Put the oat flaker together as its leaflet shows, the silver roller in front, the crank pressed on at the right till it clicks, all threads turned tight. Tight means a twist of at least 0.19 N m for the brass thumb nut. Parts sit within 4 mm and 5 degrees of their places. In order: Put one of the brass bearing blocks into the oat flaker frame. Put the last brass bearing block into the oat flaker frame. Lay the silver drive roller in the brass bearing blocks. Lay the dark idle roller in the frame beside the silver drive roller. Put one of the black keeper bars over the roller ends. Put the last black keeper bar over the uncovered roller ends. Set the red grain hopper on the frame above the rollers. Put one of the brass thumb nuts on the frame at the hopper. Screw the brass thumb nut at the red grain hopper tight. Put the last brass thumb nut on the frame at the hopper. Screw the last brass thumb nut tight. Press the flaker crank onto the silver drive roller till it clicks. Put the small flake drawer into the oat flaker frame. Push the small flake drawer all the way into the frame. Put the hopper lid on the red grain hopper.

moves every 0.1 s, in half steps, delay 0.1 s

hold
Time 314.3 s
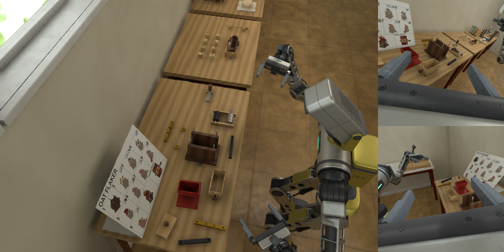C552 R596738504454511412411487544110e656796544 L563763357460515590590487542110e636806315

E493498
E477493
E464489
E466490
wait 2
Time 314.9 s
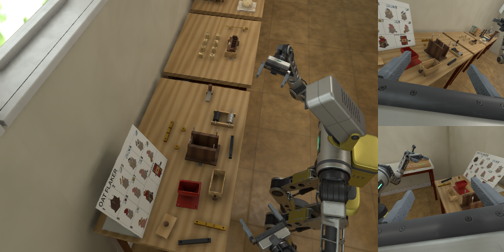C552 R596738504454511412411487544110e656796544 L563763357460515590590487542110e636806315

hold
hold
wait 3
R500496500 L500496500
R500484500e500484500 L500484500e500484500
R500470500e502470499 L500470500e501468502
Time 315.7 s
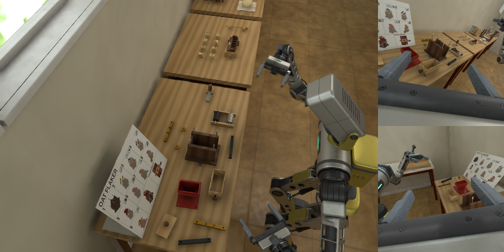C552 R596738504454511412411487544110e656794545 L563763357460515590590487542110e635805315

R500458500e500458500 L500458500e500458500
R500450500e497452503 L500450500e497454497
R500450500e497452503 L500448500e497454497
R500456500e498456501 L500456500e499458498
R500460500e500460500 L500462500e500460500
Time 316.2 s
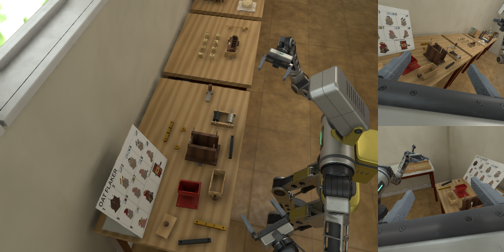C552 R596725504454511412411487544110e655782545 L563750357460515590590487542110e635793314

R500462500e500462500 L500462500e501462502
R500460500e500460500 L500460500e500460500
R500460500e500460500 L500460500e500460500
R500460500e500460500 L500460500e500460500
R500462500e500460500 L500462500e501462502
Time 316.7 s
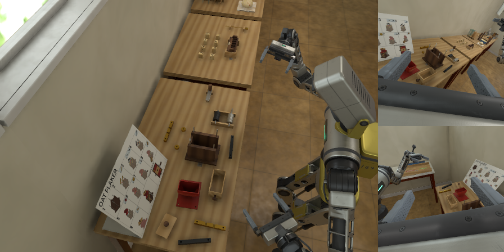C552 R596714504454511412411487544110e655771545 L563739357460515590590487542110e635782314

R500468500e503466497 L500468500e503464503
R500480500e505478496 L500480500e506474505
hold
hold
hold
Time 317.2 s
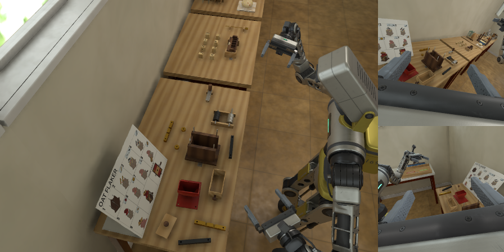C552 R596709504454511412411487544110e656766544 L563734357460515590590487542110e636777315

hold
hold
B502500501
L500500500 B511500504
B524500508
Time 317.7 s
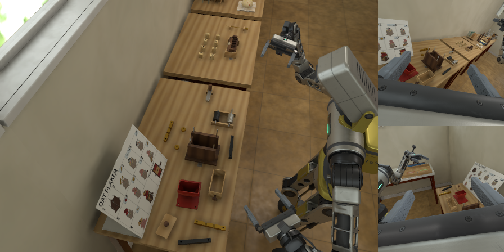C552 R595708504455511412411487544110e654766545 L562734357459515590590487543110e634777315

B537500512
B548501516
B556501519
B561501521
B563501522
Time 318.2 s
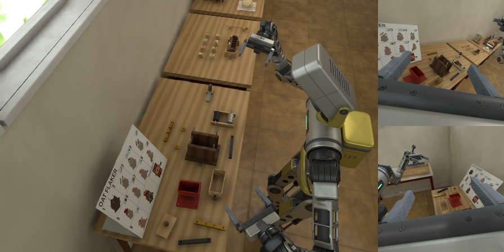C552 R564709506460511409409487538110e621766551 L541734357454515587587487548110e616777320

L500500500 B562502521
B557501520
B550501518
B541501515
B530500510
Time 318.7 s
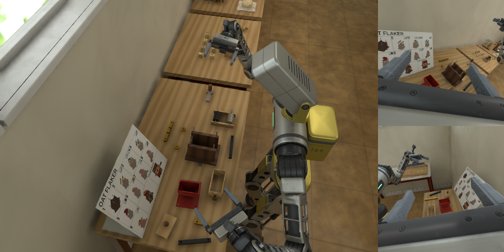C552 R530709506467511406406487532110e583766555 L517734356448515584583487554110e595777325

B518500506
hold
hold
hold
hold
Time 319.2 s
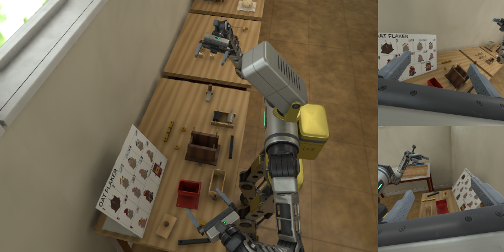C552 R525708506468511406406487531110e578766555 L514734356447515583582487555110e592777325

hold
hold
hold
R480522501508500497460
R458548500515500494460
R448572502519500491460
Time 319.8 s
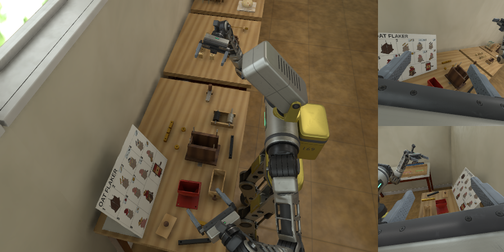C552 R521714506468517407405488530073e577765555 L514734356447515583582487555110e592777325

R446590502521500491466
R448600502522500488500
R450602502522500488500
R450602502523502490500
R452602503523502490500
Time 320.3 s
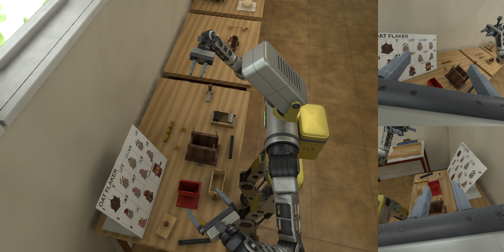C552 R508737507471536411404491528039e576768554 L514734356447515583582487555110e592777325

R452602503523500490500
R452602503523500490500
R454602503523500490500
R454600503523502490500e475510480
R454602503523502490500
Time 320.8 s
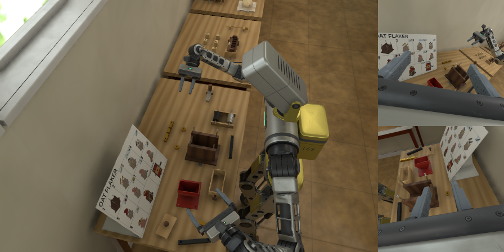C552 R495765507475556421404494526039e571770550 L514734356447515583582487555110e592777325

R456602501523500490500
R456602503523500490500
R456602503525502490500
R458602502525502492500
R460602500523500492500
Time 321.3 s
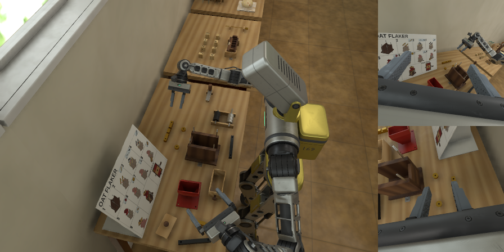C552 R483793508481574435403498525039e562771543 L514734356447515583582487555110e592777325

R462604500523500490500
R465598499521502491500
R475578498517502493500
R486554498514500496500
R492528499508500499500
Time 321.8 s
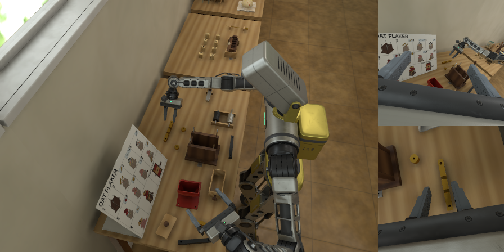C552 R474818508487585450403501525039e553770533 L514734356447515583582487555110e592777325

hold
hold
hold
R499520492
R498540486
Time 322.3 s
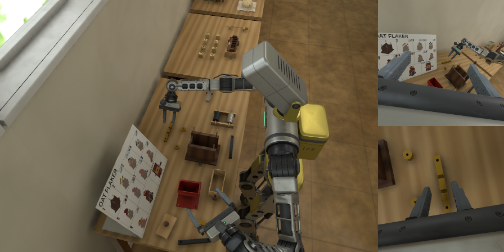C552 R473821507487587452403500525039e552771532 L514734356447515583582487555110e592777325

R498544486
R496536488
R496530490
R499526492
R499524494
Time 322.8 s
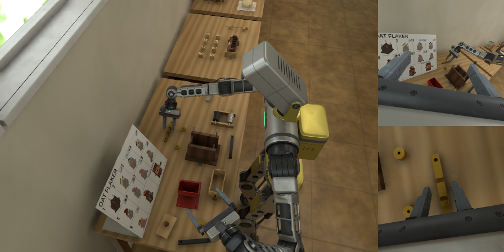C552 R473831504488587451403500525039e551773527 L514734356447515583582487555110e592777325

R499522494
R499512496
hold
hold
R500500502500502500468
hold
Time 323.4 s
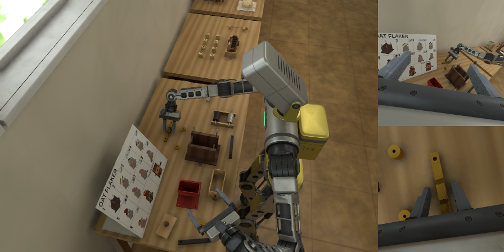C552 R473834503488587452403500525039e550773526 L514734356447515583582487555110e592777325

hold
hold
hold
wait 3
R498478500
R498454500e506498511
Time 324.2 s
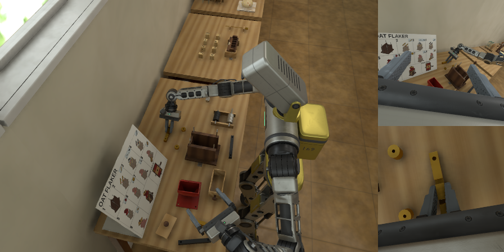C552 R472831503487587452403500526015e551773527 L514734356447515583582487555110e592777325

R498438498
R502436498
R500434500
R500434500
R500434500
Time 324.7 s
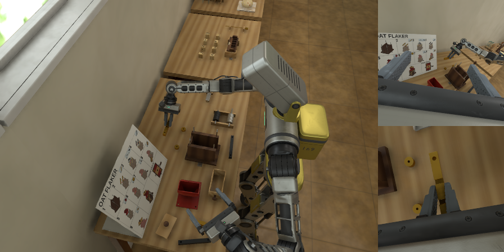C552 R472816503487587452403500526015e552770531 L514734356447515583582487555110e592777325

R500436500
R498436500
R500436500
R500436500
R500436500
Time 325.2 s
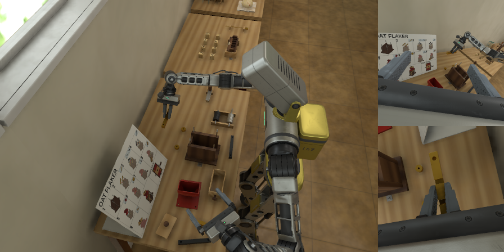C552 R472799503487587452403500526015e550765535 L514734356447515583582487555110e592777325

R500436500
R500436500e492482499
R500436500
R500438500
R500446500
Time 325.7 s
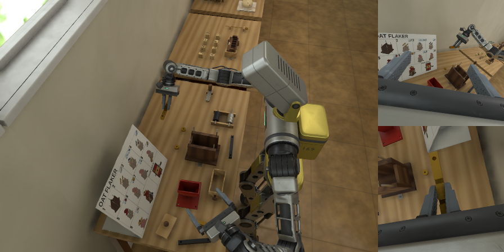C552 R472782503487587452403500526015e547759535 L514734356447515583582487555110e592777325

R500458500
R500476500
hold
hold
hold
hold
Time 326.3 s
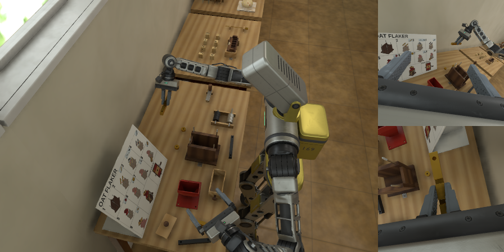C552 R472777503487587452403500526015e546756535 L514734356447515583582487555110e592777325

B496500500
B485500500
B470500500
B456500501
B447500501
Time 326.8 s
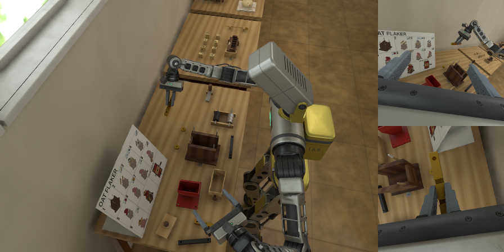C552 R483777502488587452403501526015e557756533 L525734354447515583582487555110e603777323

R502496500500500502500 B443500501
B444500501
B449500501
B459500500
B473500500
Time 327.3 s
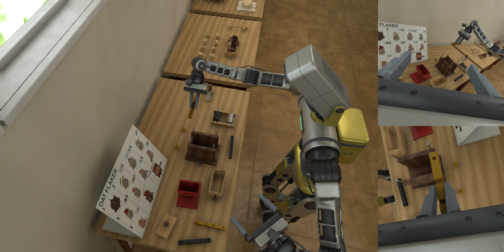C552 R512776497487587452403499526015e585756529 L554734349446515583582487555110e632777319

B489500500
hold
hold
hold
hold
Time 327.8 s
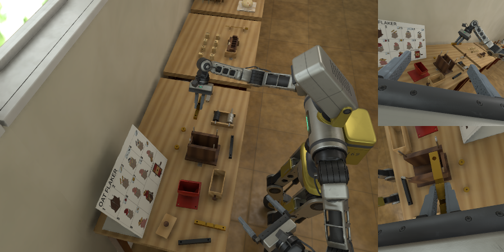C552 R514777496487587452403500526015e588756529 L556734349446515583582487555110e634777319

hold
hold
R501496496500510500500
R503492491500520500500
R504492487500528500500
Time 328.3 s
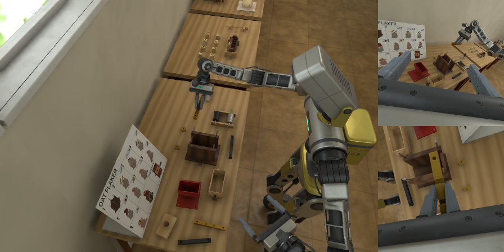C552 R514776495484587453405500532015e589757530 L556734349446515583582487555110e634777319

R504496485500534500500
R506500483500536500500
R507502481498536500500
R507506481498538500500
R508508483500538500500
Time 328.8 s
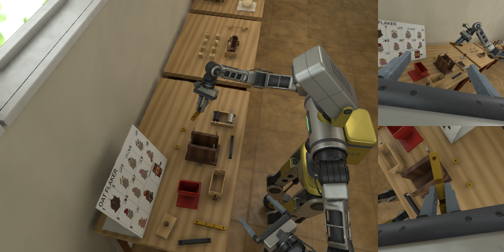C552 R516777491469587461422500562015e594763532 L556734349446515583582487555110e634777319

R506508483500536500500
R506508483500536500500e509522493
R508510485500536500500
R508510485500538500500
R508510485498538500500
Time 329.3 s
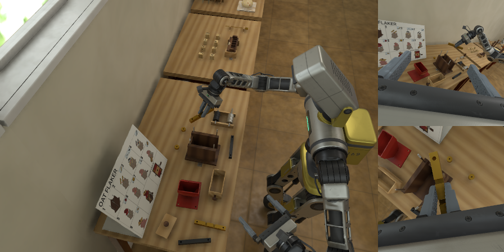C552 R517780487457587474448499585015e596768530 L556734349446515583582487555110e634776319

R508510485498536500500
R508512487500536500500
R508512487500536500500
R508514487500538500500
R508514487500538500500
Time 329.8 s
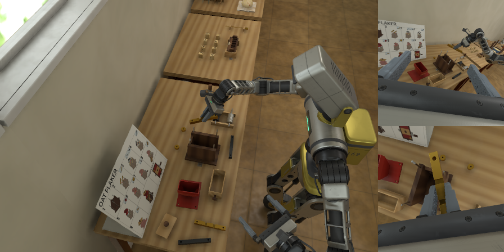C552 R519783483451586490480500598015e596772526 L556734349446515583582487555110e634777319

R508514487500536500500e489494494
R506514489500536500500e486478504
R507514493500536500500e486480502
R507516493500536500500e487486496
R505514495498528500500e489490496
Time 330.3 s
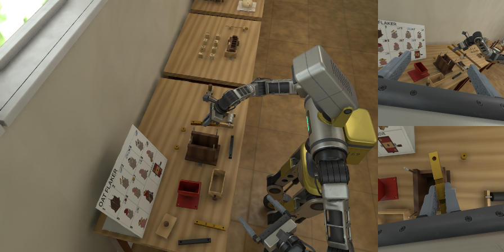C552 R521788480450586509517500599015e593769525 L556734349446515583582487555110e634777319

R504508497500518500500e491492497
R502504500500510498500e496496499
hold
hold
hold
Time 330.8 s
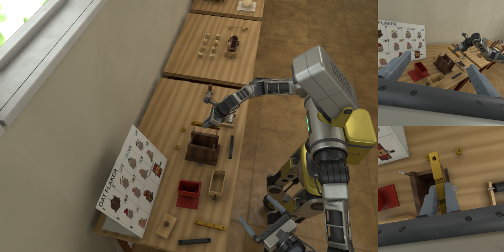C552 R522789480452587512524500597015e592768524 L556734349446515583582487555110e634777319

R500502498500500502500
R500506498e501494508
R500520498e502490514
R500532502498500500500e508498511
R502542500
R500542500
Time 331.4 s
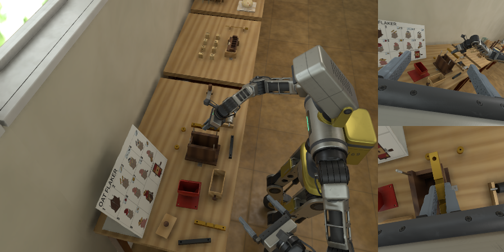C552 R521795480451586511524501597015e593768526 L556734349446515583582487555110e634776319

R500540500
R500540500
R502530500
R502518500
hold
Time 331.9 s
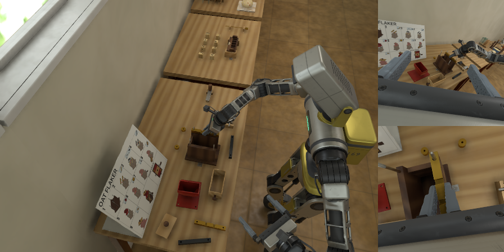C552 R521805480451586511524501597015e596772526 L556734349446515583582487555110e634776319

hold
R500500500
hold
R500502500500500500512 L498502502500498500460
L487518510493494497460
R502498500 L477538520489488494460
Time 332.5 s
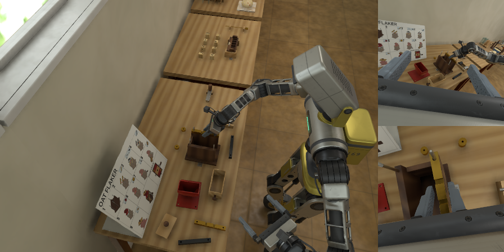C552 R521806480450586511524501597027e596772526 L555735350445517582581487557080e635777319

R506476499 L469566525485482492460
R512448502500498500500 L468590527482478491500
R515426518503492504500 L468598527482476491500
R516418540503486508500 L469600525482476489500
R516422564501482510500 L471600523482476487500
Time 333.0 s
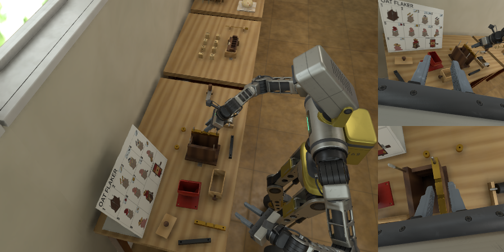C552 R525791484447584509518500598027e597767532 L546758357433534566567491574040e643781324

R518432582502478512500 L471602523484478486500
R520442592502478512500 L471602523484478486500
R522450594500478512500 L473600520484476486500
R522458596500478512500 L472600518485476484500
R523464598500478512500 L472602518485476484500
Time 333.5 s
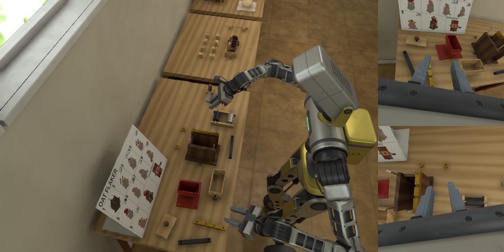C552 R530776508437578498498500600027e617756552 L539786363427552544549494587040e646783326

R523474598500478512500 L472602516485476484500
R522484596500480512500 L472602516487476482500
R517500574500484510500 L472600516489478481500
R509514549499488508500 L474594514489478483500
R504514524 L481576509490482485500
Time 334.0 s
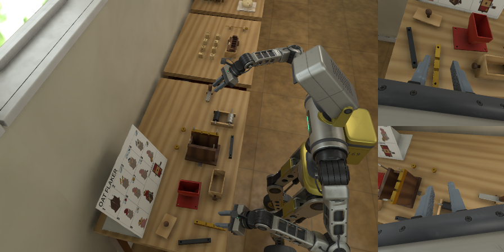C552 R535773529431571487481500598027e640744561 L531813368429567522528498596040e638793337

L487550506495488491500
R500502500500500500500 L492524501497494494500
L498508500
hold
hold
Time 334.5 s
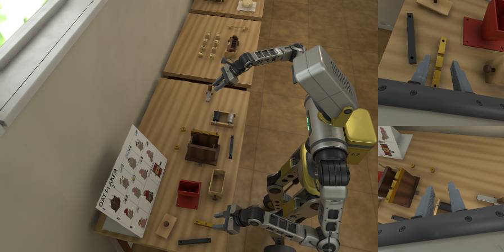C552 R535774530431571486480500598027e641743561 L529820369431571516523500597040e635796341

L492520501
L486538504
L484542504500502500500
L486536504
L488528504
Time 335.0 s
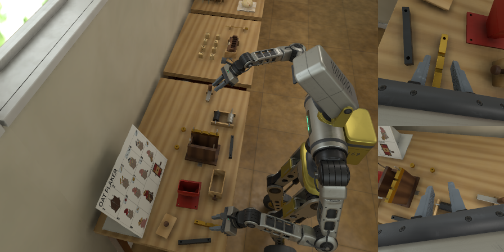C552 R535774530431571486480500598027e641743561 L526828370432571517524500597040e633797343

L490524503
L490524503
L492522501
L494512501
hold
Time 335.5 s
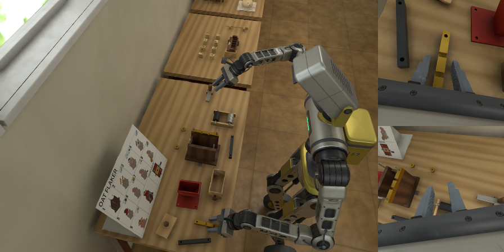C552 R535774530431571486480500598027e641743561 L524834370432571517524500597040e632798345

hold
L502500500500500500468
hold
hold
hold
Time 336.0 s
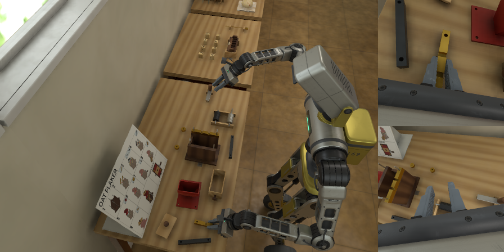C552 R535774530431571486480500598027e641743561 L524834370432571517524500597015e632798345

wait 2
L499472504
L498442512
L495424537500500502500
L495424561
L493432572
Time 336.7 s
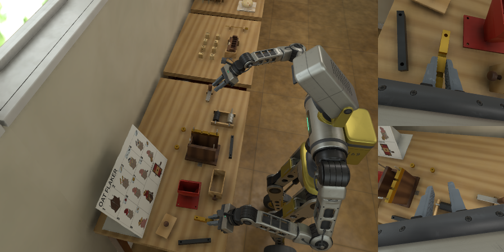C552 R535774530431571486480500598027e641743561 L524822376432571517524500597016e628800348

L491444572e447498500
L491452576e417456432
L493456576e388422402
L497460573e384420430
L496458580502500500500e390436480
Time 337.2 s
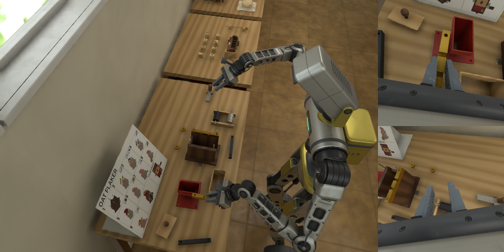C552 R535774530431571486480500598027e641744561 L522808396431571516524501597016e604788336

L493454590e396454522
L492454596e404468551
L493454598e415478569
L491454600e425480580
L491458600e432480587
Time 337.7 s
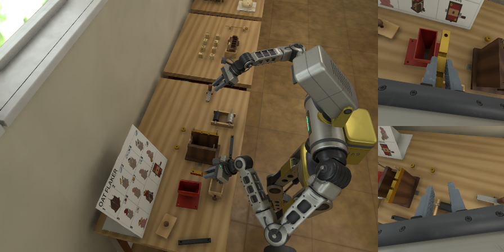C552 R535774530431571486480500598027e641743561 L519796424431571516523500597016e579779350

L493460602e441478592
L493464602e447468591
L493470604e448450585
L493480600e451438578
L494494582e465448562
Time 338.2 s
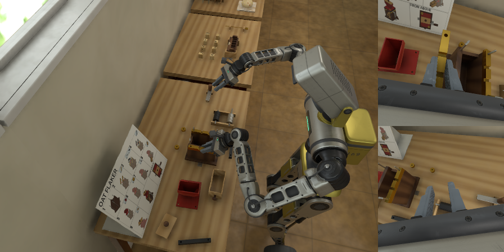C552 R535774530431571486480500598027e641744561 L517788449431571516523500597016e564768374

L496508557e480466541
L498510529e492484517
hold
hold
hold
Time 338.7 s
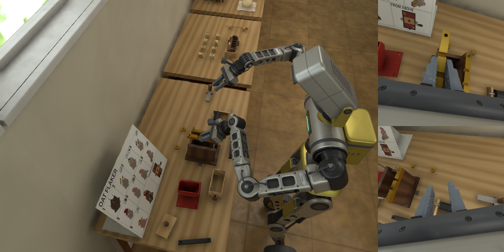C552 R535774530431571486480500598027e641744561 L516789459431571517524500597016e562764380

L502502500
L504508499498500500500e495490497
L504522499e493484493
L500534498e493484491
L500540498e495490493
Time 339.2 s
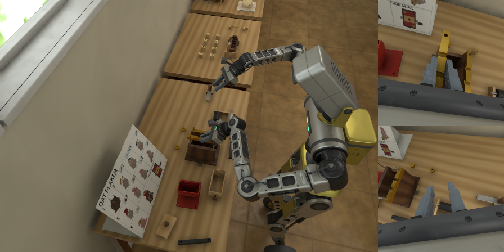C552 R535774530431571486480500598027e641744561 L517793459431571516524501597016e561761379

L500542500e495490497
L502546500e498494498
L500538500e496490501
L502528500e496490501
L502516500e496490501
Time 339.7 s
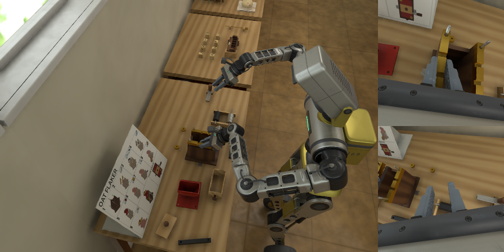C552 R535774530431571486480500598027e641744561 L517804459431571516524501597016e560759378

L500506500
L500504500
hold
hold
R523506494500506498540 L500504500500500502512
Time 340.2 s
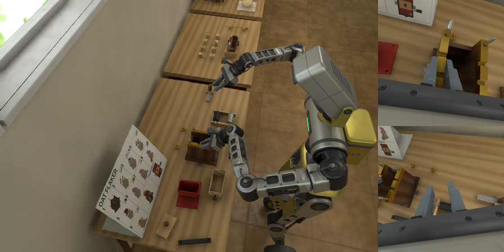C552 R535774530431571486480500598027e641744561 L517805459432571516524500597016e559758379

R547516487501514494540 L502500500
R558536485501520492537 L510478497
R562558485501522492500 L515452492500502500500
R562572485500522490500 L509428476500508500500
R558576485500522490500 L497416456500514500500
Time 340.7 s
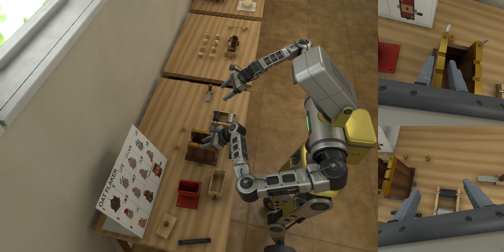C552 R550786527434576499498500600082e649737562 L519796457432571518526500597028e558755375

R554578486499522490500 L486422435500518500500
R553580486499522490500 L478434422500522500500
R547580489499522492500 L475442413500522500500e520454392
R537578492499522492500 L474448409500522500500
R523564494499518494500 L474454405500520500500
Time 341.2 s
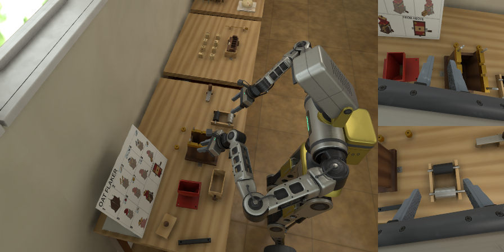C552 R563807523442581510518500598082e649743562 L514778436437571531544500590028e562743348

R510544499499512496500 L471462403500520500500
R504522499 L471472403500522500500
L472484405500522500500
R500500500500500498500 L479502424500516500500
L487518451500512500500
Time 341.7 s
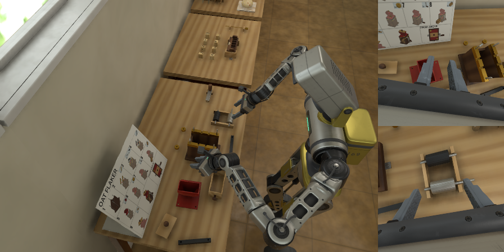C552 R565813523444582513523500597082e648747561 L507772411444571542560500580028e576739326

L493516479
L497506492
hold
hold
R492520501
R486540504
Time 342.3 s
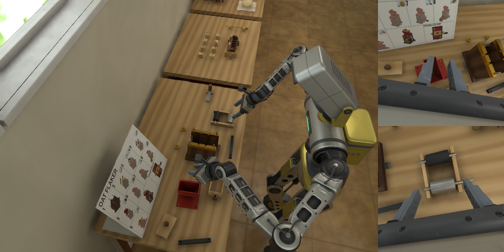C552 R565814523444582513523500597082e647749560 L506774408445571544562500578028e577739325

R484542504
R486536502
R490530500e491518495
R494526501e491512495
R492522503
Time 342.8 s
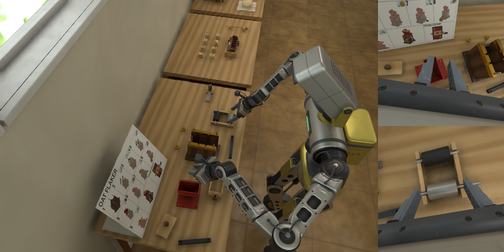C552 R561824524444582513523500597082e645755559 L506774408445571544562500578028e577739325

R494522501
R496514501
hold
hold
R500500500500500500470
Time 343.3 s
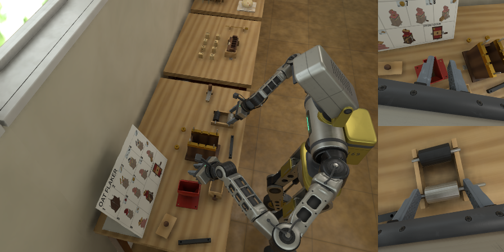C552 R560827524444582513523500597082e644757558 L506774408445571544562500578028e577739325

hold
hold
hold
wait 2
R496474503
R487446506
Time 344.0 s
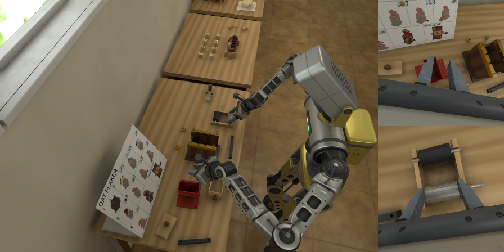C552 R560826524445582513523500597063e645757558 L506774408445571544562500578028e577739325

R459422510
R440414507
R430416492
R431422470
R438430449
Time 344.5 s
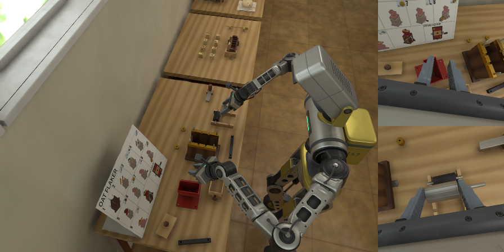C552 R545806523445582513523500597063e635758557 L506774408445571544562500578028e577739325

R444438434
R450446421
R454454412e408524451
R461464405
R465470402
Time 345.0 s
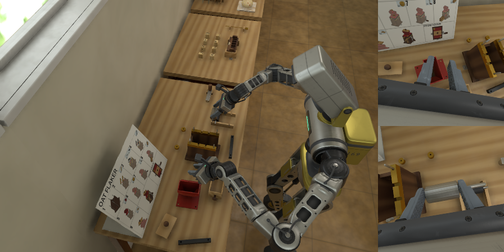C552 R532793501445582513523500597063e611766544 L506774408445571544562500578028e577739325

R469476400
R473482399e425498432 L502500500
R477496398e428476440
R479508404e436462451
R487518429e456472464
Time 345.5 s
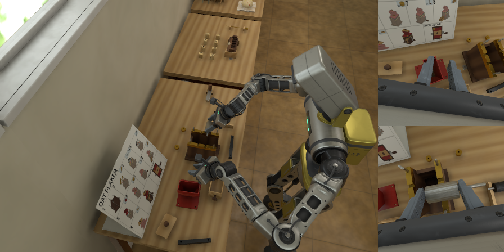C552 R524791474445582514523500597063e590763527 L506774408445571544562500578028e577739325

R494520458e478492475 Le502494500
R499514482e494502487
Re499500496
hold
hold
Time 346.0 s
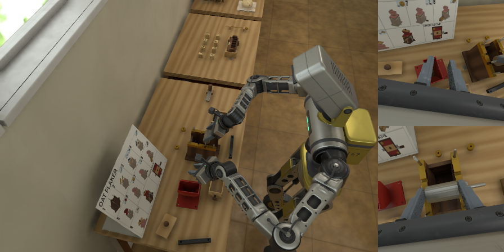C552 R523794468445582513523500597063e588762524 L506774408445571544562500578028e577738325

R500502500500500502500
R500510500
R500514500
R500512500
R502512498
R502512498
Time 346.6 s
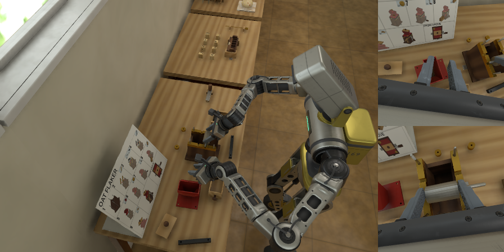C552 R523797469444582513523500597063e589764524 L506774408445571544562500578028e577738325

R502512500
R500512500
hold
R502500500
hold
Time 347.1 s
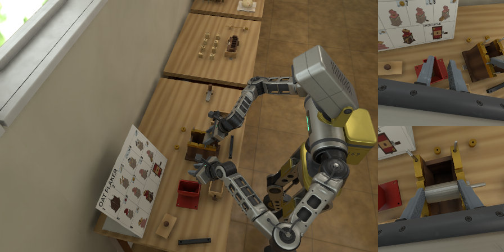C552 R523801468444582513523500597063e589765523 L506774408445571544562500578028e577738325

hold
R500500500500500500511
hold
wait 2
R502498500
R508478499
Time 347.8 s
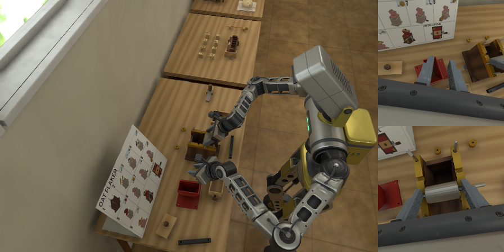C552 R523801468444582513523500597074e589765523 L506774408445571544562500578028e577738325

R514454502500500500508
R524442527
R531442556
R535466582
R537492596
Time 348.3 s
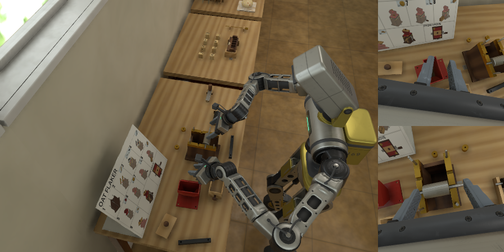C552 R529788476443581513523500597082e594760534 L506774408445571544562500578028e577738325

R538510602
R538520602
R535528600
R533534598
R533542596
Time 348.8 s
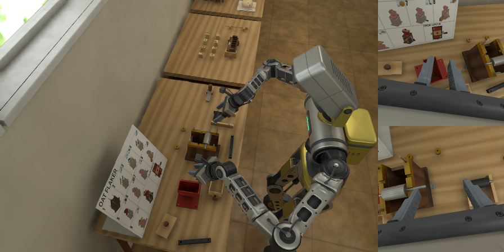C552 R539793504444582513523500597082e618756553 L506774408445571544562500578028e577738325

R530550593
R523562584
R517570572
R509564547
R502550526
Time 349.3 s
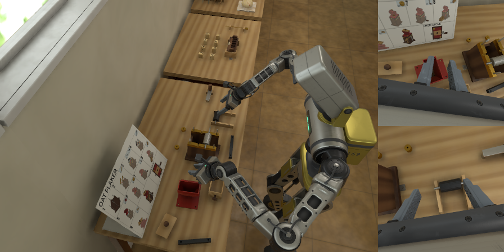C552 R545808526444582513523500597082e635751559 L506774408445571544562500578028e577738325

R500528510
hold
hold
hold
hold
hold
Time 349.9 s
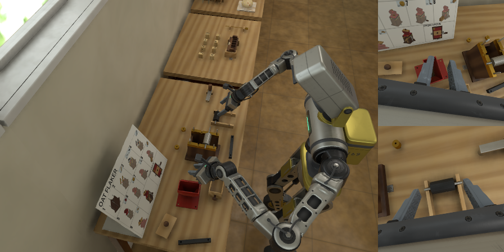C552 R545813528444582513523500597082e635752559 L506774408445571544562500578028e577738325

R498498498
hold
R498500500
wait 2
R494520501500500498500e490504498
R488540502
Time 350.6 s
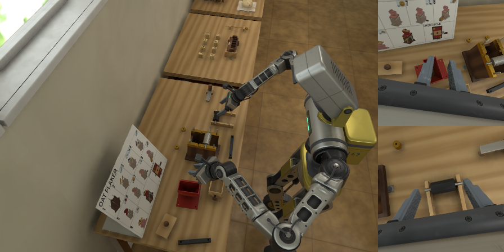C552 R545814528444582513523500597082e634753559 L506774408445571544562500578028e577738325

R486544502
R488538504
R492532503
R492528501
R492524501
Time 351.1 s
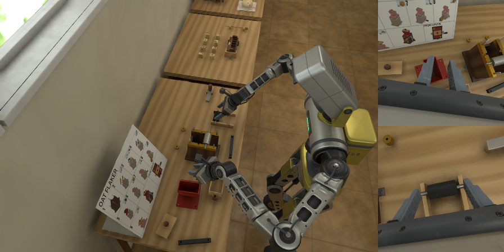C552 R542824528445582513523500597082e631758556 L506774408445571544562500578028e577738325

R494520503
R496512501
R500504500
hold
R500500500500500500470
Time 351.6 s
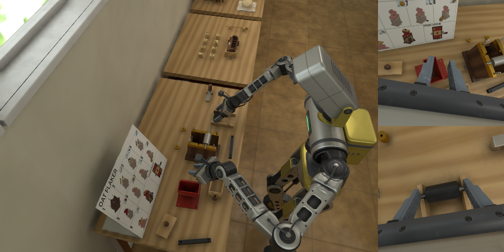C552 R541828529445582513523500597082e630759556 L506774408445571544562500578028e577738325

R500500500
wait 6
R500500502
hold
hold
R500474502
R500446500
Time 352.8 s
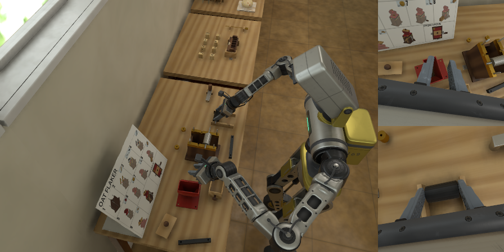C552 R541828529445582513523500597063e631758556 L506774408445571544562500578028e577738325

R492416489
R490402475
R482402462
R476412449e458492492
R470426434e443502482
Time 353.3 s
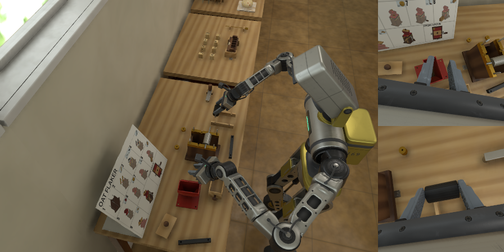C552 R538806523445582513523500597063e626754557 L506774408445571544562500578028e577738325

R467436426e431508472
R464446421e424512463
R461456417e418514454
R461466413e419512445
R460472409e420508439
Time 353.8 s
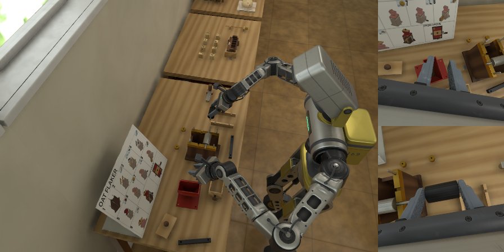C552 R529791502445582513523500597063e605757546 L506774408445571544562500578028e577738325

R460480407
R460490409
R460502411
R463516417
R474524437
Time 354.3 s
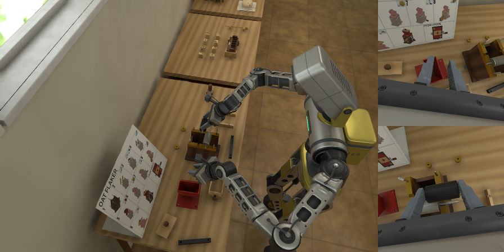C552 R517789478445582513523500597063e588759526 L506774408445571544562500578028e577738325

R484526464
R496516484
R499504496
hold
hold
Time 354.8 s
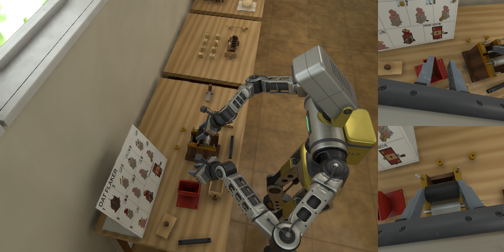C552 R514794471445582513523500597063e586761522 L506774408445571544562500578028e577738325

R502502500
R502510498500500502500
R502514498
R500514500
R500512500
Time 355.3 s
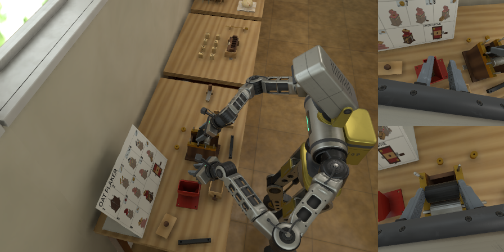C552 R514797470444582513523500597063e586762522 L506774408445571544562500578028e577738325

R502512500
R502512498
R502512500
R500506500
hold
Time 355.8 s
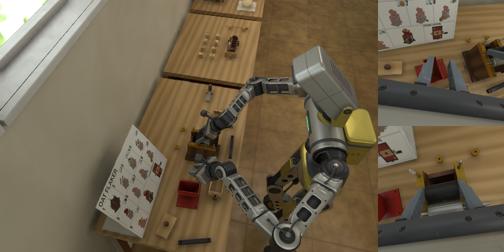C552 R514801470444582513523500597063e587764521 L506774408445571544562500578028e577738325

hold
hold
R500502500500500500511 L504500471500490500512
R502498500 L509502440498480498500
R510478499 L512522417498474498500
R514454502 L513548409497470496500
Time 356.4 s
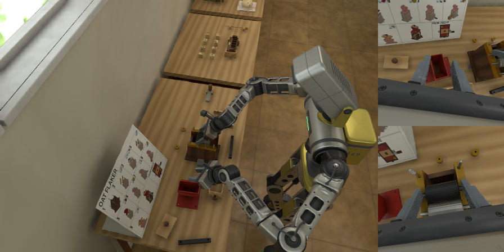C552 R515799470444582513523500597074e587763522 L507776397440572536552500586040e583738319

R517434518500494502500 L514564407499468496500
R520422539501488504500 L512568407499468496500
R524428565501484506500 L511570411497468496500
R526442581501482506500 L512572415497468496500
R526454589501482506500 L510576418499468496500
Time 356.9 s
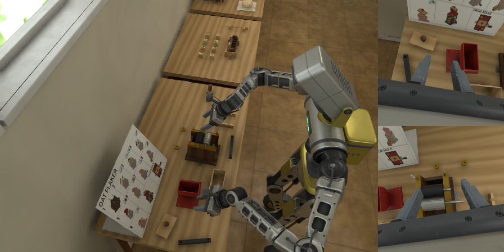C552 R521781483440579507512500599074e594756537 L511795373435574516524500597040e595741312

R526460593501482508500 L508578418499468496500
R528468595501482508500 L505584422499468496500e508506497
R531472597501482506500 L502584433499470496500e497514505
R529474597499482506500 L497568452500476498500e491518507
R529480597499482508500 L496552470500482498500
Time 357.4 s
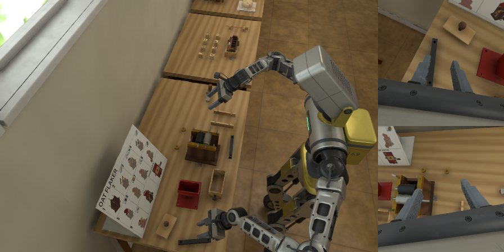C552 R529772509434575497495500600074e619747556 L512816354435576498497499600040e597744312

R531492598499482508500 L496526486
R528502593499482506500
R521514570499486506500
R513522545501490504500
R507518521
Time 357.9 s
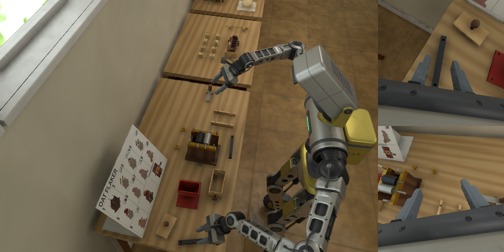C552 R535773530431571486481500598074e641739562 L511819352436577496493500600040e596746313

hold
R500500500500500500500
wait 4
R500502498
hold
hold
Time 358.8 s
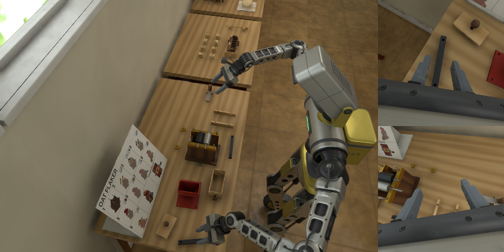C552 R535774530431571486480500598074e641739562 L511819352436577496493500600040e596745313

hold
L492520501
L486540500
L486546500500498498500
L488538500
L490530501
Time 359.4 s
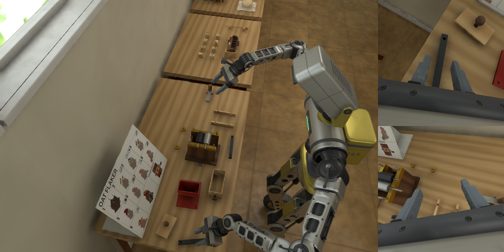C552 R535774530431571486480500598074e641739562 L508827352436577495492500600040e592750316

L492526499
L491522497
L492520501
L496512501
L498504500
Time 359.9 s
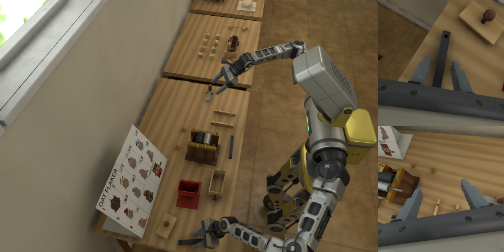C552 R535774530431571486480500598074e641739562 L506833352436577495492500600040e590753318

L500500500
L500500500500500500468
hold
hold
hold
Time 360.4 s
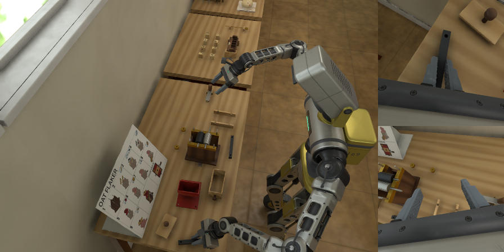C552 R535774530431571486480500598074e641739562 L506833352436577495492500600015e590753318

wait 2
L501472506
L500442516500502500500
L503428544500506500500
L507428572500508500500
L507436590500508500500e476492514
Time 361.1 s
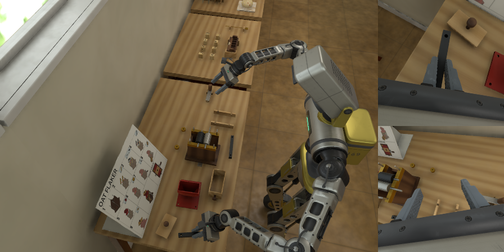C552 R535774530431571486480500598074e641739562 L507820361436577497496500600015e590749317

L509444598500508500500e465492521
L509450600500508500500
L509452602500508500500
L510454604500510500500
L510456604500510500500
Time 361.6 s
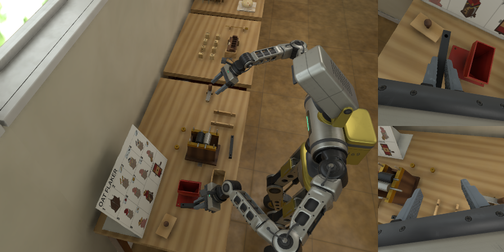C552 R535774530431571486480500598074e641739562 L510806388436577502504500600015e579750325

L510458604500508500500
L510460606502508500500e449500562
L510462606502508500500e450496568
L510462606500508502500e452496572
L510464606500510502500
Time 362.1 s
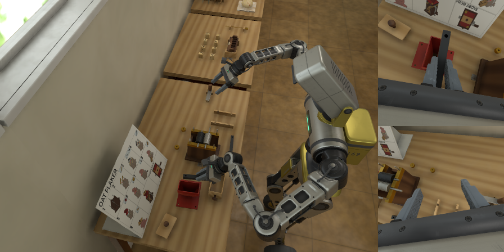C552 R535774530431571486480500598074e641739562 L512795417436577507511500599015e566750343

L510468606500510500500
L510470608500508500500
L510472610500508500500
R500500500 L510478610502508500500
L510488604502508500500
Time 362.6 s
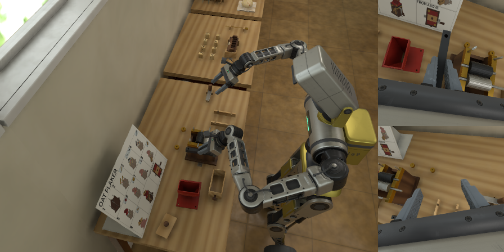C552 R535774530431571486480500598074e641739562 L515787446437577513519500598015e557749368

L508500582500508500500
L506510556500506502500
L504510528
hold
hold
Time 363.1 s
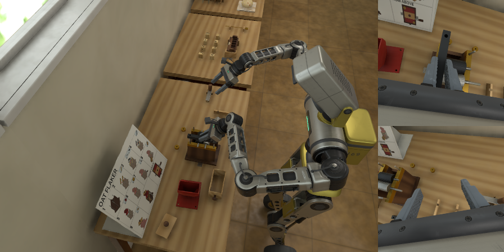C552 R535774530431571486480500598074e641739562 L516788459437576515523500597015e557750379

hold
hold
hold
L498500500
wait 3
L500502500500500498500
L500508502498500498500
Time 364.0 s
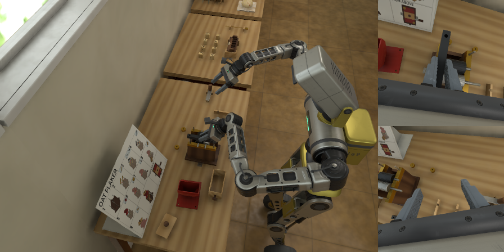C552 R535774530431571486480500598074e641739562 L516788459437577515523500597015e557750379

L500522502e500500502
L502536500e502508502
L500544498
L498550500
L500532500
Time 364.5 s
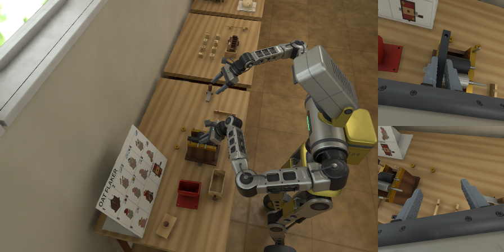C552 R535774530431571486480500598074e641739562 L516798460438577514523501597015e558753380

L500518500
L500510500
hold
hold
R506496485500490500465 L500500500500500500513
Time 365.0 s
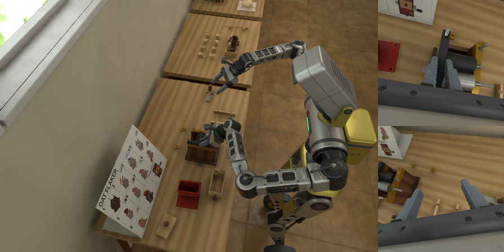C552 R535774530431571486480500598074e641739562 L516800460438577514523500597015e558754380

R514494470500480498500 L502498500
R522506456500474498500 L508476497
R528522445502468498500 L513452492
R532536441502464498500 L509432476500508502500
R530542441500464498500 L497422456501516504500
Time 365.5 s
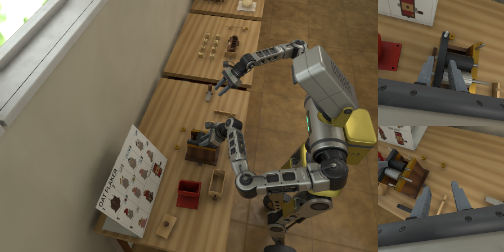C552 R540777520436572472459499591039e642739562 L518793458438577515524500597028e557750376

R528546441500464498500 L486428433503518504500
R528550443502464498500 L478440418503520504500
R526550447502466498500 L474450409501522504500
R527550449502466498500 L474458405501522504500
R527552449502464498500 L474466405503522504500
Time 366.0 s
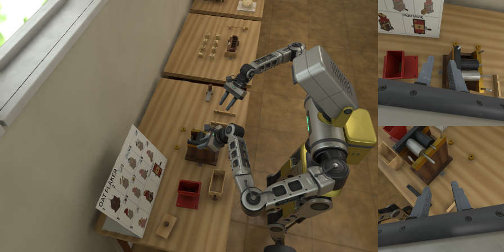C552 R549791503452573452429500570039e640744561 L513775435439574529544500590028e561743349

R527552449502464498500e477524493 L473474403503522504500
R527554451502464498500e474524492 L475484401503522504500
R525552452504464499500 L476494405503520504500
R525554454504466499500 L481510428503516504500
R524556456502466498500 L487522455500512502500
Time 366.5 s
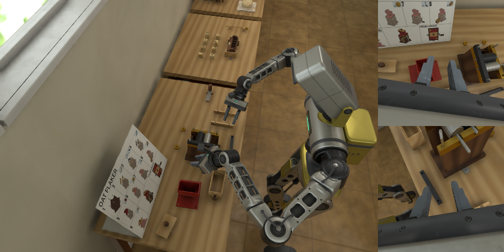C552 R555804491469575441411499546039e633752559 L507771412443571541558500581028e575741327

R520560459502466498500 L493516481500508502500
R517556463502466500500 L497506494
R512544472502474500500
R508530483502484500500
R503516491502492500500
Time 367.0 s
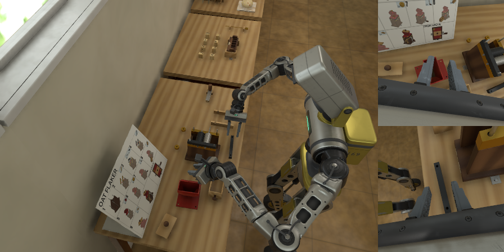C552 R560818481488576437402500519039e626760554 L506774408445570544562500578028e578741325

hold
R500500500
hold
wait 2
R499520492
R496538486
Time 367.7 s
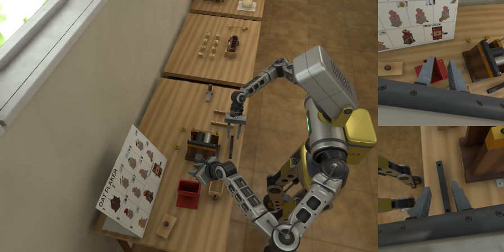C552 R560820481489577437401500517039e625762553 L506774408445571544562500578028e577741325

R496542486
R498534488
R499530490
R499526490
R499524492
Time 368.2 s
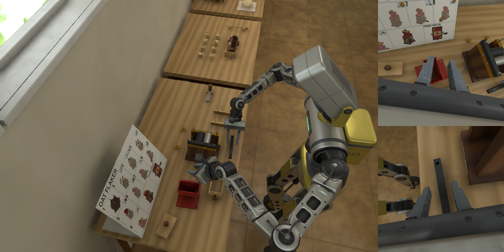C552 R559829477489577437401500517039e623767550 L506774408445571544562500578028e577741325

R499520492
R499512496
hold
R500500500
R500500500498500500468
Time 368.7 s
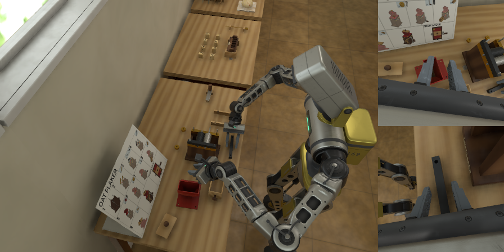C552 R559833476489577437401500517039e622768548 L506774408445571544562500578028e577741325

hold
R500500500500500500500
hold
hold
hold
R498472500500502500500
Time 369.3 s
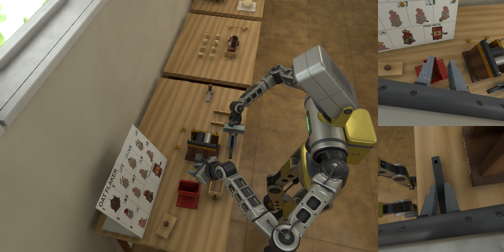C552 R559833476489576436401500517014e622768548 L506774408445571544562500578028e577741325

R498442500500508500500
R494426501500520500500
R494422501500532500500
R490418501500536500500
R488420502500538500500
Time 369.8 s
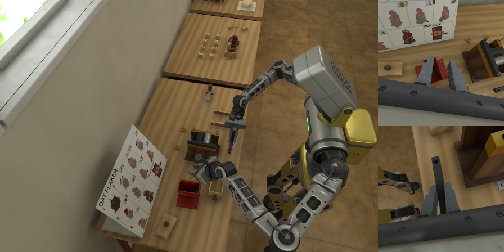C552 R558816476478577440406500534014e626760554 L506774408445571544562500578028e577741325

R486420502498538500500
R486420502498538500500e502470512
R484420502500538498500 Le498490500
R480422503500538498500
R476422504500538500500
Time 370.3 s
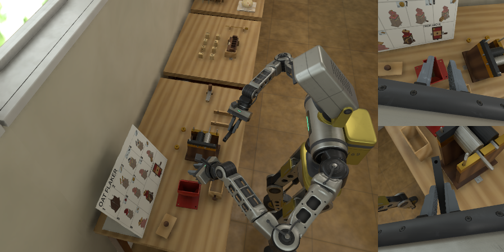C552 R554794477458577451424500565014e626753557 L506774408444570544562500578028e577740325

R474424504500538500500
R472424502498536500500
R466426503498536500500
R458430502500538500500
R450438502500538500500
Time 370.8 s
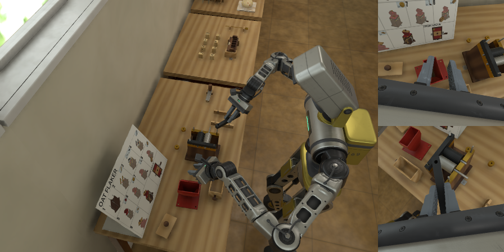C552 R546774478444576468450500587014e614751553 L506774408444570544562500578028e577740325

R441452501500538500500
R434470502500538500500
R432500502500538500500
R436528504500536500500
R450552503500536500500e468518464
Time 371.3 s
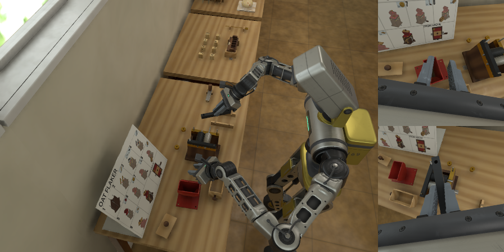C552 R529767478437577489484500599014e597751541 L506774408445571544562500578028e577740325

R464566503500538502500
R476574504500536502500
R487574506500534500500
R495560505500528500500
R498540502500518500500
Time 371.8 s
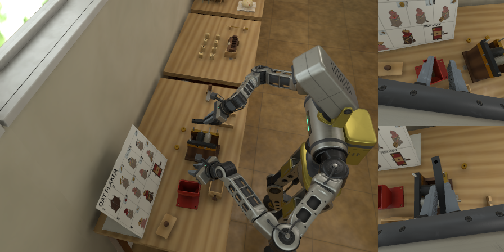C552 R521784480436576511517500598014e593759533 L506774408445571544562500578028e577740325

R500520502500508500500
R500506500
hold
hold
R500500498502500500500
R500506498
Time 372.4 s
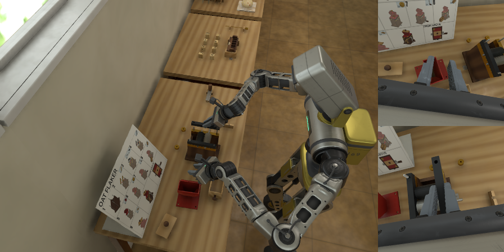C552 R521788480437576515523500597014e593761532 L506774408445571544562500578028e577740325

R500520500
R500536502
R500544502
R500542500
R500530500
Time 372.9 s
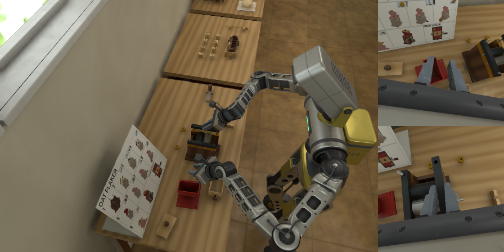C552 R521796480437576515523499597014e594764532 L506774408445571544562500578028e577740325

R502520498
hold
R500502500
hold
hold
R500502500500500500513 L500514502500492498540
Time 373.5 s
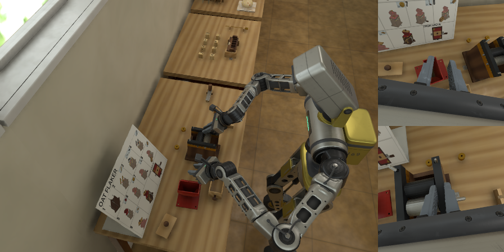C552 R521800480437576516523499597014e595765531 L506774408445570544562500578028e577740325

R502498500 L502530502500482498540
R508478499 L502554502500474498540
R514452500 L502570500498468498500
R517430516500494500500 L502580502498466498500
R518422540500486502500 L498580502500466498500
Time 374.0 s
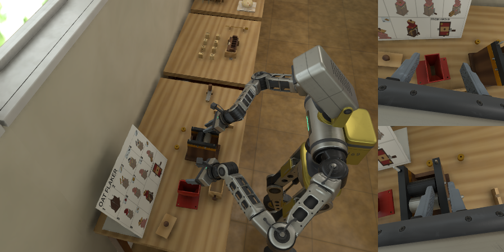C552 R523793480437576515523499597027e595762534 L506787408438572531545500590079e575747329

R518428566501480504500 L496580501500466498500
R519440584501478504500e571450580 L496574499500468498500
R520452592501478504500 L496556499500476500500
R520458594499478504500 L496536499500484500500
R523468598499478504500 L498518500500492500500
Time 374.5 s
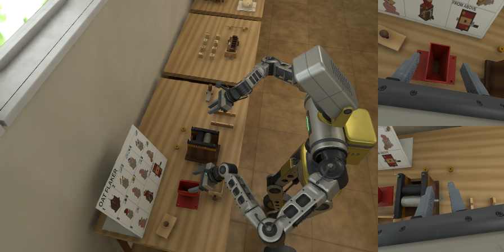C552 R529776500432574503504499600027e615750553 L505806409433573513519500598079e572757337

R521474600501478504500
R521484600500478502500
R520496594498480502500
R517510574499484504500
R511520547501488504500 L500500500
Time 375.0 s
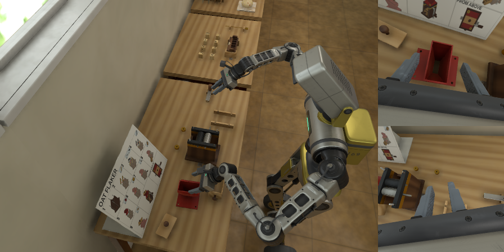C552 R535772527431571488483500599027e639739562 L505807409432573512517500599079e572758337

R505516521
R501506506500498500500
hold
hold
L494520501
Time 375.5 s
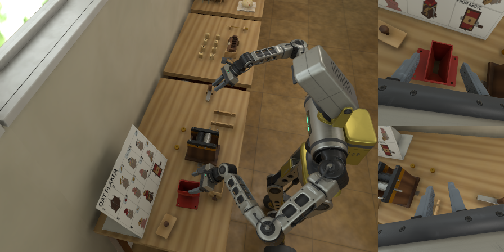C552 R535774530430570486480500598027e642738562 L505807409432573512517500599079e572758337

L486540502498498498500
L486544502
L488536504
L490532501
L490526501
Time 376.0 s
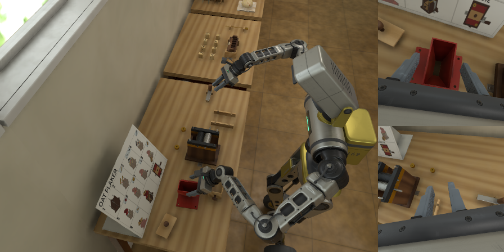C552 R535774530430570486480500598027e642738562 L502816409433574511516501599079e572762341

L490524501e495502509
L492520501
L496510501
hold
L500500500
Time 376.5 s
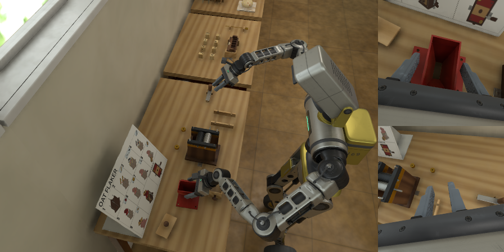C552 R535774530430570486480500598027e642738562 L500821409433573511516501599079e571763343

L500500500500500500469
hold
hold
hold
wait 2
L500472502500504500490
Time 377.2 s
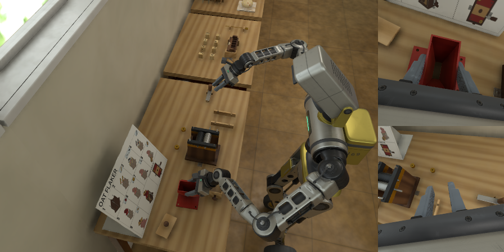C552 R535774530430570486480500598027e642738562 L500821409433573511516500599056e571763343

L500446502500508500500
L499428508500520500500
L502428512500532500500
L505428518500538502500
L508430523500538502500
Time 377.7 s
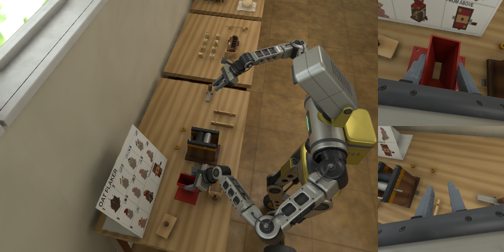C552 R535774530430570486480500598027e642738562 L501804412437574525537501593056e571754336

L508432529500538500500
L509436535500538500500e493458493
L512440539500536500500
L512442543500536500500
L515446548500538500500
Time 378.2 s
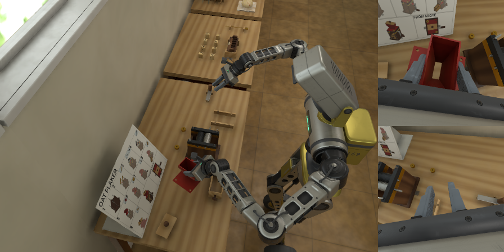C552 R535774530430570486480500598027e642738562 L504788421450574545567500574056e569744335

L516450554500538502500
L519456556502538502500
L519460558502538500500
L519464560500536500500
L522468563500536500500
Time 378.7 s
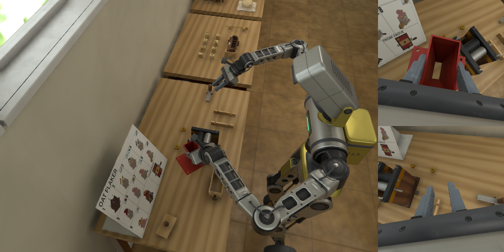C552 R535774530430571486480500598027e642738562 L508776437469573560589500547056e564740343

L522472565500538502500
L522478565500538502500
L524482565500536500500
L524488567500536500500
L522494567500538500500
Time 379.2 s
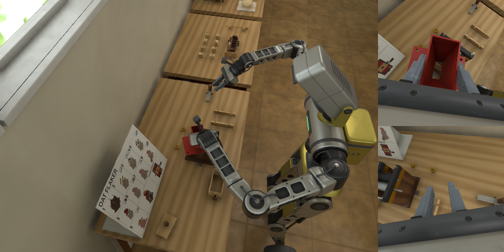C552 R535774530430571486480500598027e642738562 L515771455491573567599500513056e558740357

L522502565500538500500
L523514561502536502500
L520522554502534502500
L514524536500526500500
L509520521500518500500
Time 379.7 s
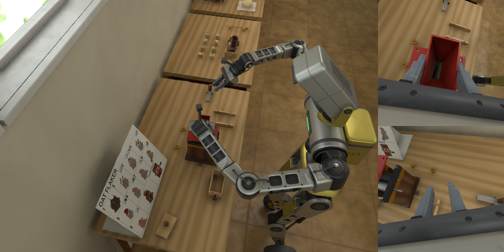C552 R535774530430571486480500598027e642738562 L520775470513573567598500481056e555743375

L505512509500510500500
hold
hold
hold
L500504498
L502512498
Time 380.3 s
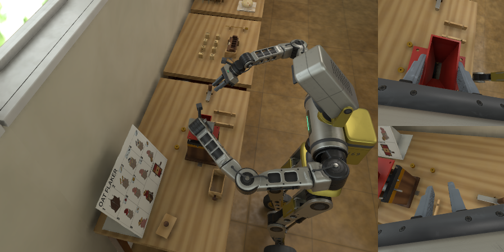C552 R535774530430570486480500598027e642738562 L521776471516573566597500477056e555744378

L502516498
L502516498
L500516500
L500516500
L500516500
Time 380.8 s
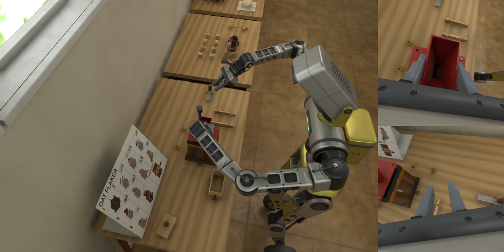C552 R535774530430571486480500598027e642738562 L521781471516573566597500477056e556746377

L500514500
L500508500
hold
hold
L500500500500498500512
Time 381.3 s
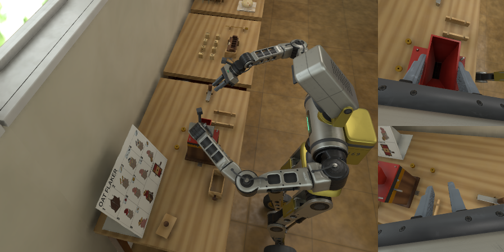C552 R535774530430570486480500598027e642738562 L521783471516573566597500477056e556747377

hold
L500500500500500500500
hold
L499492496
L499476490
L498458486
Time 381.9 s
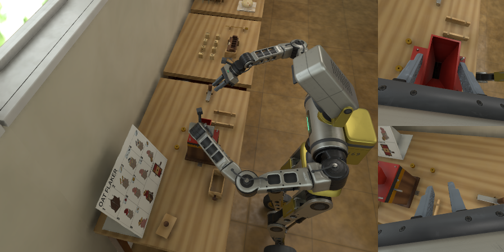C552 R535774530430570486480500598027e642738562 L521782470515573566597500477068e556746376

L498446486
L498448488
L499456494
L500472500
hold
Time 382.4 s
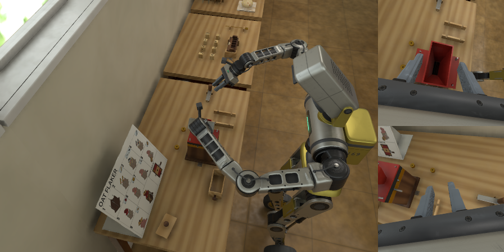C552 R535774530430570486480500598027e642738562 L520769468515573567597501477068e555741375

hold
hold
hold
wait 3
B504500500
B515500500
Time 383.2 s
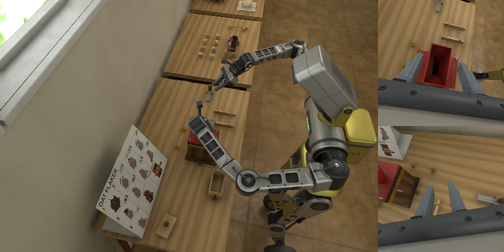C552 R535774530430570486480500598027e641738562 L520769468515573566597500477068e555740375

L498502500 B530500500
B544500500
B553500500
B557500499
B556500499
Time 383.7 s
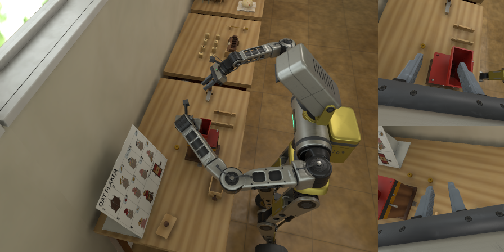C552 R515774533430570486480500598027e618738566 L500769471515573566597500477068e531741378

B550500500
B539500500
B525500500
B510500500
hold
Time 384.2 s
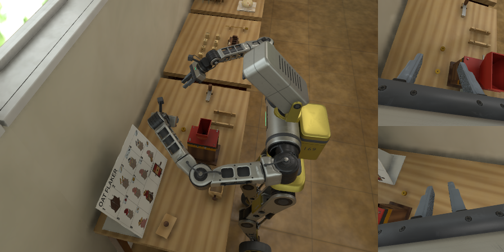C552 R493774537431571486480500598027e600738568 L478769474516573566597500477068e513741381

hold
R500500490501492496518 L503480481500492500500 B501500500
R499506478502484490500 L506462461500482500500
R497514468506478483500 L512454433500474500500
R500522462507472481500 L520456416500470500500
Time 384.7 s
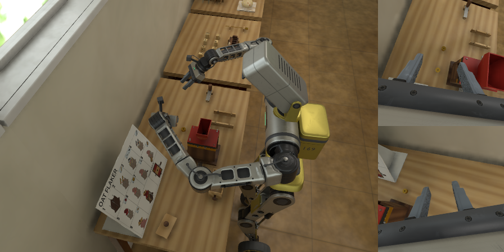C552 R493775534436574482473500596045e596740568 L480764469509573567599500486068e514738370

R502532461507470481500 L522464406500468500500
R501540464507470481500 L522472404500468498500
R501544465509470482500 L523478401498468498500
R501544467511470482500 L525482399498468498500
R501544469511470482500 L525486397500468498500
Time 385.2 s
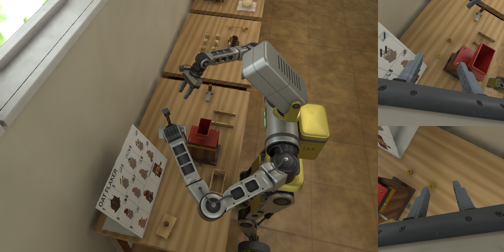C552 R494785524456586473447500585045e583746564 L486755443489574567599500516068e526734342

R502546471512470484500 L523490397500468500500
R502546471514470486500 L525496397498468500500
R502546473516470485500 L525500399498470498500
R502544475516470485500 L523510399500470498500
R502546475516470487500 L520520406500470498500
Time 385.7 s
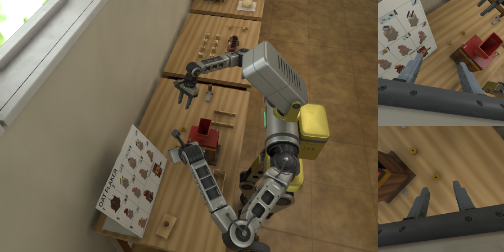C552 R494797516478594475425500566045e571751558 L492754415469574560589500545068e548733321

R501546478516470487500 L516524431500476498500
R501546478517470489500 L510526458498484500500
R499548480519472491500 L503518481498492500500
R499548482519472491500
R500548486519470491500 L500500500
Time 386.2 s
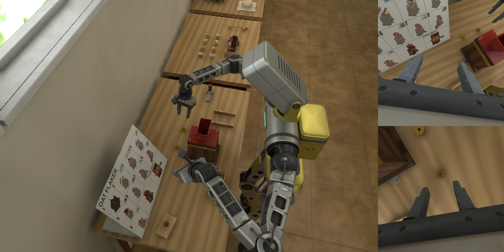C552 R494810510493599487410500543045e560755550 L495759401460574554581500559068e560732315

R500546490519472493500
R501536494516478496500
R499524496510486497500
R500512498504494499500
hold
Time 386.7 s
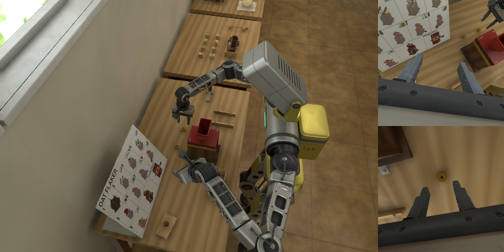C552 R494820508500600500403500524045e556757545 L495759401460574554581500559068e560732315

R500500500500500500500
hold
hold
R498522500
R498542500
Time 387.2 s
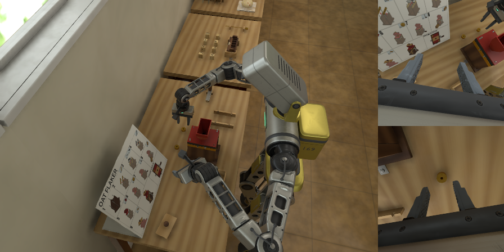C552 R494820508500600500403500523045e555758545 L495759401460574554581500559068e560732315

R500548500
R498540500
R498532500
R500528500
R500526500
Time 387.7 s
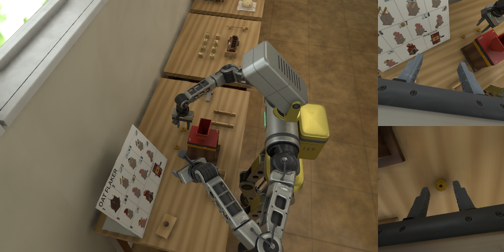C552 R494831508500600500403500523045e555762542 L495759401460574554581500559068e560732315

R500524500
hold
R500504500
hold
R500500500500500500467
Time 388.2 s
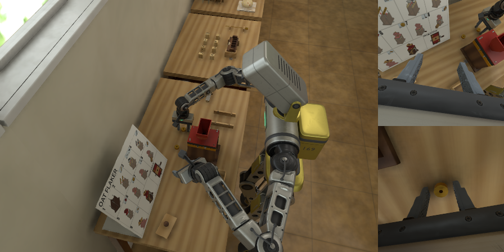C552 R494835508500600500403500523045e555763541 L495759401460574554581500559068e560732315

hold
hold
hold
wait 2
R500472500500498500500
R500444498500492500500
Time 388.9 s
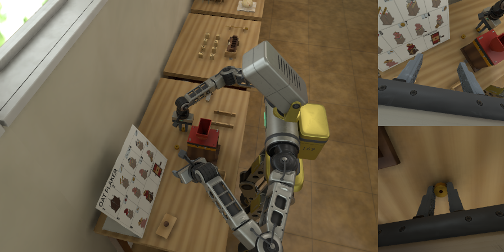C552 R494833508500600500403500523023e555762542 L495759401460574554581500559068e560732315

R499424496500480500500
R500416490500470500500
R501414480500464500500
R502416471500464500500
R503420463500464498500
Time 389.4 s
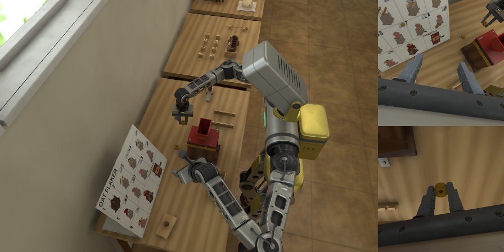C552 R494813504499600500400499499023e553753545 L495759401460574554581500559068e560732315

R503426453500464498500
R505434443500464500500
R507440436500464500500
R508448430500464500500
R509456426500464500500
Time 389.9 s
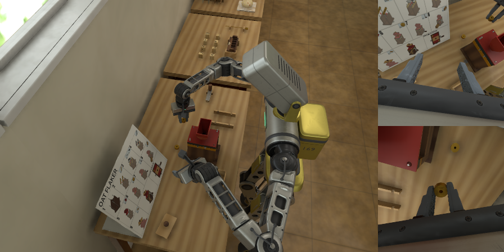C552 R495795490500600500406500466023e546747539 L495759401460574554581500559068e560732315

R512464421500464500500
R516474419500464500500
R523488422500464498500
R527502427500466498500
R526510447500472500500
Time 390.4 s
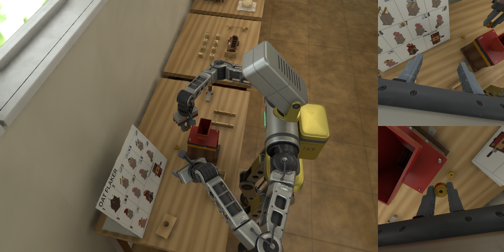C552 R500788469501600500423501436023e538744527 L495759401460574554581500559068e559732315

R523514468498482500500
R514510486498490500500
hold
hold
hold
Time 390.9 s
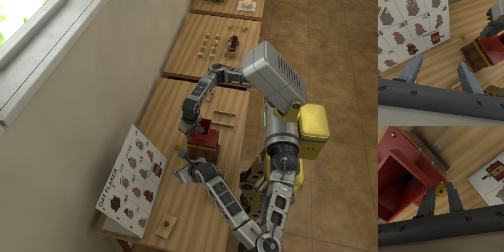C552 R504790462500600500432500427023e537746526 L495759401460574554581500559068e560732315

R498508500
R496514501
R496518501
R498518500
R500516500
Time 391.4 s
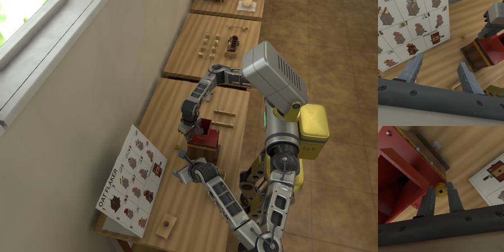C552 R503794463500600500431500427023e538747525 L495759401460574554581500559068e560732315

R500516500500508500500
R500510500500546500500
R500504500500588500500
R500504500500608500500
R500504500502612500500
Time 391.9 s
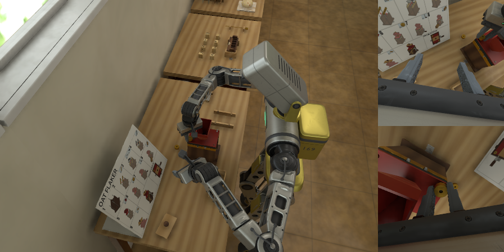C552 R503795463500600500404500473023e538750525 L495759401460574554581500559068e560732315

R500504500502612500500
R500504500500614500500
R500504500500614500500
R500504500500612500500e500498502
R500504500500612500500
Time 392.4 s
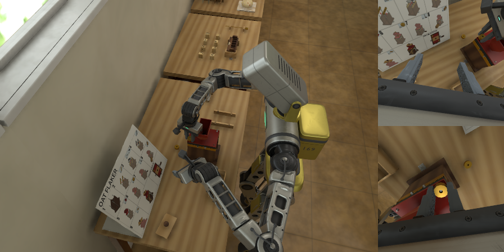C552 R503795463500600500428500569023e539752525 L496759401460574554581500559068e560732315

R500504500500612500500
R500504500500612500500e500500500
R500504500502614498500e498492500
R500504500502614498500
R500504500502612500500
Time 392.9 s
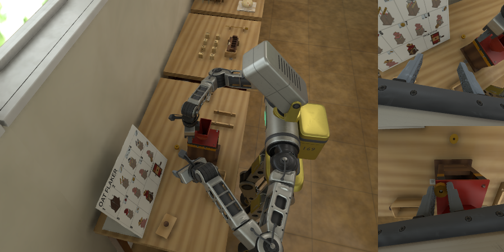C552 R503795463500600500533500594023e539752524 L496759401460574554581500559068e560732315

R500504500502612500500e500502500
R500504500502614500500e498492502
R500504500502614500500
R500504500502612500500
R500504500502612500500
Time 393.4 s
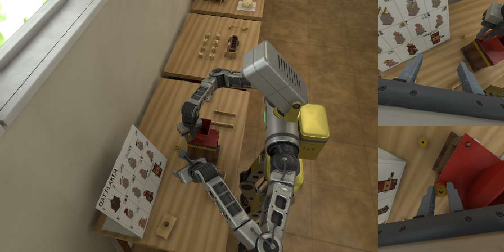C552 R503795462500600500595500530023e539753524 L496759401460574554581500559068e560732315

R500504500502606500500
R500504500502566498500
R500504500500524498500
hold
hold
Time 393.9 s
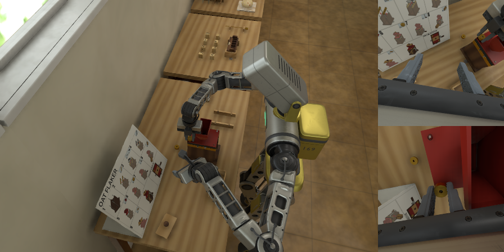C552 R503795462500600500598500480023e539755523 L496759401460574554581500559068e560732315

R500504500499502494510
R500504500498494490507
R500504500497454492500
R500498500496412499500
R500498500494394501500
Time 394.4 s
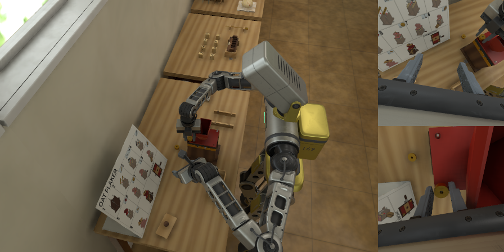C552 R503796462505600499599496513030e539754523 L495759401460574554581500559068e560732315

R500500500494390501500
R500500500494390501500
R500500500496390501500
R500500500496390501500
R500500500494390501500
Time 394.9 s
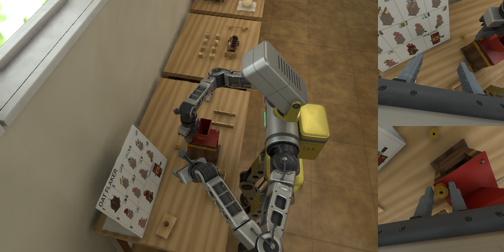C552 R503796462505600500540498592030e538750524 L495759401460574554581500559068e560732315

R500500500494390501500
R500500500494390501500
R500500500494390501500
R500500500494390501500
R500500500494390501500
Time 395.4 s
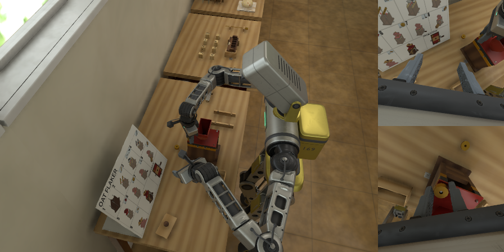C552 R503796462505600499442503582030e537747525 L495759401460574554581500559068e560732315

R500500500494390501500
R500500500494390501500
R500500500494390501500
R500500500494390501500
R500500500494390501500
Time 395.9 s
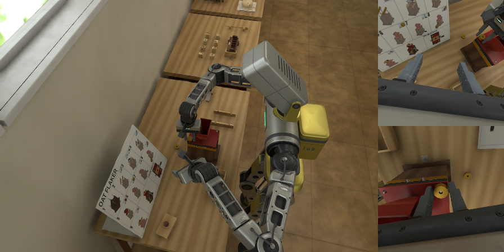C552 R503796462505600499402505482030e537745525 L495759401460574554581500559068e560732315

R500500500494390501500
R500500500494390501500
R500500500494390501500
R500500500494390501500
R500500500494390501500
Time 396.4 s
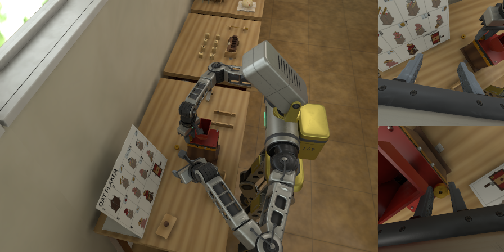C552 R503796462505600499465501406030e537743525 L495759401460574554581500559068e560732315

R500500500494390501500
R500500500494390503500
R500500500494390503500
R500500500496388501500
R500500500496396501500
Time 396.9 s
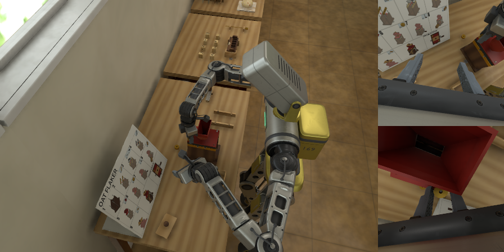C552 R503796462505600499554497416030e537741525 L495759401460574554581500559068e560732315

R500500500499436504500
R500502500501484508483
R500502500503542508500
R500500500503588504500
R500500500500608500500
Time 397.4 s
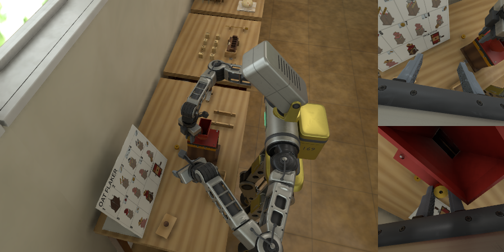C552 R503796462501600500550500413024e537741526 L495759401460574554581500559068e560732315

R500500500500610500500
R500500500502612500500
R500500500502612500500
R500500500502610500500
R500500500502610500500
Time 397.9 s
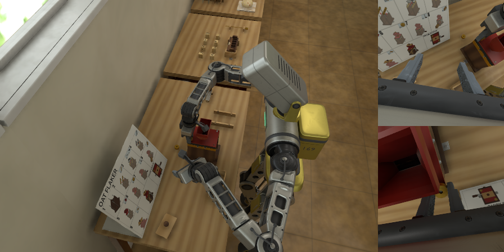C552 R503796463501600500451500413024e537744526 L495759401460574554581500559068e560732315

R500500500502612500500
R500500500502612500500
R500500498502610500500
R500500498502610500500
R500500498502612500500
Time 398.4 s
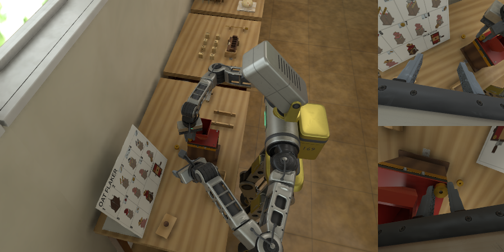C552 R503796463500600500400500508024e538746526 L495759401460574554581500559068e560732315

R500500498500612500500e501518494
R500500498500610500500
R500500498500610500500
R500500498500612500500
R500500498500612500500
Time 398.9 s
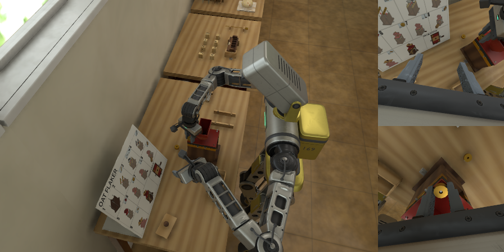C552 R503796463500600500447500585024e538750525 L495759401460574554581500559068e560732315

R498500498502610500500
R498500500502610500500
R498500500500612500500
R498500500502612500500e500498502
R498500500502610500500
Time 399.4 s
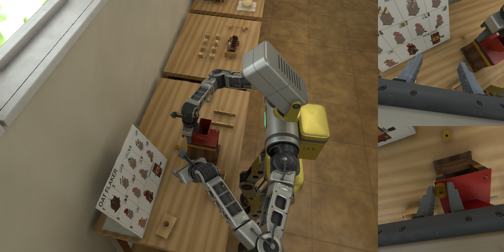C552 R503796462501600500546500589024e539752524 L495759401460574554581500559068e560732315

R498498500502610500500
R498498500502612500500e500498500
R500498500502612500500e496486501
R500498500502612500500
R500498500502604500500
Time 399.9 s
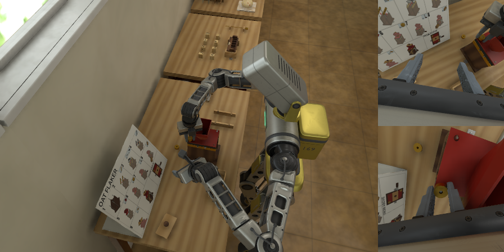C552 R503796462500600500600500506024e539752524 L495759401460574554581500559068e560732315

R500498500502564500500
R500498500502524500500
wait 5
R502496502
hold
hold
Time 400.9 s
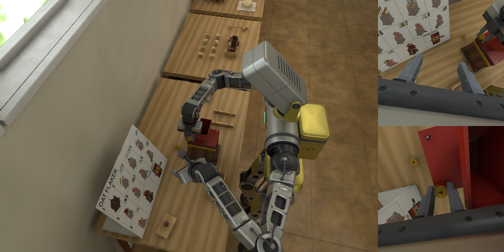C552 R503796462500600500597500477024e539753524 L495759401460574554581500559068e560732315

hold
R502496500499500494510
R502496500497492490506
R500498502497454492500
R500500502496412499500
R500502500494392501500
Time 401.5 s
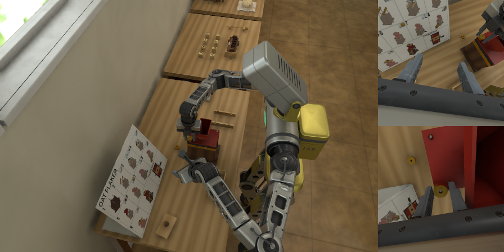C552 R503796463505600499600495500030e538752524 L495759401460574554581500559068e560732315

R500502500494390501500
R500500500496390501500
R500500500494388501500
R500500500494388501500
R500500500494390503500
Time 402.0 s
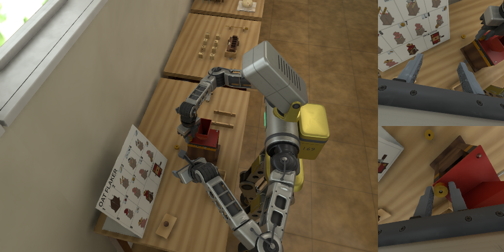C552 R503796463505600499551498586030e538749525 L495759401460574554581500559068e560732315

R500500500494390503500
R500500500494388501500
R500500500494388501500
R500500500494388501500
R500500500494388501500
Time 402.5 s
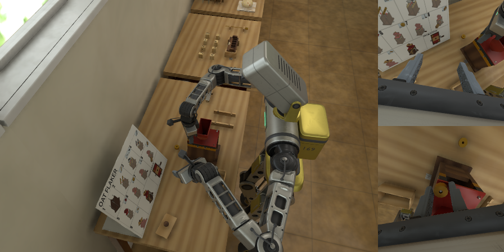C552 R503796463505600499452503587030e537746525 L495759401460574554581500559068e560732315

R500500500494390501500
R500500500494390501500
R500498500494390503500
R500498500494388503500
R500500500496388501500
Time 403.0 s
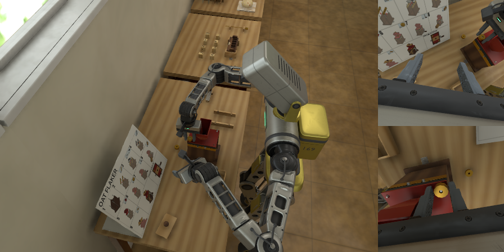C552 R503796463504600499400504503030e537744526 L495759401460574554581500559068e560732315

R500502500496390501500
R500500500494390501500
R500500500494388501500
R500500500494388501500
R500500500494388501500
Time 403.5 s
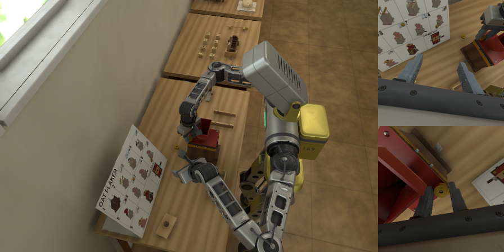C552 R503796463505600499447502415030e537742526 L495759401460574554581500559068e560732315

R500500500494390501500
R500500500494390501500
R500500500496388501500
R500500500496388501500
R500500500494396503500
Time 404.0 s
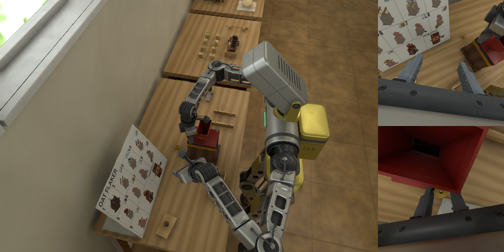C552 R503796463505600499546497411030e537741525 L495759401460574554581500559068e560732315

R500500500497436507500
R500500500501484508483
R500500500503542506500
R500500500502588502500
R500500500502608500500
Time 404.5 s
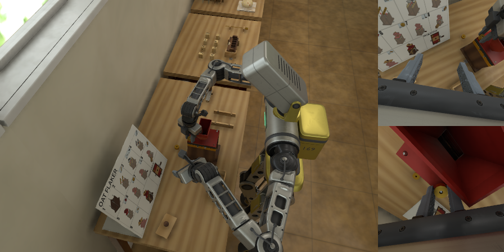C552 R503796463501600500560499420024e537741526 L495759401460574554581500559068e560732315

R500500500502610500500
R500500500502612500500
R500500500502612500500
R500500500502612500500
R500500500502610500500
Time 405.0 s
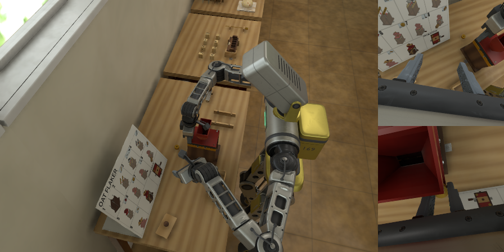C552 R503796462501600499453500412024e537743526 L495759401460574554581500559068e560732315

R500500500502610500500
R500500502502612500500
R500500502502612500500
R500500502502610500500
R500500502502610498500
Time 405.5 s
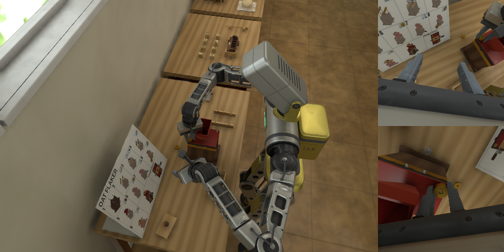C552 R503796462500600499401500485024e538745526 L495759401460574554581500559068e560732315

R500500502502612498500
R500500502502612500500
R502500502502612500500
R502500502502610500500
R502500502502610500500e503520495
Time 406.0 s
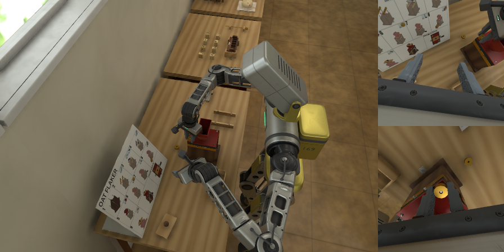C552 R503796462500600500437500578024e538748525 L495759401460574554581500559068e560732315

R502500502502612500500
R502500502502612500500
R502500500502610498500
R502500500502610498500
R502500500502610500500e498496500
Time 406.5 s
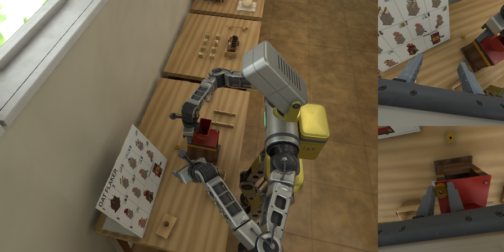C552 R503796463500600500535500594024e539753524 L495759401460574554581500559068e560732315

R502500500502610500500
R502500500502612498500
R502500500502612498500
R502500500500610500500
R502500500500602500500
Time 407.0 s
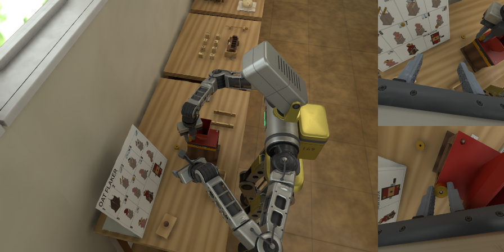C552 R503796463500600500598500518024e539755524 L495759401460574554581500559068e559733315

R502500500500566498500
hold
hold
hold
R502500498499500494510
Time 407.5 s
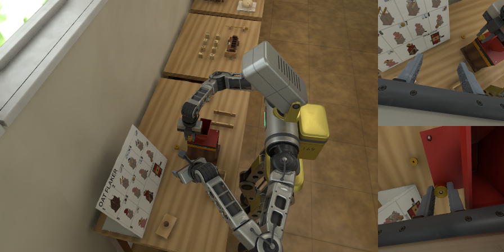C552 R503796463500600500598500479024e539756523 L495759401460574554581500559068e559733315

R502498498498492490506
R502498498497454492500
R500500500495414497500
R498500502494394501500
R498500502494390501500
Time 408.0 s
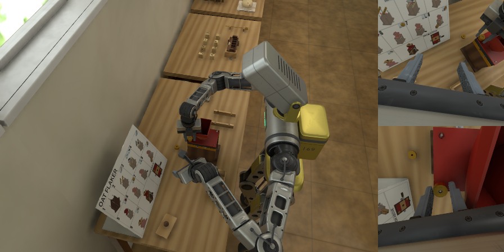C552 R504796462505600499597495522030e539754523 L495759401460574554581500559068e559733315

R500500500494390501500
R500500500494390501500
R500500500494390501500
R500500500494390501500
R500500500494390501500
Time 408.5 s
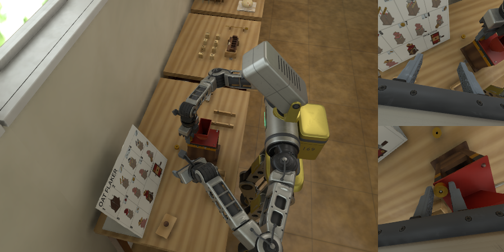C552 R503796462505600499531499595030e538750524 L495759401460574554581500559068e559733315

R500500500494390503500
R500500500494390503500
R500500500494388501500
R500500500494388501500
R500500500494390501500
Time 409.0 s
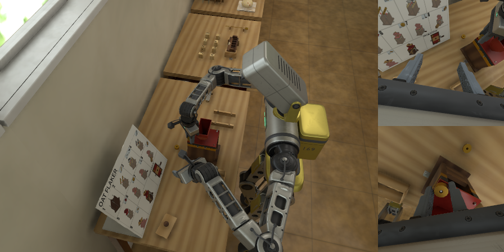C552 R503796462505600499434504575030e538747525 L495759401460574554581500559068e559733315

R500500500494390501500
R500500500494390501500
R500500500496390501500
R500500500494390503500
R500500500494390501500
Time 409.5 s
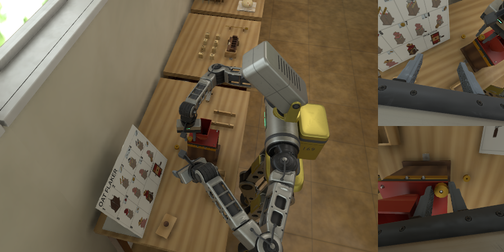C552 R503796462505600499402505482030e537745525 L495759401460574554581500559068e559733315

R500500500494390501500
R500500500494390501500
R500500500494390501500
R500500500494390501500
R500500500494390501500
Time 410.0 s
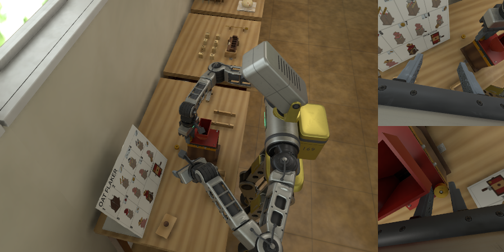C552 R503796462505600499464501407030e537743526 L495759401460574554581500559068e559733315

R500500500494388503500
R500500500494388503500
R500500500496390501500
R500500500496398501500
R500500500499436504500
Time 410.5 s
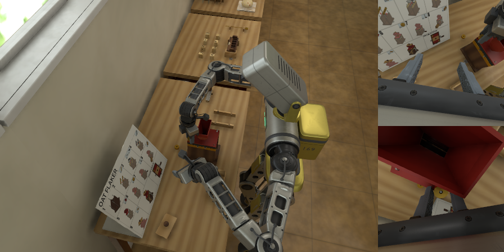C552 R503796462505600499562496421030e537742526 L495759401460574554581500559068e559733315

R500500502501484508483
R500500500503542508500
R500500500503588504500
R500500500500608500500
R500500500500610500500
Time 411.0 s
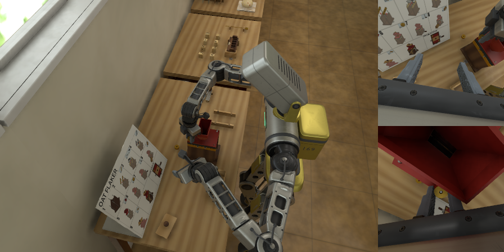C552 R503796463501600500541500409023e537742526 L495759401460574554581500559068e559733315

R500500500502610500500
R500500500502612500500
R500500500502612500500
R500500500502612500500
R500500500502610500500
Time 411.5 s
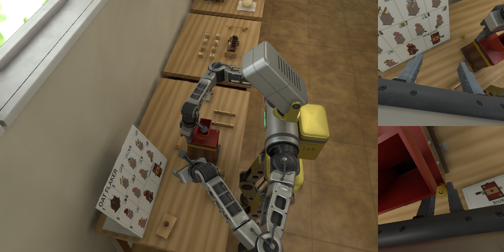C552 R503796462501600499442500418023e537744526 L495759401460574554581500559068e559733315

R500500502502610500500
R500500502502612500500
R500500502502612500500
R500500502502610500500
R500500502502610498500
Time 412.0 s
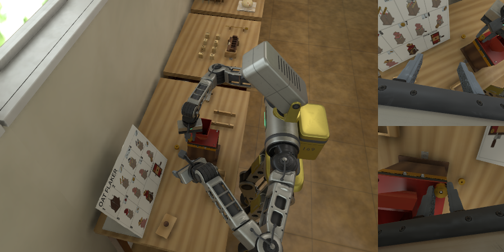C552 R503796462500600499400500508023e538747526 L495759401460574554581500559068e559733315

R500500502502612498500
R502500502502612498500
R502500502502612498500e503518495
R502500502502610498500
R502500502502610498500
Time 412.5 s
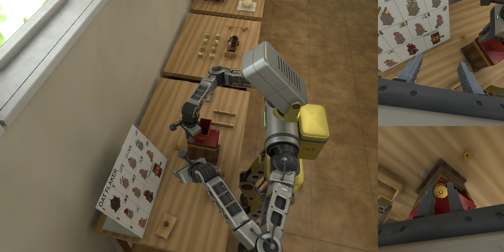C552 R503796462500600500456500590023e539751525 L495759401460574554581500559068e559732315

R502500500502612498500
R502500500502612498500e499504496
R502500500502610500500e498494500
R502500500502610500500
R502500500502612500500
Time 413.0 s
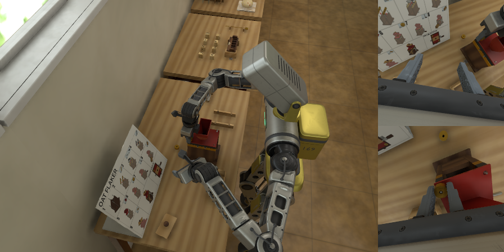C552 R503796463500600500555500584023e539752525 L495759401460574554581500559068e560732315

R502500500502612500500e498494498
R502500500502610498500
R502500500502610498500
R502500500502604498500
R502500500500566498500
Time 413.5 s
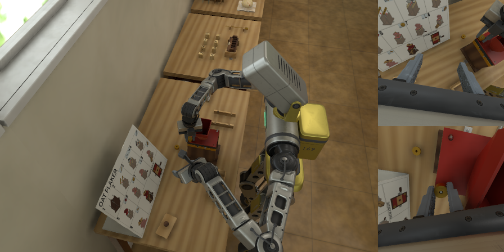C552 R503796463500600500600500496023e539754524 L495759401460574554581500559068e560732315

hold
hold
hold
R502498500499500494510
R502498500498492490507
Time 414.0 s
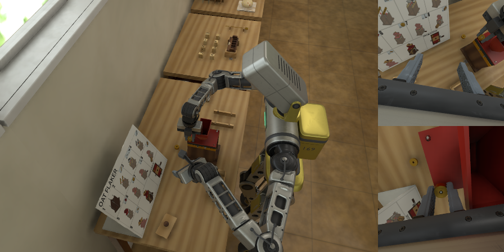C552 R503796463501600500597499477026e539754524 L495759401460574554581500559068e560732315

R500500500497454492500
R500500500496412499500
R498500500494394501500
R498500500494390501500
R500500500494390501500
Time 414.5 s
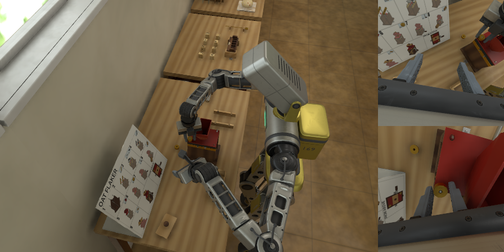C552 R503796462505600499592496540030e538751524 L495759401460574554581500559068e560732315

R500500500494390501500
R500500500494388501500
R500500500494388503500
R500500500494390503500
R500498500494390501500
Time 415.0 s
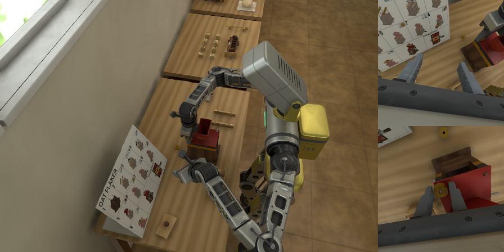C552 R503796462504600499512500599030e538748525 L495759401460574554581500559068e560732315

R500500500496388501500
R500500500494388501500
R500500500494390501500
R500500500494390501500
R500500500494388501500
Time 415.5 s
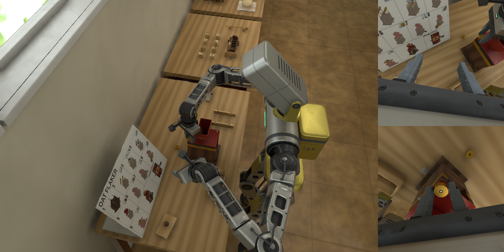C552 R503796463505600499421504561030e537746525 L495759401460574554581500559068e560732315

R500500500494388501500
R500500500494390501500
R500500500494390501500
R500500500494390501500
R500500500494388501500
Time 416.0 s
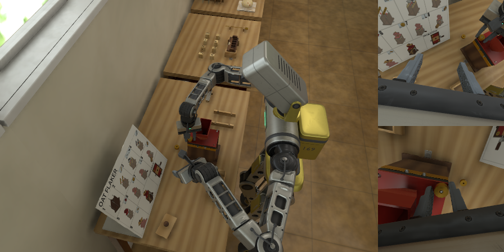C552 R503796463505600499407504463030e537744525 L495759401460574554581500559068e560732315

R500500500494388501500
R500500500494390501500
R500500500494390501500
R500500500494390501500
R500500500494388501500
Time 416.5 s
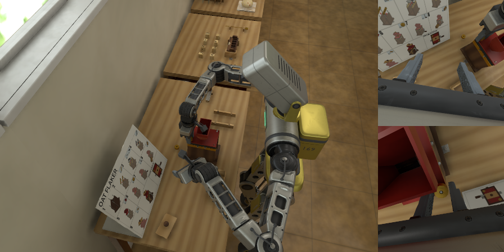C552 R504796462505600499485500401030e537742526 L495759401460574554581500559068e560732315

R500500500494388501500
R500500500494390503500
R500500500496398503500
R498500500499434504500
R498500500501482508483
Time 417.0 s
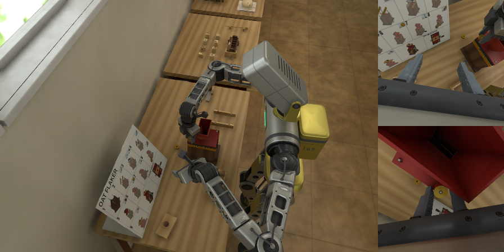C552 R504796463504600500573496432030e537741526 L495759401460574554581500559068e560732315

R500502500503542508500
R500502500502588502500
R502500500500608500500
R502500500500612500500
R502500500502612500500
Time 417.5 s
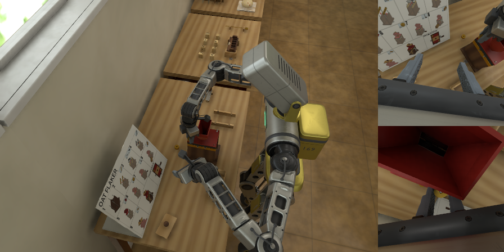C552 R503796463501600500522500403024e537742526 L495759401460574554581500559068e560732315

R502500500502612500500
R502500500502612500500
R502500500502612500500
R502500500502612500500
R502500500502612500500
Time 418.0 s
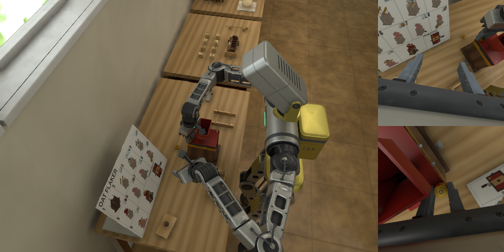C552 R503796463500600500427500432024e538744526 L495759401460574554581500559068e560732315

R502500500502610500500
R502500500502610500500
R502500500500612498500
R500500500500612498500
R500500500500612500500
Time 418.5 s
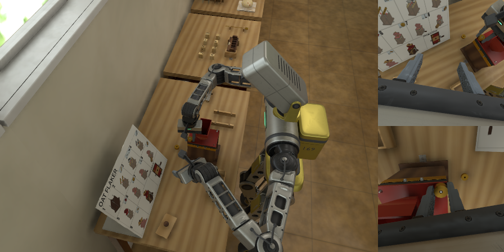C552 R503796463500600500404500529024e538747526 L495759401460574554581500559068e560732315

R500500500502612500500
R500500500502612500500
R500500500500612500500
R500500500500610500500
R500500500500610500500
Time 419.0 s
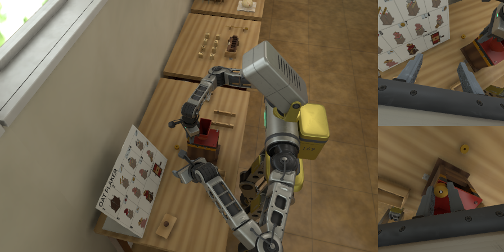C552 R503796463500600500476500597024e538750525 L495759401460574554581500559068e560732315

R500500500502612500500
R500500500502614500500
R500500500500612500500e500502500
R500500500500606500500
R500500500502568500500
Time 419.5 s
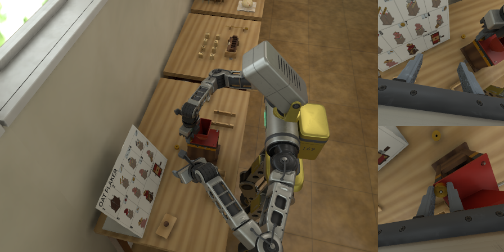C552 R503796462500600500570500571023e539752524 L495759401460574554581500559068e560732315

R500500502502528500500
hold
hold
R500500502500504500510
R500500502500504500506
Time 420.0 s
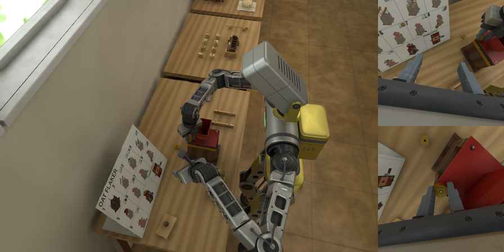C552 R503796462500600500583499556024e539753524 L495759401460574554581500559068e559732315

hold
hold
R500496498
R492476501
R483452505500498500516e490460502
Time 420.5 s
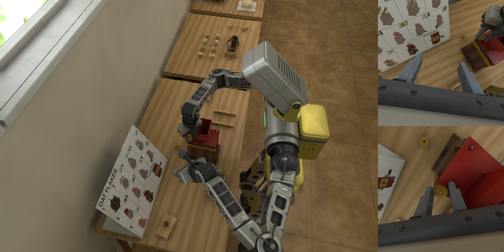C552 R503796463501600500584499555030e538752524 L495759401460574554581500559068e559732315

R466444517500488500500e488450502
R454454529500478500500
R451492540500470500500
R456532543500464500500
R463560538500460500500
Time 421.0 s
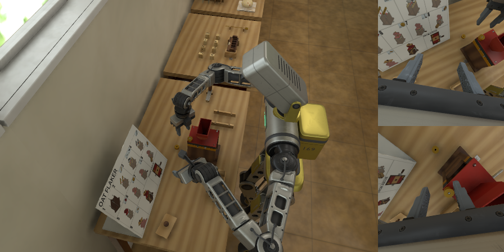C552 R493787470501600500572499569046e537745525 L495759401460574554581500559068e560732315

R470570531500460502500
R479578523500462502500
R484580517500462500500
R490580512500460500500
R493578507498462502500
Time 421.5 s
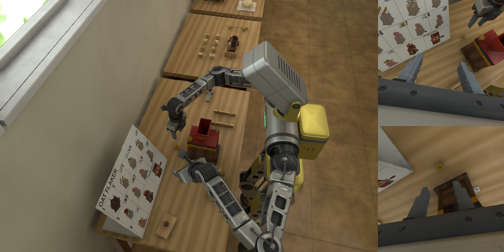C552 R486807477501600501543499590046e539752525 L495759401460574554581500559068e560732315

R496562503498470502500
R498542502500480500500
R498520500500490500500
hold
hold
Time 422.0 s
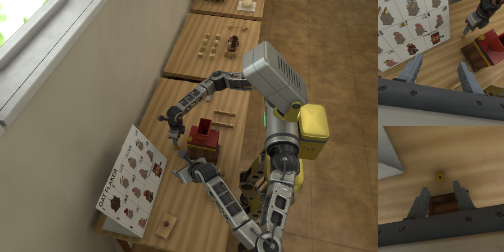C552 R485820477500600500523500597046e540756524 L495759401460574554581500559068e560732315

hold
R500522500
R498542498
R498548498
R498540500
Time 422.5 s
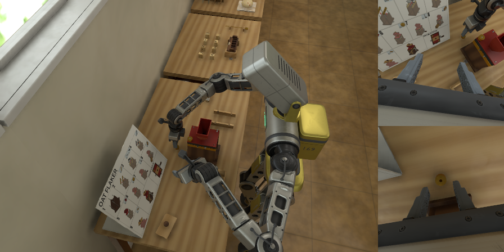C552 R485827477500600500523500597046e540759522 L495759401460574554581500559068e560732315

R498532500
R500528500
R500526500
R500524500
R500514500
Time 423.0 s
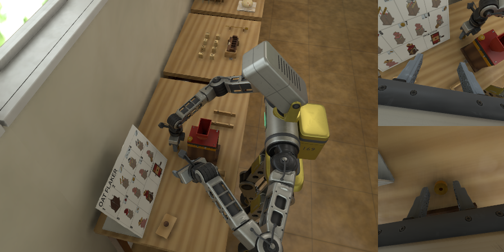C552 R485834477500600500524500597046e541762520 L495759401460574554581500559068e559732315

hold
hold
R500500500500500500467
hold
hold
hold
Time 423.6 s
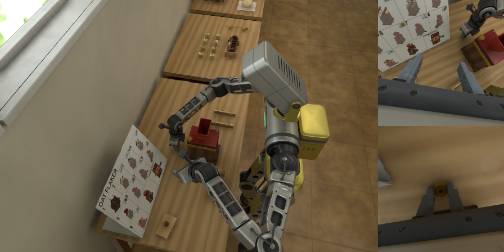C552 R485835477500600500523500597024e541762520 L495759401460574554581500559068e559732315

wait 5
R500502498
hold
hold
hold
R500472498500498500500
R499442494500492500500
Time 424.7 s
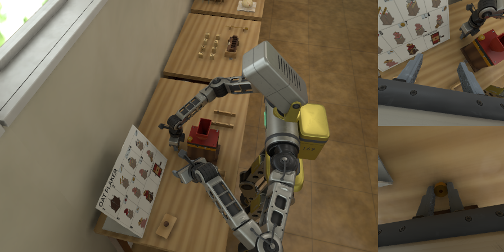C552 R485833477500600500523500597024e541762520 L495759401460574554581500559068e560732315

R499416482500480500500
R502404471500468500500
R503398465500462500500
R507398465500462500500
R509400466500462500500
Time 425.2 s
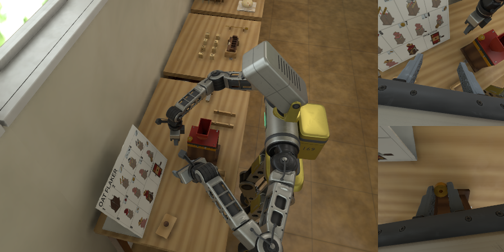C552 R486808469499600500495500600024e537750521 L495759401460574554581500559068e560732315

R511400466500462498500
R515400463500464498500
R517400465500462500500
R521402466500462500500
R525404466500462500500e489440481
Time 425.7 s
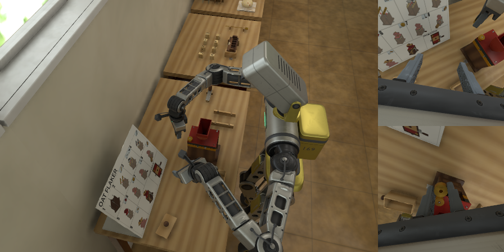C552 R491778459500600500457500590024e533737517 L495759401460574554581500559068e559732315

R529404465500464500500e493428483
R535404466500464500500e500420488
R542408469500462500500e504416485
R548412472500462498500e513412490
R559416473500462498500e517420493
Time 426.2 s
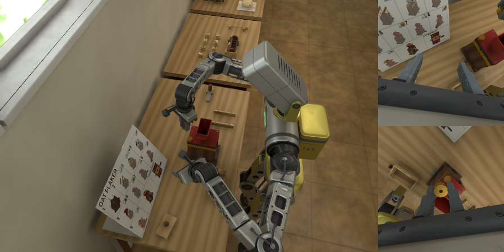C552 R500755452500600500431500572024e534715514 L495759401460574554581500559068e560732315

R569426477500462500500e520432499
R583446485500462500500e522446511
R593468498500464498500e520468523
R593502514500464498500e516494536
R585534528500462498500
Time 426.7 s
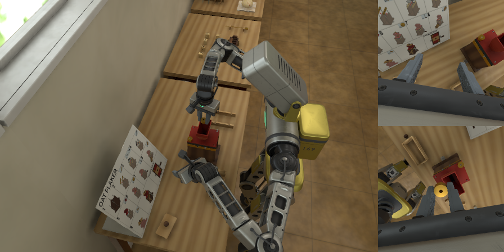C552 R523744449499600500410499543024e539703518 L496759401460574554581500559068e560732315

R570560538500462498500
R555576544500464498500
R540586549500464498500
R528588550500462500500
R518590552500462500500
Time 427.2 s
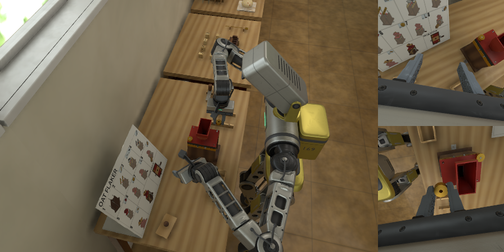C552 R537764461500600500400500509024e542716533 L495759401460574554581500559068e560732315

R510592553500462500500
R504592552500462500500
R501588548500464500500
R498568539500472500500
R498546527500482500500e522518523
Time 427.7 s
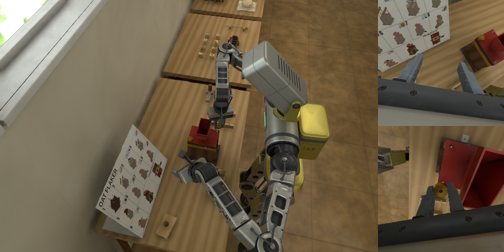C552 R538787474500600499403500476024e550732546 L495759401460574554581500559068e560732315

R498524514500490500500
hold
hold
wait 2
R496506499502500500500
R494512499
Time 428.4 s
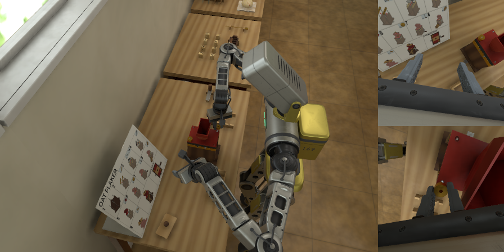C552 R538790476500600500404500472024e551732547 L495759401460574554581500559068e559732315

R496516501
R500516500
R502518500
R500516500500508500500
R500510500500546502500
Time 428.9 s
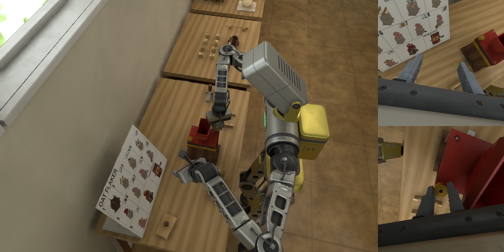C552 R537795476500600500404500472024e551735547 L495759401460574554581500559068e559733315

R500502500500588502500
R500502500500608500500
R500502500500610500500
R498502500500610502500e500502500
R498502500500612502500
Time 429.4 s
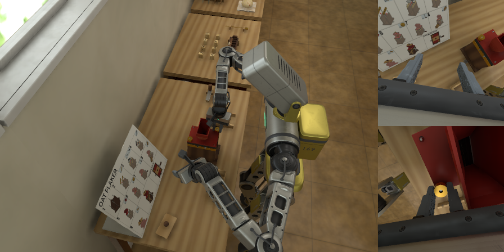C552 R537795476500600501415500553023e551737547 L495759401460574554581500559068e559732315

R498502500500612502500
R498502500500610502500
R498502500500610502500
R498502500500612502500e500504498
R498502500502612502500
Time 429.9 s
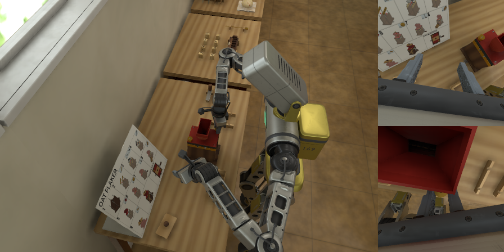C552 R537795476500600500502500600023e551739547 L496759401460574554581500559068e560732315

R498502500502610502500
R498502500502610502500
R498502500502612502500
R498502500502612502500e497504496
R498502500502602502500
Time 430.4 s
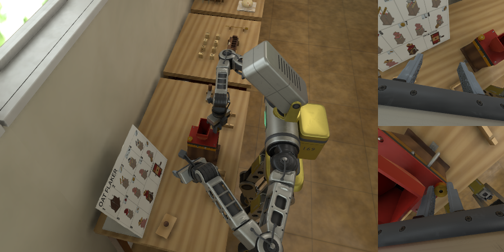C552 R537795476500600500587500549023e551741546 L496759401460574554581500559068e560732315

R498500500502564502500
R498500500500524500500
hold
hold
R498502500503500506510
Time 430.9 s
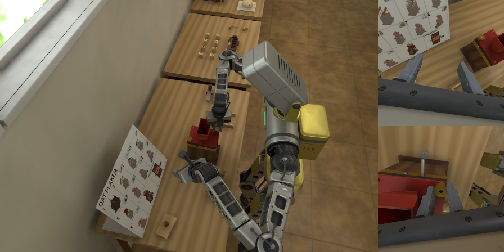C552 R537795476500600501599500511023e551742546 L496759401460574554581500559068e560732315

R498500500503492510507
R500500500503452506500
R500500500504412499500
R500500500504394497500
R500500500504390497500e498484500
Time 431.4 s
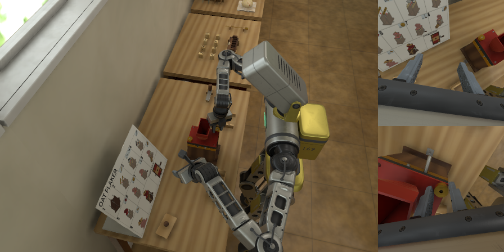C552 R537795476496600502585502553030e551741546 L495759401460574554581500559068e559732315

R500500502504388499500
R500500500504388499500
R500500500506390497500
R500500500506390497500e498488500
R500500500504390497500
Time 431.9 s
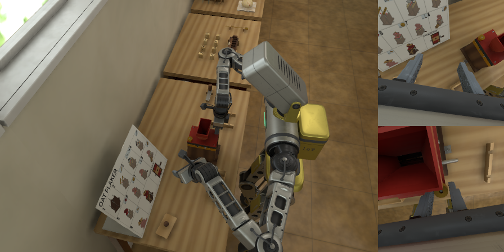C552 R537795476496600502488497599030e550737546 L495759401460574554581500559068e559732315

R500500500504390499500
R500500500504390499500e500486502
R500500500504388497500
R500500500506388497500
R500502500506390497500
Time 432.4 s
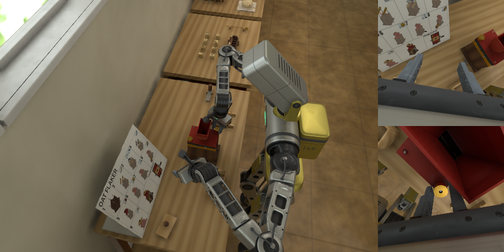C552 R537795476496600502413495549030e550734546 L495759401460574554581500559068e560732315

R500500500504390497500
R500500500504390497500
R500500500504388499500e498484498
R500500500504388499500
R500498500506390497500
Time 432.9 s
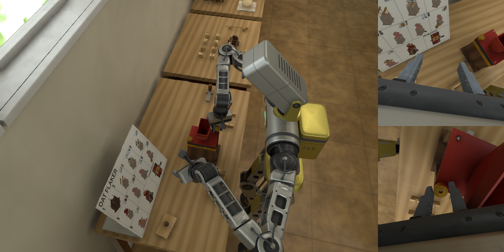C552 R537796476495600502413497450030e550732546 L495759401460574554581500559068e560733315

R500498500506390497500
R500500500504390497500
R500500500504390497500
R500500500506390497500e498490500
R500500500506388497500 Le502496498
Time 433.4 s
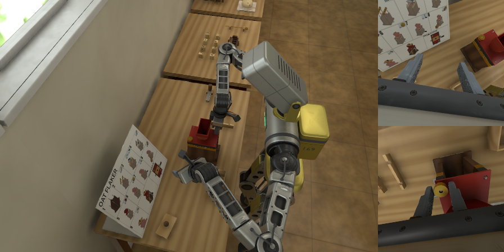C552 R537795476496600502498502400030e550730546 L495759401460574554581500559068e559733315

R500500500504388497500
R500500500504390499500
R500502500504390499500
R500500500504396497500
R500500500501436494500
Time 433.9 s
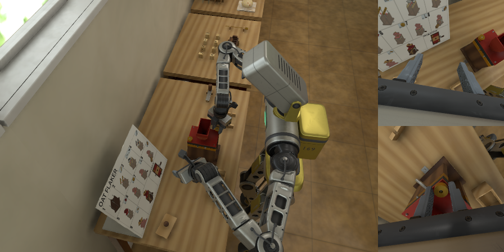C552 R537795476496600502585505447030e549728545 L495759401460574554581500559068e560732315

R500502500499484492483
R500502500499542494500e500500502
R500502500500588498500
R500502500500608500500
R500502500500612500500e500502502
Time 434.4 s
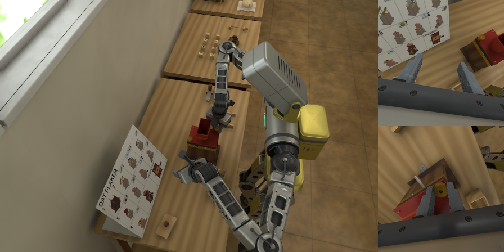C552 R537795476500600501570501428024e550729545 L495759401460574554581500559068e559733315

R500502500500612500500
R500502500500610502500
R500500500500610502500
R500500500500612502500e500500500
R500500500500612502500
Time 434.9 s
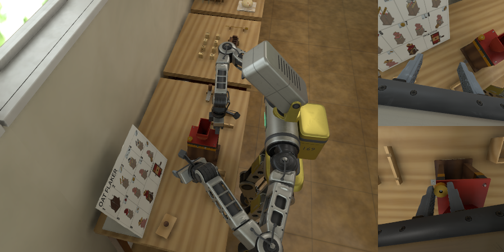C552 R537795476500600501474501403024e550730546 L495759401460574554581500559068e560732315

R500500500500612502500
R500500500500610500500
R500500500500610500500e500506502
R500500500500612502500
R500500500500612502500
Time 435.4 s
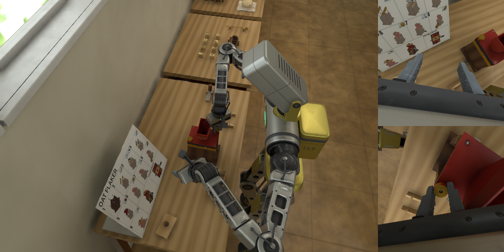C552 R537796476500600500404500473024e550731546 L496759401460574554581500559068e560732315

R500500500500610502500e498502498
R498500500500610502500
R498500500500612502500
R498500500500612502500
R498500500502610502500e498504498
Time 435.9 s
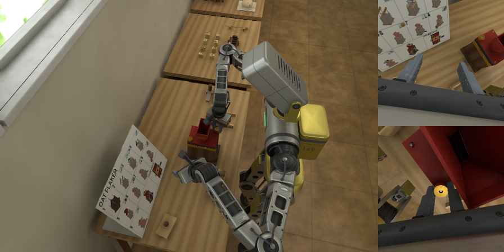C552 R537796476500600500428500570024e550733546 L495759401460574554581500559068e560732315

R498500500502610502500
R498500500502612502500
R498500500502612502500e498502498
R498500500502612502500
R498500500502610502500
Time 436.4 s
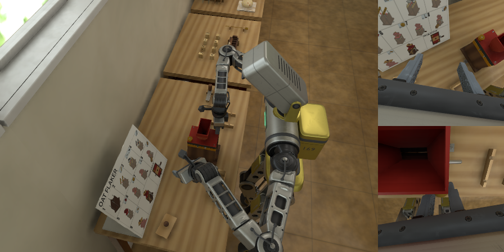C552 R537796476500600500523500597024e550735546 L496759401460574554581500559068e560732315

R498500500502610502500
R498500500502612502500e498500498
R498500500502612502500
R498500500502602502500
R498500500502564500500
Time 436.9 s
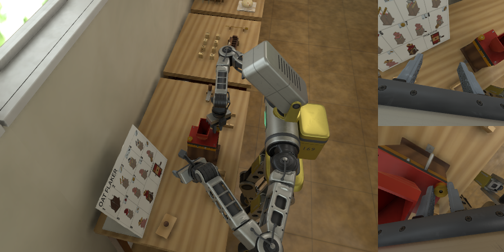C552 R537796476500600501595500530024e550736546 L495759401460574554581500559068e560732315

R498500500500524500500
hold
hold
R498500500501500504510
R498500500503492508506
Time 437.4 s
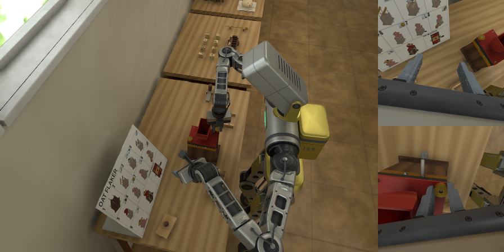C552 R537796476500600501599500511024e550737546 L496759401460574554581500559068e560732315

R498500500503452508500
R500500500504410501500
R500500502504392497500e500486500
R500500500504390497500
R500500500504390499500
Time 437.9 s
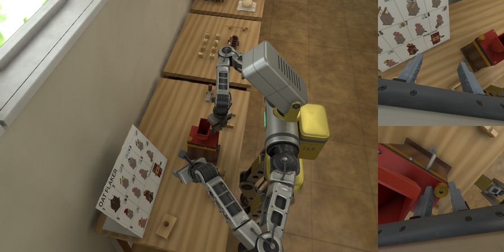C552 R537796476496600502573502569030e550734546 L495759401460574554581500559068e560732315

R502500500506388499500
R500500500506388497500e498488500
R500500500506388497500
R500500500504390497500
R500500500504390497500e498490500
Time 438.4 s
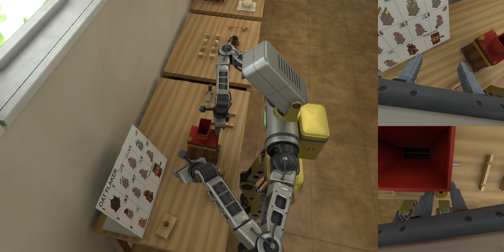C552 R537796476495600502477497597030e550732546 L495759401460574554581500559068e560732315

R500500500504390497500
R500500500504388497500
R500500500504388499500e499490496
R500500500504390499500
R500500500506390497500
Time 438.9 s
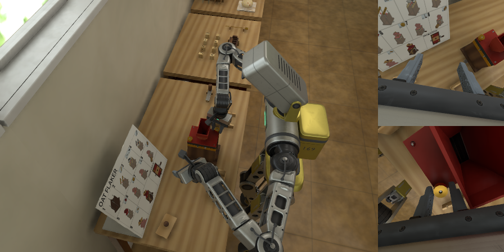C552 R537796476495600502405495530030e550730546 L495759401460574554581500559068e560732315

R500498500506388497500
R500500500504388497500e500484500
R500500500504388497500
R500500500504390497500
R500500500504390499500
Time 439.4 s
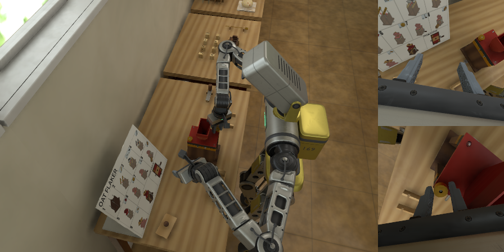C552 R537796476496600502426498433030e549727545 L495759401460574554581500559068e560732315

R500500500504390499500
R500500500506388497500
R500500500506388497500e497488496
R500500500506388497500
R500500500504390499500
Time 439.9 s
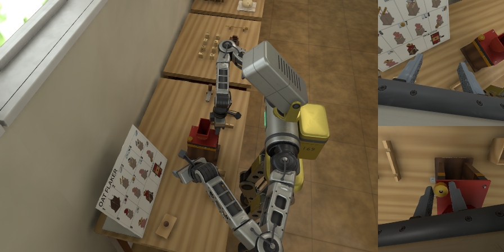C552 R537796476496600502520503402030e549725545 L495759401460574554581500559068e560732315

R500500500504390497500
R500500500506388497500e498488498
R500500500504396497500
R502500500501436496500
R500502500499484492482
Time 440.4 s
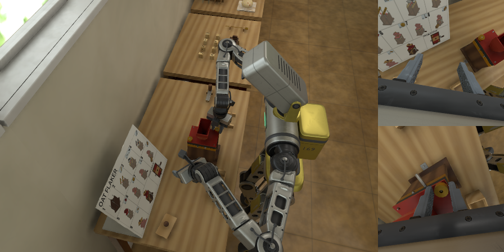C552 R537796476497600502592504461030e549724544 L495759401460574554581500559068e560732315

R500502500497542494500
R500500500500588498500
R500500500500608500500e500500500
R500500500500610500500
R500500500500610502500
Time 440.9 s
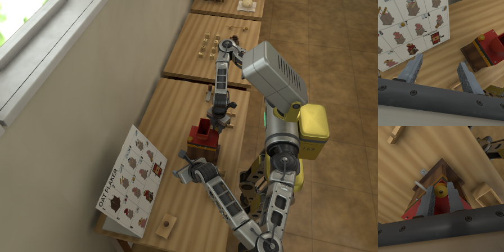C552 R537796476500600501554501416024e549725545 L495759401460574554581500559068e560732315

R498500500500612502500
R498500500500612502500e500500500
R498500500500610502500
R498500500500610502500
R498500500500612502500
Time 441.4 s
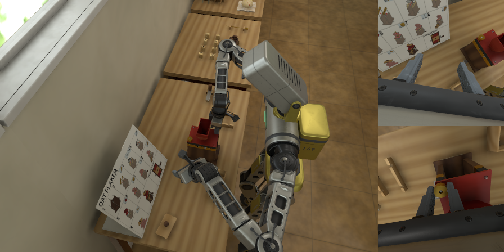C552 R537796476500600501456501410024e549726545 L495759401460574554581500559068e560732315

R498500500500612502500e500500500
R498500500500612502500
R498500500500610502500
R498500500500610502500e500502500
R498500500500612502500
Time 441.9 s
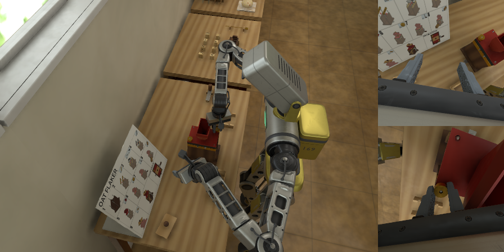C552 R537796476500600501400500492024e549727545 L495759401460574554581500559068e560732315

R498500500500612502500
R498500500500612502500
R498500500500610502500e500498498
R498500500502610502500
R500500500502612502500
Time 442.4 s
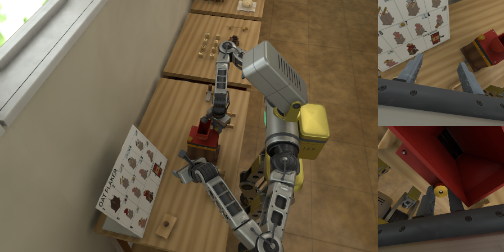C552 R537796476500600500443500582024e550728546 L496759401460574554581500559068e560732315

R500500500502612502500
R500500500502610502500
R500500500502610502500e498500498
R500500500500612502500
R500500500500612500500
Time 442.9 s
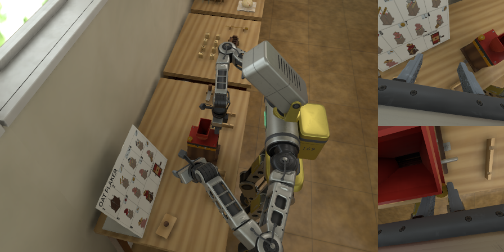C552 R537796476500600501541499591024e550729546 L495759401460574554581500559068e560732315

R500500500500610500500
R500500500500610500500e500500500
R500500500500604502500
R500498500500566502500
R500498500500524500500
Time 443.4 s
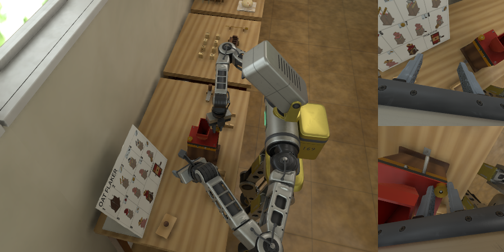C552 R537796476500600501599500517024e550731546 L495759401460574554581500559068e560732315

hold
hold
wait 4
R498496500501500504510
R498496500503492508506
R500498500503454508500
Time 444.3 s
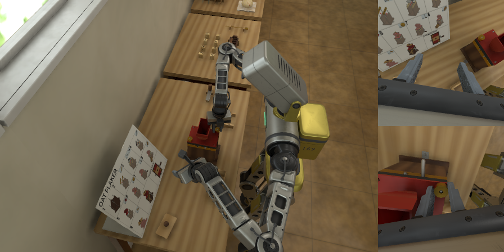C552 R537795476497600502599503515030e550730546 L495759401460574554581500559068e560732315

R502500500504412501500
R500500502504394497500e499486496
R500500500506390497500
R500500500504388499500
R500502500504388497500
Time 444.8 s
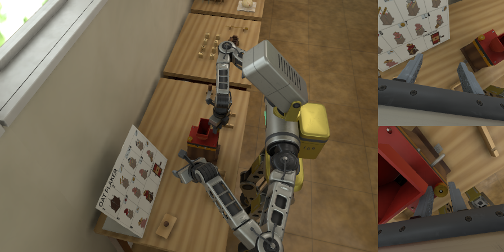C552 R537795476495600502537500593030e549728545 L495759401460574554581500559068e560731315

R500500500506390497500
R500500500506390497500e497488496
R500500500504388497500
R500500500504388497500
R500500500504390499500
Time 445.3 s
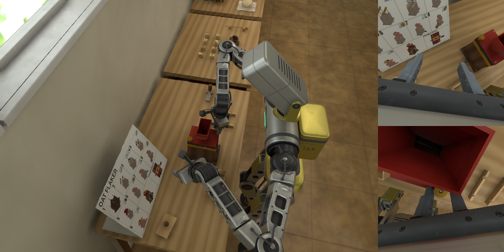C552 R537796476496600502448496585030e549726545 L495759401460574554581500559068e560732315

R500500500504390499500e499488496
R500500500504390497500
R500500500504388497500
R500500500506388497500
R500500500506390499500
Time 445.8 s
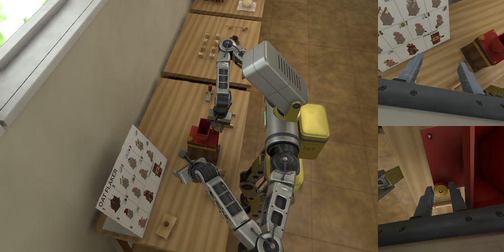C552 R537796476496600502400496498030e549724545 L495759401460574554581500559068e560732315

R500500500504390497500e499488496
R500500500504388497500
R500498500504388499500
R500500500506390497500
R500500500506390497500
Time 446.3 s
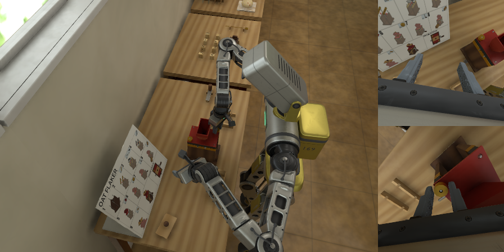C552 R537795476496600502450499413030e549723544 L495759401460574554581500559068e560732315

R500500500504388497500e499490496
R500500500504388497500
R500500500504390499500
R500500500506390499500
R500500500506390497500
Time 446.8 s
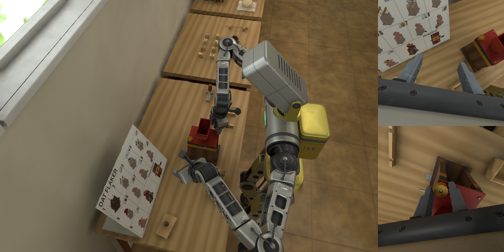C552 R537796476496600502549504413030e549721544 L495759401460574554581500559068e560732315

R500500500506388497500e500490498
R500500500504396497500
R500500500501436494500
R500500500499484492483
R500502500497542494500
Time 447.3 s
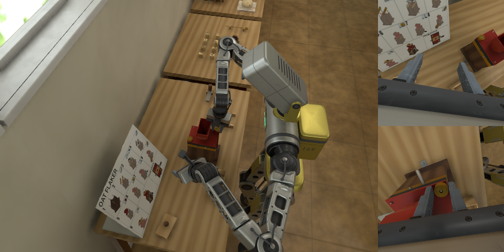C552 R537796476499600502593501464025e549720543 L495759401460574554581500559068e560732315

R500502500498588498500e503500504
R500502500500608500500
R500502500500610500500
R498502500500610502500
R498502500500612502500e500500500
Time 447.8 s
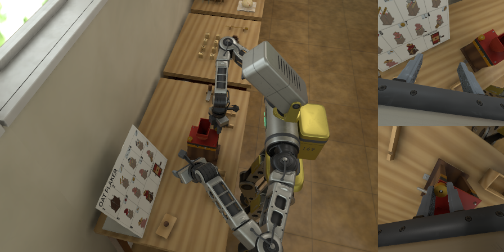C552 R537796476501600501527500404023e549721544 L495759401460574554581500559068e559732315

R498500500500612502500
R498500500500610502500
R498500500502610502500
R498500500502612502500e498498498
R498500500502612502500
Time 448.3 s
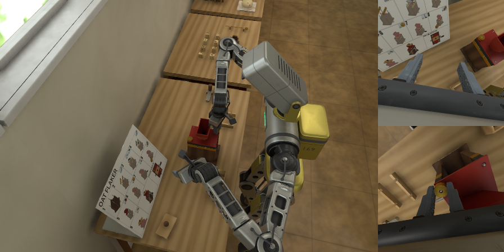C552 R537796476500600500424500435023e549722544 L495759401460574554581500559068e560732315

R498500500502610502500
R498500500500610502500e500500500
R498500500500612502500
R498500500502612502500
R498500500502612502500e498500500
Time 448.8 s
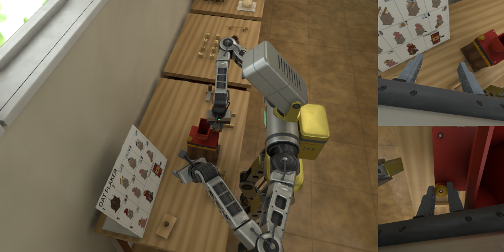C552 R537796476500600500403500523023e549722544 L495759401460574554581500559068e560732315

R498500500500610502500
R500500500500610502500
R500500500502612502500e498498498
R500500500502612502500
R500500500502610502500
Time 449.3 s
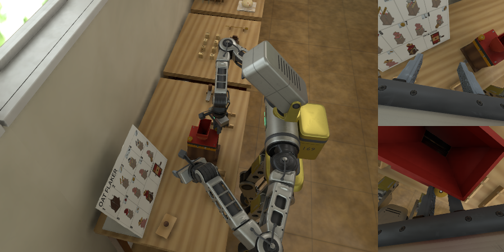C552 R537796476500600500470500595023e549723545 L495759401460574554581500559068e560732315

R500500500502610502500e498500498
R500500500502612502500
R500500500502612502500
R500500500502610502500e498500498
R500500500502610502500
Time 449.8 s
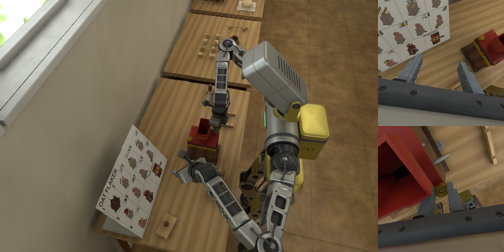C552 R537796476500600500567500575023e549724545 L495759401460574554581500559068e560732315

R500500500502612502500
R500500500500604500500e500500500
R500500500500564500500
R500500500500524500500
hold
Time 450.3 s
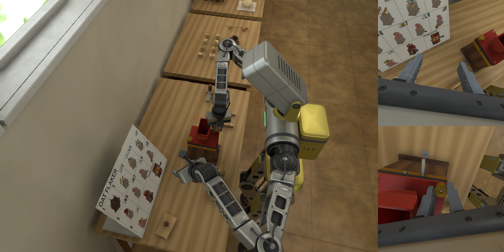C552 R537796476500600501599500514023e549724545 L495759401460574554581500559068e560732315

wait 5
R500502500
hold
hold
R498502500501500506510
R498502500503492510507
R500500500503454506500
R500500500504412499500
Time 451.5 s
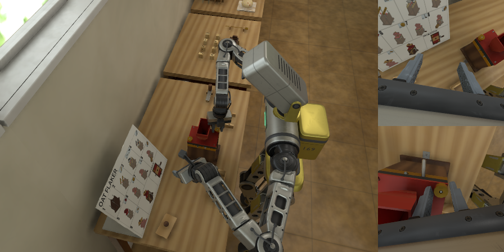C552 R537796476496600502598504520030e549724544 L495759401460574554581500559068e560732315

R500500500504394497500e500492498
R500500500504390499500
R500500500504388499500
R500500500506388497500e497490496
R500500500506390497500
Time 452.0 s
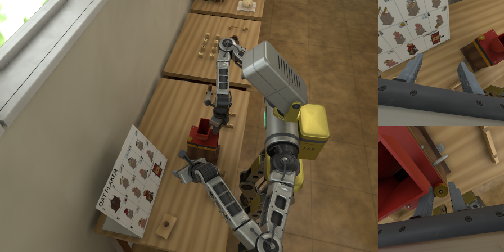C552 R537796476495600502537500593030e549722544 L495759401460574554581500559068e560732315

R500500500504390499500
R500500500504390497500
R500500500506390497500e500490500
R500500500504388499500
R500500500504388497500
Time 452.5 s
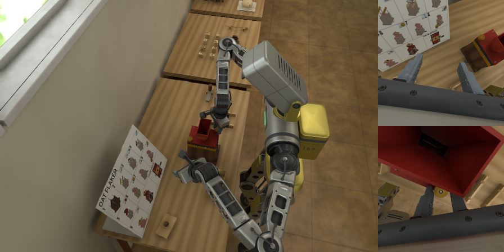C552 R537796476496600502439496579030e549720544 L495759401460574554581500559068e559733315

R500498500504390497500e500490498
R500500500506390499500
R500500500506388499500
R500502500504388497500
R500500500504390497500e502492500
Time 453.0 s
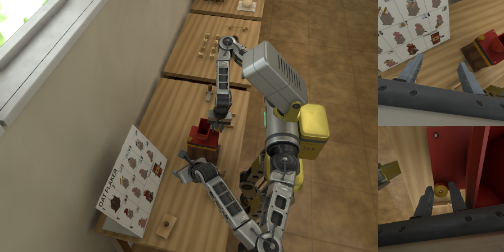C552 R537796476495600502401496487030e549719543 L495759401460574554581500559068e560732315

R500500500504390497500
R500498500506388497500
R500500500506390497500e497492496
R500500500504390499500
R500500500504388499500
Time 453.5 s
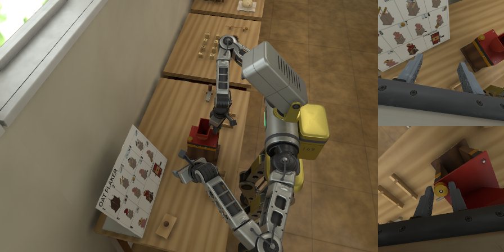C552 R537796476496600502460500408030e549717543 L495759401460574554581500559068e559732315

R500500500506388497500e497494496
R500500500506390497500
R500500500504390497500
R500500500504390497500e500494498
R500500500504390499500
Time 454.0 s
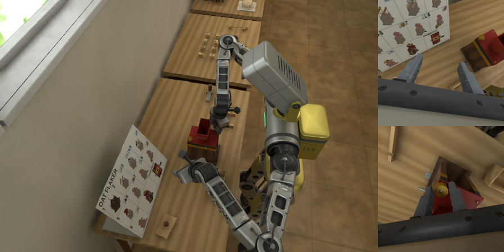C552 R537796476496600502559504419030e549716542 L495759401460574554581500559068e560732315

R500500500504396497500
R500502500501434494500
R500502500499484492483
R500500500499542494500e500498498
R500500500500588498500
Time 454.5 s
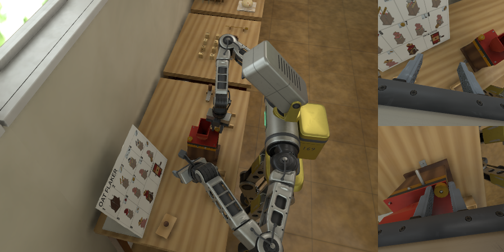C552 R537796476500600501592501461024e548716542 L495759401460574554581500559068e560732315

R500500500500608500500
R500500500500610502500e500498500
R500500500500610502500
R500500500500612502500
R500500500500612502500e500498500
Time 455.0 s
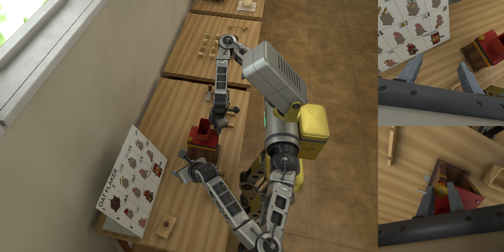C552 R537796476500600501517501402024e549717542 L495759401460574554581500559068e560732315

R500500500500610502500
R500500500500610502500
R500500500500612500500e500498498
R500500500500612500500
R500500500500610500500
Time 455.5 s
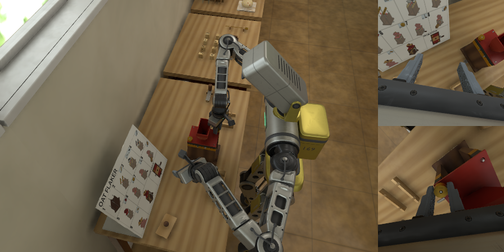C552 R537796476500600500424500435024e549716542 L495759401460574554581500559068e560732315

R500500500500610502500e500498498
R500498500500612502500
R500498500500612500500
R500498500500610502500
R500498500500610502500e500496498
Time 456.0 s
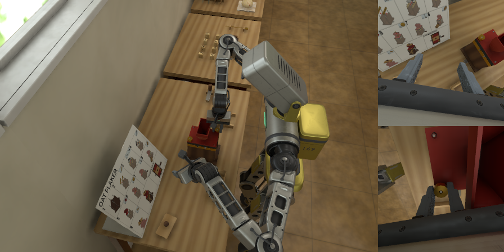C552 R537796476500600500405500532024e549717543 L495759401460574554581500559068e560732315

R498498500500612502500
R498498500500612502500
R498498500502612502500e497498496
R498498500502610502500
R498498500502610502500
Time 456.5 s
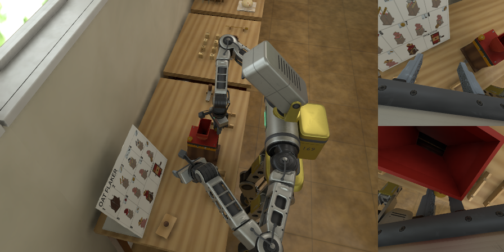C552 R537796476500600501489499599024e549717543 L495759401460574554581500559068e560732315

R498498500502612502500e497496496
R498498500502612502500
R498498500502612502500
R500498500500612502500e500496498
R502498500500612502500
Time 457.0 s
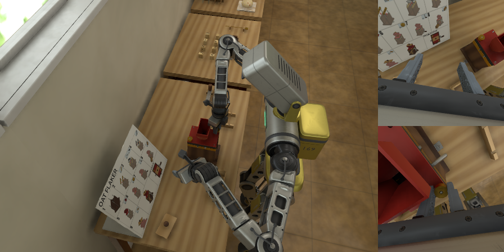C552 R537796476500600501574499568023e549717542 L495759402460574554581500559068e560732315

R502498498500604500500
R500498498500566500500
R500498498500526500500
hold
hold
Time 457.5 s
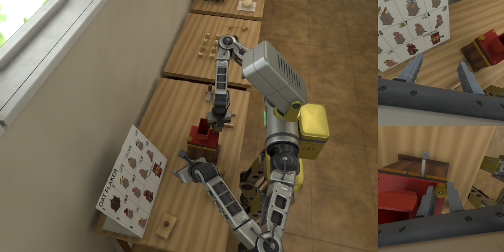C552 R537796476500600502599500516023e548717542 L495759401460574554581500559068e560732315

R500498498498504500510
R500498498498504500507
R500496500
R508478499
R516454498500498500516e512466500
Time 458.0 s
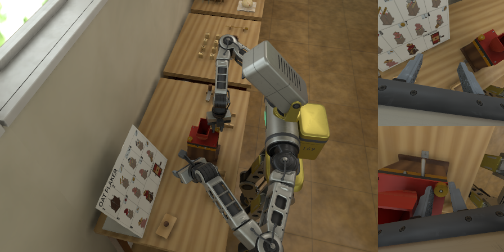C552 R537795476500600501599500514030e549716543 L495759401460574554581500559068e560732315

R522432497502490500500e517456504
R522422499502480500500e522462509
R515422506500470498500e529466516
R504426516500464498500
R498430525500462500500
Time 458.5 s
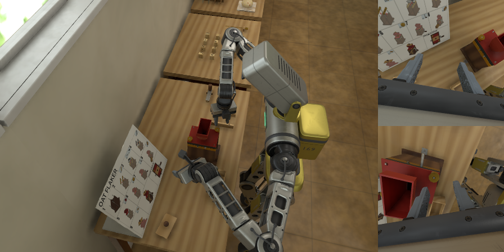C552 R542776476500600501595500531046e556706546 L495759401460574554581500559068e560732315

R495434531500462500500
R494440539500462500500
R495444547500462500500
R494450554500462500500
R493456560500462500500
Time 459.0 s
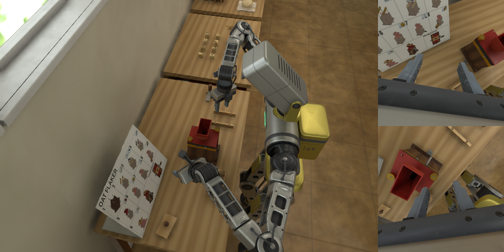C552 R541759487499600500578500562046e568706555 L495759401460574554581500559068e560732315

R492464564502460500500
R490472568502460500500
R490480570500462500500
R491486572500462500500
R491494574502462500500
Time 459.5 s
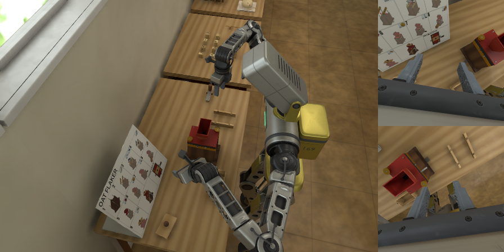C552 R538751505499600500551501586046e581713563 L495759401460574554581500559068e560732315

R491500572502460500500
R491508572500460500500
R491514572500462500500
R491520572500462500500
R492524570502460500500
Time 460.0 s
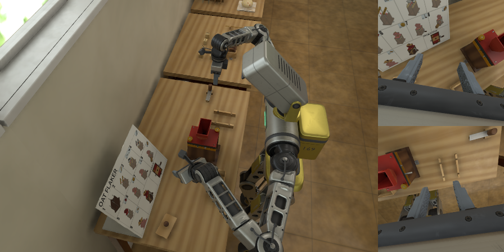C552 R536753525499600500517501598046e592721567 L495759401460574554581500559068e560732315

R492532566502460500500
R492536564500462500500
R491542562500462500500
R493546558500462502500
R494550554500460502500
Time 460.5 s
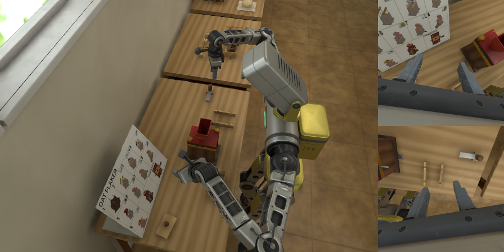C552 R534762542500600499481500598046e599726569 L495759401460574554581500559068e560732315

R493554550502460500500
R495558545502462500500
R494562541500462500500
R496564537500462502500
R497566533500462502500
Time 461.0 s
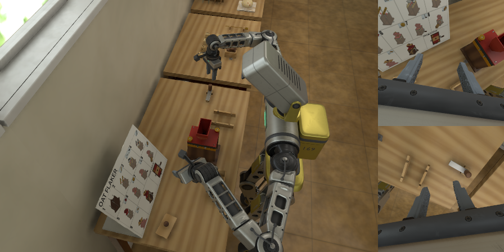C552 R532778555500600500448500585046e603730569 L495759401460574554581500559068e560732315

R496568529500460500500
R498570527500460500500
R497570523500462500500
R498570516500462500500
R498572512500462502500
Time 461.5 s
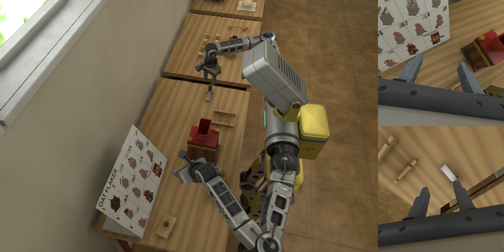C552 R531797562500600499421501561046e602732569 L495759401460574554581500559068e560732315

R498574510500462502500e484502500 Le500500498
R499574508500462500500e480502501
R499568506500464500500e478506499
R501554504500472500500e482508499
R500536502500480502500
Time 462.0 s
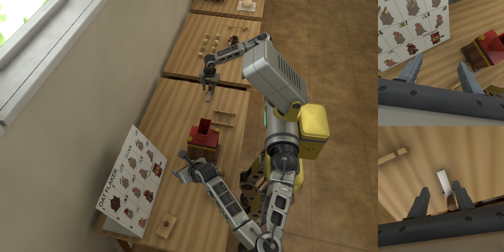C552 R531817565500600499405500530046e597733568 L495759401460574554581500559068e559733315

R500518500
hold
R500500500
R500500500
R500504500
R498522500502500500500
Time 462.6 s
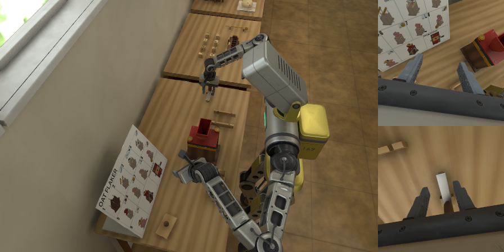C552 R531820565499600500403500524046e596734568 L495759401460574554581500559068e559733315

R498540500502498498500
R498544498
R498540500
R498532500
R500528500
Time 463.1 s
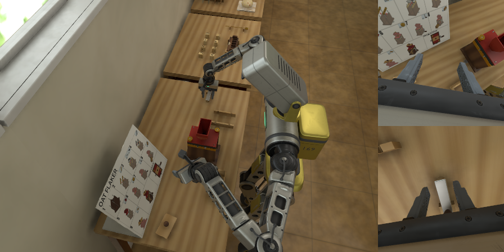C552 R531830565501600500403501523046e591737568 L495759401460574554581500559068e559733315

R500526500
R500522500
R500512500
R500504500
hold
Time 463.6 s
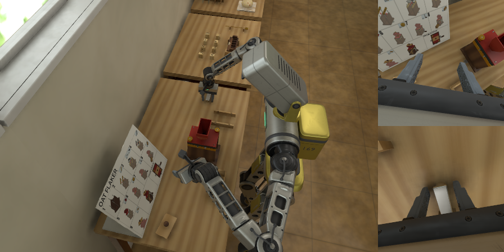C552 R530835565500600500403500523046e589738567 L495759401460574554581500559068e559733315

R500500500500500500466
hold
hold
hold
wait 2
R499472496496500501500
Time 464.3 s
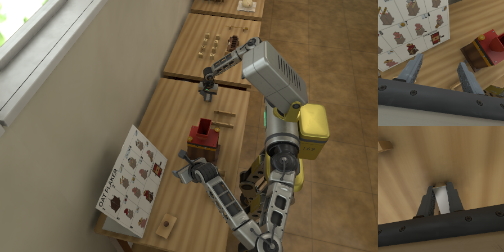C552 R531835565501600500403500523023e589738567 L495759401460574554581500559068e559733315

R498446490490500503500
R500440474479500505500
R502448459469500507500
R500456447463500508500
R501462441461500510500
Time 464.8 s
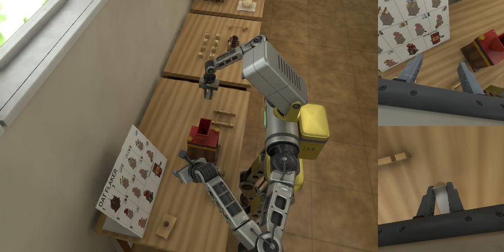C552 R531823558496598482403500524023e598735568 L495759401460574554581500559068e559733315

R501466437461500510500
R502468435463500508500
R502470435463500508500
R502472435463500510500
R502474433461500510500
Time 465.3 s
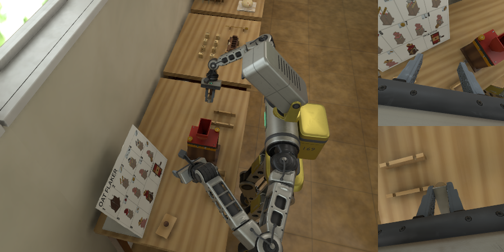C552 R531814541488585449403500523023e603735569 L495759401460574554581500559068e559733315

R500474433461500508500
R500476433463500508500
R502476433463500508500
R502478435461502510500
R502480435461502510500
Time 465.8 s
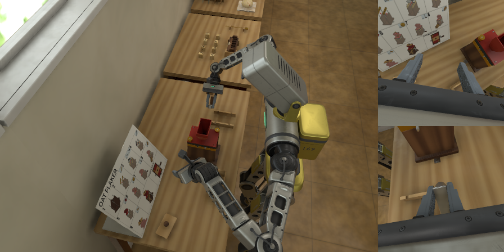C552 R531807522482560422403501523023e603737569 L495759401460574554581500559068e559733315

R502480435463500508500e480510499
R500482433463500508500e475512498
R500484433463500510500e471518496
R502490435463500510500
R501496439461500510500
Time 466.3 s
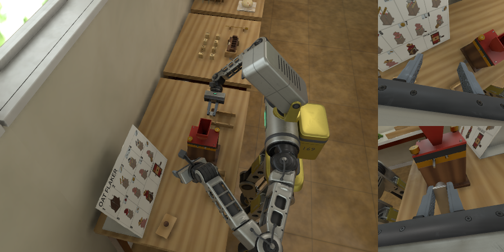C552 R532803504478527406403500523023e596741568 L495759401460574554581500559068e559732315

R498502444463502508500
R498506458473500506500
R498506472481500505500
R500504486
hold
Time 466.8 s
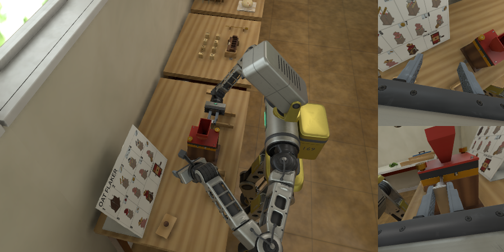C552 R531804493477500403403501523023e589750565 L495759401460574554581500559068e559732315

hold
R497500494
R494500489500500502500
R494500485
R496500484
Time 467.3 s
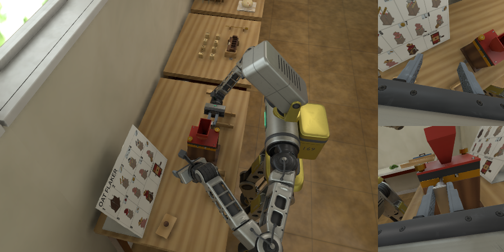C552 R530804491476500403403500524023e588751564 L495759401460574554581500559068e559732315

R496500484
R496500484
R495500483
R495500483
hold
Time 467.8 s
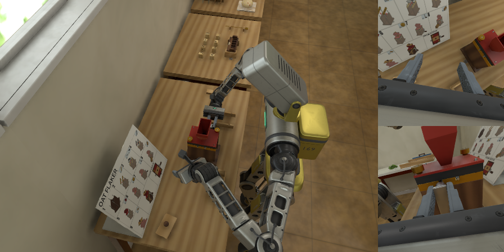C552 R529804486476500403403500524023e586752564 L495759401460574554581500559068e559732315

R500498498
hold
hold
R499498494
R496498488
R495500483
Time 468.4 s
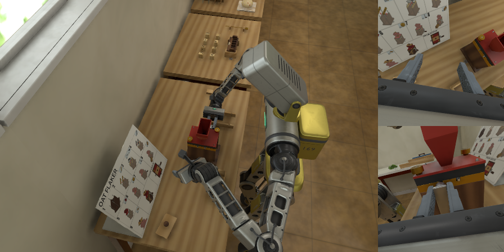C552 R529804486477500403403500523023e586752564 L495759402460574554581500559068e559732315

R495498479
R494498473
R493498469
R493498467
hold
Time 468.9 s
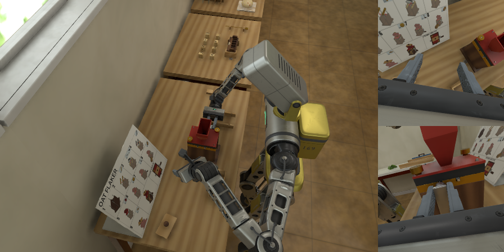C552 R529804485476500403403500524023e586753564 L496759402460575554581501559068e559732315

hold
R497498480e490500498
R501498492e492496499
R502498502
R503498510
R503498510
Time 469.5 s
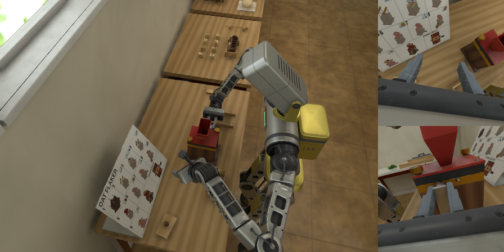C552 R529804486476501403403500524023e586752564 L495759401460574554581500559068e560733315

R503498506
R503498506 L500500502
hold
R503498506 L502500500
R500498500
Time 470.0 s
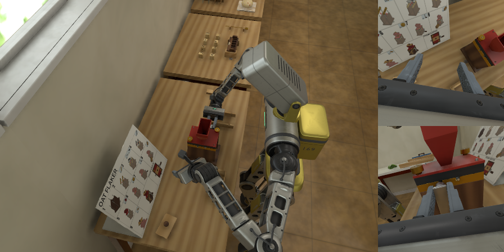C552 R529804486476501403403500524023e586751564 L495759401460574554581500559068e559733315

R499498496
hold
R499498496498498500513
hold
hold
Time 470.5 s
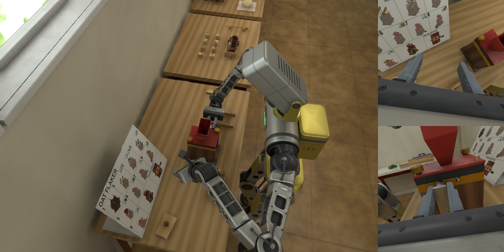C552 R529804486477500403403500523035e585752564 L496759401460574554581500559068e560732315

hold
R501502504
R505502521
R510502541
R511500545
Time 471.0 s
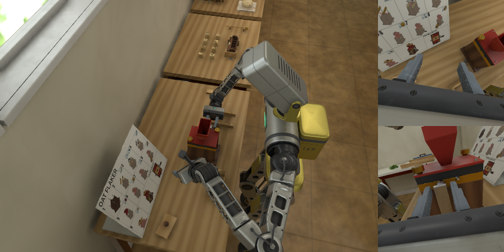C552 R530804490477500403403500523036e587751564 L496759401460574554581500559068e560733315

R510500539
R505500521
R501500508
hold
hold
B499500500
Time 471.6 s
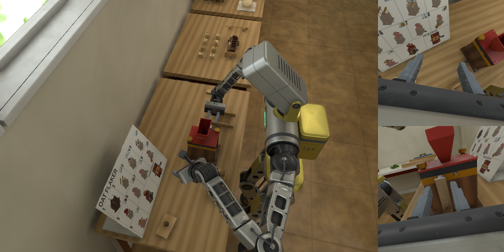C552 R531804495477500403403500523036e589750565 L496759401460574554581500559068e560733315

B491500500
B477500500
B462500499
L506496499 B451500499
B446500499
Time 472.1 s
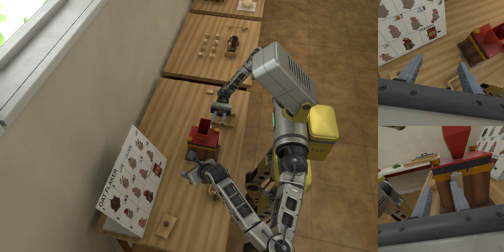C552 R549804493477500403403500523036e603750563 L513759399461574554581500559068e574733313

B448500500
B456500500
B468500500
B484500500
hold
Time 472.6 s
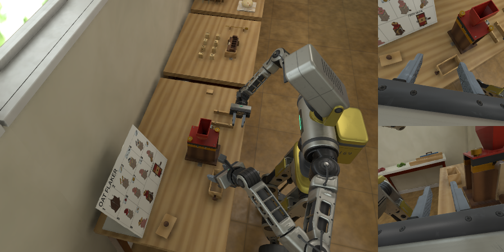C552 R567804490477500403403500523036e624750560 L531759396460574554581501559068e594733310

hold
hold
hold
hold
hold
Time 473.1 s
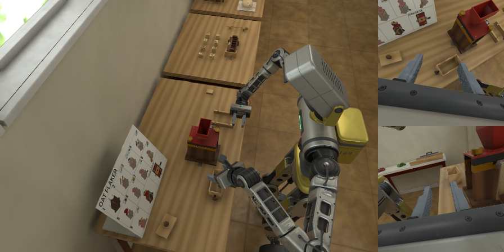C552 R566804490477500403403500523036e624750560 L530759396460574554581500559068e594733310

R493484505506508499500 L501514504500510500520
R484468513512518496500 L501530508498520498500
R473456524517524493500 L502554510495530497500
R464452532521528493500 L502574512495536497500
R459454539521530491500 L504586514496538499500
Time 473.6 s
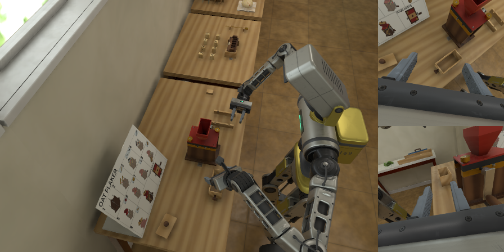C552 R561796495461513409408500539036e634741563 L530770398474576559591500541088e591735311

R458456541521530489500 L504588512496538499500
R456458543521530489500 L503588510494538499500
R456460545519530489500 L503588510494538499500
R457464547518530487500 L506588511494536499500
R455464547518532485500 L506586511494536501500
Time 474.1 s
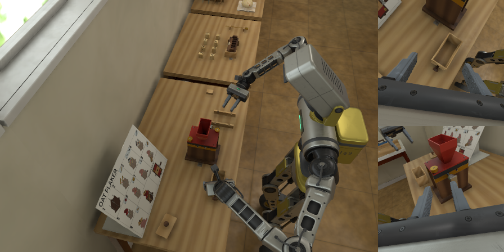C552 R549784507440534427422500563036e644734563 L531794402496580561600500507088e583744316

R455466547516532483500 L506584511494536501500
R455468547514530484500 L505580509496536501500e466528531
R455470549513528482500 L503564510496528501500
R457472549511530482500 L501544508496520503500
R455476551511532482500 L503524504498512500500
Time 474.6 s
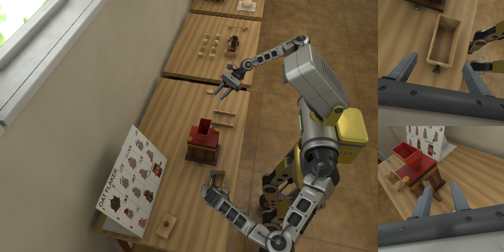C552 R537776520430552451443500582036e644733563 L533813404512582556598500478088e576751324

R454478554511532480500
R454486556511532478500 L500500500
R456494553509532478500 L500500500
R466504544507526483500
R478512530506518487500
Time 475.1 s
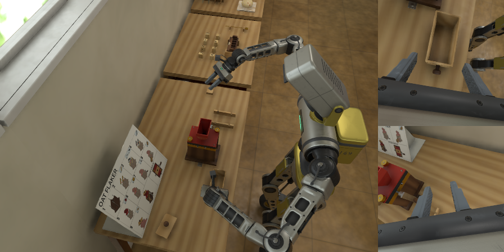C552 R525773533431568476467500595036e633733563 L533814404514582556597500476088e575752324

R490510516503510493500
R497506505
hold
hold
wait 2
L501520508
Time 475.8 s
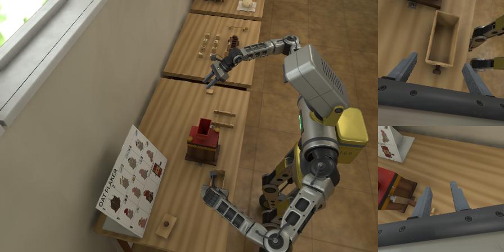C552 R524774535432571480472500596036e631733563 L533814404514582556597500477088e575752324

L502540514
L504544514
L504538512500498502500
L503532510
L502526510
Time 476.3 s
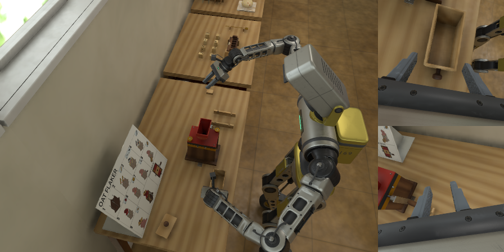C552 R524774535432571480472500596036e631733563 L534824407513582556597500477088e574756327

L501524508
L501522506
L501514504
hold
hold
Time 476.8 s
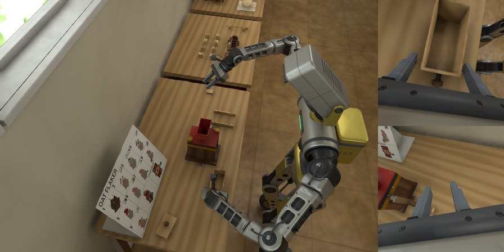C552 R524774535432571480472500596036e631733563 L534829409513582556597500477088e573759329

L500498500500500500470
hold
L500500500
hold
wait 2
L506476497500498500490
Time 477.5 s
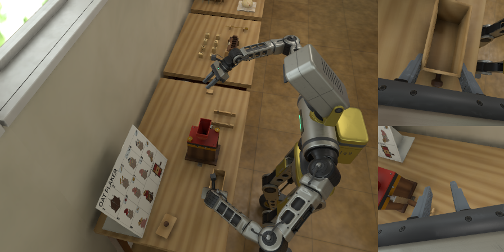C552 R524774535432571480472500596036e631733563 L534828409513582556597500477065e573759329

L511454494500492500500
L526454488500480500500
L544466485500470500500
L556476493500466500500
L556478508500464500500
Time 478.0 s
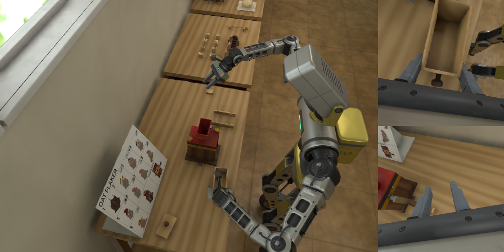C552 R524774535432571480471500596036e631733563 L541819406502582557600501494065e582751319

R500500500 L552480522502464498500
L550484533502464498500
L547490541502464498500
L542494548502464500500
L529500554502464500500
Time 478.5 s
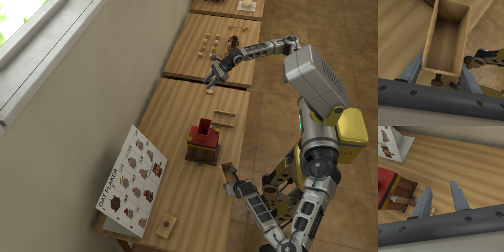C552 R524774535432571480472500596036e631733563 L556815416482582554595500531065e585754318

L517508560502464500500
L514512563500464500500e471574561
L516510562500464500500e474576571
L514504549502472500500e485558559
L511502531502482500500
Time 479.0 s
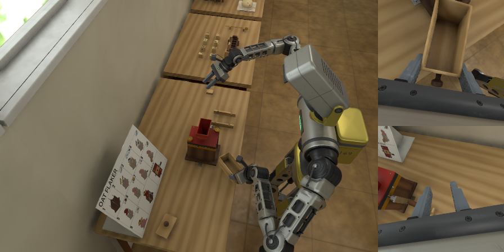C552 R524774535432571480472500596036e631733563 L560817430468582547582500557065e579772333

L511500521500488500500
L514498522500488500500e485518533
L516496528502488500500e442476541
L514496526502488500500e403428553
L511498519500486500500e388396574
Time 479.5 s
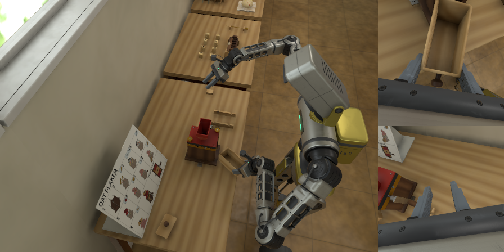C552 R524774535432571480472500596036e631733563 L564817437462582543574499567065e567769345

L510500513498484500500e415414578
L510500513498484500500e455462566
L513498516500484500500e484504551
L514502526500480500500e497530557
L515506542500472500500e504546580
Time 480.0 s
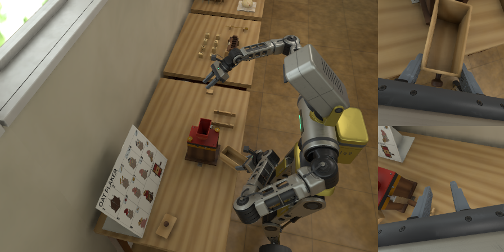C552 R524774535432571480472500596036e631733563 L567817443455582535562500579065e555761362

L514514552502466500500e507542596
L506522552502464500500e503522599
L498524543500470500500e503508583
L496520529500478500500e503502556
L498514514502488500500e503500530
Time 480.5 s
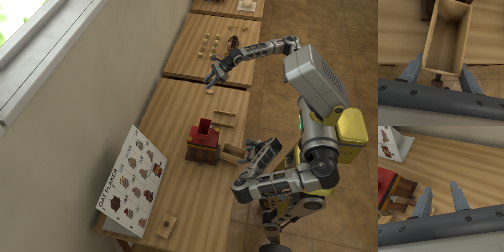C552 R524774535432571480472500596036e631733563 L568822454447582522538500592065e556767385

hold
L498500500500500500500
hold
hold
hold
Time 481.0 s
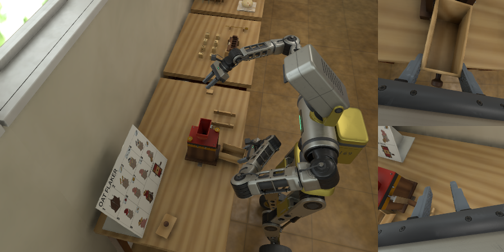C552 R524774535432571480471500596036e631733563 L568823455446582520535500594065e556767386

L492502501498498502500
L484504502e493486507
L483504505500498500500e489478508
L484502504e491478505
L488500502
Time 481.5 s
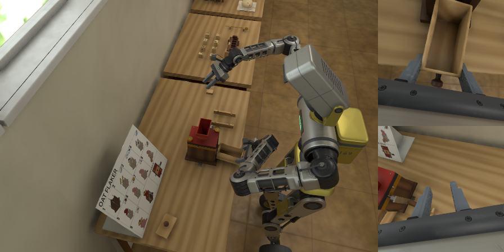C552 R524774535432571480472500596036e631733563 L565824456446582519534500594065e555764387

L492500499
L493500497
L493500495
L495498495
L496498499500498500500
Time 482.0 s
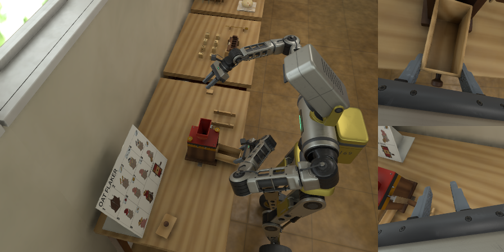C552 R524774535432571480472500596036e631733563 L563824455446582519534500594065e554763386

L491500505500492500500
L486500512500488500500
L480500515500486500500e498490527
Re500494500 L476500518500486502500e495478531
L470500517500490502500e495480523
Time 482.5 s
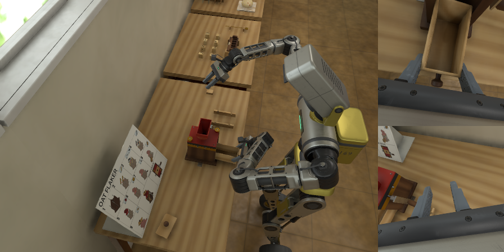C552 R524774535432571480472500596036e631732563 L559824459444582514526501597065e554761391

L464500518500492500500
L460500516
L457500513
L455500509
L453498511
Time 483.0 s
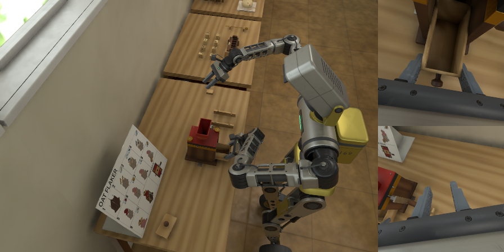C552 R524774535432571480472500596036e631732563 L548825462444582512522501598065e553758392

L463500510
L475502506
L486502502
hold
hold
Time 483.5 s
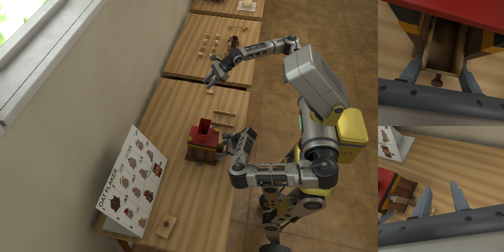C552 R524774535432571480472500596036e631732563 L542825464444582512522501598065e553757391

hold
L502500500500500500516
hold
hold
hold
L512500498
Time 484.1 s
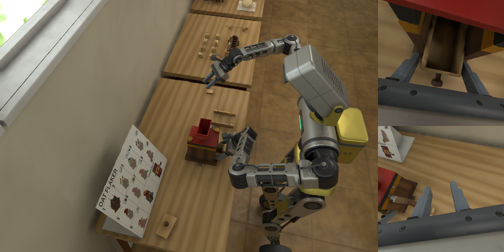C552 R524774535432571480472500596036e631732563 L542825464444582512522501598081e553757391

L531500493
L553500488500502500500
L564500484500504502500e505508503
L555502488500512502500e500500500
L530502497500524502500
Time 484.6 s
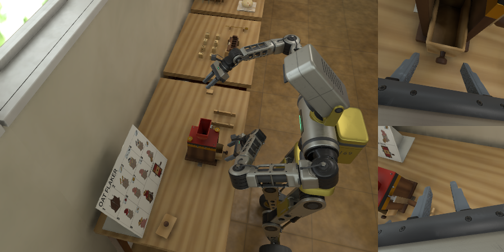C552 R524774535432571480472500596036e631732563 L555825461444581516529500596081e553759392

L512504502500530502500
L506504501503532504500
L504504501503534504460
L505504503502532502460
L505504503502528502460
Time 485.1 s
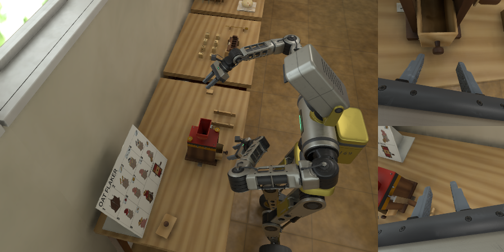C552 R524774535432571480471500596036e631732563 L557826462449580532554500584041e551756386

L502504502500520502475
L500502500500512502500
hold
hold
hold
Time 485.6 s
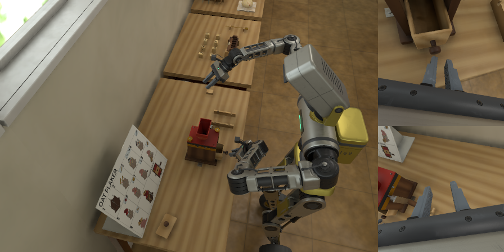C552 R524774535432571480472500596036e631732563 L557826462452579538562500578016e551754383

L500500500500500500484
hold
hold
hold
L490500502
L475500506
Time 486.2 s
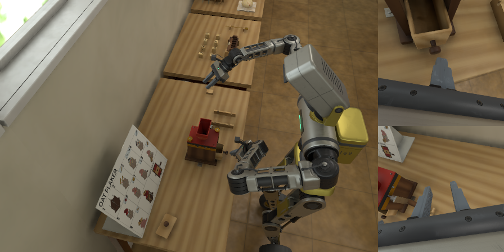C552 R524774535432571480472500596036e631732563 L557826462452579538562500578000e551754383

L463500510e494482501
L459500510
L459500510
L463500508
L475500506
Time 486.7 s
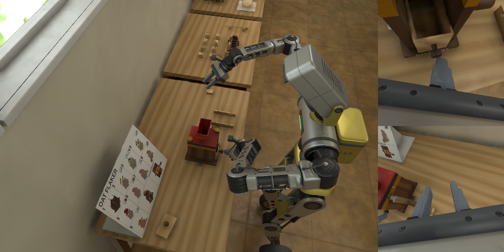C552 R524774535432571480472500596036e631732563 L547826464452579538562500578000e550751383

L488500504
hold
hold
L515490492500500500540
L529480477500498502540
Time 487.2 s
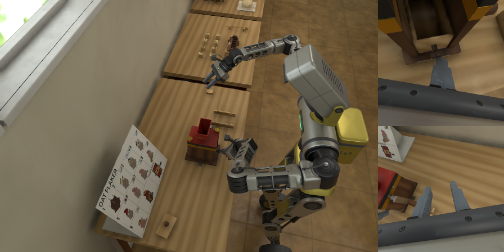C552 R524774535432571480472500596036e631732563 L546826464452579538562500578000e549751382

L507466454502496502539e494476460
L470458434503494504500e491456431
L447462419503494504500e498456411
L440472414503494504500e508462406
L438478414503494504500e516468408
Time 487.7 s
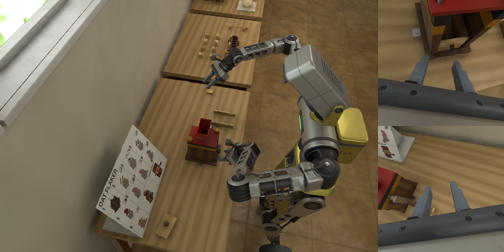C552 R524774535432571480471500596036e631732563 L541817448448577538559500581045e549742364

L440482414503494504500e522468410
L440486414503494504500e532482408
L438488412503494504500e544498404
L438490412501494504500e549506411
L438492412501494504500
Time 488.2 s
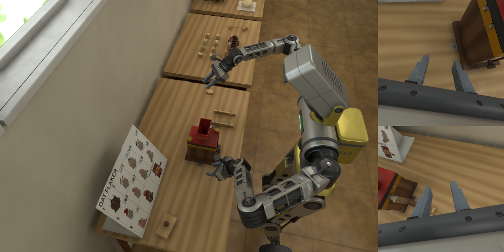C552 R524774535432571480471500596036e631732563 L524813425444574537554500584045e559738339

L436492415503494504500e547496436
L436494413503494504500e548500442
L438496412503494504500e540494455
L438496412503492504500e535494464
L436498415501492504500e530498471
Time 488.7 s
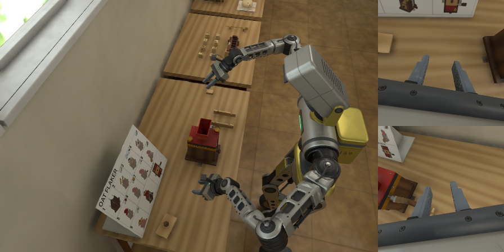C552 R524774535432571480471500596036e631732563 L507811401439571535550500587045e570737325

L436500415501494504500e521496481
L434502415503494504500e511492490
L434506415503494506500e505496495
L435514419501494504500e495500505
L436520427501494504500e482500515
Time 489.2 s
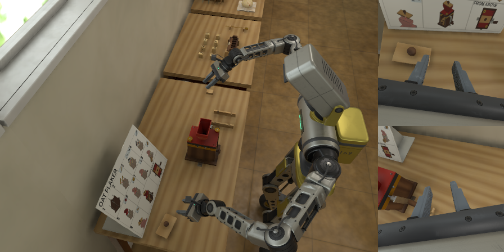C552 R524774535432571480472500596036e631732563 L489812378435568532544500590045e573736323

L449520447501494504500
L465518467
L482510487
hold
hold
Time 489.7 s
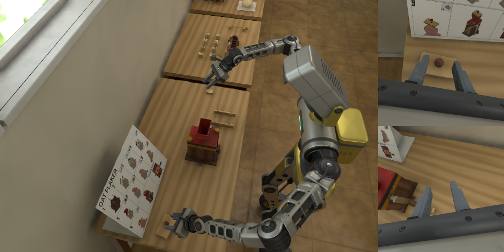C552 R524774535432571480472500596036e631733563 L479816368432567531542500591045e568736327

hold
L494522503
L487540506
L485544508
L485536506
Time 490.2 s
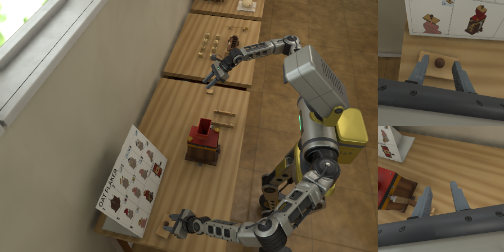C552 R524774535432571480472500596036e631733563 L477823369432567530541500591045e566741330

L489530506
L489526506
L490522503
L492520503
L494512501
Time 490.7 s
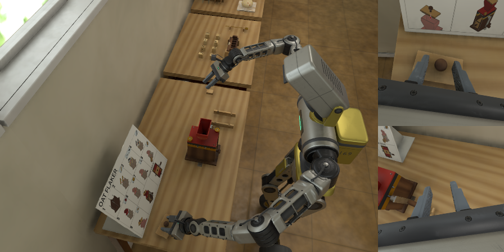C552 R524774535432571480472500596036e631733563 L474830370432567530541500591045e563746335

L498504502
hold
L502500500502500500471
hold
hold
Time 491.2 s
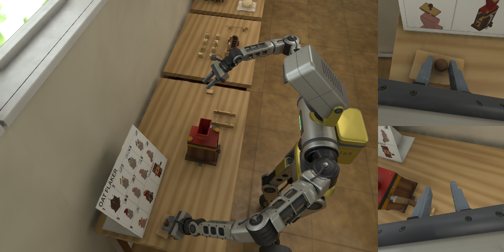C552 R524774535432571480472500596036e631733563 L474830370432567531541500591022e563746335

hold
hold
L498500500500500500493
hold
L500500500500500500504
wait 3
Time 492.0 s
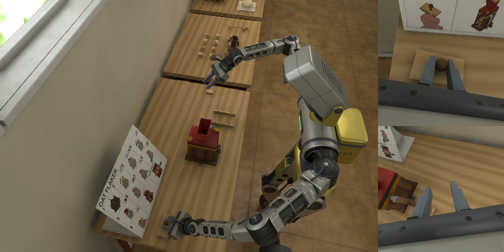C552 R524774535432571480472500596036e631733563 L474830370432567531541500591022e563746336

hold
L500470500
L500438502500498500500
L505412509
L509402519500496500500e516436473
L513400530500496500500e520450473
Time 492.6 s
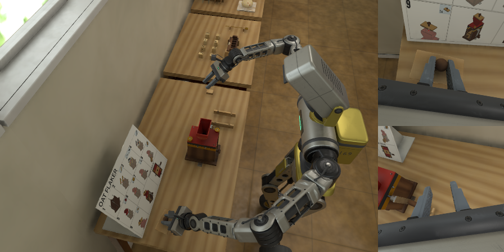C552 R524774535432571480471500596036e631732563 L475813372432567529539500592022e565734330

L519404544500496500500e524464474
L525410557500496500500e516476483
L528416564500496500500e509472493
L531426572500496500500e497478505
L534434578500496500500e492480511
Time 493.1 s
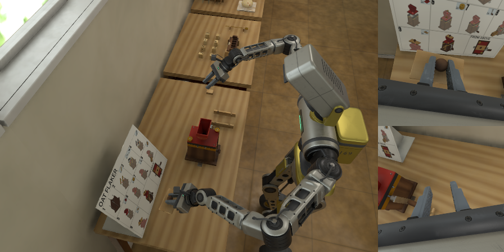C552 R524774535432571480472500596036e631732563 L482790388431567526536500593022e569726327

L535440584502496500500e483478521
L538446587502496500500e476478530
L538452591500496500500e470478539
L540458591500496500500e467482546
L541462593500496500500e464478556
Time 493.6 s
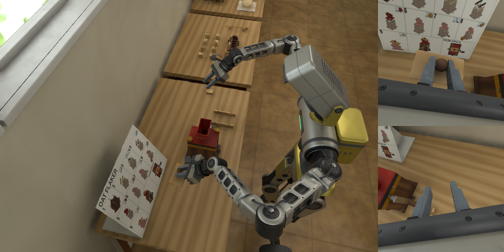C552 R524774535432571480472500596036e631732563 L492775411430567524532500595022e562721335

L541466595500496500500e463474564
L541470597500496500500e463480573
L543474597500496500500e466480580
L543480597502496500500e469482590
L544482599502496500500e474484593
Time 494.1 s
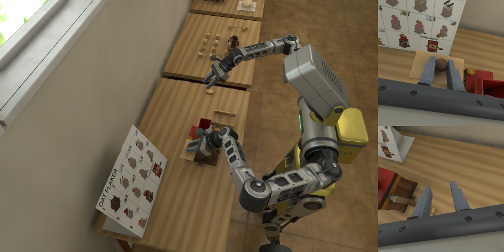C552 R524774535432571480472500596036e631732563 L504768437429567521528499596022e552715356

L543486599500496500500e479488598
L544492599500496500500e485494601
L543502597e492502604
L540512591500496500500e497508600
L531518570e502510579
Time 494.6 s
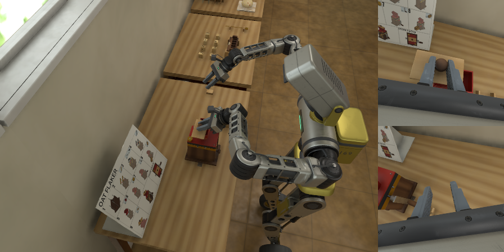C552 R524774535432571480472500596036e631732563 L515767464428567518524500597022e549714384

L521522545
L509514519502500500500
L503504506
hold
L500500500
hold
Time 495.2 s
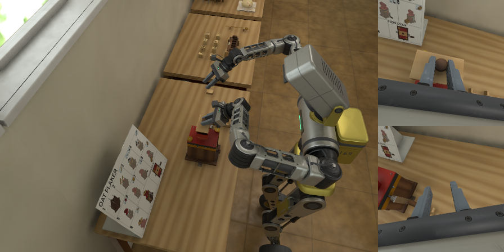C552 R524774535432571480471500596036e631732563 L518770470428567518523499597022e549716390

L500506500498500500500
L502512500498500498500
L502516500
L500516500
L498514500
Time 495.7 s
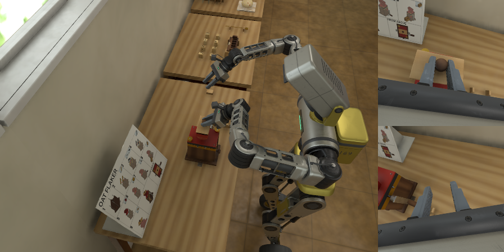C552 R524774535432571480472500596036e631732563 L519773470428568518523500597022e549717391

L500512500
L500508500
hold
hold
L500504500500500500514
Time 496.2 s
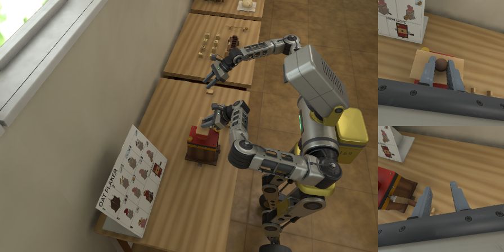C552 R524774535432571480472500596036e631732563 L518774470428567517523500597022e549718391

hold
hold
L500498500
L506486497
L514466496
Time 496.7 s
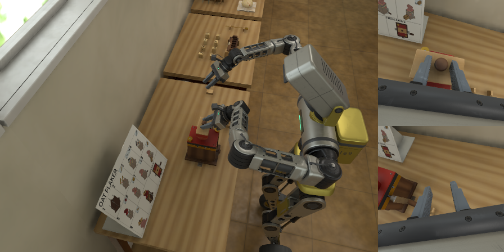C552 R524774535432571480472500596036e631732563 L519774470428567517523500597036e549718391

L513448482500504498500
L504438459500508498500
L490446435500514498500
L481468416498518498500e507480390
L475488405498518498500e516492378
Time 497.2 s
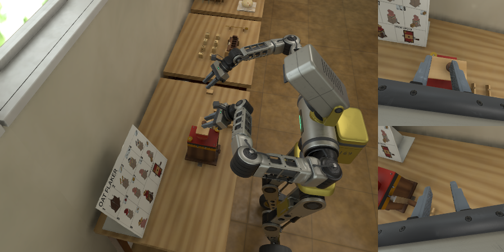C552 R524774535432571480471500596036e631732563 L518761454432568525534500594036e550711373

L473500401500518498500e525504373
L473506401500518498500
L475510401500518498500
L475518403498518498500
L473522403498518498500e554524407
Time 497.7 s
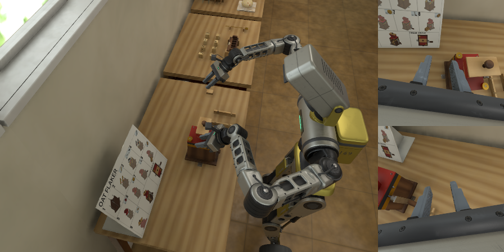C552 R524774535432571480471500596036e631732563 L512763430437570535549500587036e560715340

L473530405498518498500e558524416
L476538411500518500500e556526431
L483544428500516500500e546526446
L489540453498512500500
L492528477498506498500
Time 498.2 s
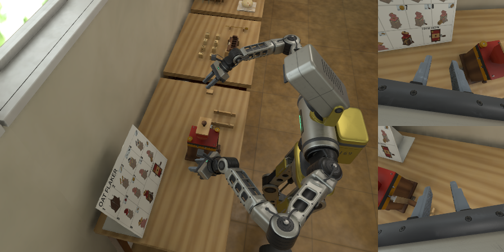C552 R524774535432571480471500596036e631732563 L506773409444570544561500579036e573722323

L497514492
hold
hold
hold
hold
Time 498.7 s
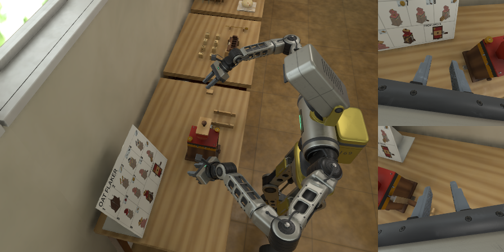C552 R524774535432571480472500596036e631732563 L506774408444571544562500579036e573722323

hold
hold
hold
hold
hold
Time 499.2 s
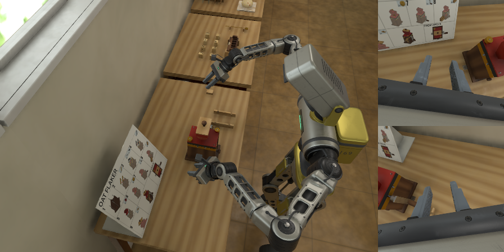C552 R524774535432571480471500596036e631732563 L506774408444571544562500579036e573722323

done
